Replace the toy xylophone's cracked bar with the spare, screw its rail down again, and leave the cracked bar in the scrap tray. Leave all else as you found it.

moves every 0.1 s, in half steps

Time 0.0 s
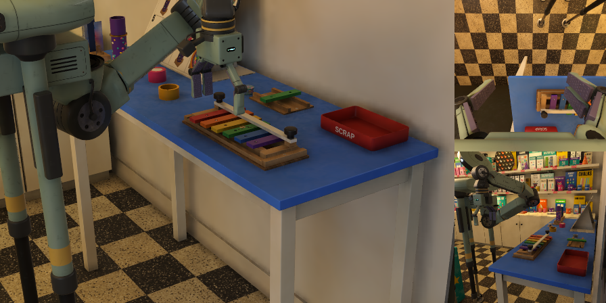C523 R490615588500600500445500584120e476588671

R500500500500500500492
R510506512500506500500
R526514529500514500479
R542522549500522500500e487526534
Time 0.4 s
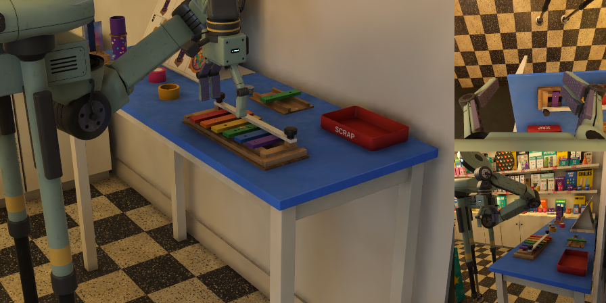C523 R493617592500600500451500587106e477591673

R554526562500526500476e471516543
R556526565500530500500e459500544
R559528569500532500481e464506540
R557528568501530498500e466506534
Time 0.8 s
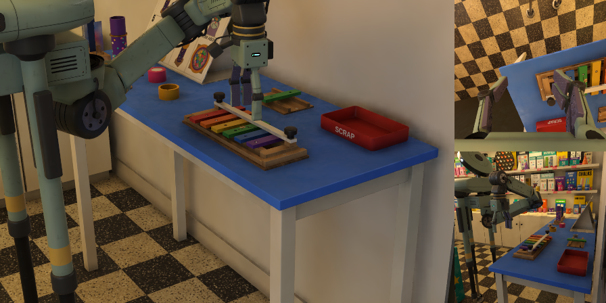C523 R506623607499600499472500596079e470593682

R559530569501530498478e474512529
R558530566501530498500e481516524
R558530566501530498481e477508522
R559530569501532498500e485512517
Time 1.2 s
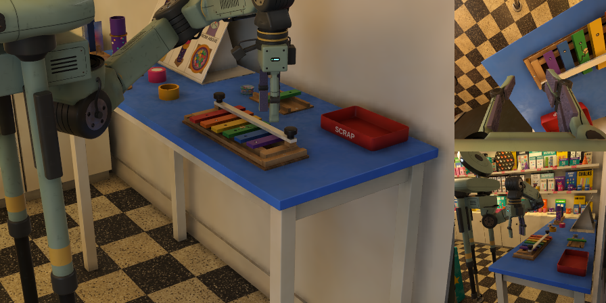C523 R518629621500600500494500600054e465596687

R557528568501532498487e486506513
R549532557500526500500e488500510
R534536538501518498500
R519530519
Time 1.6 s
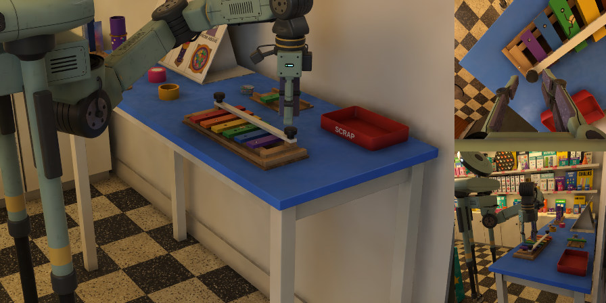C523 R527636632500600500511500599044e463598690

R508516506501504498500
hold
hold
hold
R500502500
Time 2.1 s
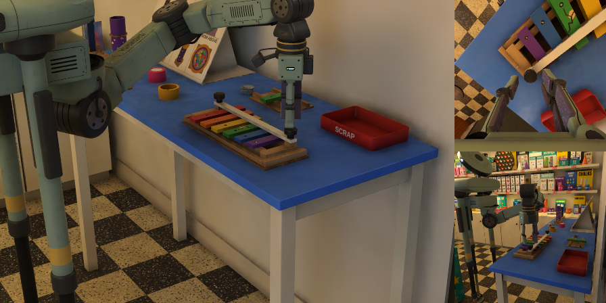C523 R528637632500600500512500599044e463599690

R500514500
R502526501
R502532501
R500530500500500500460
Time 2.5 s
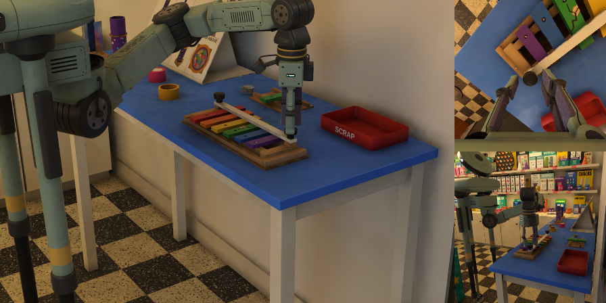C523 R528642632500600500512500599044e463601691

R500520500500500500460
R500508500500500500460
R500502500500500500460
hold
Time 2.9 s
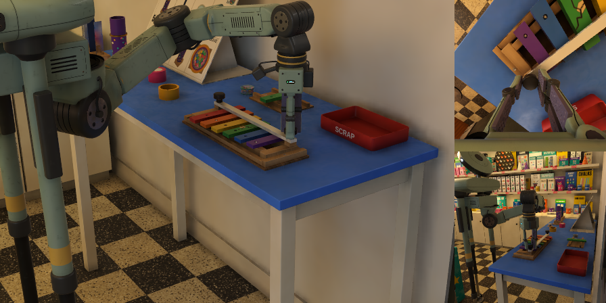C523 R528645632500600500512500599029e463603692

hold
hold
hold
R500500500500450500500
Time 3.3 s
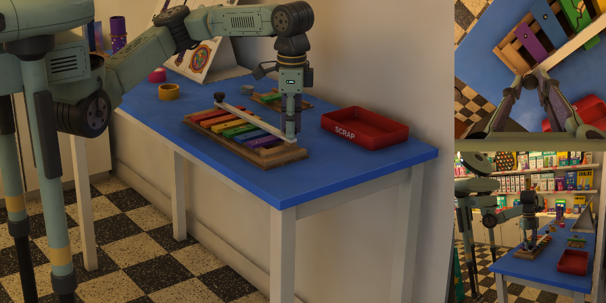C523 R528645632500600500512500599027e463603692

R500500500500400500500
R500500500500380500500
R500500500500380500500
R500500500500378500500
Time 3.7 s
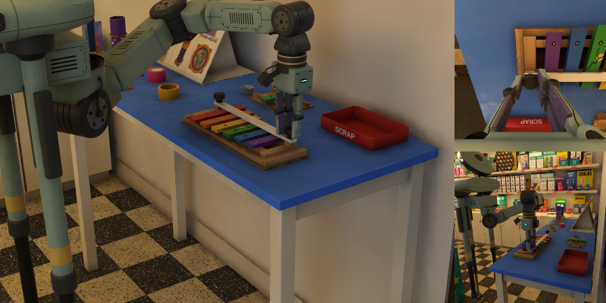C523 R528645632500600500437500578027e460596691

R500500500500378500500e493484496
R500500500500378500500e500500500
R500500500500378500500e502504501
R500500500500378500500e500502500
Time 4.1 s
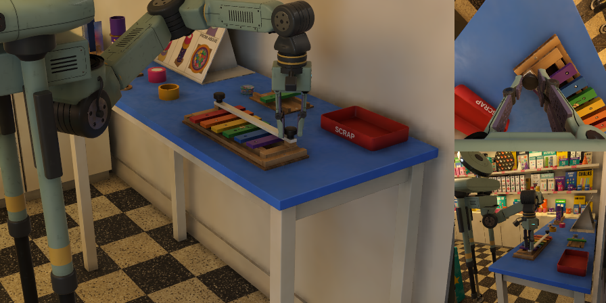C523 R528645632500600500400500500027e460594690

R500500500500378500500e500500500
R500500500500378500500e500500500
R500500500500376500500e500500500
R500500500500378500500e500500500
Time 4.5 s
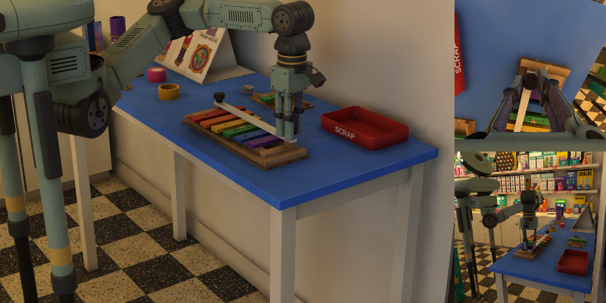C523 R528645632500600500439500421027e460594690

R500500500500380500500e500500500
R500500500500380500500e500500500
R500500500500378500500e500500500
R500500500500378500500e500500500
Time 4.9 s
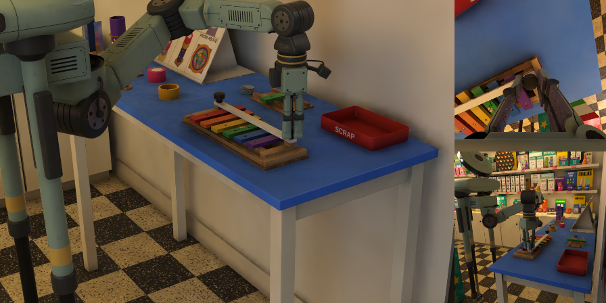C523 R528645632500600500523500403027e459594690

R500500500500380500500e501500498
R500500500500376500500e501500498
R500500500500380500500e503500499
R500500500500378500500e503500499
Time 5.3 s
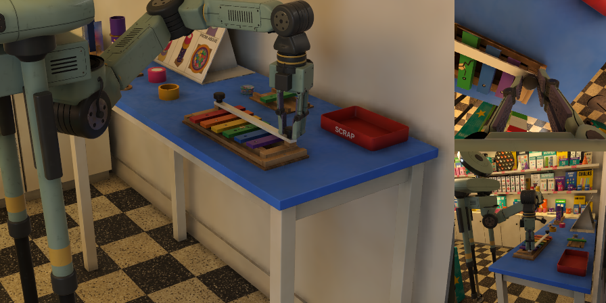C523 R528645632500600500590500456027e459594690

R500500500500384500510e503502499
R500500500500420500509
R500500500500458500500
R500500500500484500500
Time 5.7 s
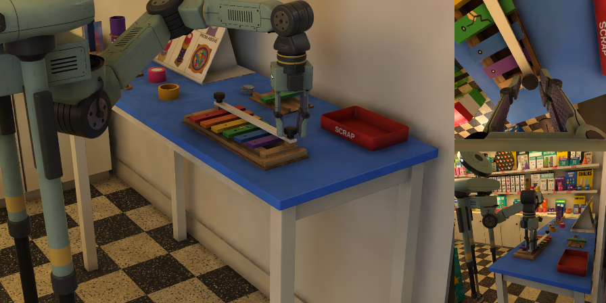C523 R528645632500600500599500516037e459593690

hold
hold
hold
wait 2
R500500500502550501500
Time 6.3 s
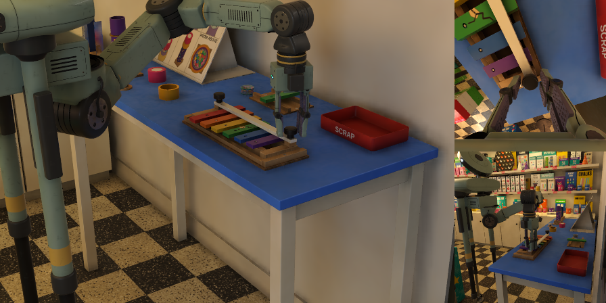C523 R528645632500600500599500514036e459593690

R500500500502600501500e517538506
R501500498500622500500
R500500500500622500500
R498500499500620500500
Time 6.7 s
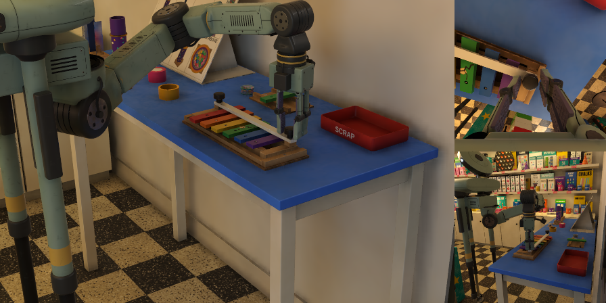C523 R528644632500600500574500433036e462601692

R500500500500622500500e504508500
R500502500500622500500
R500500500502622501500e498492499
R500500500502622501500
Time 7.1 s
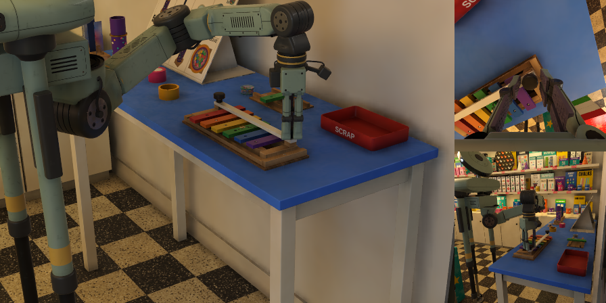C523 R528645632500600501494501400036e463602692

R500498500500620500500e503504499
R500500500499622502500e497498501
R500500500500620500500
R500500500500622500500e498494499
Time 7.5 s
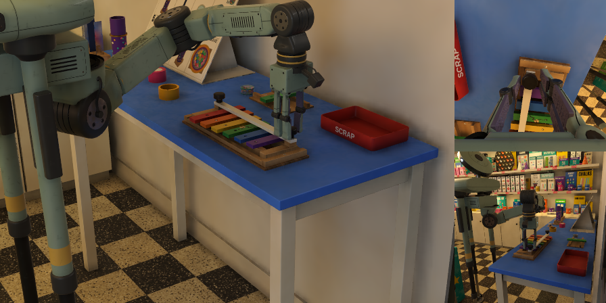C523 R528644632500600500418500443036e463603692

R500502500500622500500
R500500500500622500500e496492500
R500500500500620500500e498496499
R500500500500622500500e498494499
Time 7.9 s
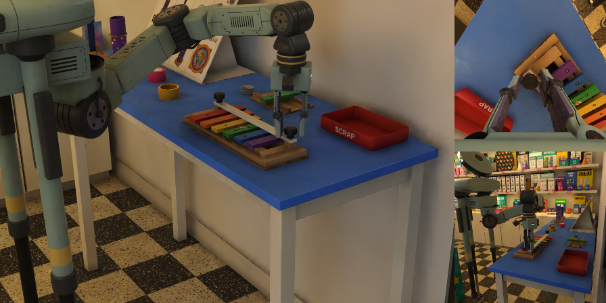C523 R528645632500600500404500529036e463602692

R500500500499622502500e500498500
R500500500500620500500
R500500500500622500500e500500500
R500500500500618500500
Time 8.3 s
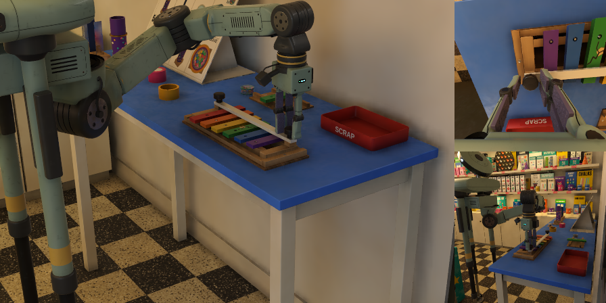C523 R528645632500600500463500593036e463603692

R500498500500610500464e501498498
R500502500500574500500
hold
R500500500
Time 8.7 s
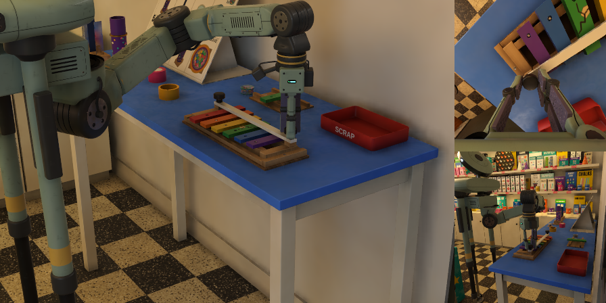C523 R528645632500600500505500600028e463603692

hold
hold
hold
hold
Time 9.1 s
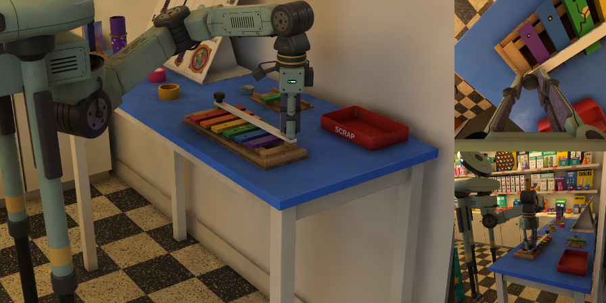C523 R528645632500600500505500600027e463603692

R500500500500492500500
R500500500500452500500
R500500500500406500500
R500500500500382500500
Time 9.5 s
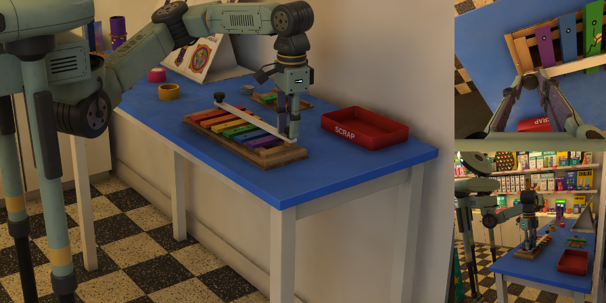C523 R528645632500600500460500592027e462600691

R500500500500378500500e485454490
R500500500500376500500e488466492
R500500500500380500500e496490498
R500500500500378500500e500500500
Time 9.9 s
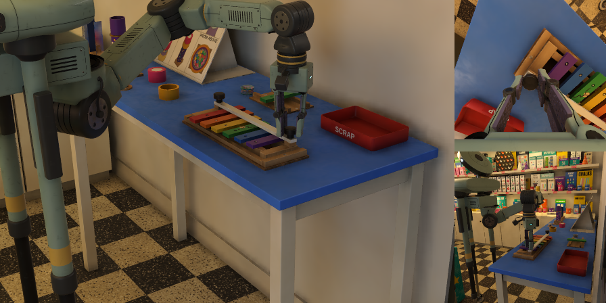C523 R528645632500600500403500526027e460594690

R500500500500378500500e500500500
R500500500500378500500e500500500
R500500500500378500500e500500500
R500500500500380500500e500500500
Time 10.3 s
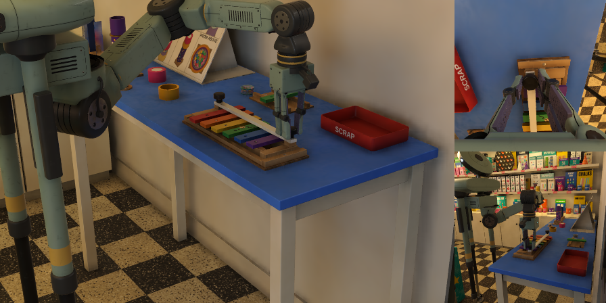C523 R528645632500600500420500440027e460594690

R500500500500376500500e500500500
R500500500500380500500e500500500
R500500500500380500500e500502500
R500500500500378500500e500500500
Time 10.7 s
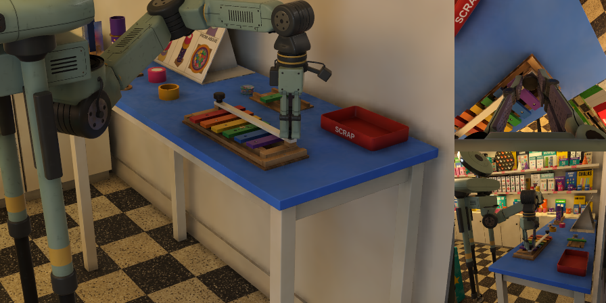C523 R528645632500600500496500400027e460594690

R500500500500380500500e500500500
R500500500500378500500e500500500
R500500500500378500500e500500500
R500500500500380500500e500500500
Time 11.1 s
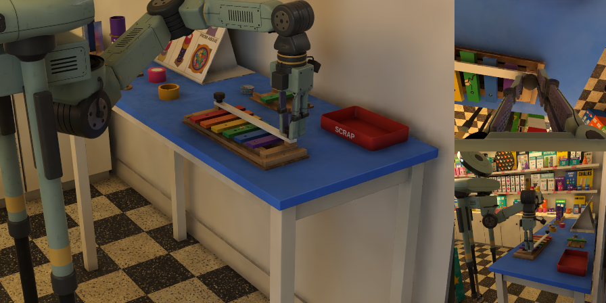C523 R528644632500600500576500435027e459594690

R500500500500378500500e500500500
R500500500500378500500e500500500
R500500500500386500510e502502501
R500500500500422500509
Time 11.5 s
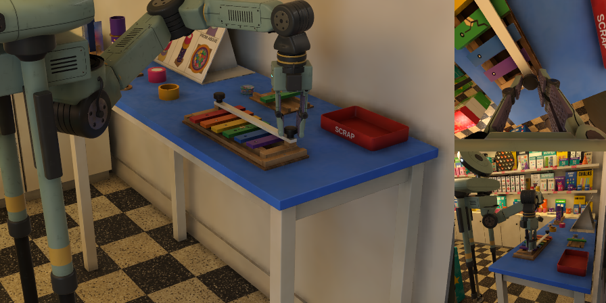C523 R528644632500600500599500513032e459594690

R500500500500460500500
R500500500500484500500
hold
R500500500
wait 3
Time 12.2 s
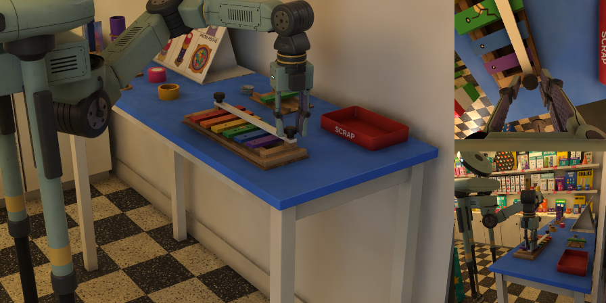C523 R528644632500600500597500524036e459593690

R500500500500550500500e509522505
R500500500500600500500
R500500500500620500500
R500500500500624500500
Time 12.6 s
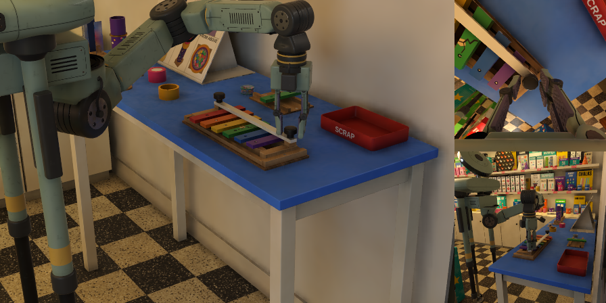C523 R528644632500600500594500467036e461599691

R501500498500620500500
R500500500500620500500e504508500
R500500500500620500500
R500500500501622498500e498494499
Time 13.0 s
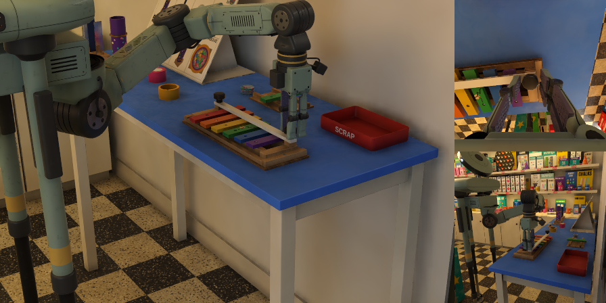C523 R528644632500600500534500406036e463603692

R500502500500622500500
R499500502502622501500e498494499
R500500500500620500500e498494499
R500500500500622500500
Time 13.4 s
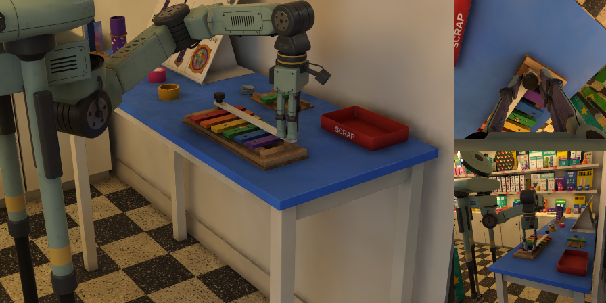C523 R528644632500600500448500415036e463602692

R500500500500624500500e500502500
R500500500500622500500
R500498500500622500500e496492500
R500500500500624500500e498494499
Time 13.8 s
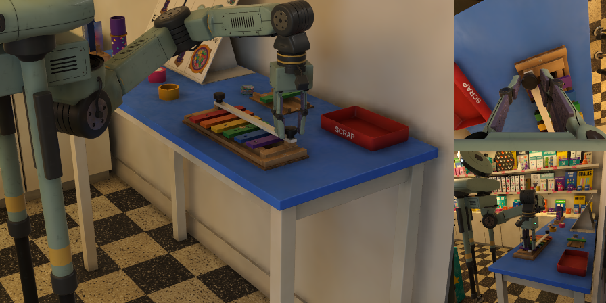C523 R528644632500600500401500489036e463603692

R500500500500622500500e500498500
R500500500499622502500e500500500
R500500500500620500500e503504499
R500500500500620500500e498496499
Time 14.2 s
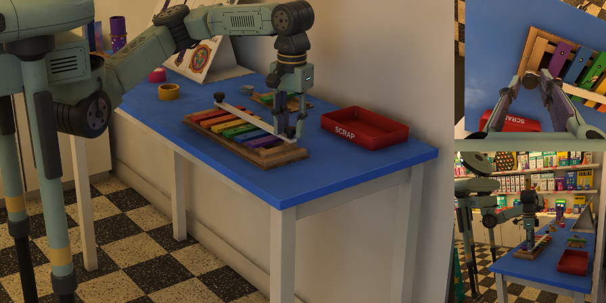C523 R528644632500600500429500570036e463603692

R500500500500622500500
R500500500500614500464e505506498
R500502500500574500500
R500500500
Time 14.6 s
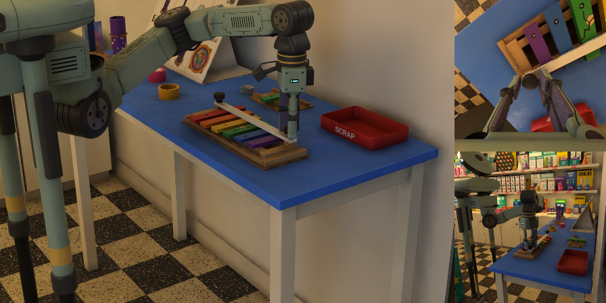C523 R528644632500600500496500600032e463603692

hold
hold
hold
hold
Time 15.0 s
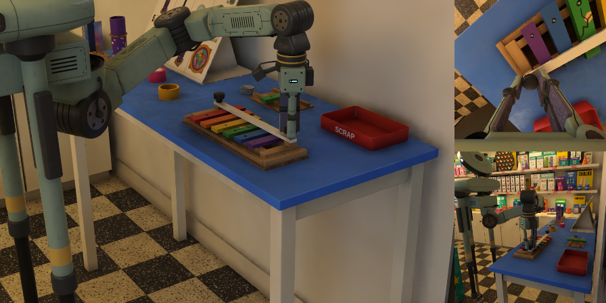C523 R528644632500600500498500600028e463604692

hold
R500500500500492500500
R500500500500452500500e493478496
R500500500500406500500
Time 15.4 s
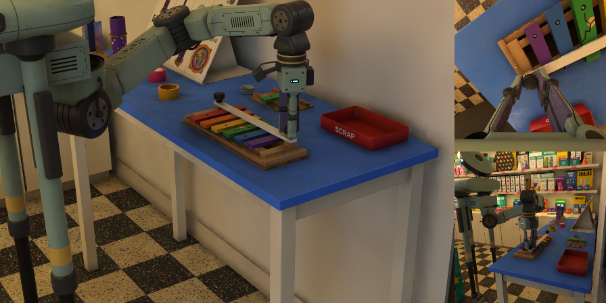C523 R528644632500600500483500599027e462602692

R500500500500384500500
R500500500500378500500
R500500500500378500500
R500500500500376500500e495486497
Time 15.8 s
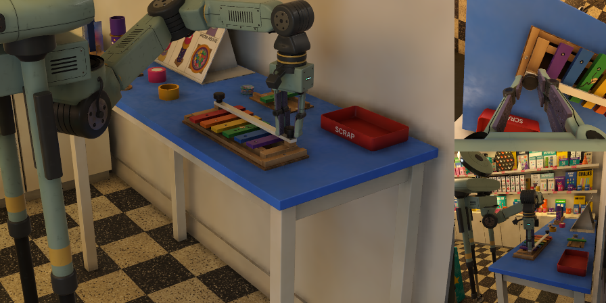C523 R528644632500600500413500550027e459594690

R500500500500378500500e502504501
R500500500500380500500e501506503
R500500500500380500500e496492498
R500500500500380500500e500498500
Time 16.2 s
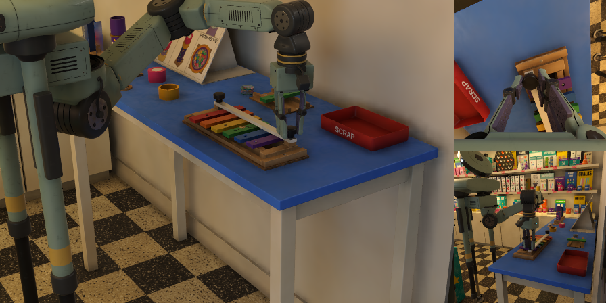C523 R528644632500600500407500464027e459593690

R500500500500378500500e501506503
R500500500500378500500e502504501
R500500500500376500500e500502500
R500500500500378500500e500500500
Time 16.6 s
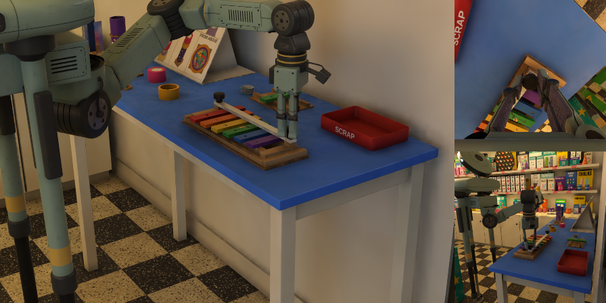C523 R528644632500600500471500404027e460594690

R500500500500380500500e500500500
R500500500500378500500e500500500
R500500500500380500500e500500500
R501500498500378500500e500500500
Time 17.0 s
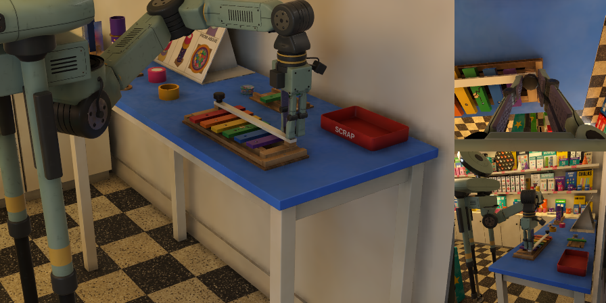C523 R528644632500600500556500417027e459594690

R501500498500380500500e503500499
R501500498500380500500e503500499
R500500500500376500500e497490496
R500500500500382500510e500500500
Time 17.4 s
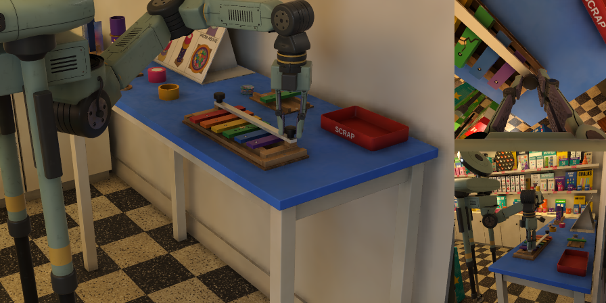C523 R528644632500600500600500491027e459593690

R500500500500418500509
R500500500500462500500
R499500502502486501500
R500500500
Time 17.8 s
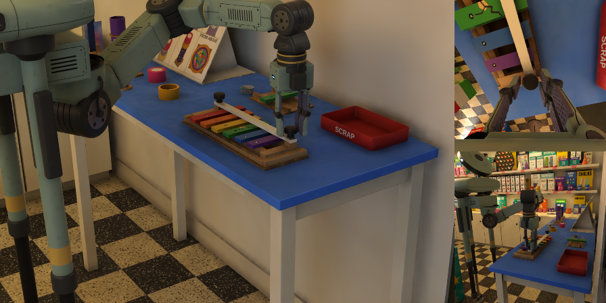C523 R528644632500600500595500530036e459593690

R500500500500500500500
hold
hold
hold
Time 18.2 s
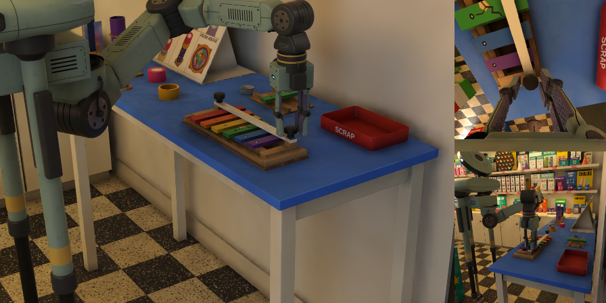C523 R528644632500600500595500531036e459593690

R500500500500550500500e509524505
R500500500500600500500
R500500500500620500500
R500500500500618500500
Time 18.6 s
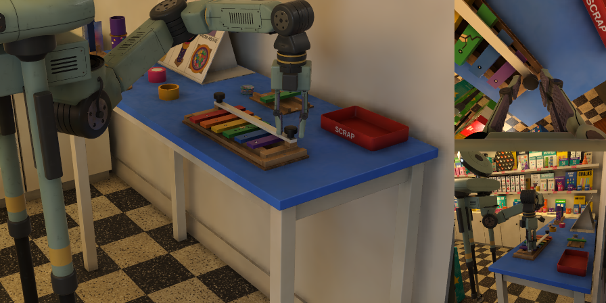C523 R528644632500600500596500474036e461599691

R501500498500620500500
R500502500500620500500e504508500
R500500500502622501500
R500498500502620501500e501496498
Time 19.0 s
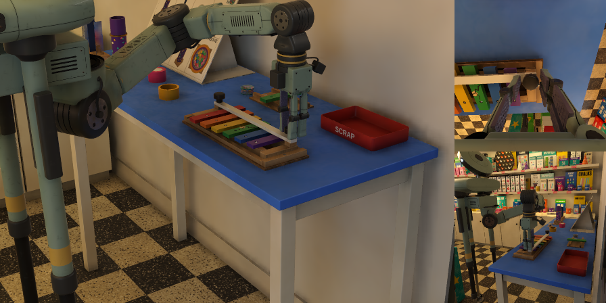C523 R528644632500600500541500409036e463602692

R500500500500624500500e500500500
R499500502500620500500e497496501
R500500500500622500500e500500500
R500500500500620500500e500502500
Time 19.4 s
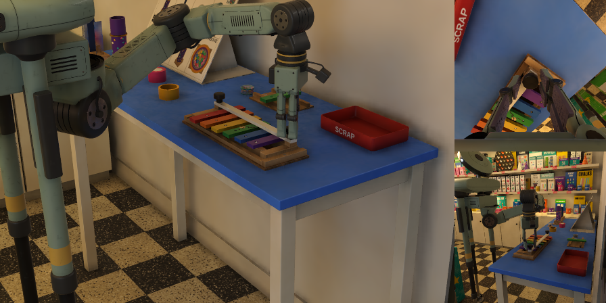C523 R528644632500600500453500412036e463602692

R500500500500622500500e497498501
R500500500500622500500
R500500500500622500500e500500500
R500502500499620502500e500500500
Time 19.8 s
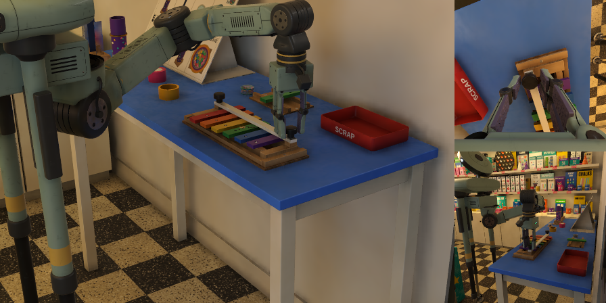C523 R528644632500600500402500481036e463603692

R500500500500622500500e501496498
R501500498500622500500e501496498
R500500500500624500500e503502499
R500500500500620500500e498496499
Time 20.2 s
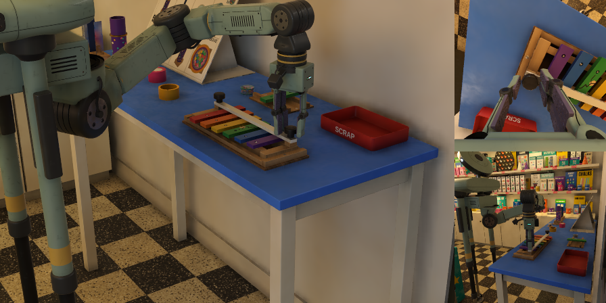C523 R528644632500600500424500565036e463602692

R500500500500624500500
R499500502500612500464e499492497
R500500500500572500500
Re496488498
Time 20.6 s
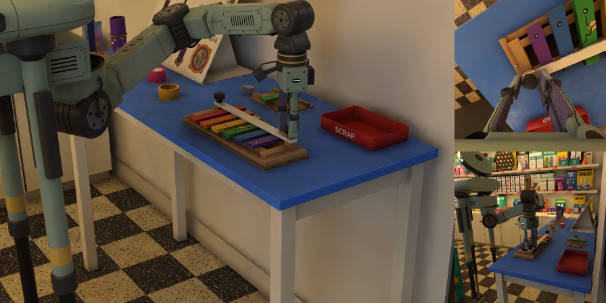C523 R528644632500600500489500599030e462601692

R500500500500504500500
hold
hold
hold
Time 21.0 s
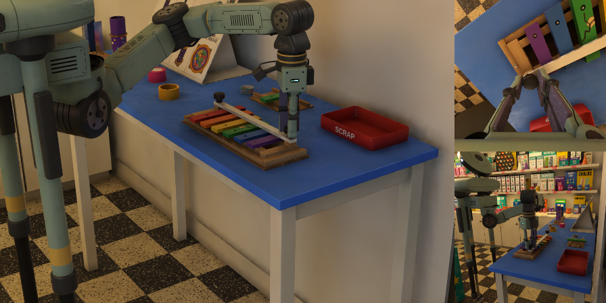C523 R528644632500600500491500600027e462601692

hold
R500500500500492500500
R500500500500450500500
R500500500500406500500
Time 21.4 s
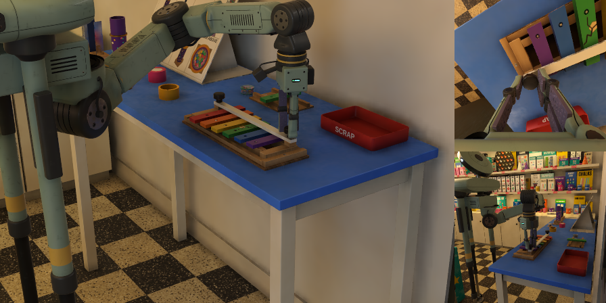C523 R528644632500600500477500597027e462600691

R500500500500382500500
R500500500500380500500
R500500500500376500500e494482495
R500500500500380500500e498496499
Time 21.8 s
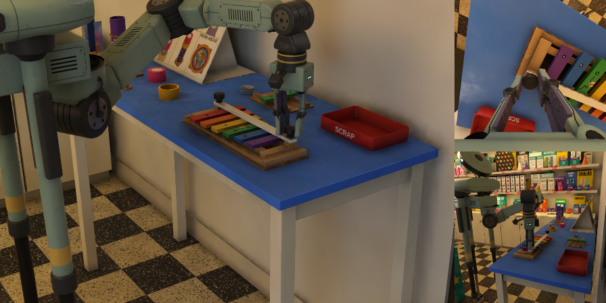C523 R528644632500600500410500544027e459593690

R500500500500378500500e502502501
R500500500500378500500e500498500
R500500500500380500500e500502500
R500500500500378500500e498498499
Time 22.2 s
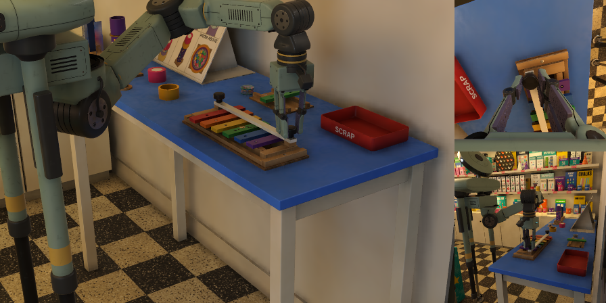C523 R528644632500600500410500457027e459593690

R500500500500380500500e503502499
R500500500500376500500e504508502
R500500500500380500500e502502501
R500500500500378500500e503502499
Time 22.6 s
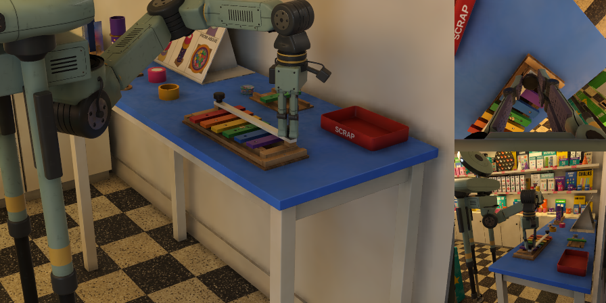C523 R528644632500600500477500403027e460594690

R500500500500380500500e501498498
R501500498500378500500e500502500
R501500498500380500500e500500500
R500500500500378500500e503502499
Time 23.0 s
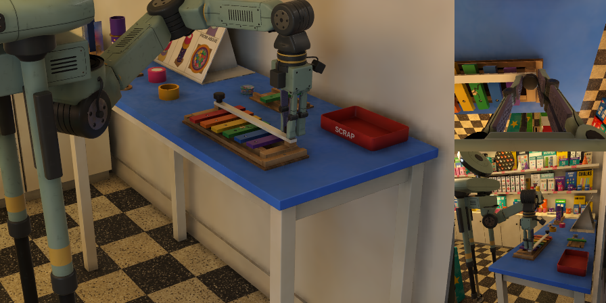C523 R528644632500600500561500421027e460594690

R500500500500376500500e500498500
R500500500500376500500e500500500
R500500500500378500500e501498498
R500500500500390500500
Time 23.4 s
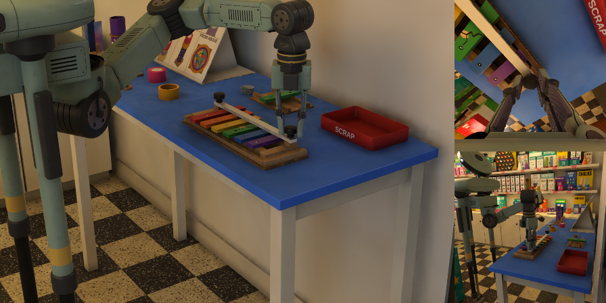C523 R528644632500600500600500500027e460594690

R500492500500430500500
R500486500500472500500
R500490500
R500496500
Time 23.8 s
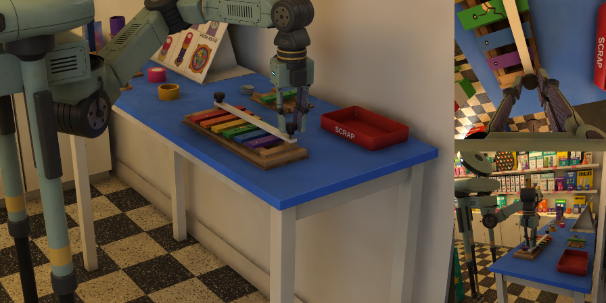C523 R528642632500600500595500531027e458590689

hold
hold
hold
R515500479500534500500
R533500454500570500500
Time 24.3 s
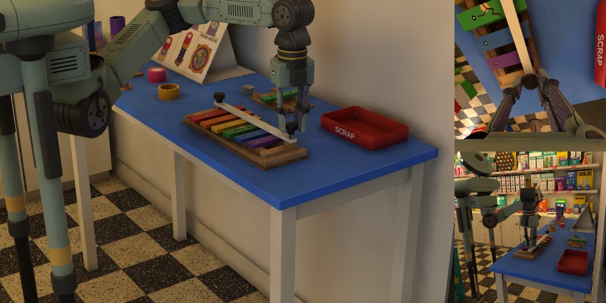C523 R529642631500600500597500522027e460591688

R545506435502596501500e572534461
R544512433500608500500e572540456
R533536449500614500500e556548470
R520558470499612497500e537558490
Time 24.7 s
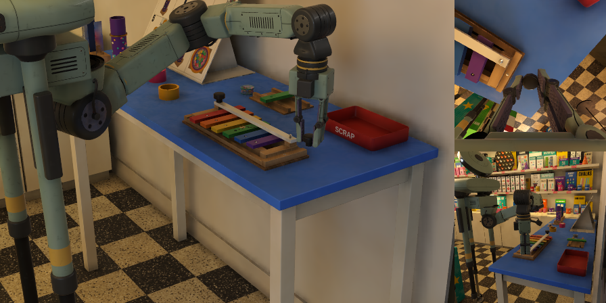C523 R538645618499600500586501448027e475599680

R508562488499584497500e515548506
R502552496498554499513e505534507
R501530498500526500500e502520505
R500512500
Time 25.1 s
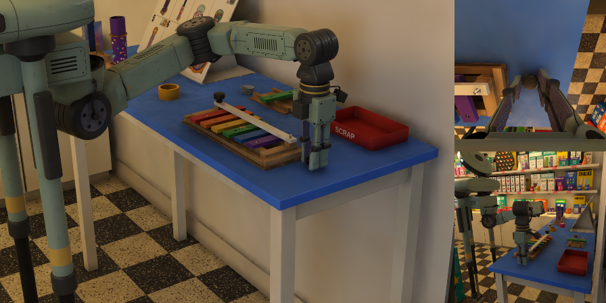C523 R539656616500600500554500416032e477607681

hold
hold
hold
hold
hold
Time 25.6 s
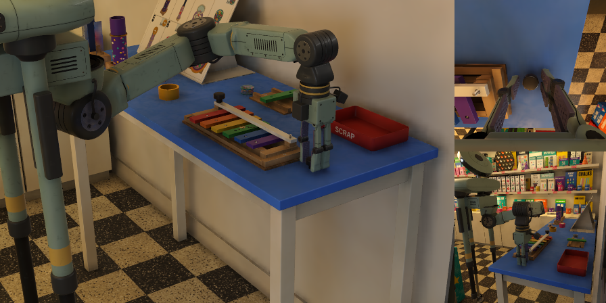C523 R539656616500600500554500416040e477607681

R500480500500536500500
R500458500500570500500
R500424500500588500500
R496404507500592500500e489450490
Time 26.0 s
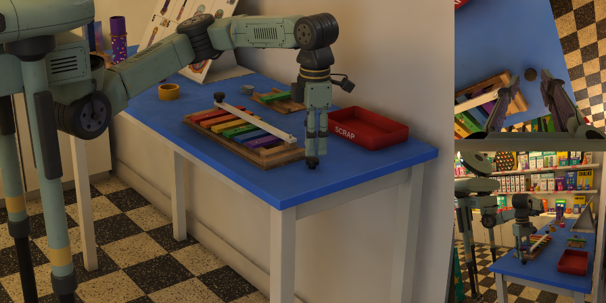C523 R539645616500600500508500400040e477605680

R477416535500600500500e471456512
R456444567500606500500e446478544
R443478590499602502500e425490563
R433494598501598503500e413498568
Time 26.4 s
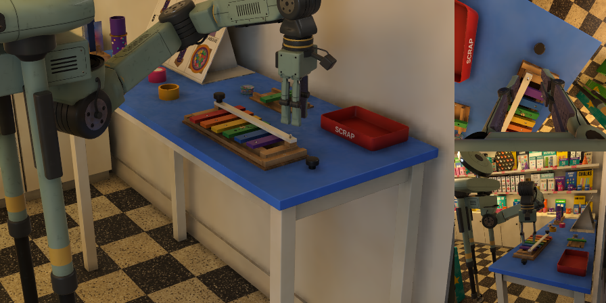C523 R529635631500600500438500422040e467599687

R430500606502598501500e401496566
R430502606500598500500e395498560
R430500606499598502500e388494550
R432500602501596503503e393500542
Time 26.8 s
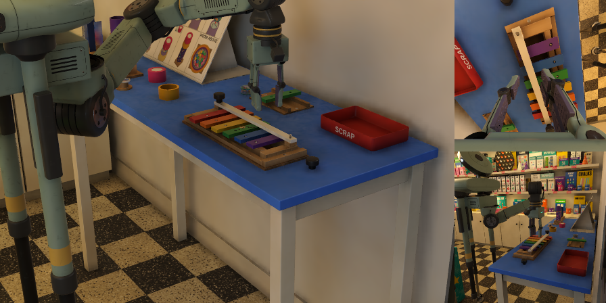C523 R514634653501600500401501483040e444598700

R432502602502596501500e391496532
R432502602501596503500e394504526
R431500604501596503500e398508519
R431502604501598503500e401512514
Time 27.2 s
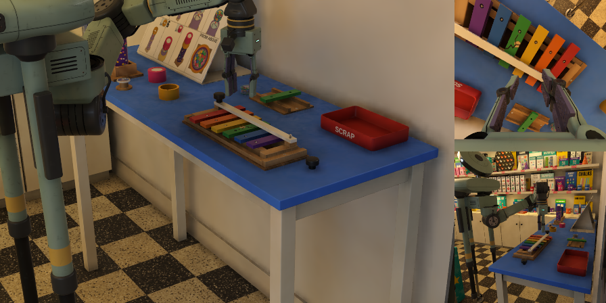C523 R500634675501600500414501551043e421599706

R433500600501596503500e402494501
R437502596500592500500e408492495
R453512570500568500500e434506497
R471524543502540501500e462508499
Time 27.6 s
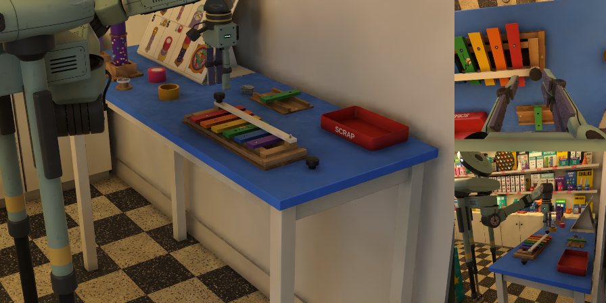C523 R488636692501600499455501590043e403600706

R487520520501520503500e482494495
R497508505502506501500e490482493
Re497486494
hold
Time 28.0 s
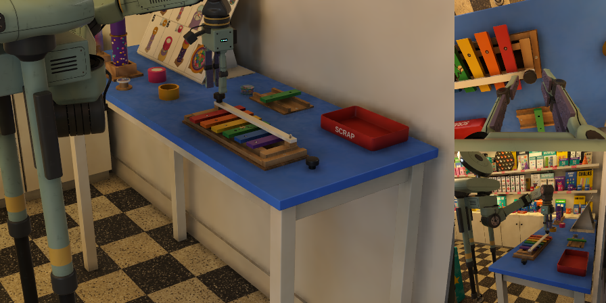C523 R487638694500600500460500592043e400598705

hold
hold
R502512501
R502524501
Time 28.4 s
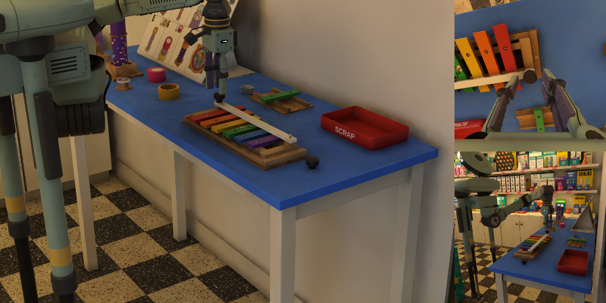C523 R487640694500600500460500592043e400598705

R502530501
R500528500500500500460
R500520500500500500460
R500508500500500500460
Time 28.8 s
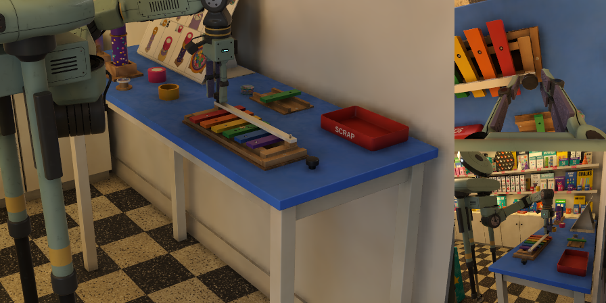C523 R488645694500600500460500592036e400601706

R500502500500500500460
hold
hold
hold
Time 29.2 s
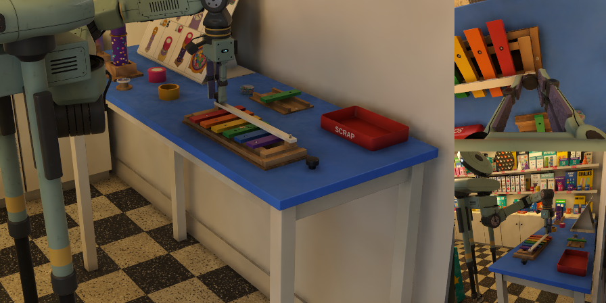C523 R488645694500600500460500592028e400601706

hold
R500500500500450500500
R500500500500400500500
R500500500500380500500e492450480
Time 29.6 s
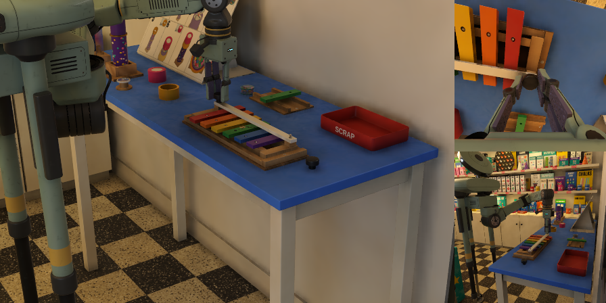C523 R488645694500600500423500564027e399598705

R500500500500378500500e492472489
R500500500500378500500e496488495
R500500500500380500500e500502500
R500500500500382500500e501506503
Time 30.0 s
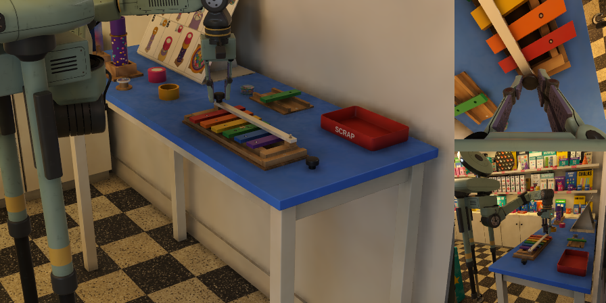C523 R487645694500600500402500480027e398594703

R500500500500380500500e502502501
R500500500500378500500e501496498
R500500500500378500500e499494497
R500500500500378500500e502502501
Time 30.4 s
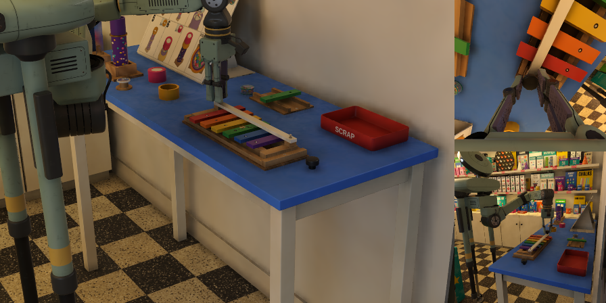C523 R487645694500600500454500411027e398593703

R500500500500378500500e501498498
R500500500500376500500e502504501
R500500500500380500500e502500501
R500500500500378500500e502500501
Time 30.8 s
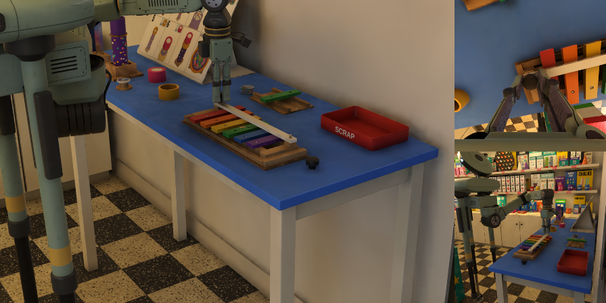C523 R487645694500600500541500409027e398594703

R500500500500378500500e504504502
R500500500502378501500e503500499
R501500498502380501500e504502502
R500500500500376500500e502492496
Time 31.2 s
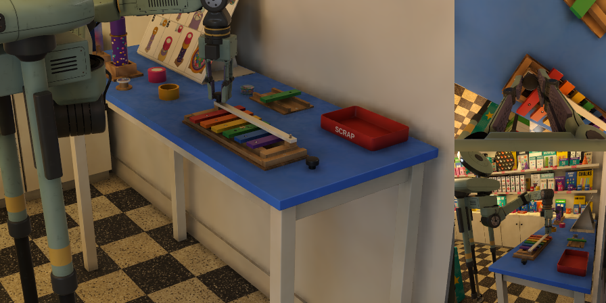C523 R487645694500600500597500475027e398594704

R500500500500376500500e503496499
R500500500500380500500e499494497
R500500500500388500510e504504502
R500500500500420500509
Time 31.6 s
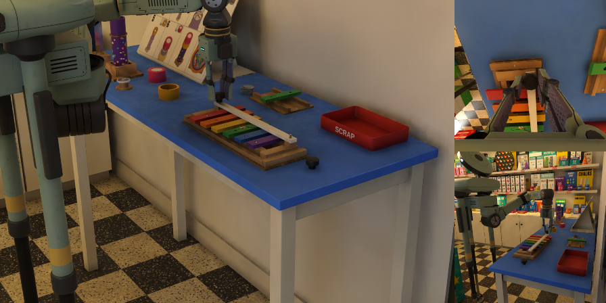C523 R487645694500600500583500555030e398594703

R502500501500458500500
R500500500500484500500
hold
hold
hold
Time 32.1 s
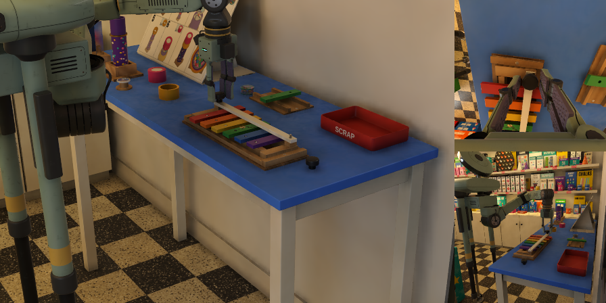C523 R488645694500600500576500565036e398593703

hold
hold
R500500500500550500500e508526511
R500500500500600500500
R502500501500620500500
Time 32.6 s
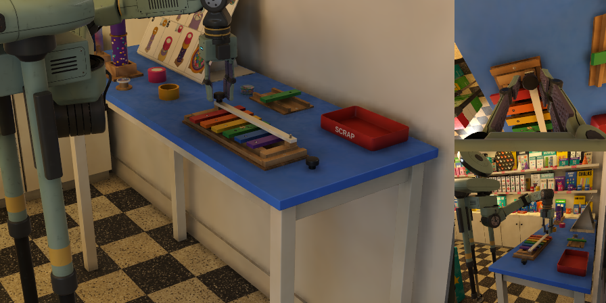C523 R488645694500600500597500523036e399598705

R500500500502622501500
R500500500500622500500e506514505
R500500500500622500500e502502501
R500500500500620500500e501494498
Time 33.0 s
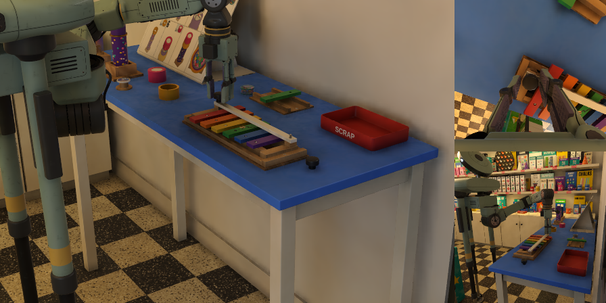C523 R487645694500600500579500439036e400602707

R500500500500622500500e502502501
R500500500500620500500e500500500
R500500500500622500500e502502501
R500500500500624500500e500500500
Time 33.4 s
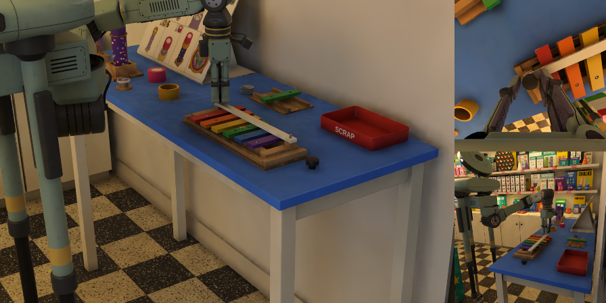C523 R487645694500600500501500400036e400602707

R500500500500622500500e502502501
R500500500500620500500e498498499
R500500500500622500500e500500500
R500500500500624500500e498498499
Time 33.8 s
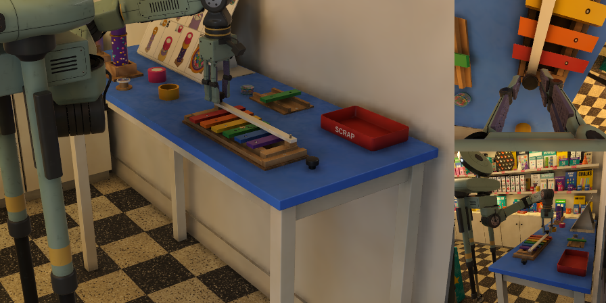C523 R487645694500600500423500436036e400602707

R500500500500620500500e502502501
R500500500500622500500e498498499
R500500500500620500500e502502501
R500500500500624500500e498498499
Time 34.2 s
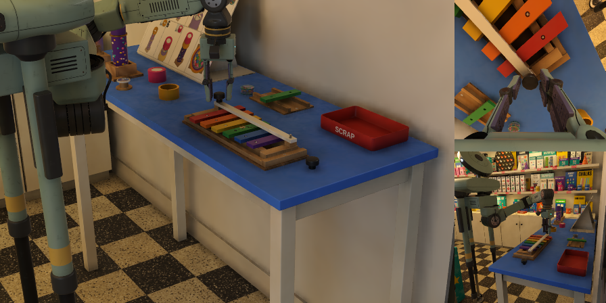C523 R487645694500600500402500521036e400602707

R500500500500620500500e502502501
R500500500500622500500e498498499
R501500498500612500464
R500500500500570500500
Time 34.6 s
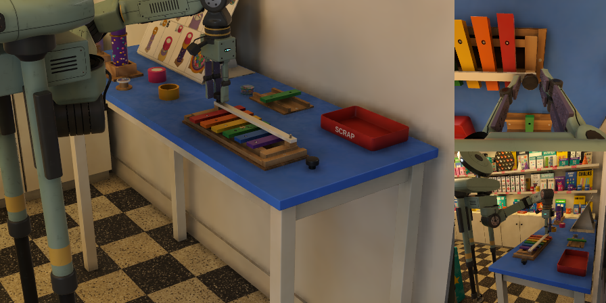C523 R488645694500600500450500586035e400603707

R500500500500528500500
hold
hold
hold
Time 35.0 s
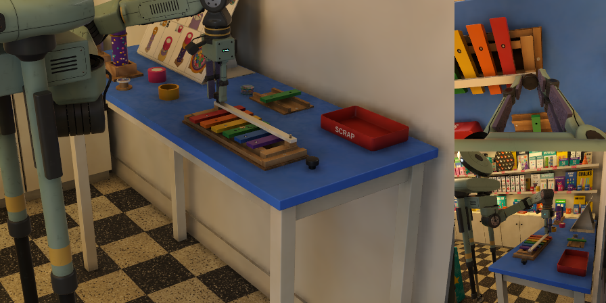C523 R488645694500600500454500589028e400605708

hold
hold
R500500500500492500500
R500500500500450500500
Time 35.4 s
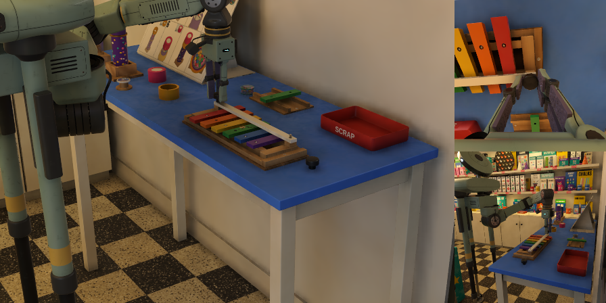C523 R488645694500600500449500586027e400605707

R500500500500404500500e489458486
R500500500500382500500
R500500500500380500500
R500500500500378500500e496468487
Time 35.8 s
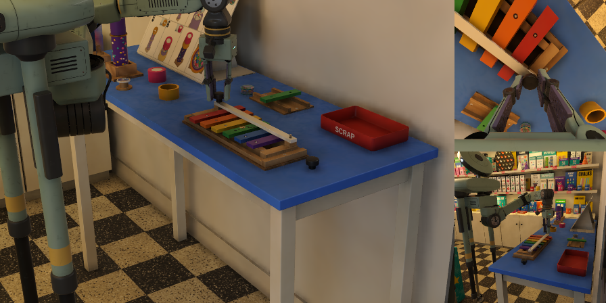C523 R487645694500600500402500517027e398596704

R500500500500378500500e499482493
R500500500500380500500e502502501
R500500500500378500500e501496498
R501500498500378500500e502502501
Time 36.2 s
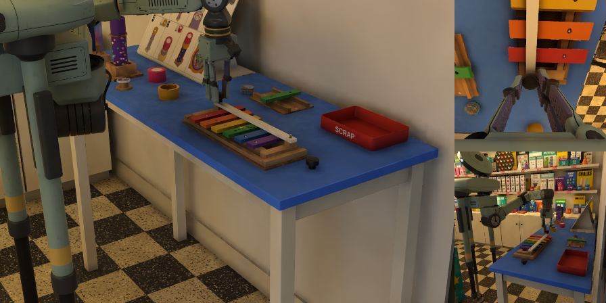C523 R487645694500600500425500434027e398594703

R501500498500378500500e502500501
R502500501500378500500e502502501
R500500500500380500500e499504502
R500500500500378500500e500500500
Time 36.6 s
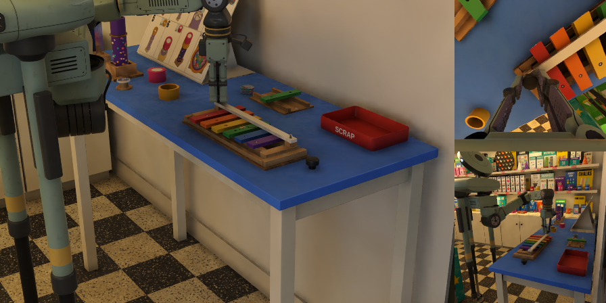C523 R487645694500600500505500400027e398594703

R500500500500378500500e501504503
R500500500500380500500e499494497
R500500500500378500500e498498499
R500500500500378500500e499496497
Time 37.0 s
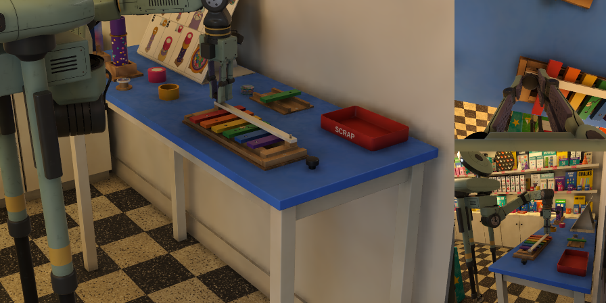C523 R487644694500600500581500442027e398593703

R502500501500378500500e500502500
R500500500500380500500e499504502
R500500500500378500500e500500500
R499500502500380500500e501506503
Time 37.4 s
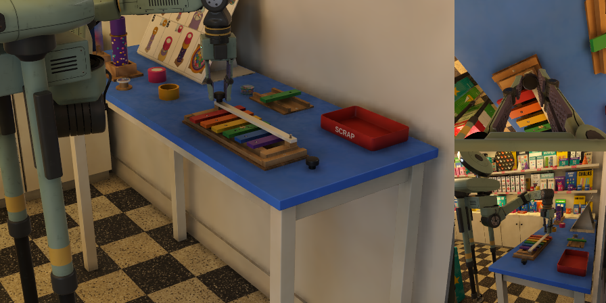C523 R488644694500600500596500527027e398593703

R499500502502384501510e500498500
R500500500502422501509
R500500500500460500500
R500500500500484500500
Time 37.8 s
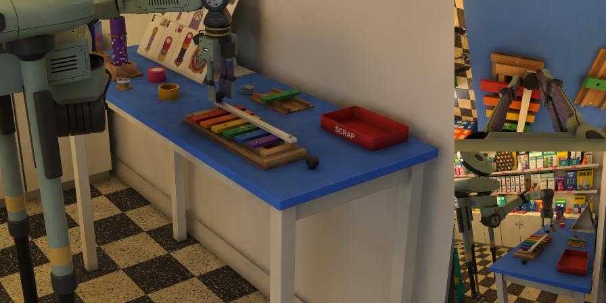C523 R488644694500600500572500569036e398592703

R500500500500496500500
hold
R500500500
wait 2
R500500500500550500500
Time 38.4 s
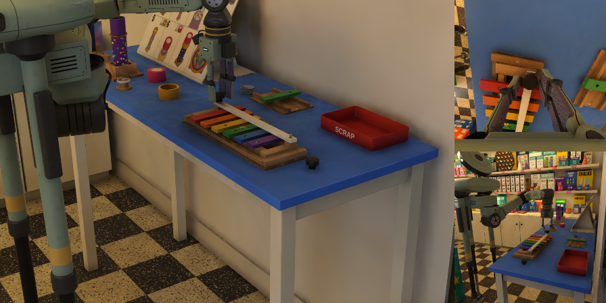C523 R488644694500600500574500567036e398592703

R500500500500600500500
R500500500500620500500e510552521
R500500500500622500500
R500500500500620500500e507522508
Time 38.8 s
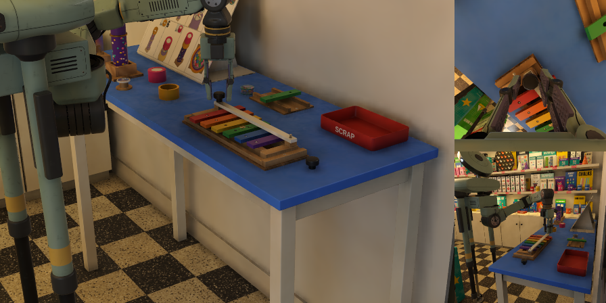C523 R487644694500600500599500485036e400601706

R500500500500620500500e505508503
R500500500500620500500e503498499
R500502500500622500500e502504501
R500500500500620500500e501496498
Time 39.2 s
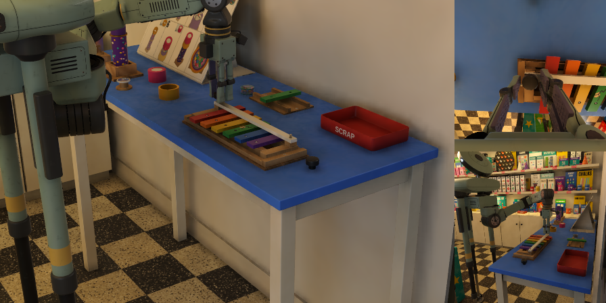C523 R487645694500600500551500414036e400602707

R500500500500620500500e502502501
R500500500500624500500e498496499
R500500500500620500500e502502501
R500500500500620500500e500500500
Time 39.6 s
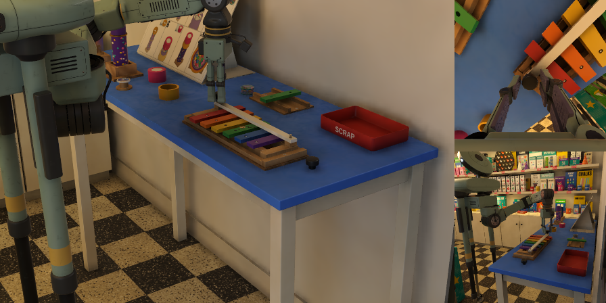C523 R487644694500600500464500407036e400602707

R500500500500622500500e502504501
R500500500500620500500e498496499
R500500500500622500500e502502501
R500500500500622500500e498496499
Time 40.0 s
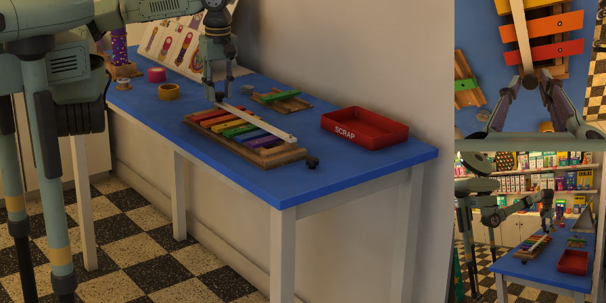C523 R488644694500600500405500470036e400602707

R500500500500620500500e500502500
R500500500500622500500e497492496
R500500500500620500500e502504501
R500500500500622500500e498496499
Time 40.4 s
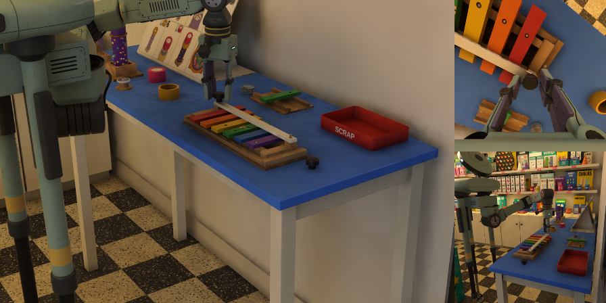C523 R488644694500600500417500555036e400602707

R500500500500614500464
R500500500500572500500e504506502
R500500500500526500500
R500500500
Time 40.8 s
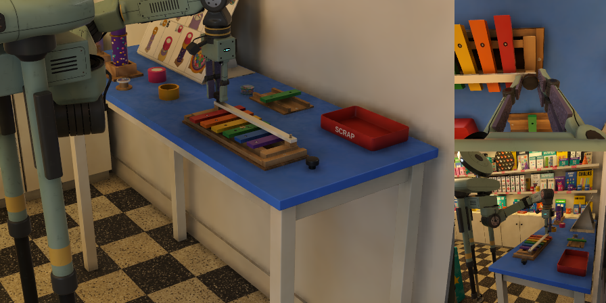C523 R488644694500600500448500585028e400603707

hold
hold
hold
hold
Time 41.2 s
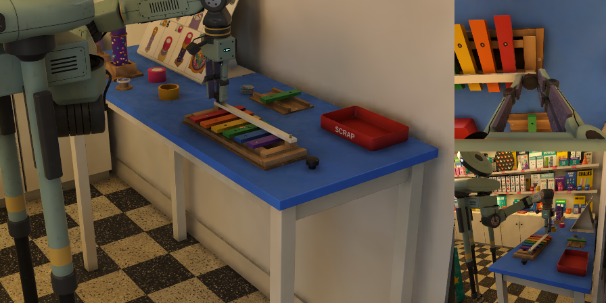C523 R488644694500600500448500585027e400603707

R500500500500492500500
R500500500500450500500
R500500500500406500500
R500500500500384500500
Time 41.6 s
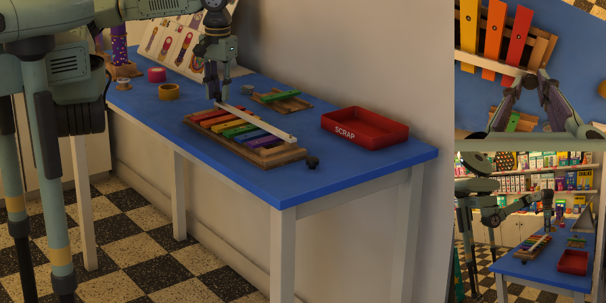C523 R488644694500600500416500554027e399600706

R500500500500380500500
R500500500500376500500e497474489
R500500500500378500500e500490496
R501500498500376500500e502500501
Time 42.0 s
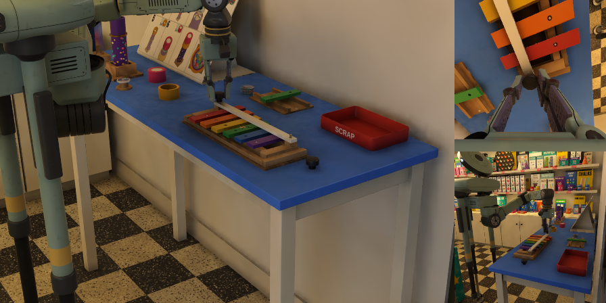C523 R487644694500600500406500467027e398594703

R501500498500380500500e501504503
R500500500500378500500e498498499
R500500500500378500500e501498498
R500500500500376500500e499494497
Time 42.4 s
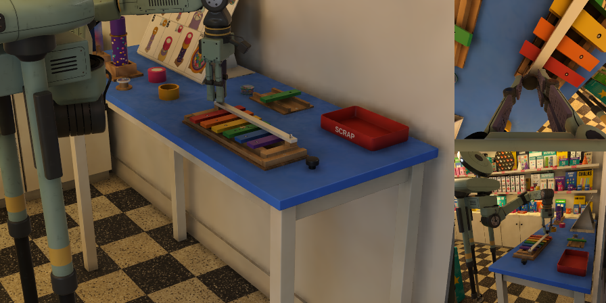C523 R487644694500600500467500406027e398594703

R500500500500378500500e502502501
R500500500500378500500e500498500
R502500501500378500500e500500500
R500500500500380500500e500502500
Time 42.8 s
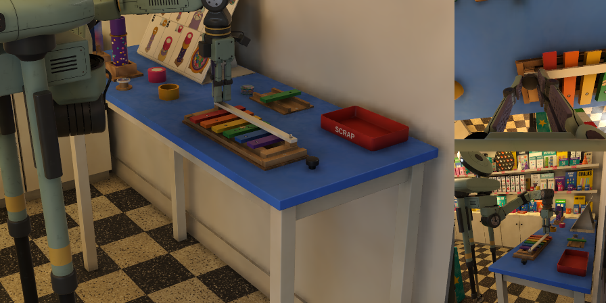C523 R488644694500600500553500415027e398593703

R500500500500376500500e500502500
R500500500500378500500e501506503
R500500500500378500500e500498500
R500500500500378500500e502502501
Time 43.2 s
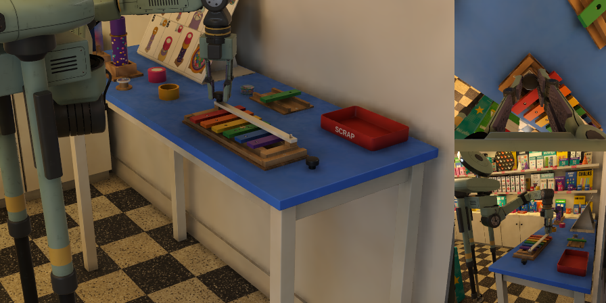C523 R488644694500600500599500489027e398594703

R499500502502380501500e500500500
R499500502502378501500e502502501
R500500500500386500510
R500500500500422500509
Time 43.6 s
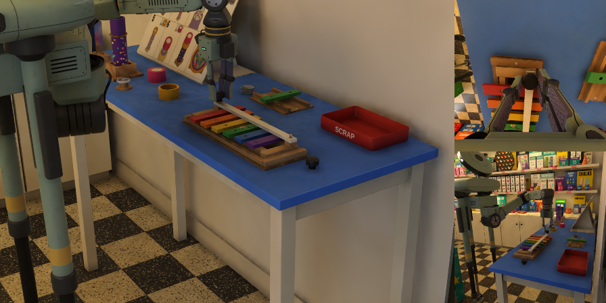C523 R488644694500600500574500567030e398593703

R500500500500460500500
R500500500500486500500
R500500500500496500500
hold
hold
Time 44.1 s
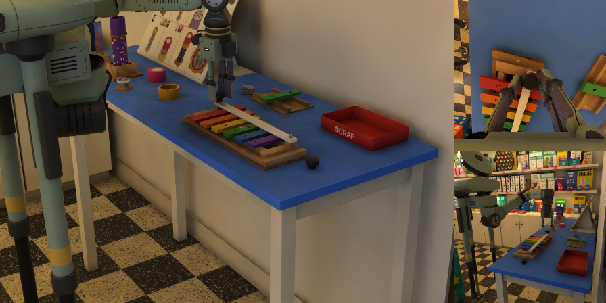C523 R488644694500600500567500575036e398590702

hold
hold
R500500500500550500500e503526513
R500500500500600500500
R500500500500620500500
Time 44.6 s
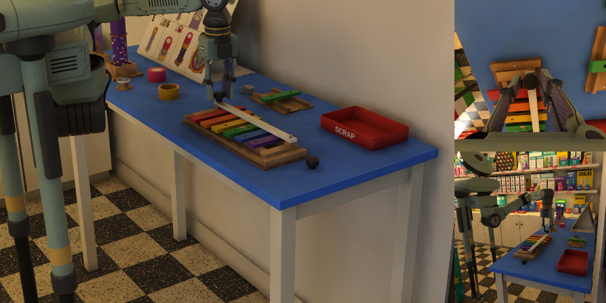C523 R488644694500600500593500537036e398595704

R500500500502620501500
R500500500502624501500
R500500500500622500500e503518506
R500500500500618500500e501496498
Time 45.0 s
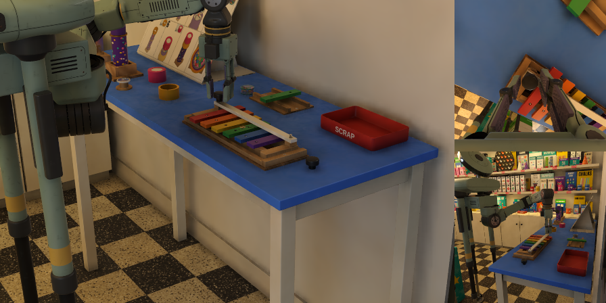C523 R487644694500600500586500450036e400602707

R500500500500622500500e501496498
R500500500500620500500e503498499
R500500500500622500500e500500500
R500500500500620500500e502502501
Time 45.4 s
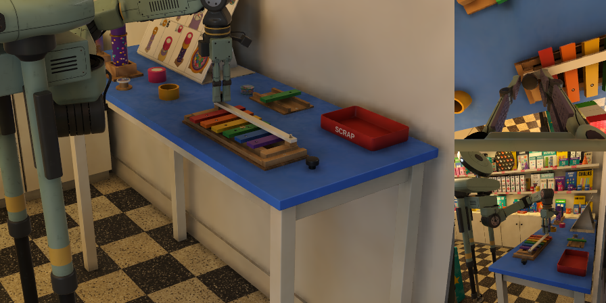C523 R487644694500600500516500401036e400602706

R500500500500624500500e502502501
R500500500500624500500e500500500
R500500500500620500500e500500500
R500500500500620500500e503498499
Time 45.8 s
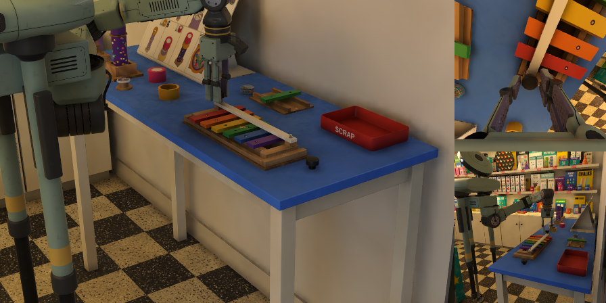C523 R487644694500600500432500427036e400602707

R500500500500620500500e500500500
R500500500500620500500e502502501
R500500500500622500500e502502501
R500500500500620500500e503498499
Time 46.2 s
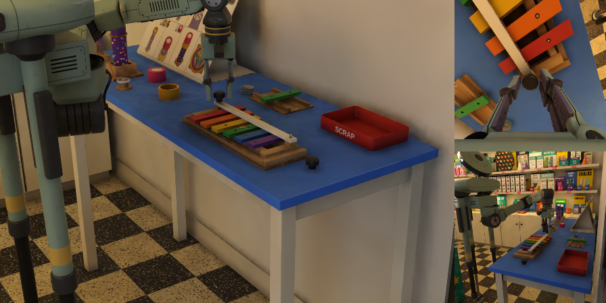C523 R488644694500600500400500507036e400602707

R500500500500622500500e500500500
R500500500500622500500e500500500
R500500500500614500464e498498499
R500500500500572500500
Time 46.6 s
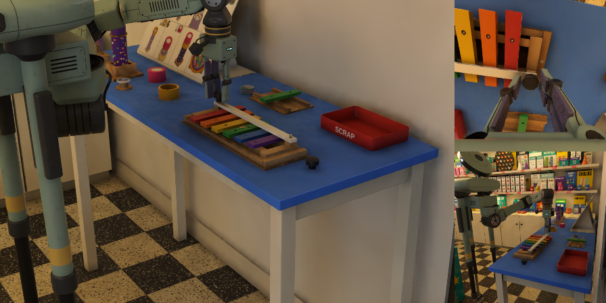C523 R487644694500600500439500579033e400602707

hold
hold
hold
hold
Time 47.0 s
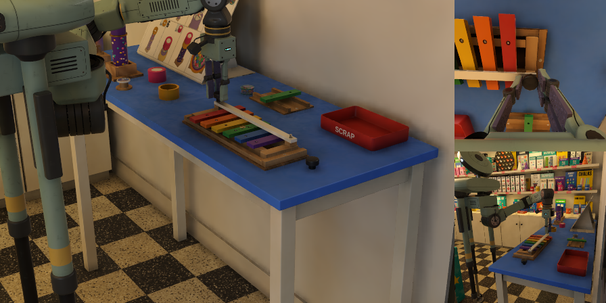C523 R487644694500600500442500581027e400602707

hold
hold
R500500500500492500500
R500500500500452500500
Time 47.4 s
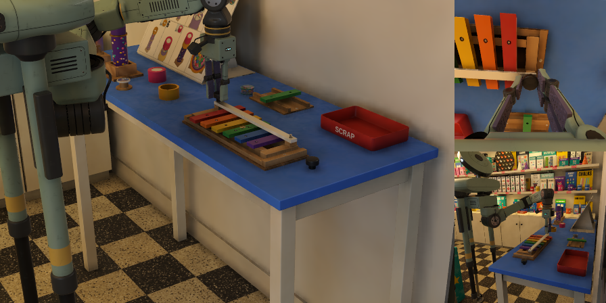C523 R487644694500600500437500578027e400602707

R500500500500406500500
R500500500500382500500e492450480
R500500500500378500500e492454480
R500500500500380500500e497480492
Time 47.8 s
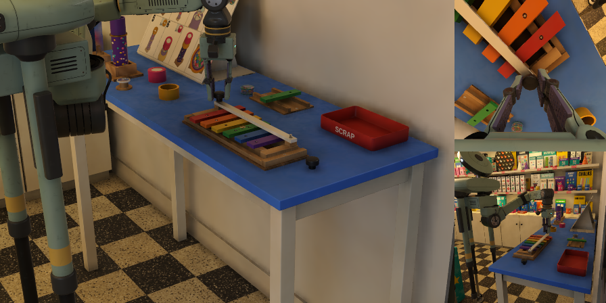C523 R488644694500600500400500504027e398594703

R500500500500378500500e502500501
R500500500500378500500e500498500
R500500500500380500500e502504501
R500500500500380500500e501498498
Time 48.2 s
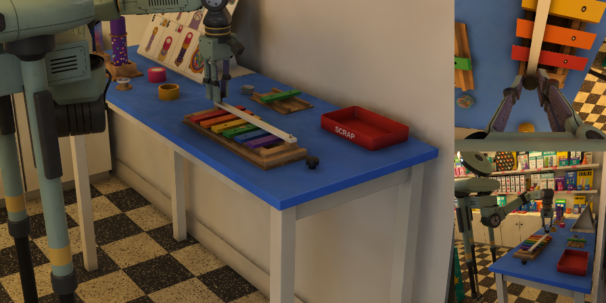C523 R488644694500600500435500424027e398593703

R500500500500378500500e502504501
R500500500500380500500e501504503
R500500500500380500500e500500500
R500500500500378500500e502502501
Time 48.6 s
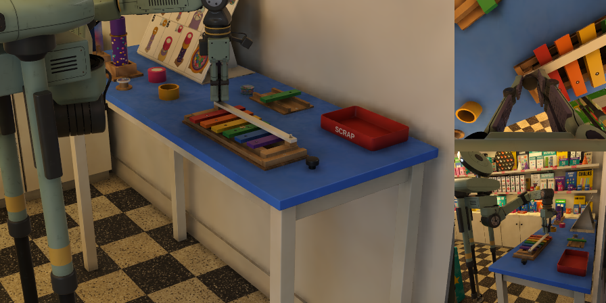C523 R487644694500600500518500402027e398594703

R500500500500378500500e500500500
R500500500500376500500e501504503
R500500500500380500500e499492497
R501500498500380500500e501496498
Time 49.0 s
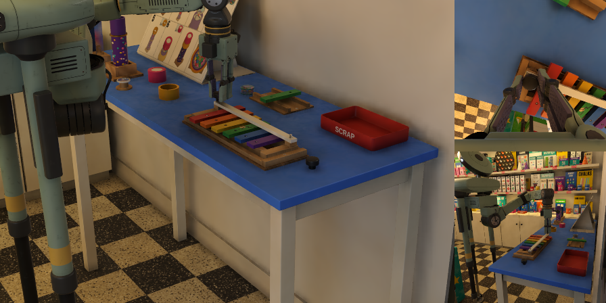C523 R487644694500600500588500452027e398593703

R501500498500376500500e499496497
R500500500500378500500e500502500
R500500500500380500500e501504503
R500500500500378500500e500498500
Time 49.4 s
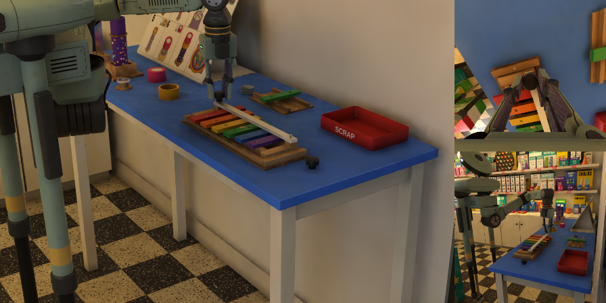C523 R487644694500600500592500539027e398593703

R502498501500388500500
R500492500500426500500
R500486500
R500490500500496500500
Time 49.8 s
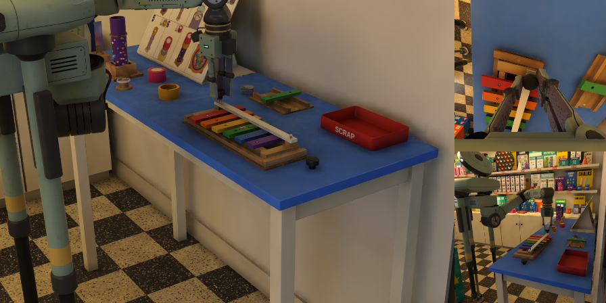C523 R488642694500600500567500574027e398589701

R500496500
hold
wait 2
R485500524500532500500
R469500547500568500500
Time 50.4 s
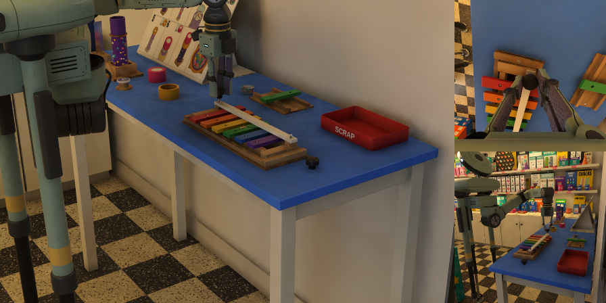C523 R487642696500600500573500568027e397590702

R457504566500596500500e464562517
R456512567500608500500
R465536554500616500500e469556511
R482558531502612501500e479534505
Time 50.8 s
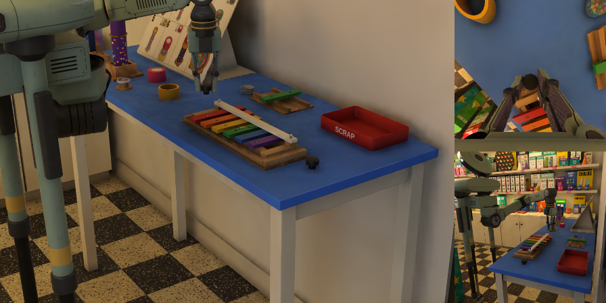C523 R478645709501600499600499499027e389603705

R494562512502586501500e488530505
R499552502502554501513
R500530500500526500500
R500512500
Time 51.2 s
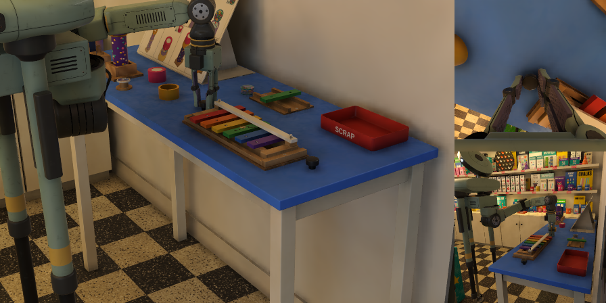C523 R477656710500600500589500455030e388609706

R500502500
hold
hold
hold
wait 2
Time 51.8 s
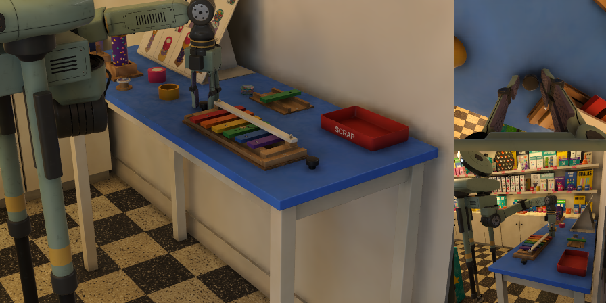C523 R477656710500600500589500455040e388609706

R500480500500534500500
R501458498500570500500e499470493
R507432490500590500500e509456491
R515420476500592500497
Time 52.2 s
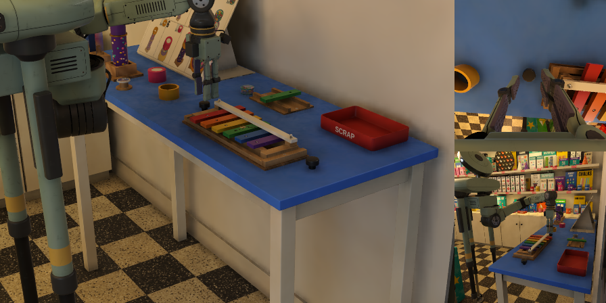C523 R478646709500600500556500417040e389604705

R535442446500594500500e541476503
R553478419500592500496e555472503
R564496402500592500500e569482506
R564500402500590500500
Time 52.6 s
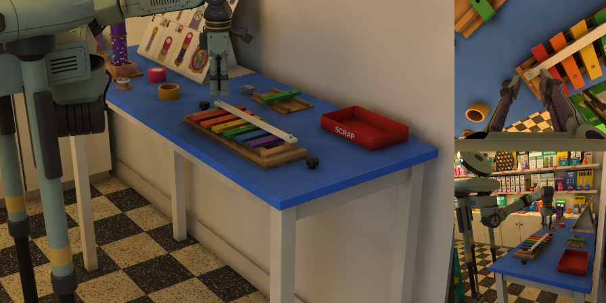C523 R489640691500600500491500400035e400599706

R563500404500588500500
R565500401500590500496
R563500404498588499500
R558504409498582499500
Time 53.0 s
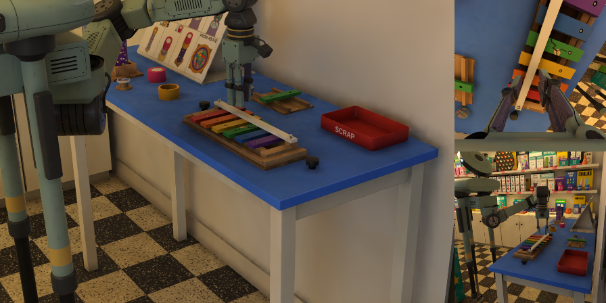C523 R503640671500600500432500427031e420601707

R544514433498560499500
R526522459500536500500e537502494
R511518483500516500500e507486495
Re494480495
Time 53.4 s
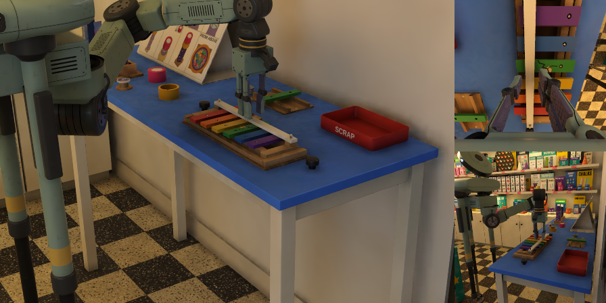C523 R508644663500600501416500445031e431601705

R499502502498500499500
hold
hold
hold
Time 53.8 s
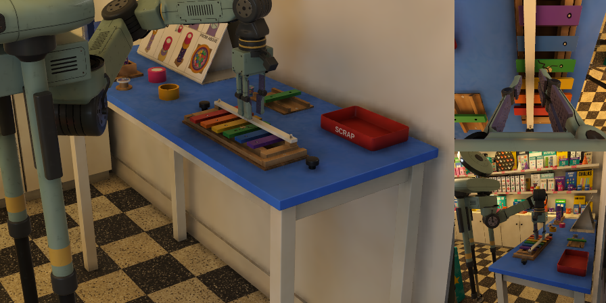C523 R508644663500600500416500445031e430600705

R500514500
R502526501500500500469
R502522501
hold
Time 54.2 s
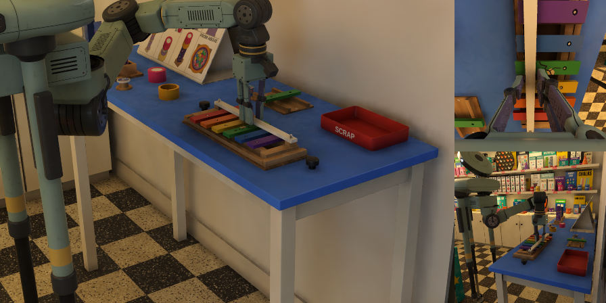C523 R508648663500600500416500445022e430601706

R500502500
hold
hold
hold
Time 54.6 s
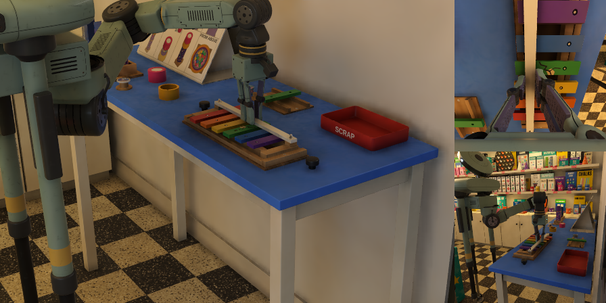C523 R508648663500600500416500445017e430601706

hold
R500480500
R507460504
R541462526
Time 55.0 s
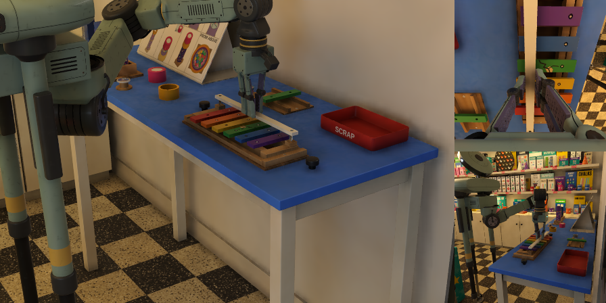C523 R509643664500600500416500445017e430600705

R574486549
R577530551
R559568539
R530576520
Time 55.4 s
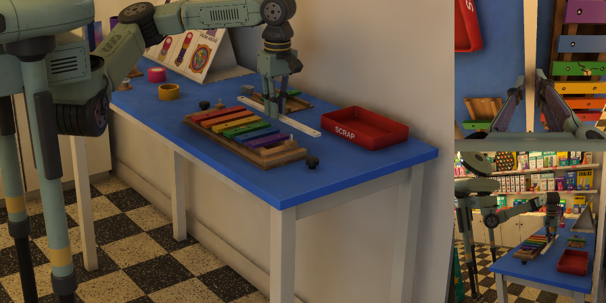C523 R523651673499600500416499445017e439603703

R510562507501500498513
R502538501501500498500
hold
hold
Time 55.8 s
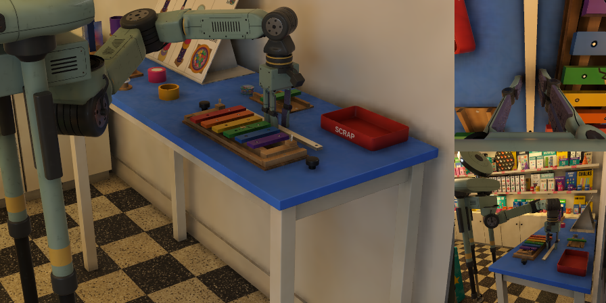C523 R524657674500600500416500445030e440607704

R500500500
hold
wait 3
R500482500
R498460499
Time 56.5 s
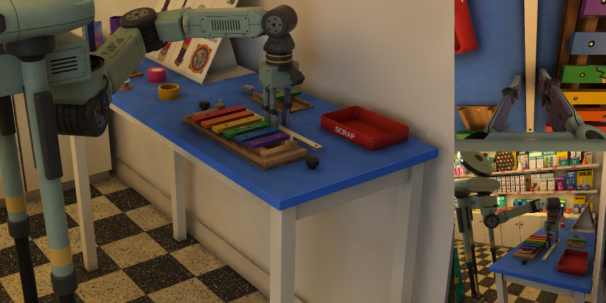C523 R524655674500600500416500445030e440606704

R494438495500504500500
R487432486500514500500
R474452476500554500500
R463476463500596500500e487500504
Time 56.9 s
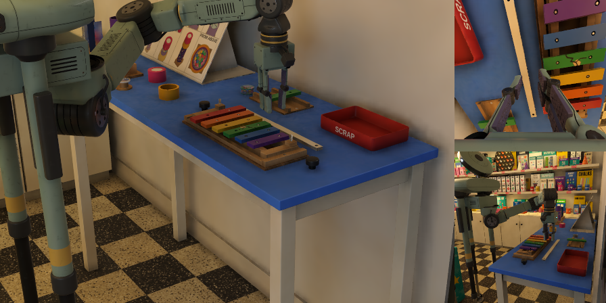C523 R520643670500600500405501470030e439601703

R453494456499616502500e479496505
R449498451499620502500e481502506
R449500451500620500500e478494504
R451504452500616500500e482500504
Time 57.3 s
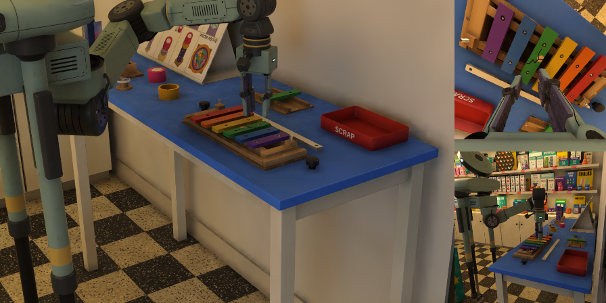C523 R509643659501600500417500555030e434601705

R459512461499592502500
R472524472499564502500e495516506
R487520486499534502500e491492500
Re491480495
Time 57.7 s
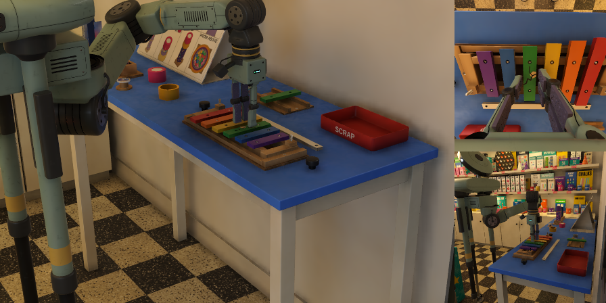C523 R504646654500600500445500584030e431602706

hold
hold
hold
R501516498
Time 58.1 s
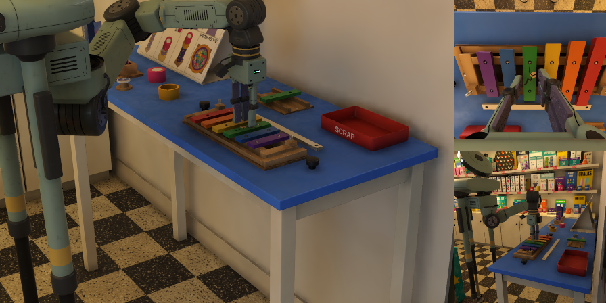C523 R504646654500600500445500584030e431601705

R501528498500500500470
R500522500
R500508500
hold
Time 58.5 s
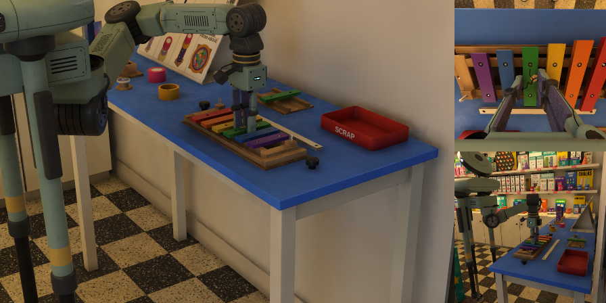C523 R504650654500600500445500584026e431603706

hold
hold
hold
R502482501
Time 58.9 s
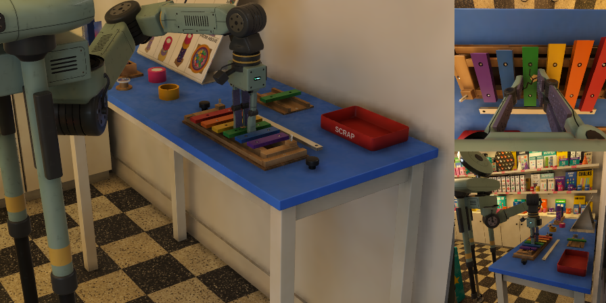C523 R504650654500600500445500584025e431603706

R506464501500496500500
R534456504500478500500
R566462507500458500500
R593478512500442500500
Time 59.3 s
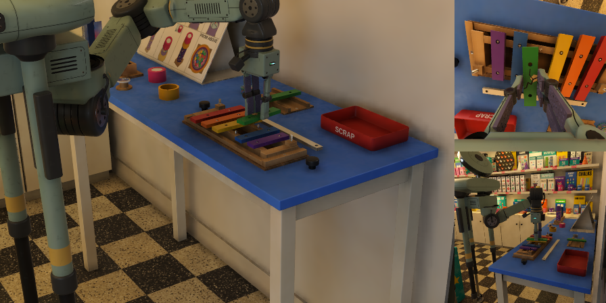C523 R514642655499600500428500570025e436597703

R610492514501432498500
R613500513501430498500
R613502513502428496500
R616502515502426496500
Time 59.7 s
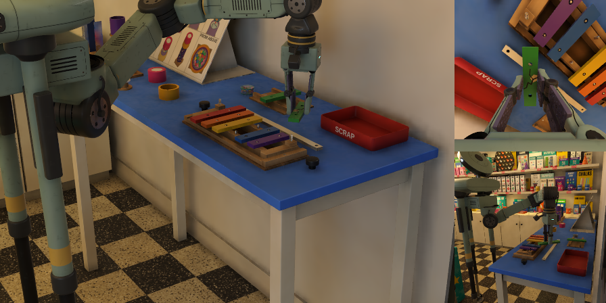C523 R538641658499600499403499524025e454593694

R612500515502430496500
R613500516501428498500
R612502515503428499500
R608504513504432497500
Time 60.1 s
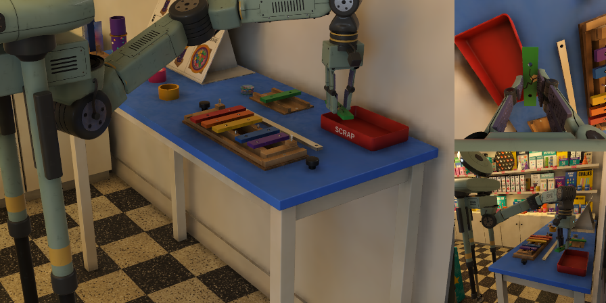C523 R562641661498600499404498472025e473595679

R600506511502438496500
R574518509502454496500
R542532506504474497500
R518528505
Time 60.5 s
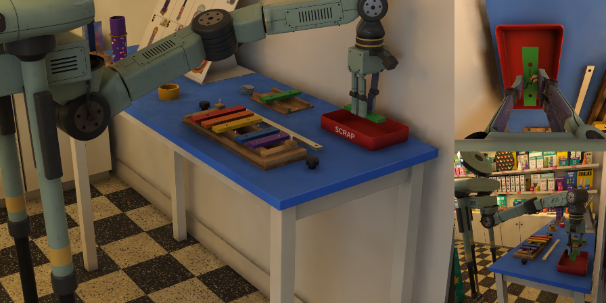C523 R575645663500600500416500446025e486600665

hold
hold
R500500500
hold
R500502500500498500500
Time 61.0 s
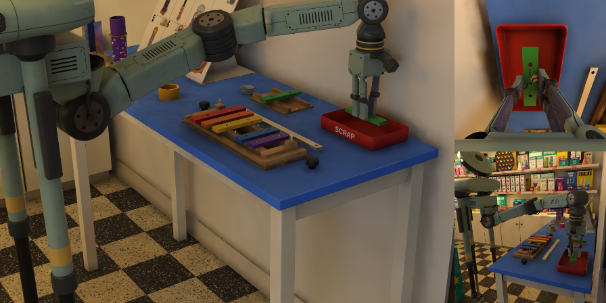C523 R576646663500600500416500446025e486601665

hold
R500500500
R500502500
R500518500
R500538500
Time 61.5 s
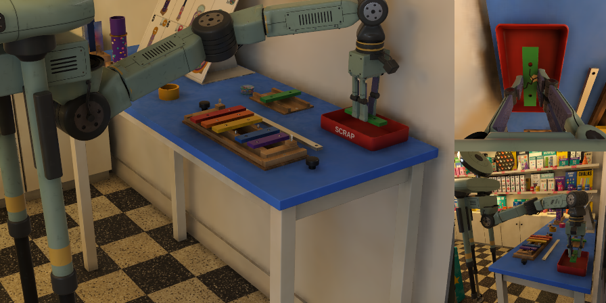C523 R575648663500600500417500445025e486601666

R500546500
R500540500500500500513
R500524500
R500510500
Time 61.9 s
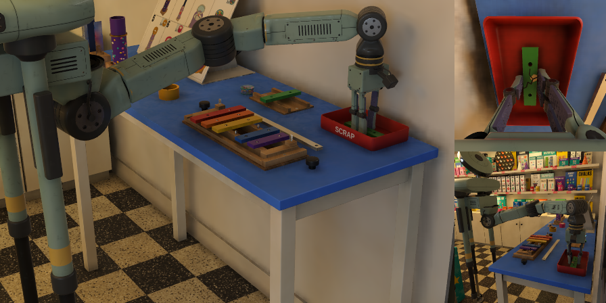C523 R576656663500600501417500445030e486604668

hold
hold
hold
hold
R500482500
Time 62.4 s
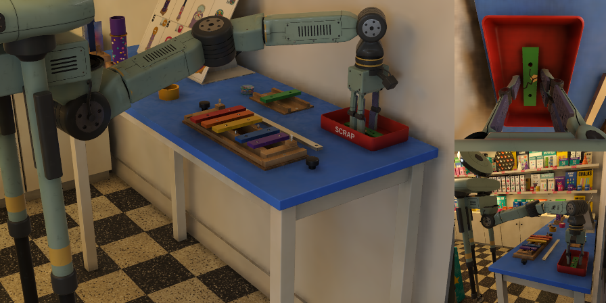C523 R576656663500600501417500445038e486605669

R496460503500504500500
R479446523500520500500
R461446550500538500500
R441466575499554502500
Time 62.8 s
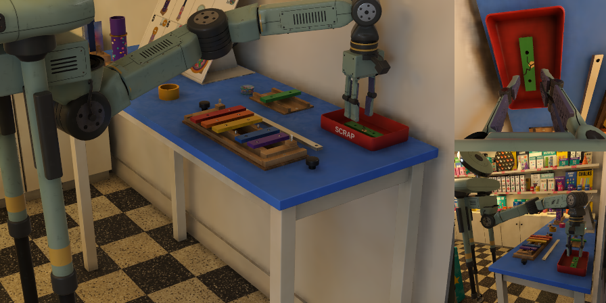C523 R571646668500600501410501457038e482600671

R430488588499566502500
R427500593499572502500
R425500594500574500503
R425500592500572500500
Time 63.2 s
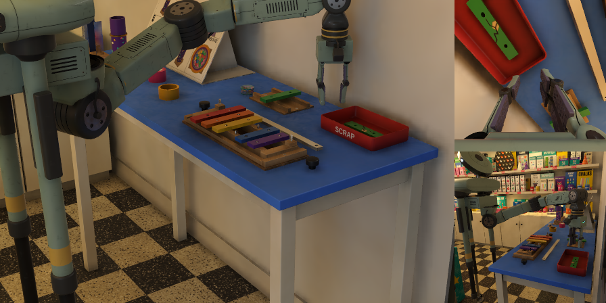C523 R556645687501600501400501507038e467598687

R425502594499572502500
R425502594499572502500e432502544
R425500592499572502500e436498537
R429498589501570503500e441504531
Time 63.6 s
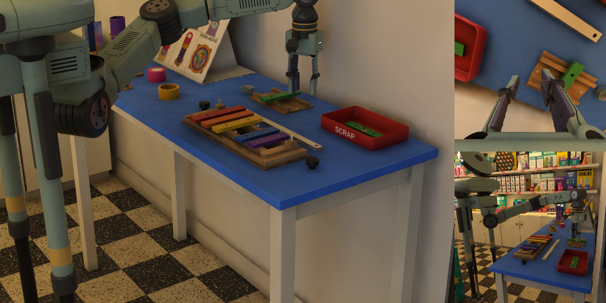C523 R540645707501600500418501557041e451599697

R431502586501568503500
R450516562500550500500
R471526535500528500500
R488522514499512502500
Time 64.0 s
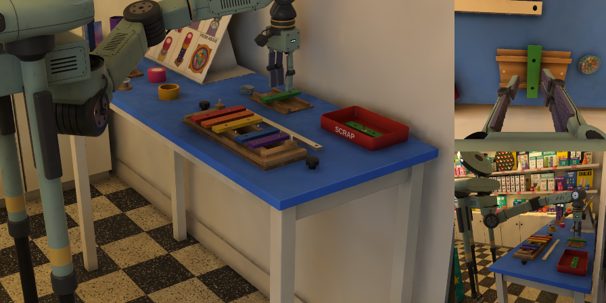C523 R529648721501600500444500583041e442602702

hold
R500502500502500501500
hold
hold
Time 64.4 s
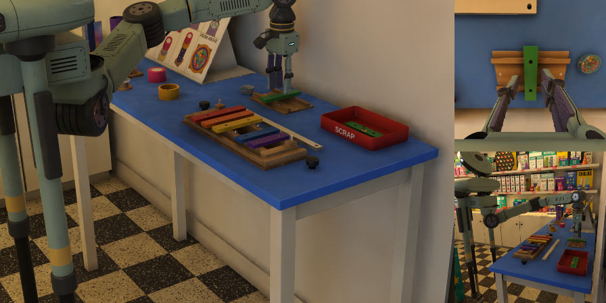C523 R529649721500600500445500584041e442602703

hold
R499516502
R499528502500500500460
R499526502
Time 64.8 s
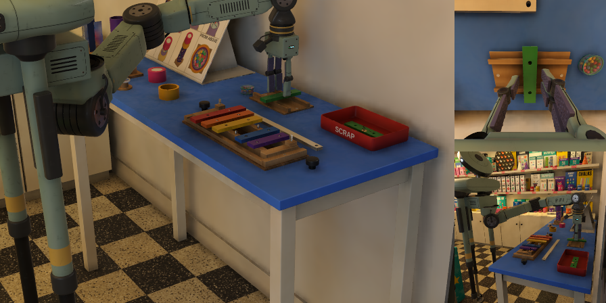C523 R529652722500600500445500584040e441604703

R500510500
hold
hold
R500480500
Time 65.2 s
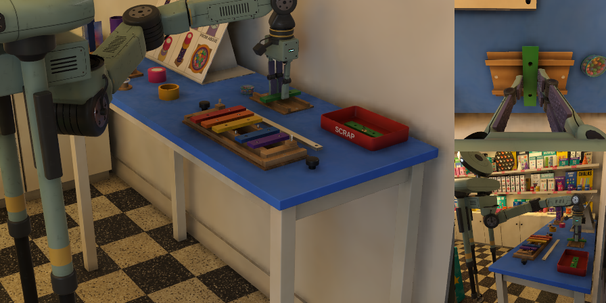C523 R529653722500600500445500584025e441605703

R498460495
R491444473
R481444445
R470462419
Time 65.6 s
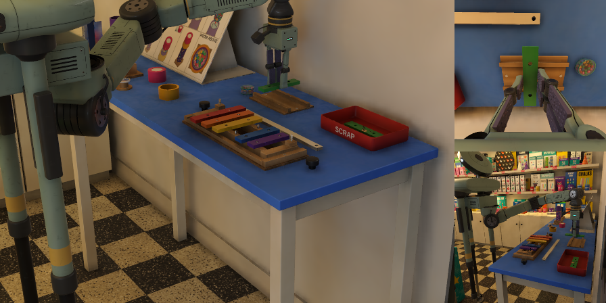C523 R527643716500600501445499584025e439599702

R464488400
R460500389
R460502389
R461500388
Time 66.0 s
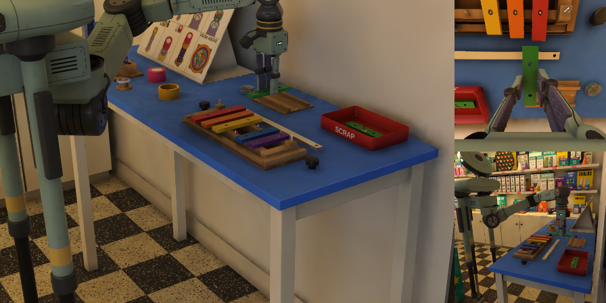C523 R519641694500600501445499584025e430595703

R460500389
R459500391e485480494
R461500392e491484495
R462502390e507510504
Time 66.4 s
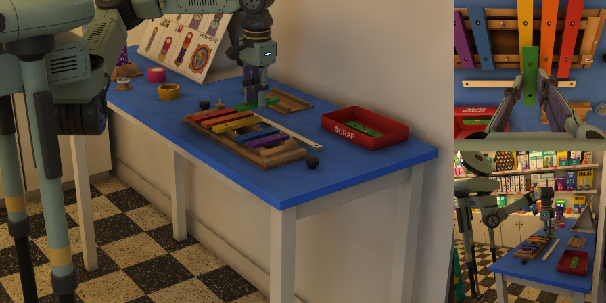C523 R510641671500600501445499584025e426591702

R465506398e516516504
R474520428
R487530460
R495526484
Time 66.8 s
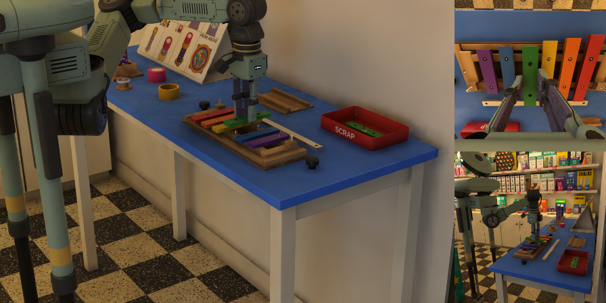C523 R504645655500600501445499584025e429594703

hold
hold
R500500500
hold
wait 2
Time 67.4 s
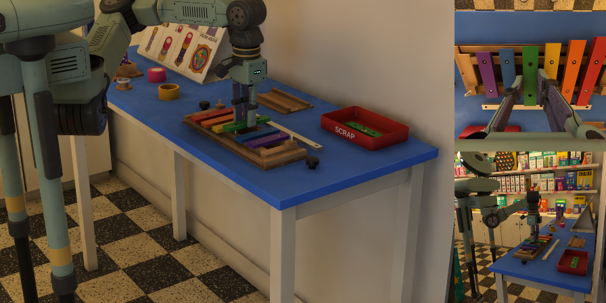C523 R504646655500600500445500584025e429595703

R501508498
R502516496500498500500
R501520498
R500518500
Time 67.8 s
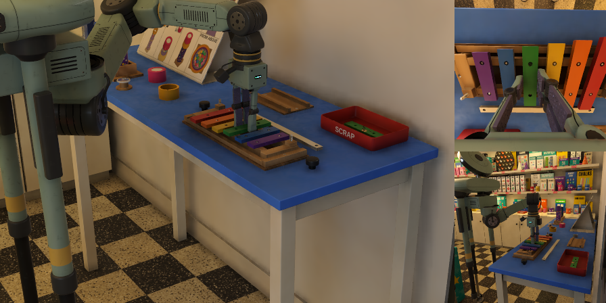C523 R504650654500600500445499583025e429596704

R500510500
hold
hold
R500502500500500500510
R500502500500500500505
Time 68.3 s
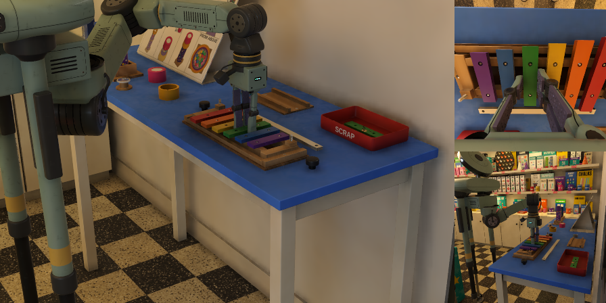C523 R504650654500600500445499583027e429596704

hold
hold
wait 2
R500480500
R503464504500494500500
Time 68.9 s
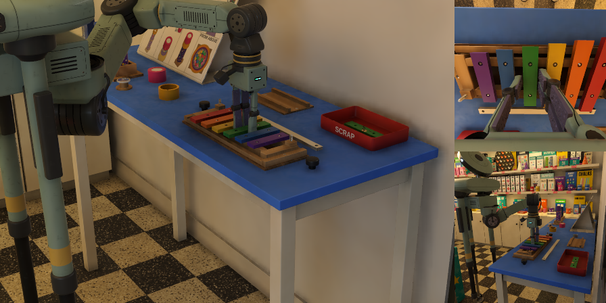C523 R504649654500600500445500583030e429596704

R519470519500456500500e506492497
R537488537500414500503e513500497
R547498544500396500503e515490492
R548498547501390498500e518500496
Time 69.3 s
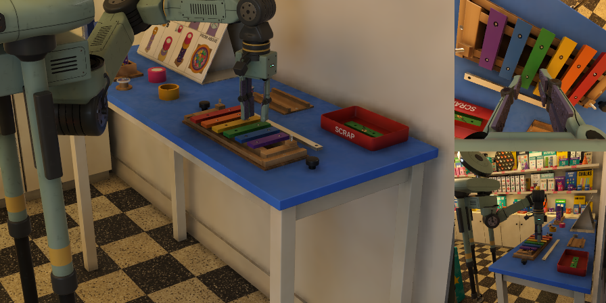C523 R511645661499600500410500544033e432594702

R546498546501394498500e521500495
R544500545500394500500e520494492
R542504542501394498500e524508497
R534514534501408498500e521512499
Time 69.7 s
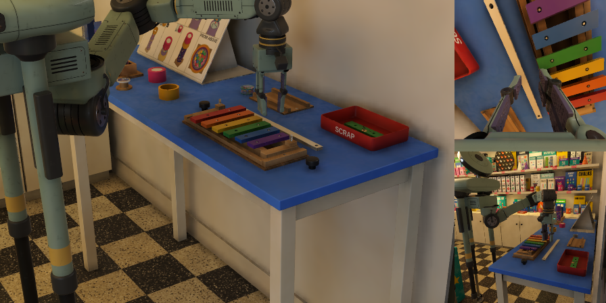C523 R520645670500600500405500468033e436594701

R523530525501442498500e512514502
R512538511e505512503
R505528503501498498500e503510504
Re499504502
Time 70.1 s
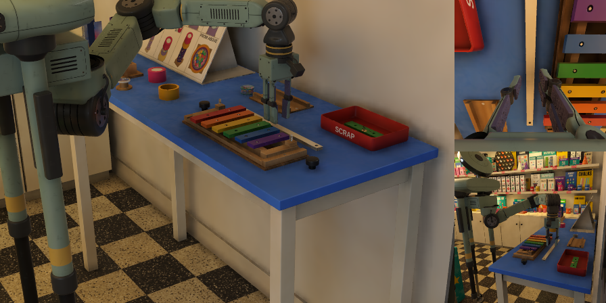C523 R524652674500600500417500445033e438597702

R500502500500500500500
hold
R500500500
hold
hold
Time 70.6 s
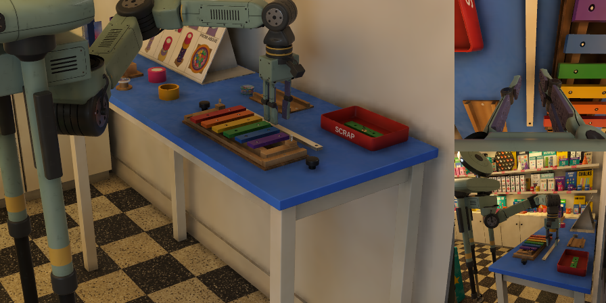C523 R524652674500600500417500445033e438597702

R498520499
R498538499500502500467
R500532500
R500514500
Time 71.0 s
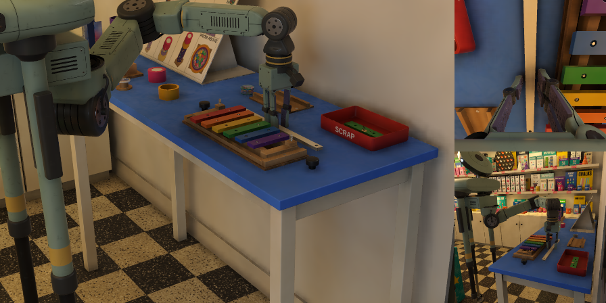C523 R524657674500600500416500446024e438600703

hold
hold
hold
hold
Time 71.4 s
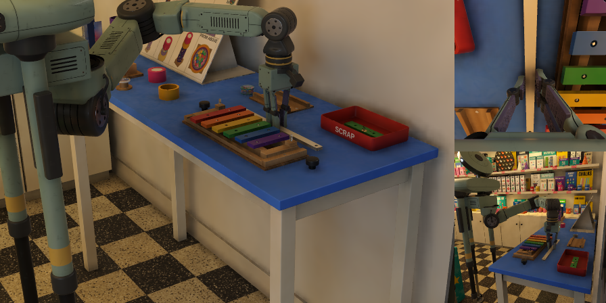C523 R524657673500600500416500446017e438600703

hold
R500480500
R500456500
R493424496
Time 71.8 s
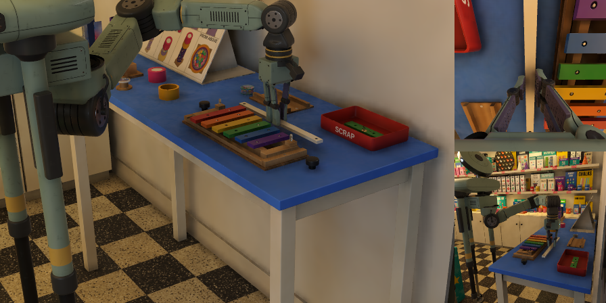C523 R524651673500600500416500445017e438598702

R481408488
R452430466
R426468448
R429504454
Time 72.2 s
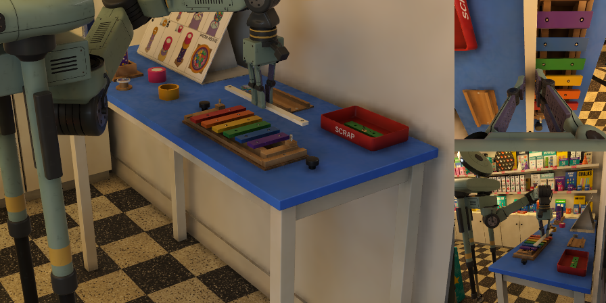C523 R512639666501600501416501446017e431590701

R453522469e475520514
R479522485e496534516
R493510496499498502500e505528512
Re506514505
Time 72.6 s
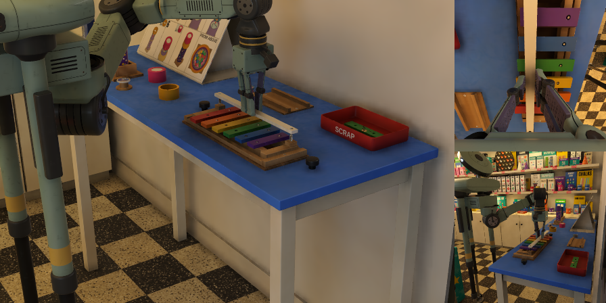C523 R508642663500600500417500445017e428595704

hold
hold
R501512498
R501522498500502500500
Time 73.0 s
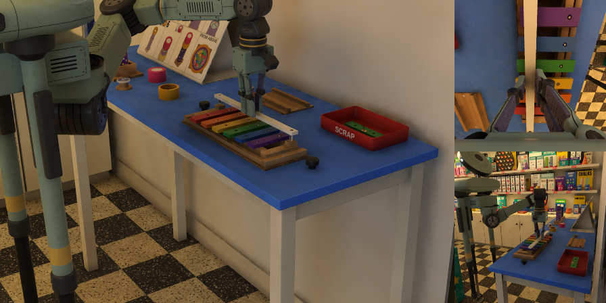C523 R508644663500600500417500445017e429596704

R500526500
R500524500
R498516499
hold
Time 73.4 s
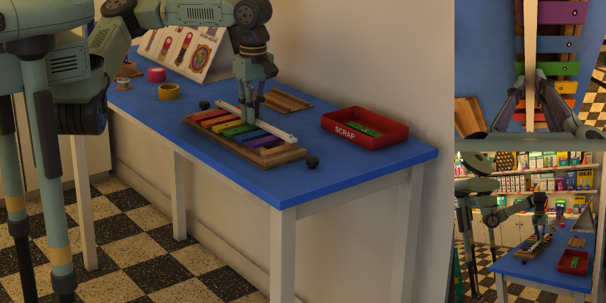C523 R508648663500600500416500446017e429598705

R500502500
hold
R500502500500500500513
hold
hold
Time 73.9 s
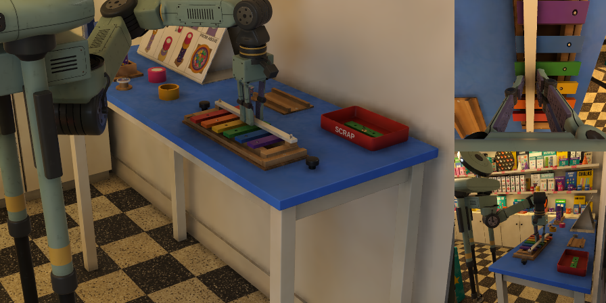C523 R508648663500600500416500446027e429598705

hold
hold
hold
R500480500
R496464507500492500503
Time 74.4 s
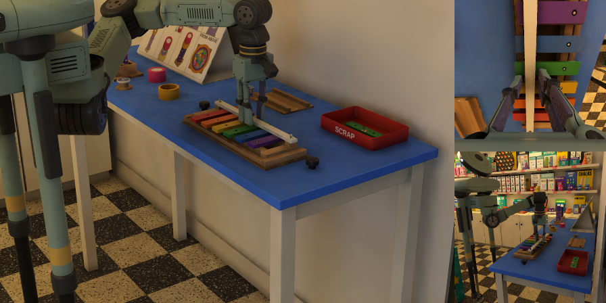C523 R508647663500600500416500446030e429597705

R476472537500452500500
R455488569500410500505
R443496585500390500500e410486501
R441498589500386500503e413504502
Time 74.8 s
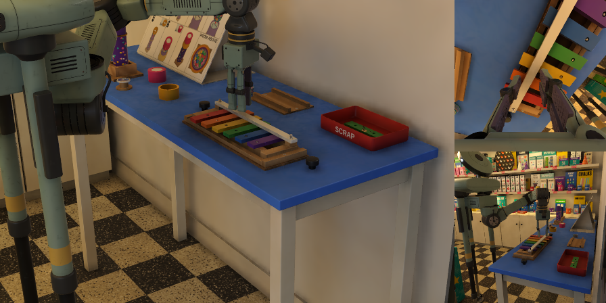C523 R500643675500600500457500410035e415593704

R442498590500386500500e419498496
R442496590500384500503e421492491
R442496587502386501500e431504494
R441500589501386503503e436500489
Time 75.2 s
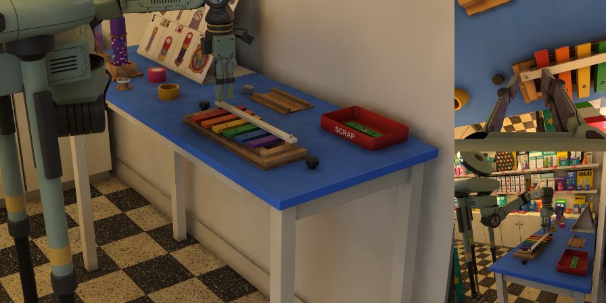C523 R488642694501600500541500409041e398594703

R445504584500388500500e442488481
R450512575502394501500e453508491
R469530547502436501500e473530504
R486544522
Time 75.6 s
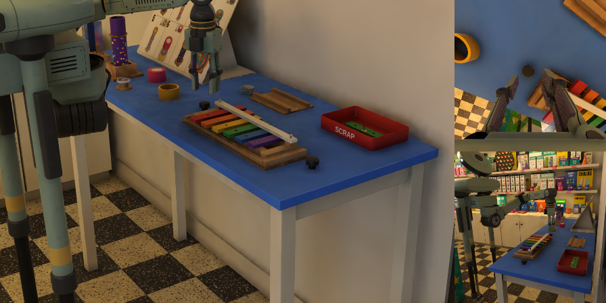C523 R478645710500600500590500456044e388596702

R497532505
R500512500
R500502500500500500500
hold
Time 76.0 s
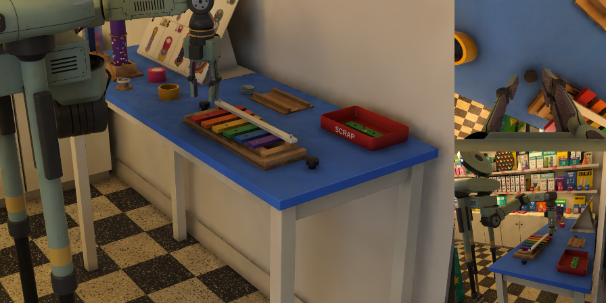C523 R477649710500600500590500457044e388598702

hold
R503512499
R503526499
R503532499
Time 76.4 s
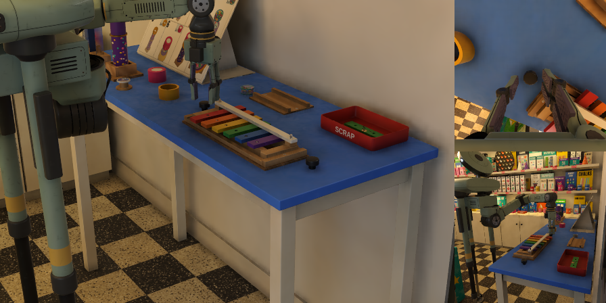C523 R477652710500600500590500457044e388599703

R500530500500500500460
R500520500500500500460
R500508500500500500460
R500502500500500500463
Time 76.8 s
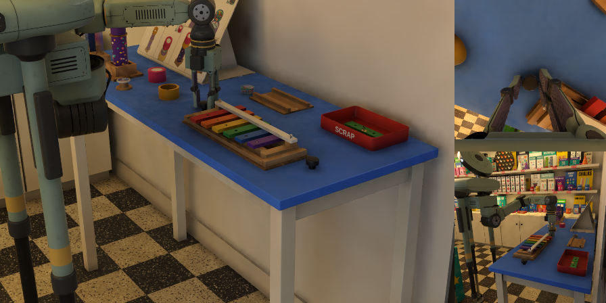C523 R478656710500600500590500457029e388601703

R500500500
hold
hold
R500480500
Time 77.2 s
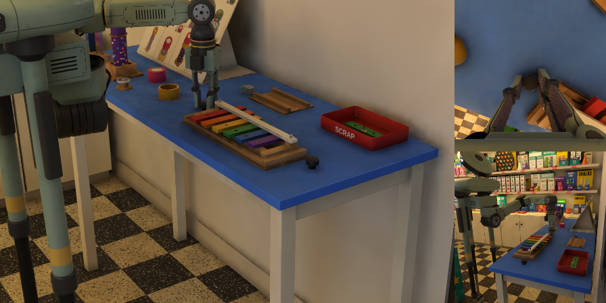C523 R478656710500600500590500457028e388601703

R500458500
R501432498
R503420495500494500500
R511434483500466500500
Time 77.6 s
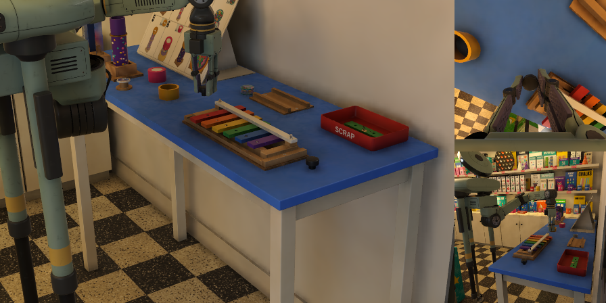C523 R478643710500600500591500459027e388595701

R518462473500434500500e519474494
R522484466500410500500e521486499
R525496461500398500500e522474493
R526500457500390500500e524480497
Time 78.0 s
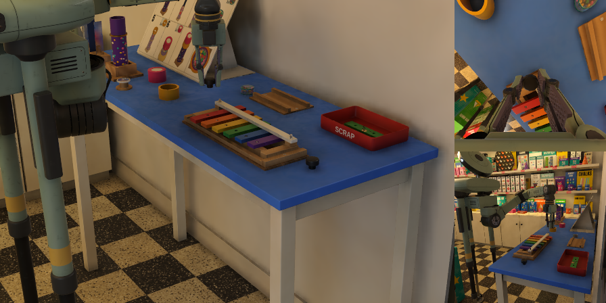C523 R482638703500600500598500518027e393589700

R527500456500388500500e524482497
R526508464498404499500e524502506
R519520472498426499500e520528517
R512522481498456499500e514536521
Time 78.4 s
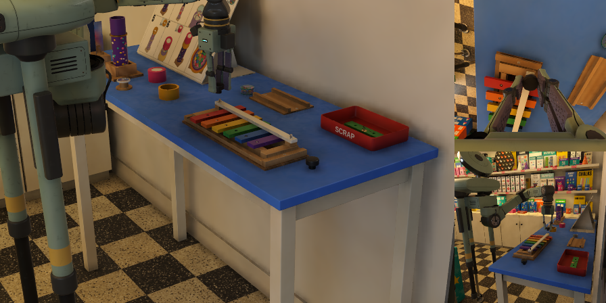C523 R487640695500600500564500577027e398589701

R504512493500482500500e506518510
R501502498
hold
hold
R500502500
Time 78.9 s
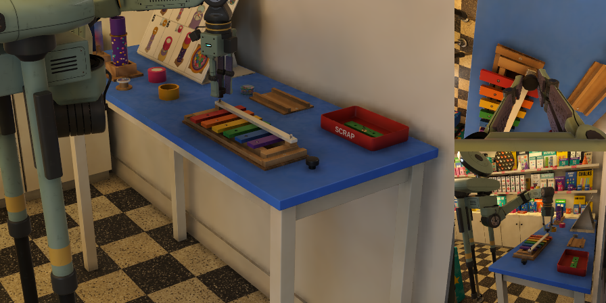C523 R488641694500600500558500581027e399591702

R500512500
R497520501
R497514501
R500506500
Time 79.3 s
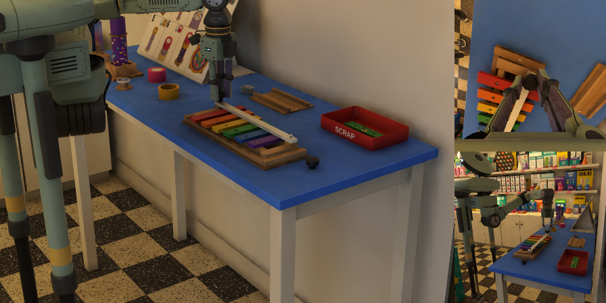C523 R488644694500600500558500581027e398592703

hold
hold
R500502500500550500500
R500502500500600500500
R500502500500618500500
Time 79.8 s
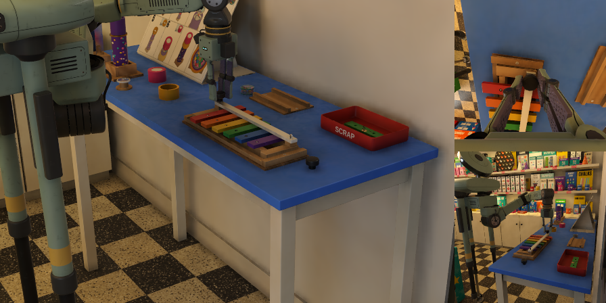C523 R488644694500600500582500557027e399596704

R500502500500622500500
R500502500500620500500e504524509
R500502500500620500500e502516505
R500502500500620500500e500500500
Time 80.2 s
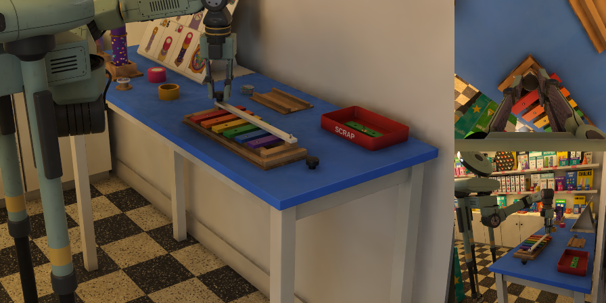C523 R488644694500600500596500472027e400602707

R500502500500624500500e502504501
R500502500500624500500e496496498
R500502500499624502500
R498502499499618502500e500498500
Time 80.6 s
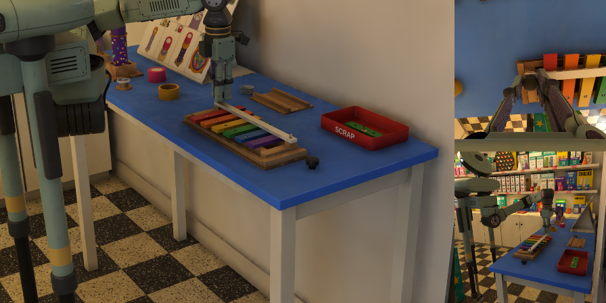C523 R488644694500600500536500407027e400603707

R500502500500620500500e500502500
R500502500500620500500e498498499
R499502502499620502500e502502501
R499502502500624500500e499492497
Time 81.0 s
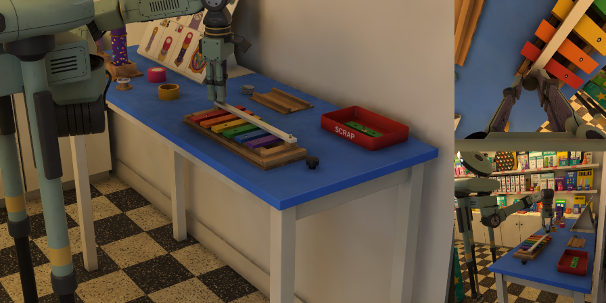C523 R488644694500600500450500414027e400602707

R499502502500620500500
R499502502502622501500e500500500
R502502501502622501500e502502501
R501502503500620500500e499492497
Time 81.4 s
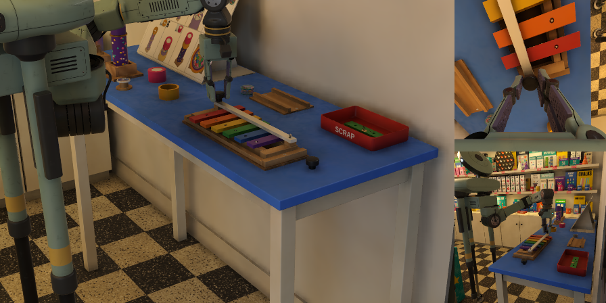C523 R487644694500600500401500484027e400603707

R501502503500624500500e502504501
R502502501500620500500e498496499
R502502501500612500510
R502502501502582501509e504510505
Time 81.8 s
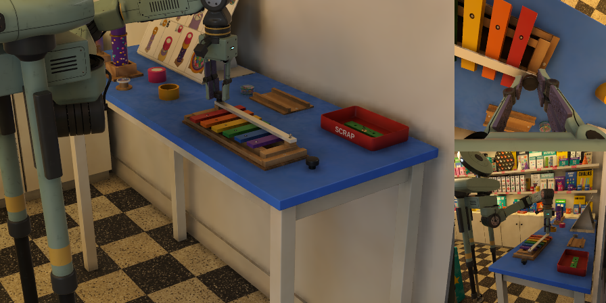C523 R487644694500600500424500565028e400603707

R502502501500542500500
R500500500500514500500
hold
hold
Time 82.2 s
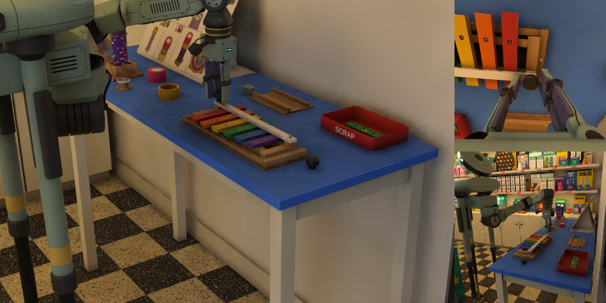C523 R488645694500600500439500579036e401604707

hold
hold
R500500500500450500500
R500500500500400500500
R498500499500378500500
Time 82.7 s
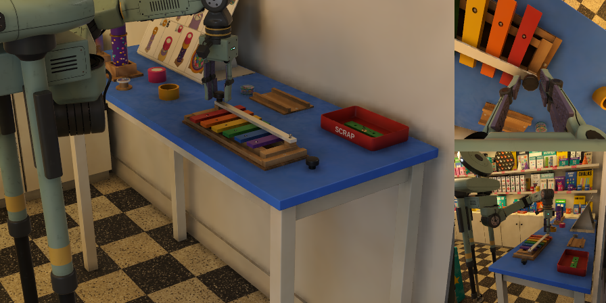C523 R488645694500600500409500543036e400601706

R500500500500380500500e488450480
R500500500500380500500e492464485
R500498500500380500500e495484493
R500500500501380498500e497504501
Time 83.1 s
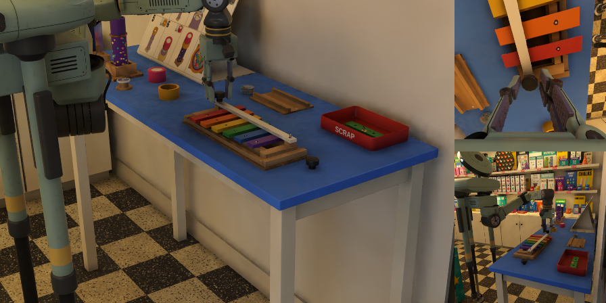C523 R488645694500600500410500456036e398593703

R500500500501380498500e498500499
R500500500500378500500e499504502
R500498500500380500500e502500501
R502500501500378500500e502502501
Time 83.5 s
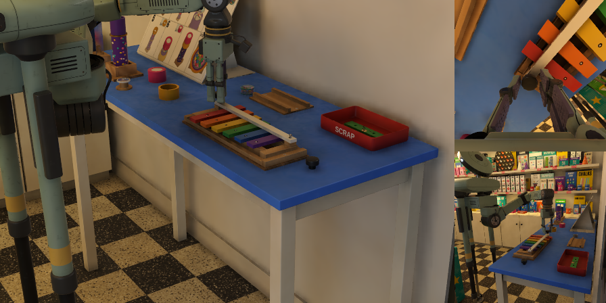C523 R488644694500600500478500402036e398594704

R500500500500378500500e499504502
R500500500500380500500e498500499
R500500500500376500500e498498499
R500500500500378500500e499494497
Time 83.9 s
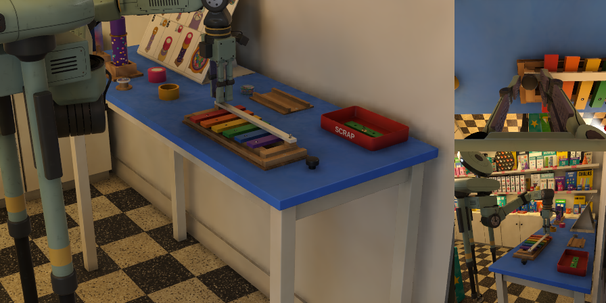C523 R488644694500600500562500422036e398594703

R500500500500376500500e499502502
R500500500500378500500e498498499
R500500500500378500500e502504501
R500500500502376501500e504504502
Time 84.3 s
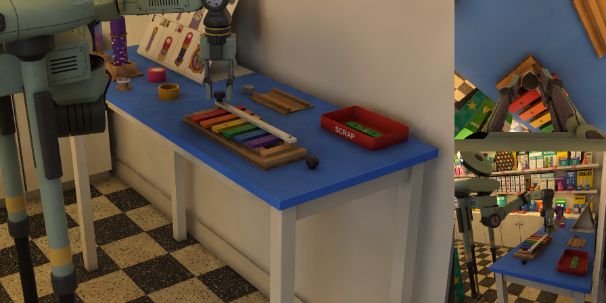C523 R488644694500600500600500500036e398594703

R500500500500378500500e500500500
R500500500500380500500e499494497
R500500500500386500464e498498499
R500500500500428500500
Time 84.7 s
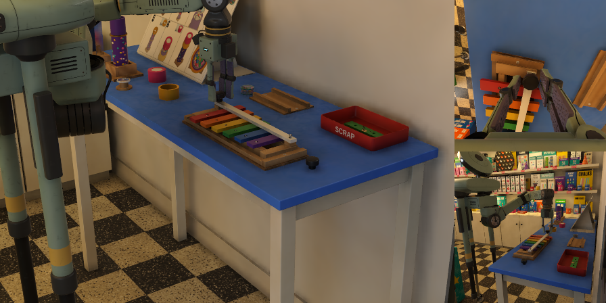C523 R488644694500600500567500574035e398593703

hold
R500500500
hold
R500500500500500500500
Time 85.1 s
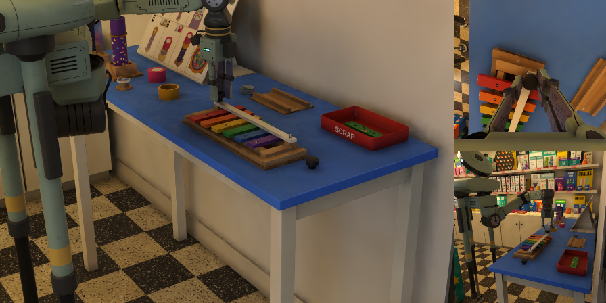C523 R488644694500600500564500577028e398593703

hold
hold
R500500500500508500500
R500500500500550500500
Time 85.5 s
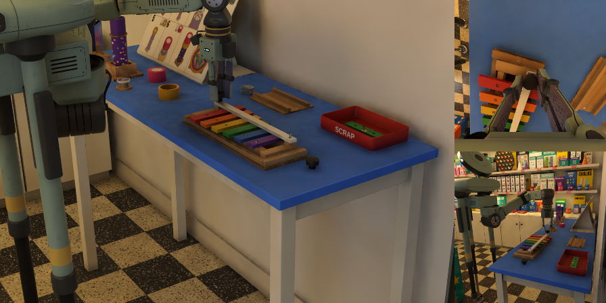C523 R488644694500600500568500573027e398593703

R500500500500596500500
R500500500500618500500e510552521
R500500500500618500500
R500502500500622500500e503518506
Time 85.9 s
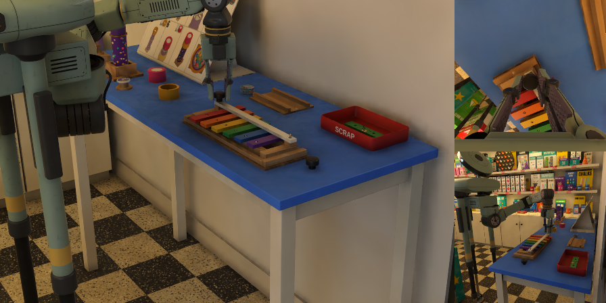C523 R488645694500600500600500496027e400602707

R501500498500620500500
R501500498500620500500e501494498
R500502500500622500500
R500502500500622500500e499494497
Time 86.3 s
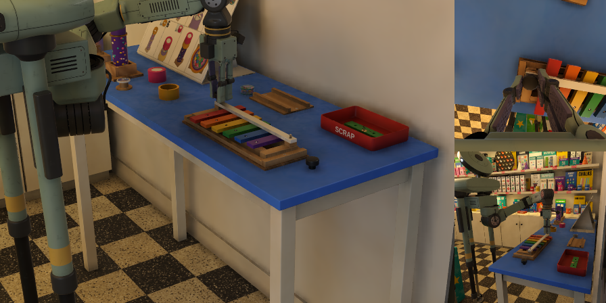C523 R488645694500600500560500420027e400603707

R500500500500622500500e503498499
R500500500500622500500e499494497
R500500500500620500500e504504502
R500500500500620500500e501496498
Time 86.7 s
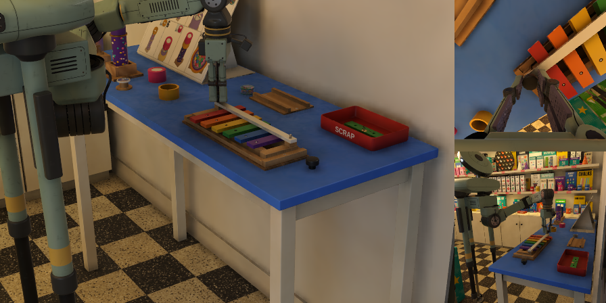C523 R488645694500600500476500403027e400603707

R500500500500622500500e502502501
R500500500502622501500e501494498
R500502500502622501500e504504502
R500500500500622500500e501496498
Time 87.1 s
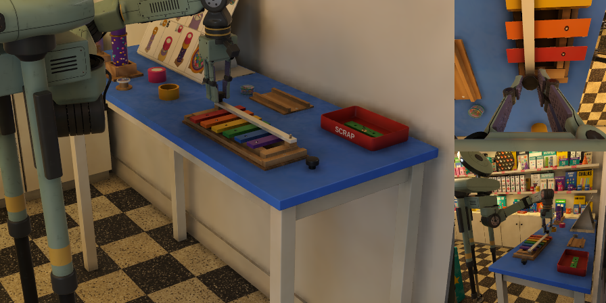C523 R488645694500600500409500460027e400603707

R500500500500624500500e502504501
R500500500500620500500e501494498
R500500500500620500500e502502501
R500500500500622500500e498496499
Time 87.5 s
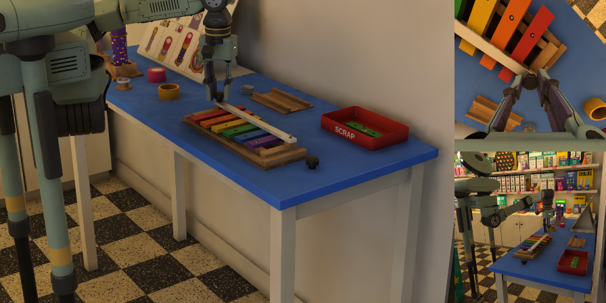C523 R488645694500600500411500546027e400603707

R500500500500616500510
R500500500500580500509e503512504
R500500500500540500500
R500500500
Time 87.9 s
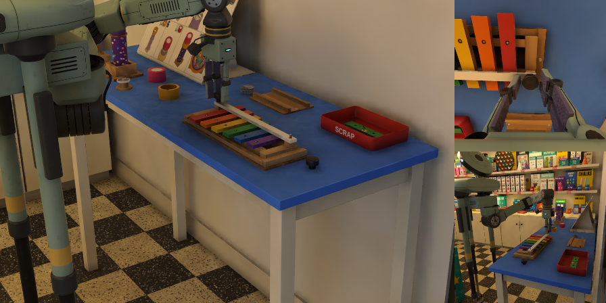C523 R488645694500600500444500583036e401604707

hold
R500502500500500500500
hold
hold
hold
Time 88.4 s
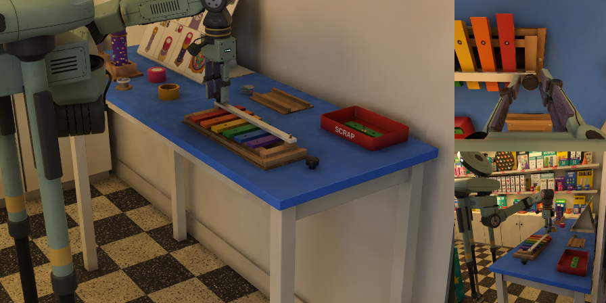C523 R488645694500600500444500583036e401605707

R500500500500450500500
R500500500500400500500
R500498500500382500500
R500498500500378500500
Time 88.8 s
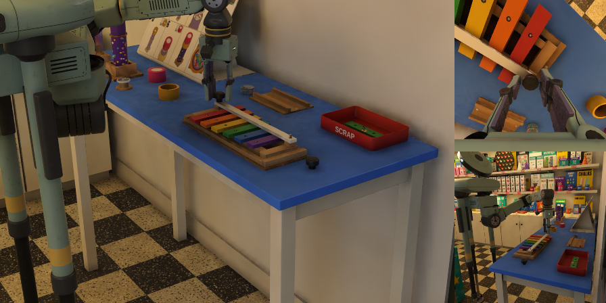C523 R488645694500600500404500529036e399599705

R500500500500378500500
R499500502500378500500e496478491
R500500500500378500500e499504502
R500500500500380500500e499502502
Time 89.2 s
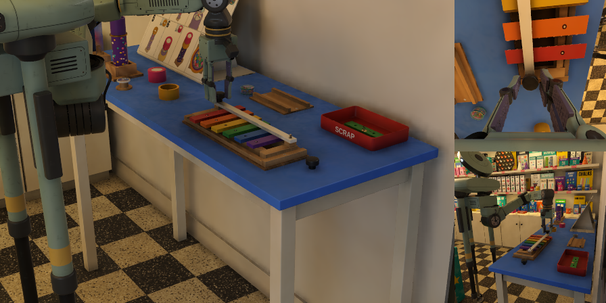C523 R488645694500600500418500443036e398594704

R500500500500378500500e499504502
R500498500501378498500e497494496
R500500500500380500500e500500500
R500500500500380500500e500498500
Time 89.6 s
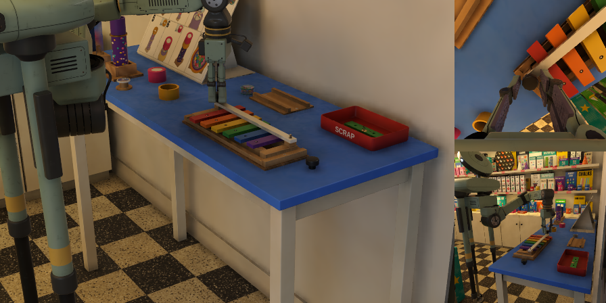C523 R488645694500600500494500400036e398594703

R500502500500380500500e502502501
R500500500500380500500e502504501
R500500500500378500500e503500499
R500500500500376500500e502504501
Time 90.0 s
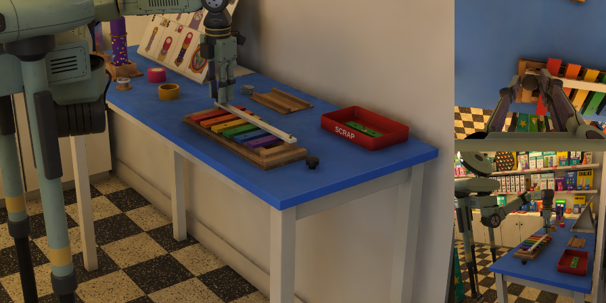C523 R488645694500600500574500433036e398594703

R500500500500380500500e500498500
R500500500500380500500e502502501
R500500500502378501500e499492497
R500500500500378500500e500500500
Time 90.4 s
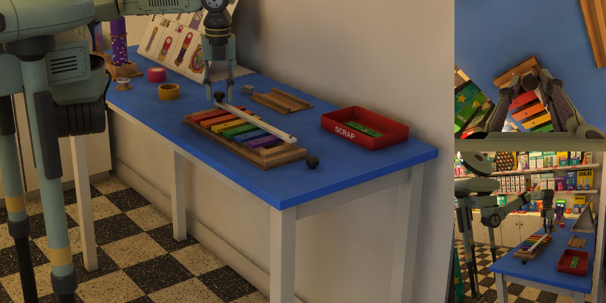C523 R488645694500600500599500516036e398594703

R500498500500378500500e500500500
R500500500500388500464e502504501
R500500500500426500500
R500500500500472500500
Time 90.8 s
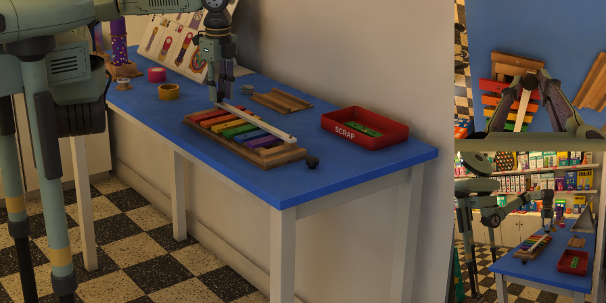C523 R488645694500600500569500573029e398594703

R500500500
hold
hold
hold
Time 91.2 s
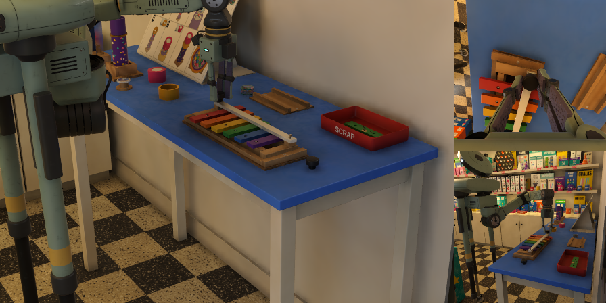C523 R488645694500600500569500573027e398593703

hold
R500500500500508500500
R500500500500550500500
R500500500500596500500
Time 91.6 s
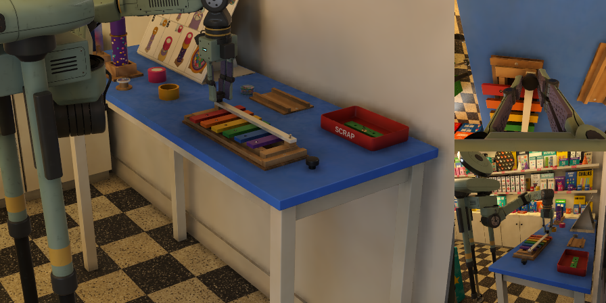C523 R488645694500600500584500553027e398595704

R500500500500618500500e511554522
R500500500500620500500e510542516
R501500498500620500500e504512505
R501500498500620500500e502502501
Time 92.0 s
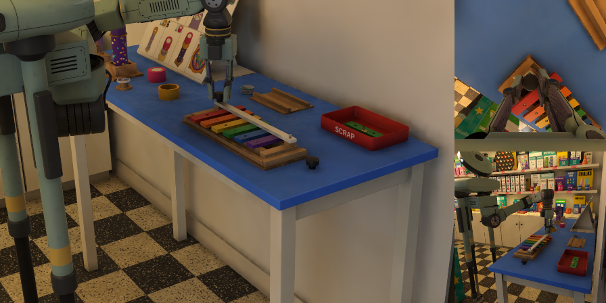C523 R488645694500600500595500468027e400602707

R500500500500620500500e498498499
R500500500500622500500e500500500
R500500500500622500500e498498499
R500500500500620500500e502502501
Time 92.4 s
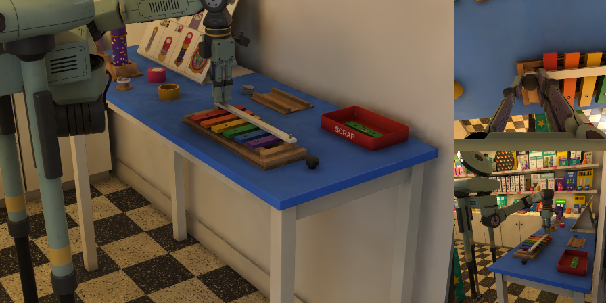C523 R488645694500600500534500406027e400602707

R500500500500620500500e498498499
R500500500500622500500e502502501
R500500500500624500500e501496498
R500500500500620500500e502502501
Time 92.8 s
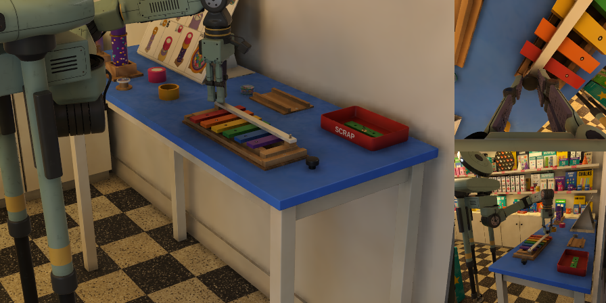C523 R488645694500600500448500415027e400602707

R500500500502622501500e500500500
R500500500502622501500e502502501
R500500500500622500500e501496498
R500500500500622500500e500500500
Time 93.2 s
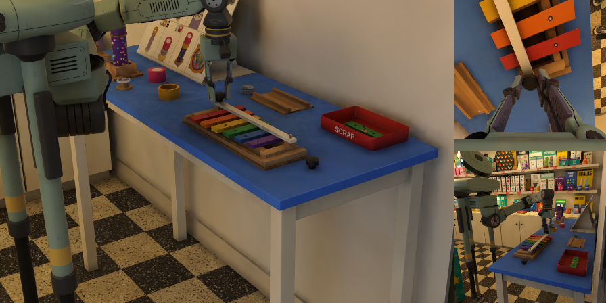C523 R488645694500600500401500488027e400602707

R500500500500620500500e500498500
R500500500500622500500e502502501
R500500500500622500500e498498499
R500500500500614500510
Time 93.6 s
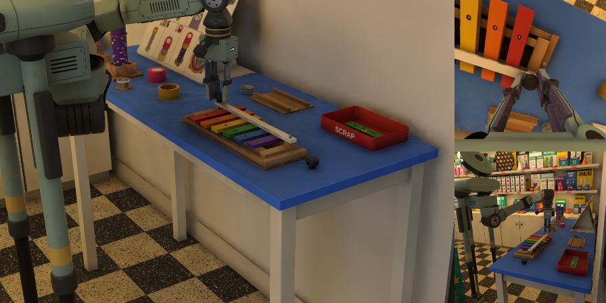C523 R488645694500600500428500569027e400602707

R500500500500580500509
R500500500500542500500
hold
R500500500500504500500
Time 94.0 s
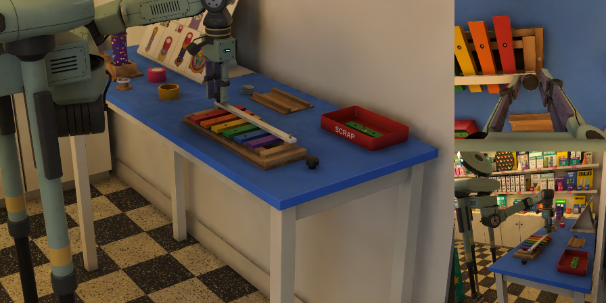C523 R488645694500600500450500587036e401605708

hold
hold
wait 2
R499500502502450501500
R499500502502400501500e489456486
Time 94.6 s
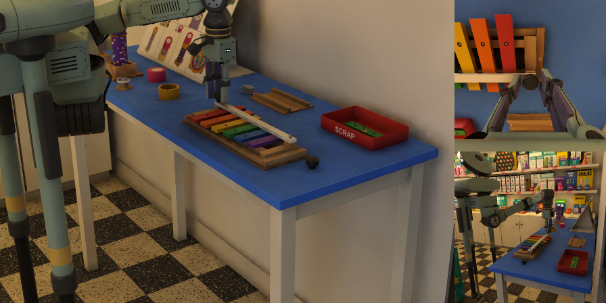C523 R488645694500600500438500579036e401604707

R500500500500382500500
R501500498499380497500
R500500500501380498500
R497500501500378500500e496480491
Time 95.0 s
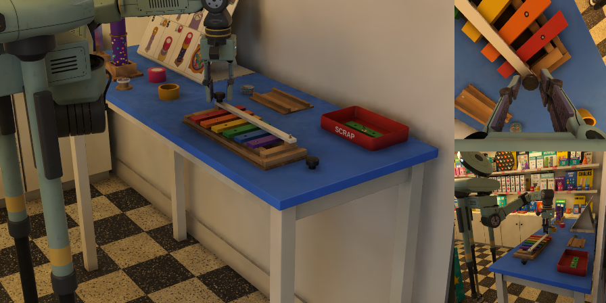C523 R488645694500600501400500501036e398594703

R500498500498380499500e500500500
R502500501500380500500e499502502
R501500498500378500500e501504503
R501500498500378500500e498498499
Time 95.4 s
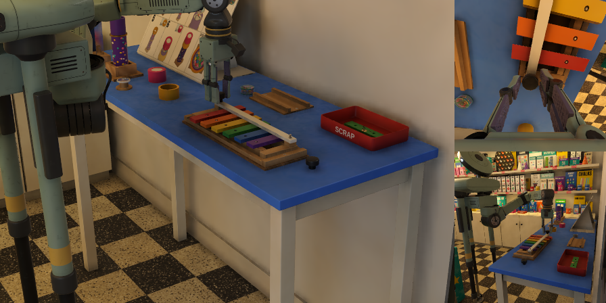C523 R488645694500600500436500423036e398594704

R500500500500378500500e499504502
R499500502500380500500e500502500
R500500500500378500500e499504502
R500500500502380501500e499494497
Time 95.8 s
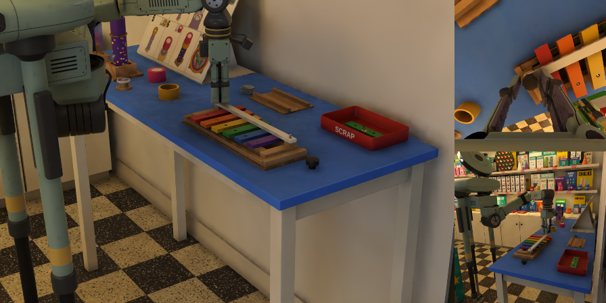C523 R488645694500600500521500402036e398594704

R500500500502380501500e501496498
R500500500500378500500e499504502
R500500500501378498500e498500499
R500500500500378500500e499504502
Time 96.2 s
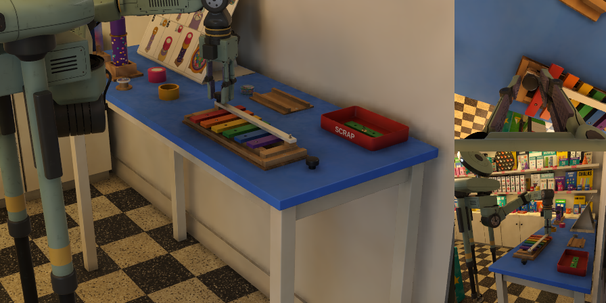C523 R488645694500600500589500454036e398594703

R500500500500378500500e500498500
R500500500500378500500e502502501
R500500500500378500500e499494497
R500500500500386500464e502502501
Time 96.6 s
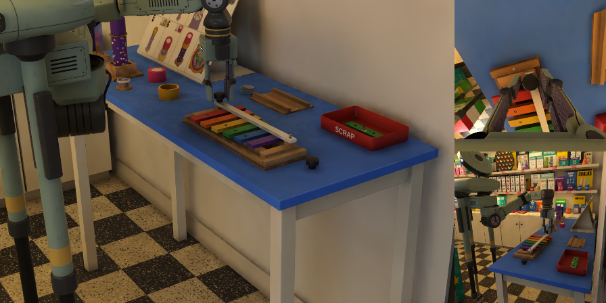C523 R488645694500600500591500541036e398594703

R500500500500428500500
R500500500500474500500
R500500500
R500500500500500500500
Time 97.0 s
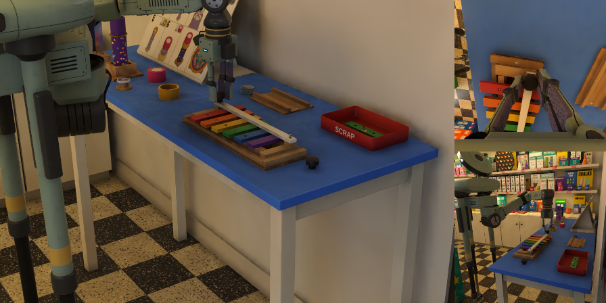C523 R488645694500600500574500568028e398593703

hold
hold
hold
R500500500500508500500
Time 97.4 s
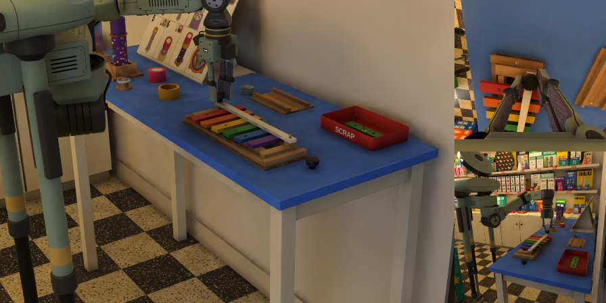C523 R488645694500600500574500568027e398593703

R500500500500550500500e503526511
R500500500500594500500
R501500498500614500500
R500500500500620500500
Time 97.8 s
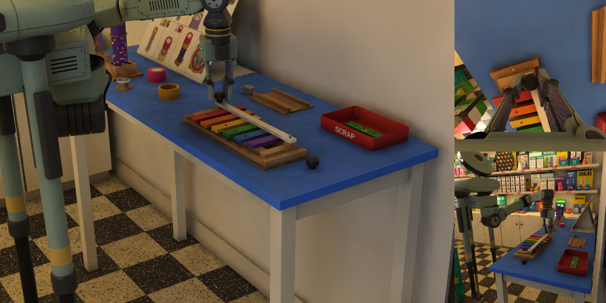C523 R488645694500600500599500517027e399600706

R500500500500620500500e504514505
R500500500500620500500e502502501
R500500500500618500500e498496499
R500500500500622500500e500500500
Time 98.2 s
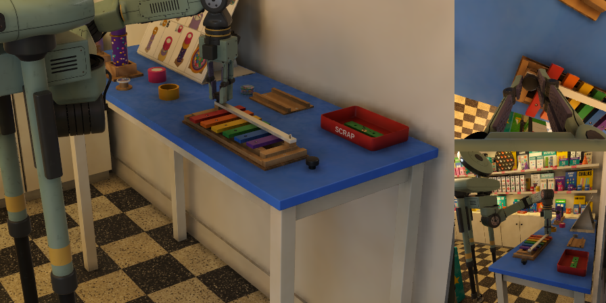C523 R488645694500600500576500435027e400602707

R500500500500620500500e501498498
R500500500500622500500e502504501
R500500500500620500500e501494498
R500500500500620500500e503496499
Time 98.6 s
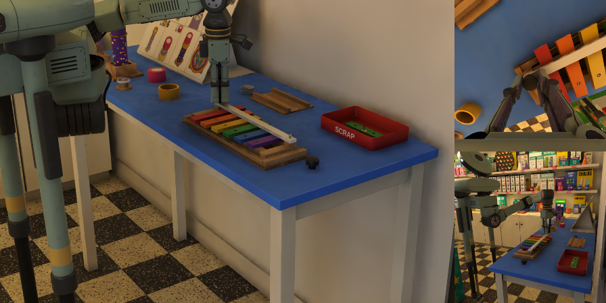C523 R488645694500600500496500400027e400602707

R500500500500618500500e500500500
R500500500500620500500e502504501
R500500500500620500500e501496498
R500500500500622500500e502502501
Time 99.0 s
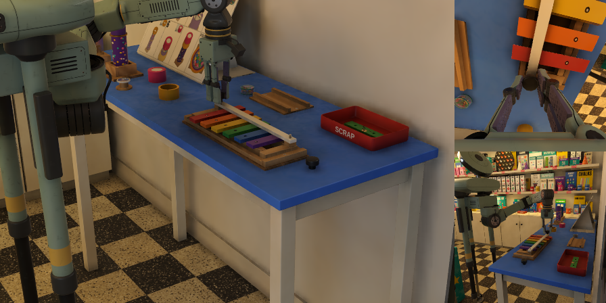C523 R488645694500600500421500439027e400602707

R500500500500620500500e500498500
R500500500500620500500e502502501
R500500500500620500500e501496498
R500500500500618500500e500500500
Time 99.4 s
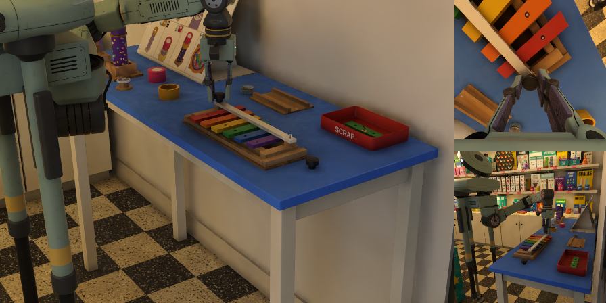C523 R488645694500600500403500523027e400602707

R500500500500622500500e501494498
R500500500500620500500
R500500500500620500500e501508503
R500500500500612500500e500500500
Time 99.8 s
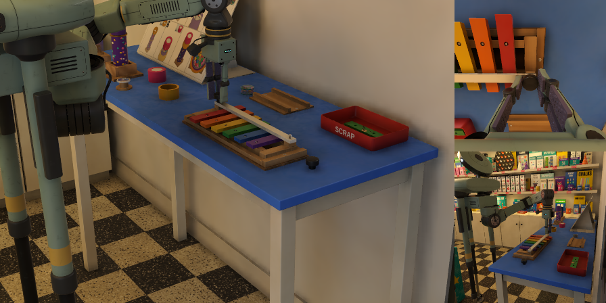C523 R488645694500600500455500589027e400603707

R500500500500574500500
R500500500500530500500
hold
hold
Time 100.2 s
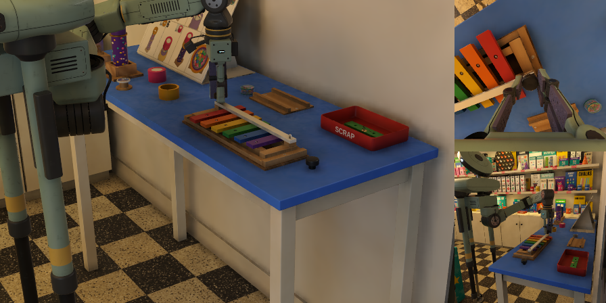C523 R488645694500600500484500599027e400604707

R500500500500506500515
hold
hold
hold
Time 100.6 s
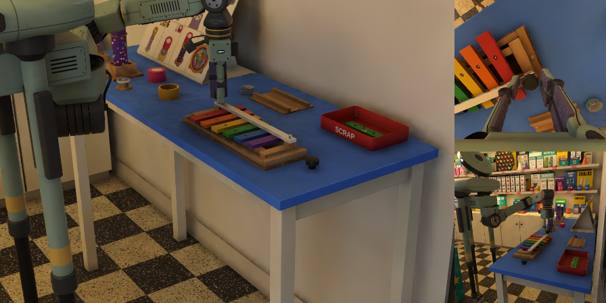C523 R488645694500600500487500599042e401604707

hold
hold
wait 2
R500480500500464500500
R503462495500428500500
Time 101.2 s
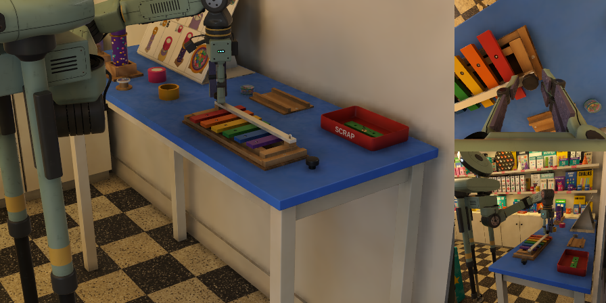C523 R488644694500600500477500597042e400602707

R519462467502406501500
R541474438500396500500e538426475
R557488417500392500500
R561496408500388500500
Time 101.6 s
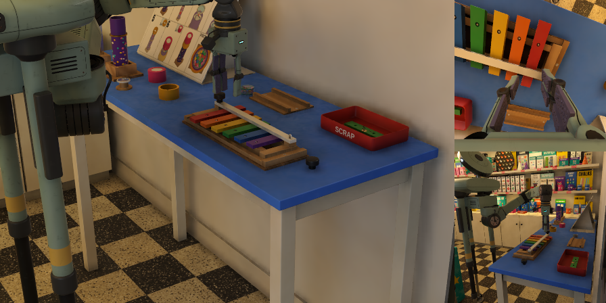C523 R495638683500600500418500557042e408588702

R562500406501390498500
R557500410501396498500e572468479
R557500410499398497500e582502493
R557502415498400499500e589520498
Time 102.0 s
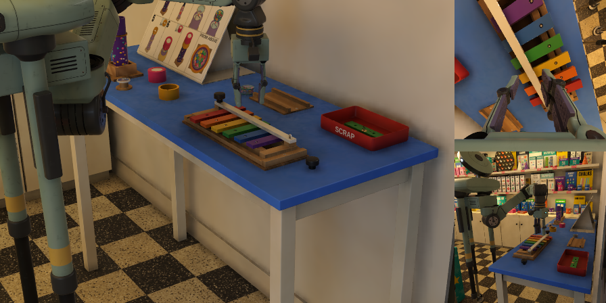C523 R508638663500600501402500482042e424580696

R558502413498398499500e591522493
R558500413499400497500e595524486
R559500411501396498500e599528479
R558500410501396498500e597522469
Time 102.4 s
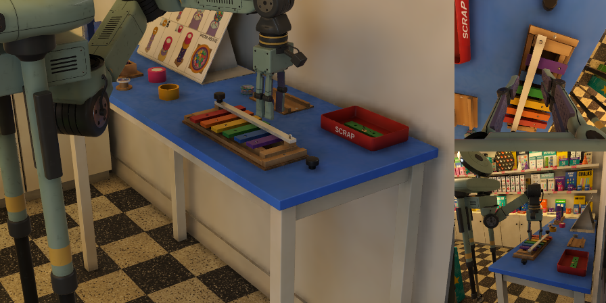C523 R520638644499600500441500419042e445585693

R558500409501396498500e591514459
R558500409499394497500e591520455
R560504410499392497500e591530450
R554520422498406499500e580534454
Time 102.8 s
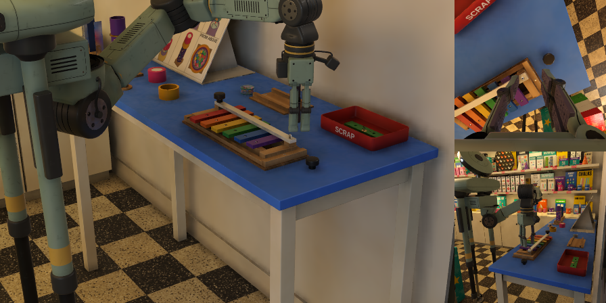C523 R533638625500600500515500401042e465589683

R542538436500426500500e564538463
R524550463501456498500e538536483
R508552488499484497500e512526502
R500536500
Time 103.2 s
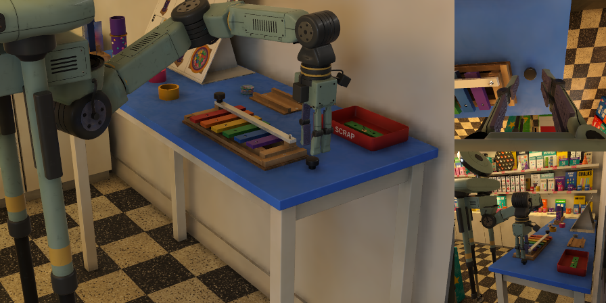C523 R539648616500600500549501413042e475596678

R499514502
hold
hold
hold
R500512500
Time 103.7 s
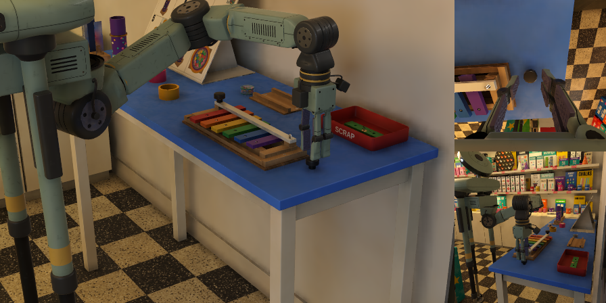C523 R539649616500600500548500413042e474597679

R500526500
R499532502
R500530500500500500460
R500518500500500500460
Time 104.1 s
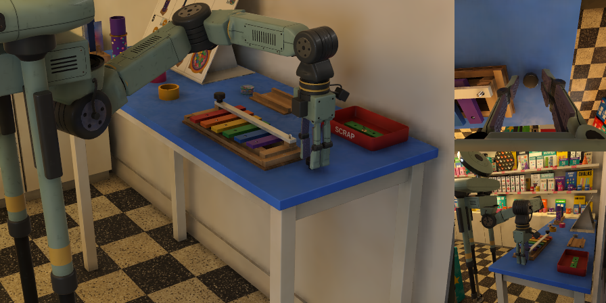C523 R539655616500600500548500413042e475599680

R500508500500500500460
R500502500500500500462
R500500500
hold
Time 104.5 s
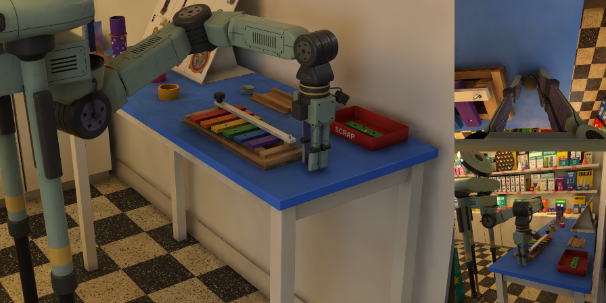C523 R539656616500600500548500413028e475600680

hold
hold
hold
R500480500
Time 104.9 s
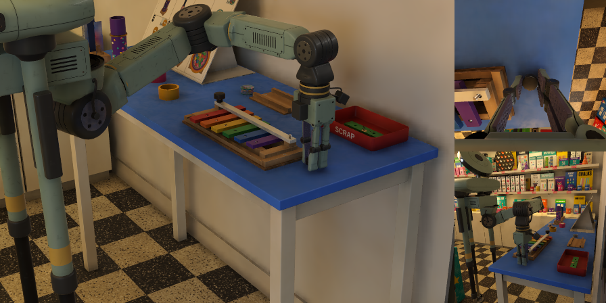C523 R539656616500600500548500412027e475600680

R500458500
R499432502
R497420505500494500500
R489434517500466500500
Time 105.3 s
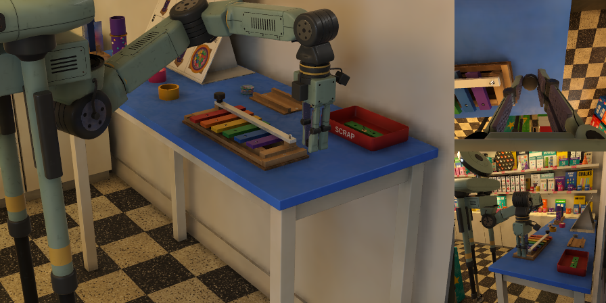C523 R539643617500600500550500413027e473594678

R482462527502432501500e477484513
R476484537502404501500e472496524
R473496544500386500500e467506533
R470498545500382500500e462502534
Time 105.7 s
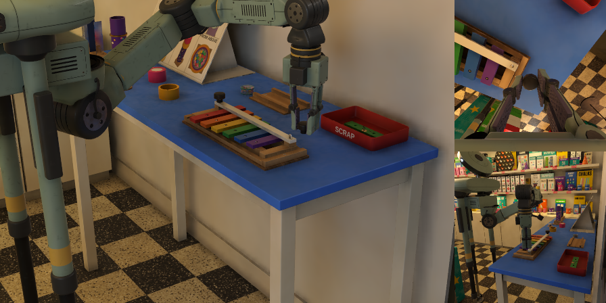C523 R534638624501600500592500461027e467592683

R470502545499386502500e456488529
R477514535499410502500e460482520
R484522526500436500500e470490514
R491518513500466500500
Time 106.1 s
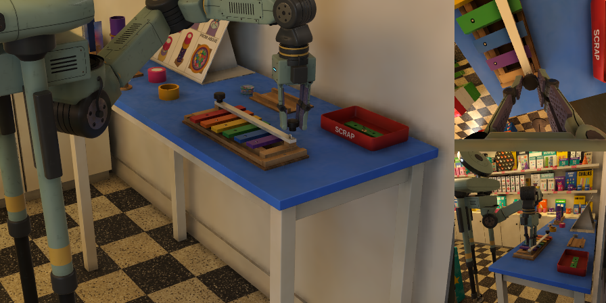C523 R529641632500600500596500528027e459589688

hold
hold
hold
hold
R498512499
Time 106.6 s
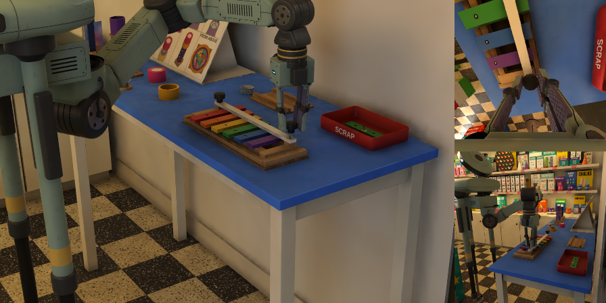C523 R528642632500600500594500533027e458589689

R496520498
R498516499
hold
hold
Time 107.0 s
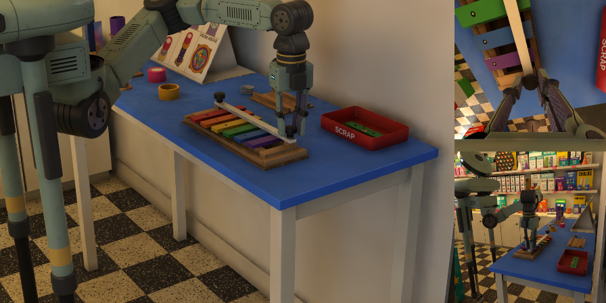C523 R528644632500600500595500533027e458590689

R502502501500550500500
R502502501500600500500
R501502498500618500500
R501502498500622500500
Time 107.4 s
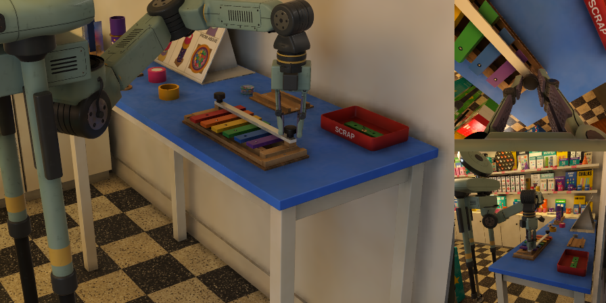C523 R528644632500600500597500477027e460595691

R500502500500624500500e519546507
R500502500500620500500
R500502500500624500500e505516503
R501502498500620500500e503502499
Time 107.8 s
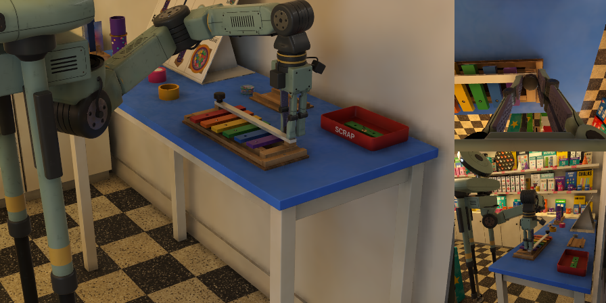C523 R528644632500600500541500409027e463602692

R500502500500620500500e500500500
R500502500500622500500e501498498
R500502500500624500500
R500502500500622500500e498496499
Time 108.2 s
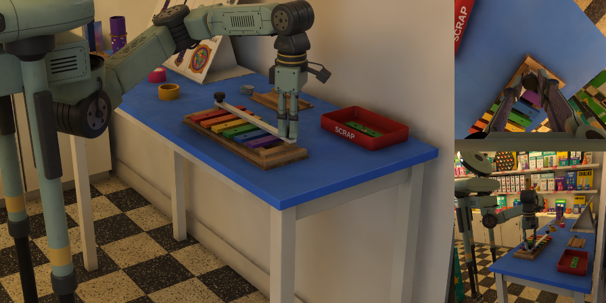C523 R528644632500600500454500411027e463603692

R500502500500620500500
R500502500500622500500e500498500
R500502500500624500500e500498500
R500502500500620500500e500500500
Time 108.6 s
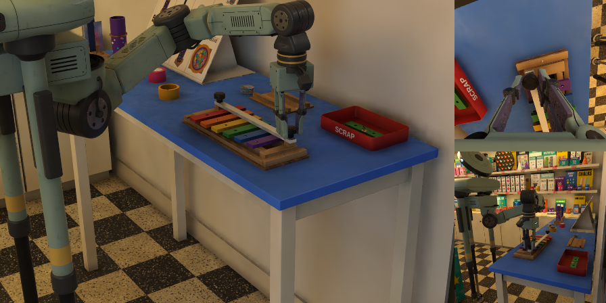C523 R528644632500600500402500480027e463602692

R500502500500620500500e497498501
R500502500500620500500
R500502500500620500500e498496499
R500502500500622500500
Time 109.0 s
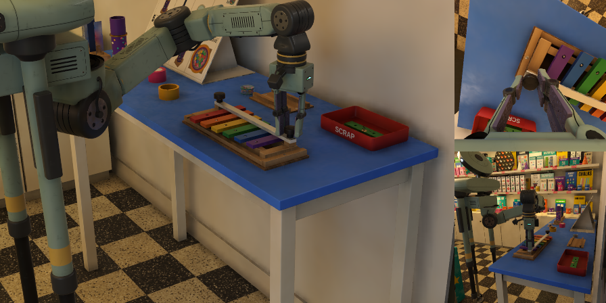C523 R528644632500600500423500564027e463602692

R500502500500620500500e498494499
R500502500500616500510e498494499
R500502500500578500509
R500502500500542500500
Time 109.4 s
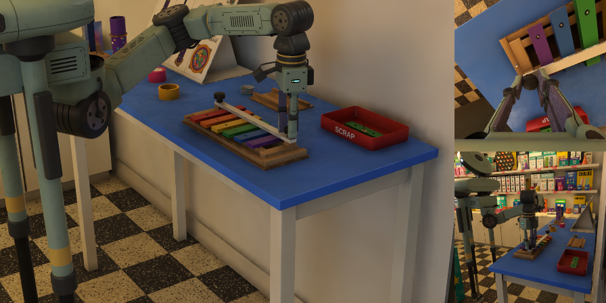C523 R528644632500600500489500599027e463602692

R500502500500516500500
hold
hold
hold
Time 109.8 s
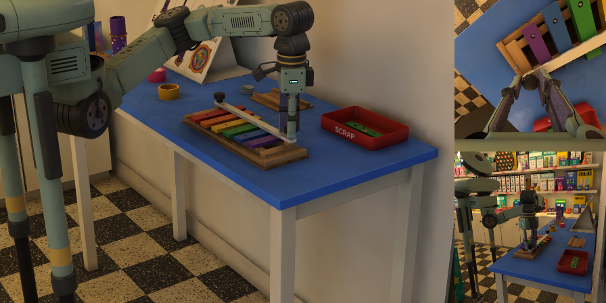C523 R528645632500600500496500600035e463603692

hold
hold
R500500500500450500500
R500500500500400500500
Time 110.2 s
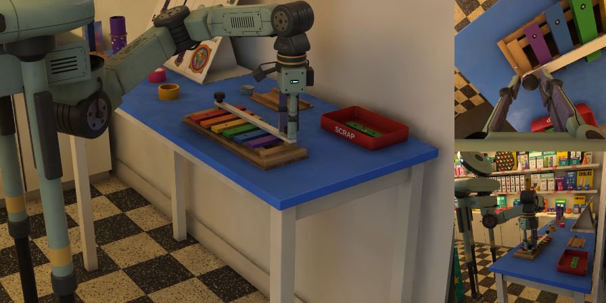C523 R528645632500600500483500599036e463602692

R500498500500378500500
R500500500500380500500
R500500500500380500500
R500500500500378500500e496482495
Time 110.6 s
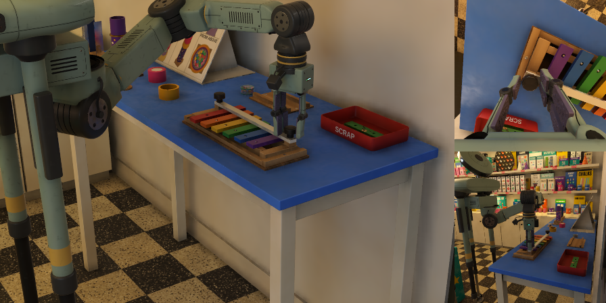C523 R528645632500600500413500548036e460594690

R500498500500378500500e496492500
R502500501500380500500e501506503
R502500501501378498500e498498499
R500500500501378498500e499502502
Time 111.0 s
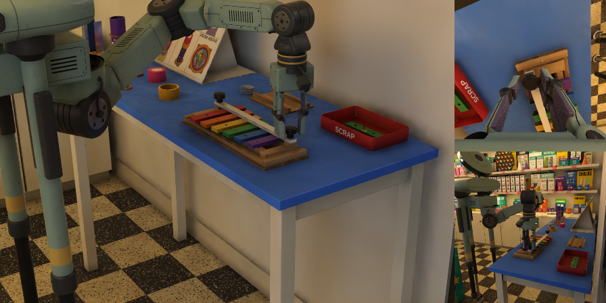C523 R528645632500600500407500463036e460594690

R500500500500376500500e498496499
R500500500500380500500e502504501
R500500500500380500500e497498501
R500500500500380500500e501504503
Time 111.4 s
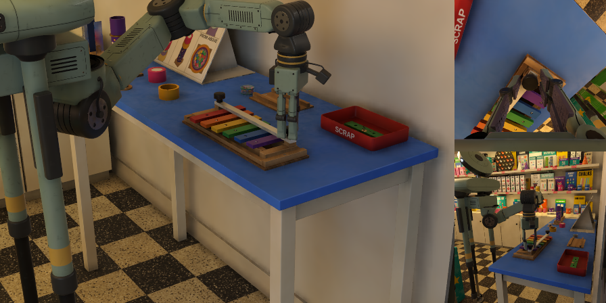C523 R528645632500600500473500404036e460594690

R500500500500380500500e498496499
R500502500500380500500e500502500
R500500500500376500500e498496499
R500500500500378500500e502504501
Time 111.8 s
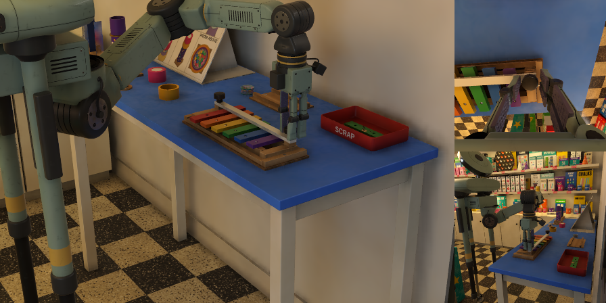C523 R528645632500600500558500418036e459593690

R500500500500378500500e497498501
R500500500500378500500e502504501
R500498500500380500500
R500500500500386500464e495488497
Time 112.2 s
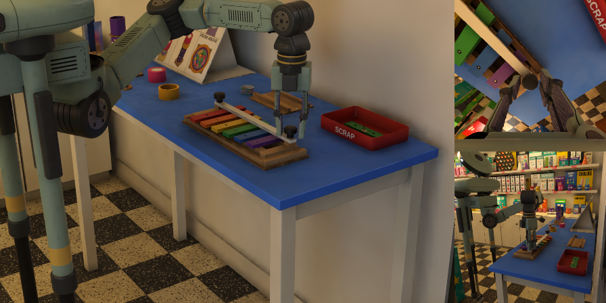C523 R528645632500600500600500494036e459593690

R500500500500428500500
R500500500500472500500
hold
hold
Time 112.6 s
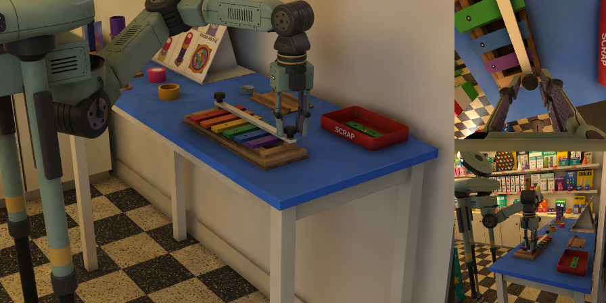C523 R528644632500600500596500526036e459591690

hold
hold
hold
hold
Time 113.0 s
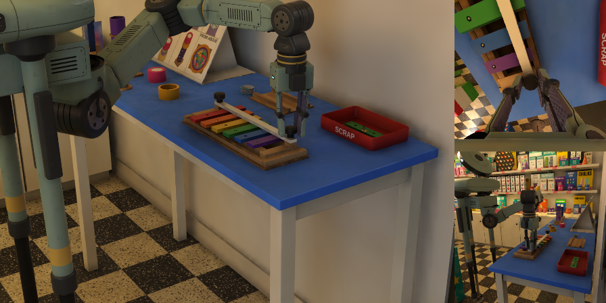C523 R528645632500600500597500526028e459591690

hold
hold
hold
R500500500500508500500e503510504
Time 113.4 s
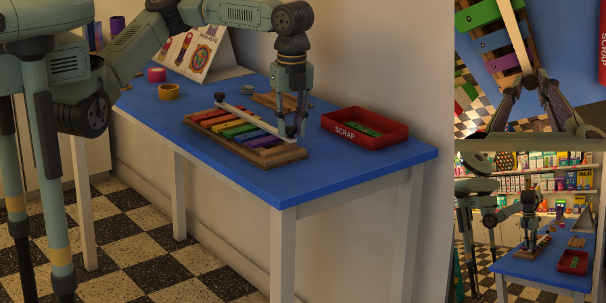C523 R528645632500600500597500526027e459591690

R500500500500550500500e511524506
R500500500500594500500
R500500500500618500500
R498500499500620500500
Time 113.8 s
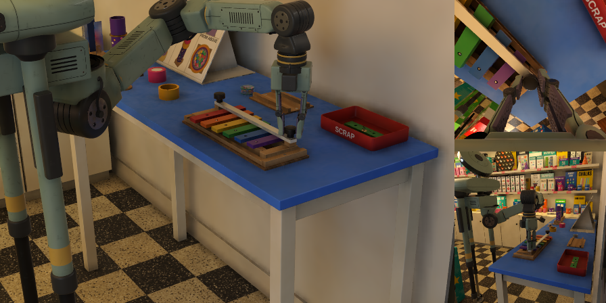C523 R528645632500600500595500470027e461598691

R500500500500622500500
R500500500500622500500e508520502
R500500500500620500500e504508500
R500500500500622500500e502506501
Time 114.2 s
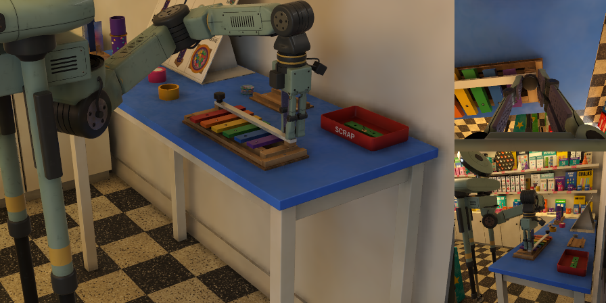C523 R528645632500600500535500406027e463602692

R500500500500620500500e498496499
R500500500500620500500
R500500500500622500500e500500500
R500500500500622500500e501496498
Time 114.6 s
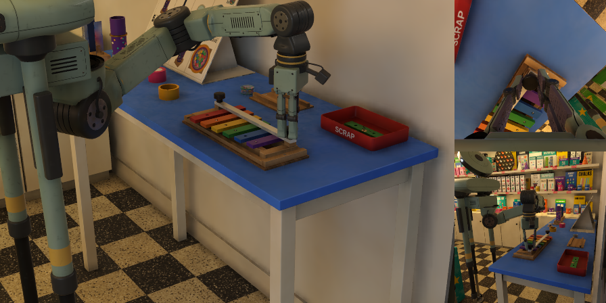C523 R528645632500600500450500414027e463603692

R500500500500624500500e500498500
R500500500500620500500e501498498
R500500500500622500500e503504499
R500500500500620500500e501496498
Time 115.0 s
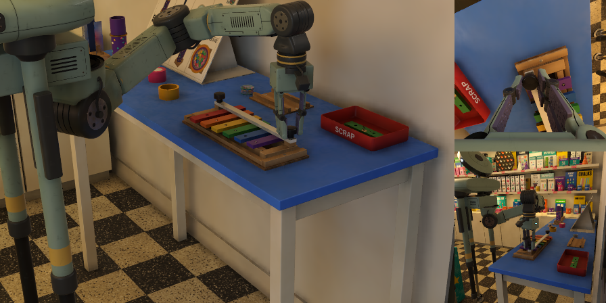C523 R528645632500600500401500486027e463603692

R500500500500622500500
R500500500500620500500e499492497
R500500500500620500500
R500500500500620500500e503504499
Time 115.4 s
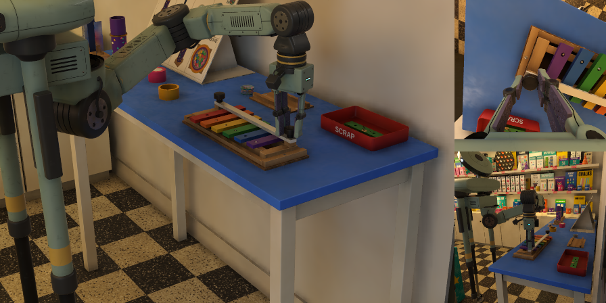C523 R528645632500600500427500569027e463603692

R501500498500622500500e501496498
R500500500500616500510
R500500500500582500509
R500500500500538500500
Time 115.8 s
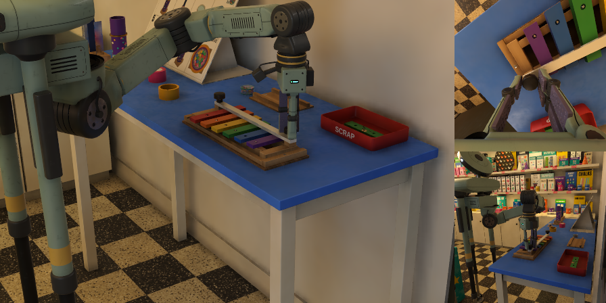C523 R528645632500600500497500600033e463605692

R500500500500514500500
hold
hold
hold
hold
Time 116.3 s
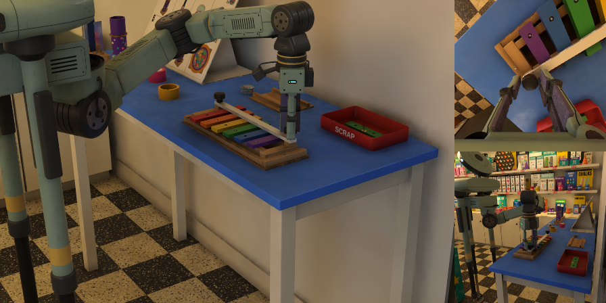C523 R528645632500600500503500600036e464605692

R500500500500450500500
R500500500500400500500
R500500500500382500500e485458494
R500500500500380500500
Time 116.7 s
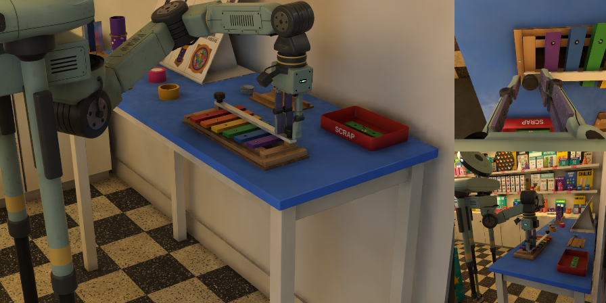C523 R528645632500600500439500579036e462600691

R500500500500376500500
R500500500500380500500e490470493
R500500500500380500500e496490498
R500498500500378500500e498496499
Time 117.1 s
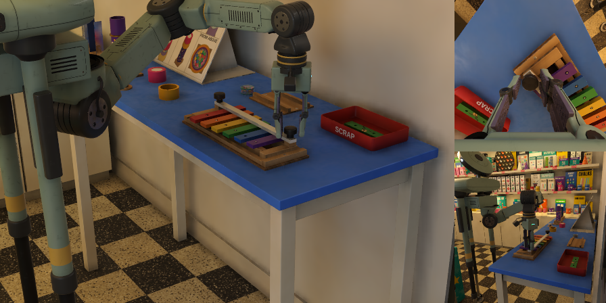C523 R528645632500600500400500502036e460594690

R500500500500378500500e500502500
R500500500500378500500e498498499
R500500500500380500500e499502502
R500500500501380498500e503510504
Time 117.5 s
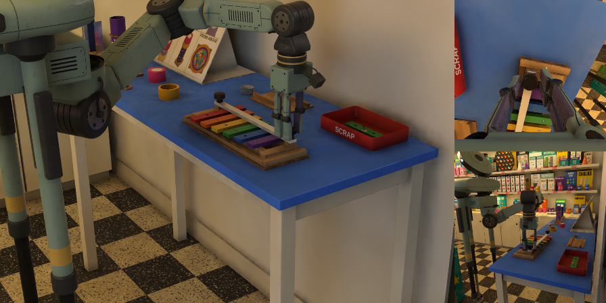C523 R528645632500600500436500423036e459593690

R500500500501378498500e501506503
R500500500500376500500e498494499
R500500500500380500500e498496499
R500500500500380500500e498496499
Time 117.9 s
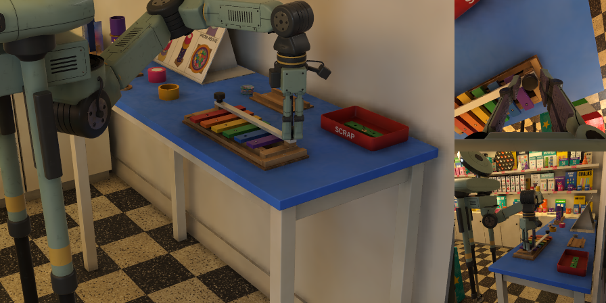C523 R528645632500600500520500402036e459594690

R500500500500378500500e500502500
R500500500500378500500e504508502
R500500500500378500500e502504501
R500500500500376500500e499492497
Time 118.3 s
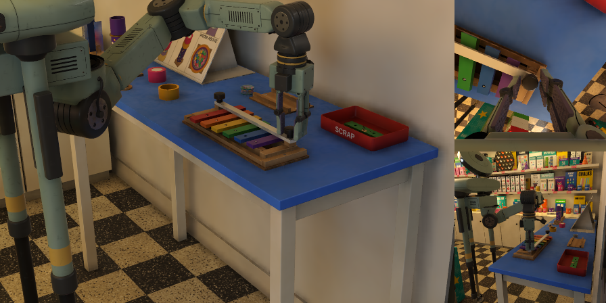C523 R528645632500600500590500456036e460594690

R500500500500378500500e498496499
R500500500500390500464
R500500500500428500500e495488497
hold
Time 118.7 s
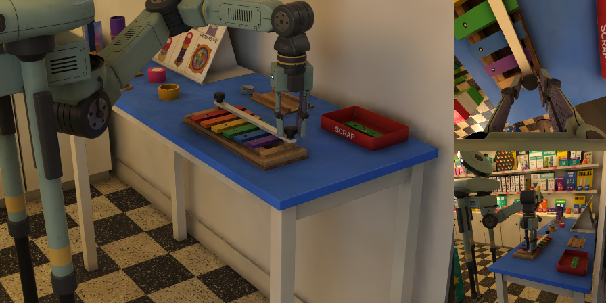C523 R528645632500600500598500519029e459592690

R500500500500496500500
hold
hold
hold
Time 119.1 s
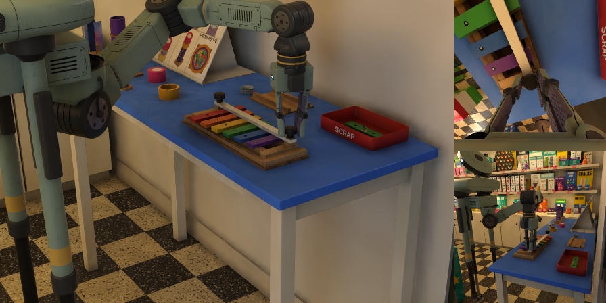C523 R528645632500600500598500519027e459592690

hold
R500500500500508500500
R500500500500550500500
R500502500500596500500
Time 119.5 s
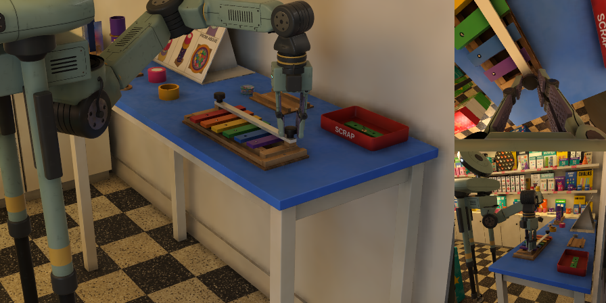C523 R528645632500600500600500495027e459593690

R500500500500618500500
R500500500500622500500
R500500500500622500500e517544506
R500500500500622500500e513534505
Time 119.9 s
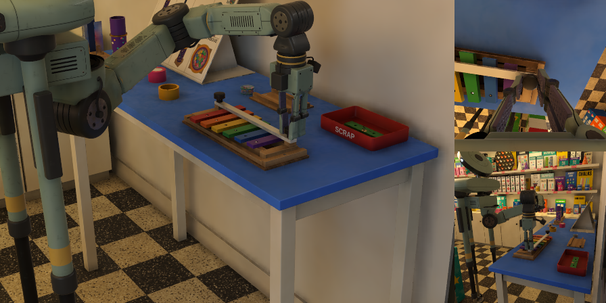C523 R528645632500600500559500419027e462601692

R500502500500620500500e502506501
R500502500500622500500
R500502500500620500500e499494497
R500502500500622500500
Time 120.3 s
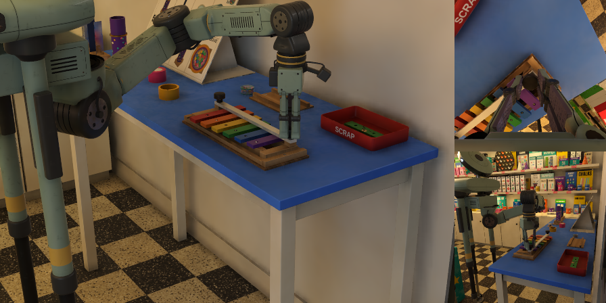C523 R528645632500600500473500404027e462603692

R501502498502624501500e501496498
R501500498502622501500e501496498
R500500500500620500500e503504499
R500500500500622500500e500500500
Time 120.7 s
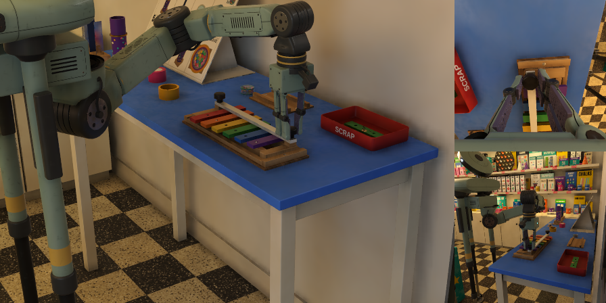C523 R528645632500600500408500461027e463603692

R500500500500620500500
R500502500500622500500e498492499
R500500500500620500500
R500500500500620500500e498494499
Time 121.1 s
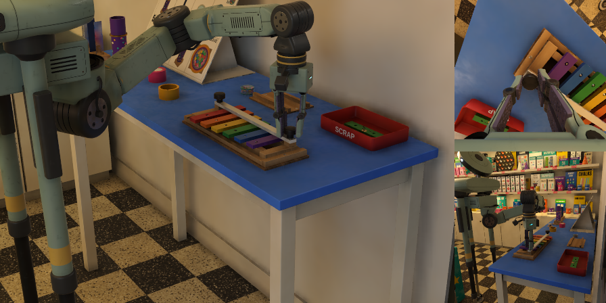C523 R528645632500600500412500547027e463603692

R500500500500622500500e499494497
R500500500500622500500
R500500500500622500500e500500500
R500502500500616500510
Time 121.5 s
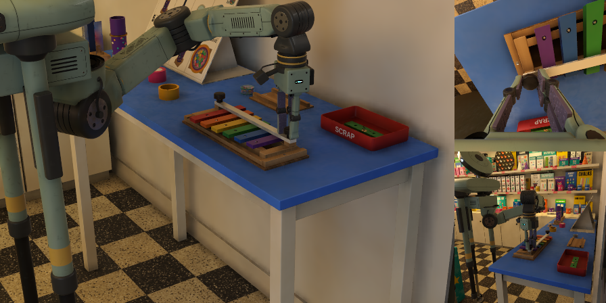C523 R528645632500600500482500598027e463603692

R500500500500582500509e503502499
R500500500500540500500
R500500500
hold
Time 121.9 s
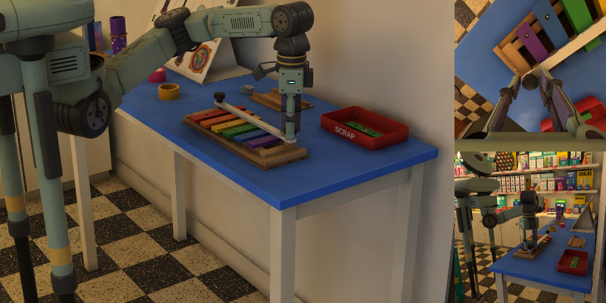C523 R528645632500600500510500600036e463604692

R500500500500500500500
R500500500
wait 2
R500500500500450500500
R500500500500400500500
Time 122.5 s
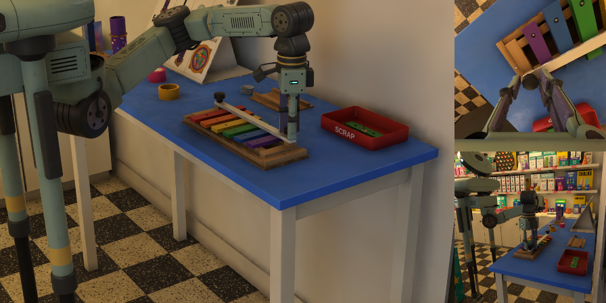C523 R528645632500600500485500599036e463603692

R500500500500382500500
R500500500500382500500
R500500500500380500500
R500498500500380500500e491476495
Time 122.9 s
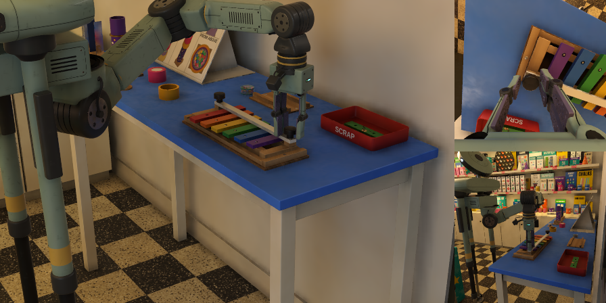C523 R528645632500600500414500551036e460595690

R500498500500380500500e495488497
R500500500500378500500e500500500
R500500500500378500500e500500500
R500500500500378500500e499502502
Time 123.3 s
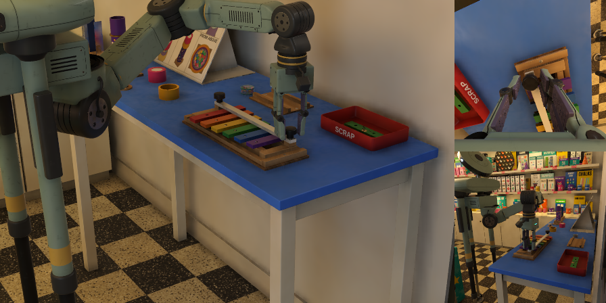C523 R528645632500600500406500465036e460594690

R499500502501380498500e497500501
R500500500501376498500e499504502
R500500500500376500500e500498500
R500500500500378500500e502502501
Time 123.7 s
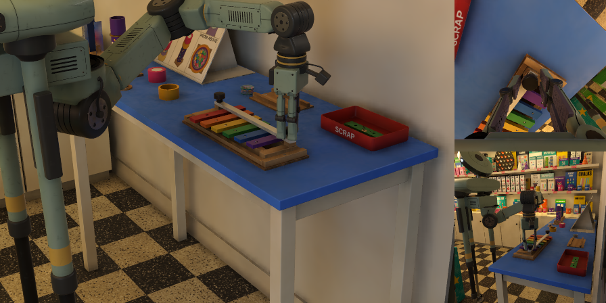C523 R528645632500600500470500405036e460594690

R500500500500380500500e500498500
R500502500500380500500e500502500
R500500500500378500500e498498499
R500500500500376500500e500502500
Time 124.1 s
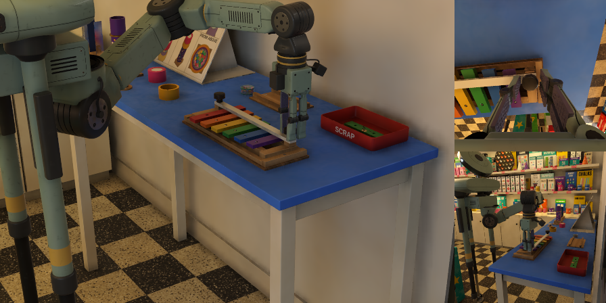C523 R528645632500600500556500417036e459594690

R500500500500378500500e500498500
R500500500500380500500e502502501
R500500500500380500500e500498500
R500500500500384500464
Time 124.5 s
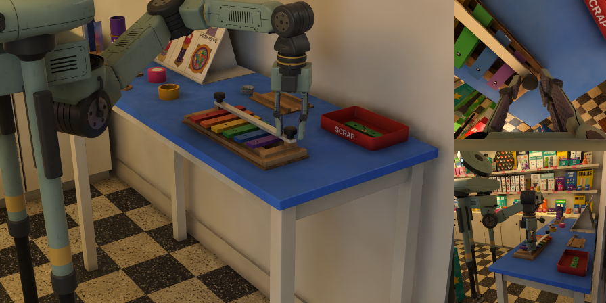C523 R528645632500600500600500490036e459594690

R500500500500426500500
hold
R500500500500496500500
hold
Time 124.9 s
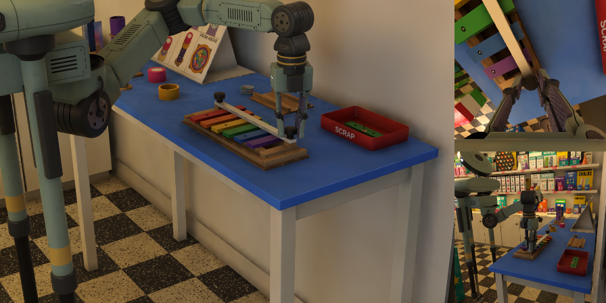C523 R528645632500600500599500513028e458591690

hold
hold
hold
R500500500500510500500
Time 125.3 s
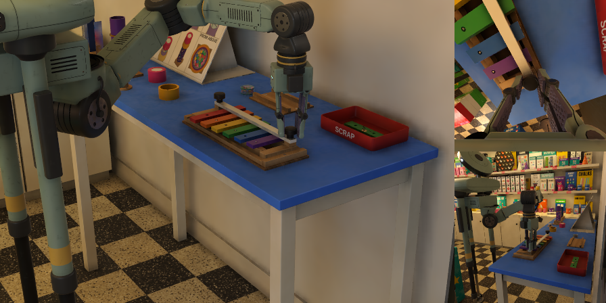C523 R528645632500600500599500512027e458591690

R500500500500550500500e509524505
R500500500500594500500
R500500500500616500500
R500500500500620500500
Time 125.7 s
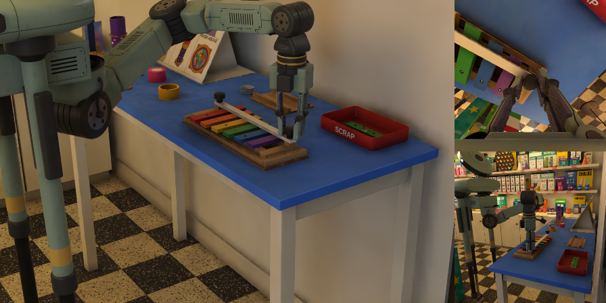C523 R528645632500600500585500447027e460597691

R501500498500618500500
R501500498500620500500
R500500500500620500500e503512504
R500500500500620500500
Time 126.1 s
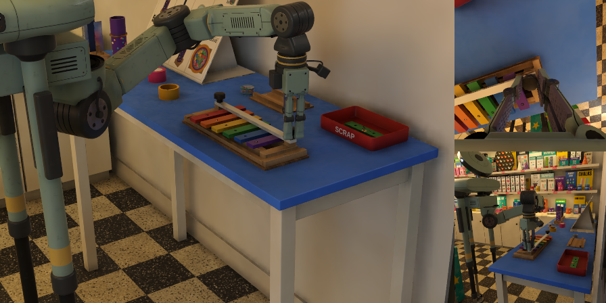C523 R528645632500600500512500401027e463603692

R500500500500620500500e497496501
R500500500500620500500e498494499
R500500500500620500500
R500500500500620500500e500500500
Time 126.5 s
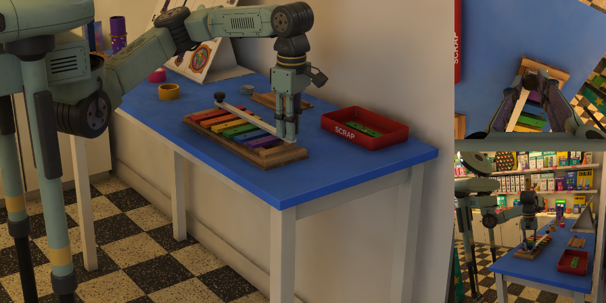C523 R528645632500600500431500427027e463604692

R500500500500622500500
R500500500500622500500e496490498
R500500500500618500500
R500500500500620500500e503504499
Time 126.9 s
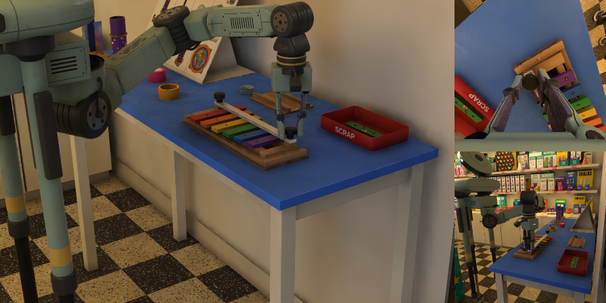C523 R528645632500600500400500507027e463603692

R500500500502622501500e501494498
R500500500502622501500
R500500500500620500500e498494499
R500500500502618501500
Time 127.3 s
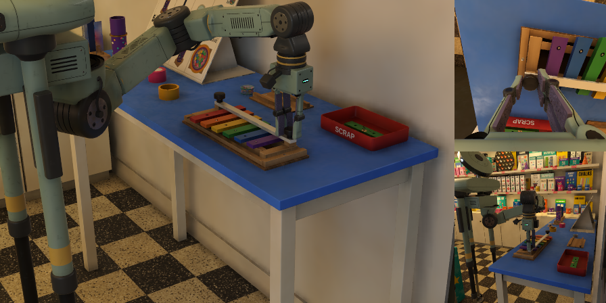C523 R528645632500600500443500582027e463603692

R500500500502620501500e499492497
R500500500502622501500e498494499
R500500500502622501500
R500500500502614501500
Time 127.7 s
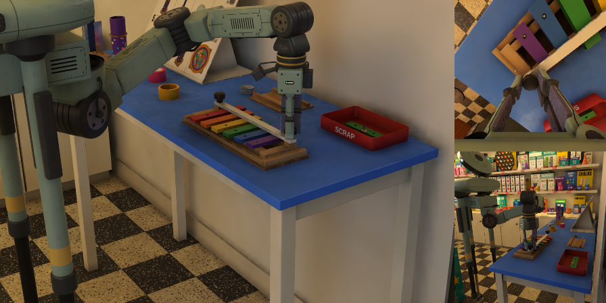C523 R528645632500600500526500597027e463604692

R502500501502576501500
R502500501500530500500
hold
R500500500
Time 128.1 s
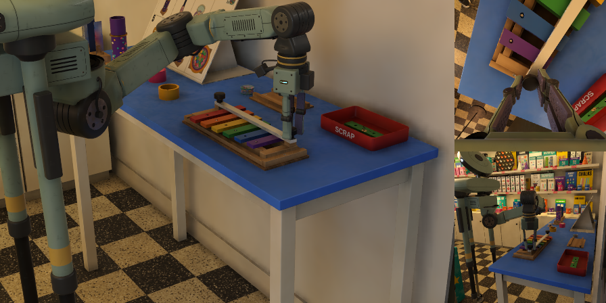C523 R528645632500600500546500589027e464606692

R500500500500504500515
hold
R500500500500502500500
hold
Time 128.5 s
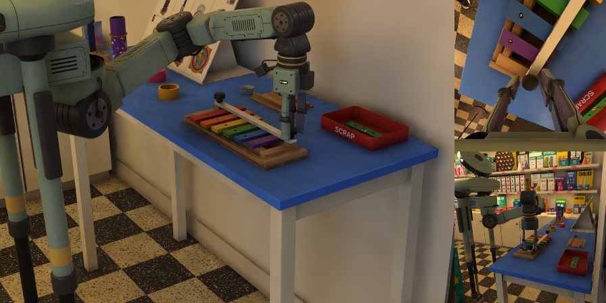C523 R528645632500600500547500588042e464606692

hold
hold
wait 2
R500478500500500500503
R498454499500500500512
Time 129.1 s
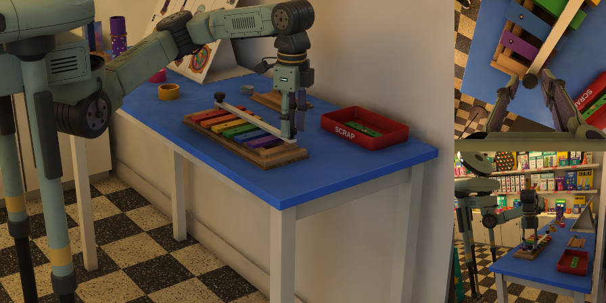C523 R528642632500600500547500588044e464606692

R484434496
R468428492500500500517
R453428487
R443434484500500500511
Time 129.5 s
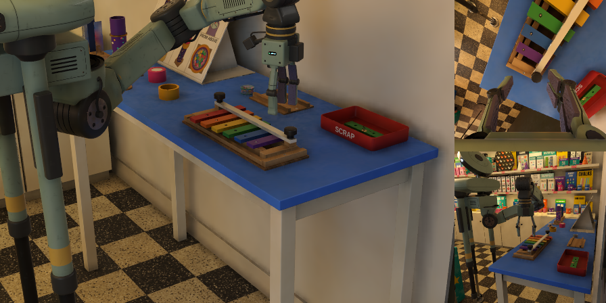C523 R520627630500600500547500588066e462598691

R448450487
R464466491
R482482495
R494494499
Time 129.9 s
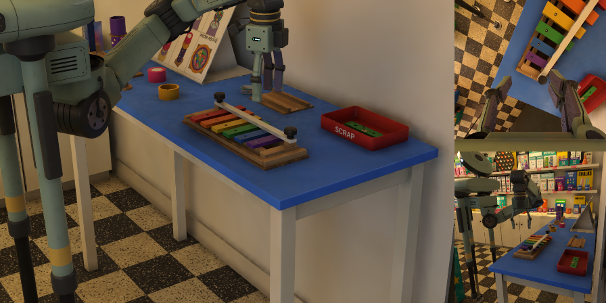C523 R514621628500600500547500588069e458594691

hold
R500500500
hold
hold
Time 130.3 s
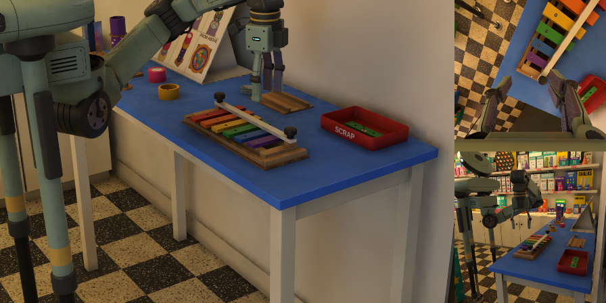C523 R513621628500600500547500588069e458594691

hold
hold
hold
hold
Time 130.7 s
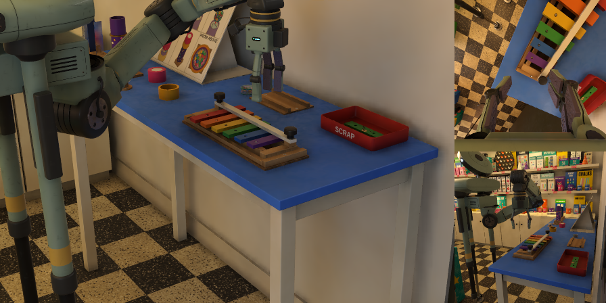C523 R513621628500600500547500588069e458594691

done
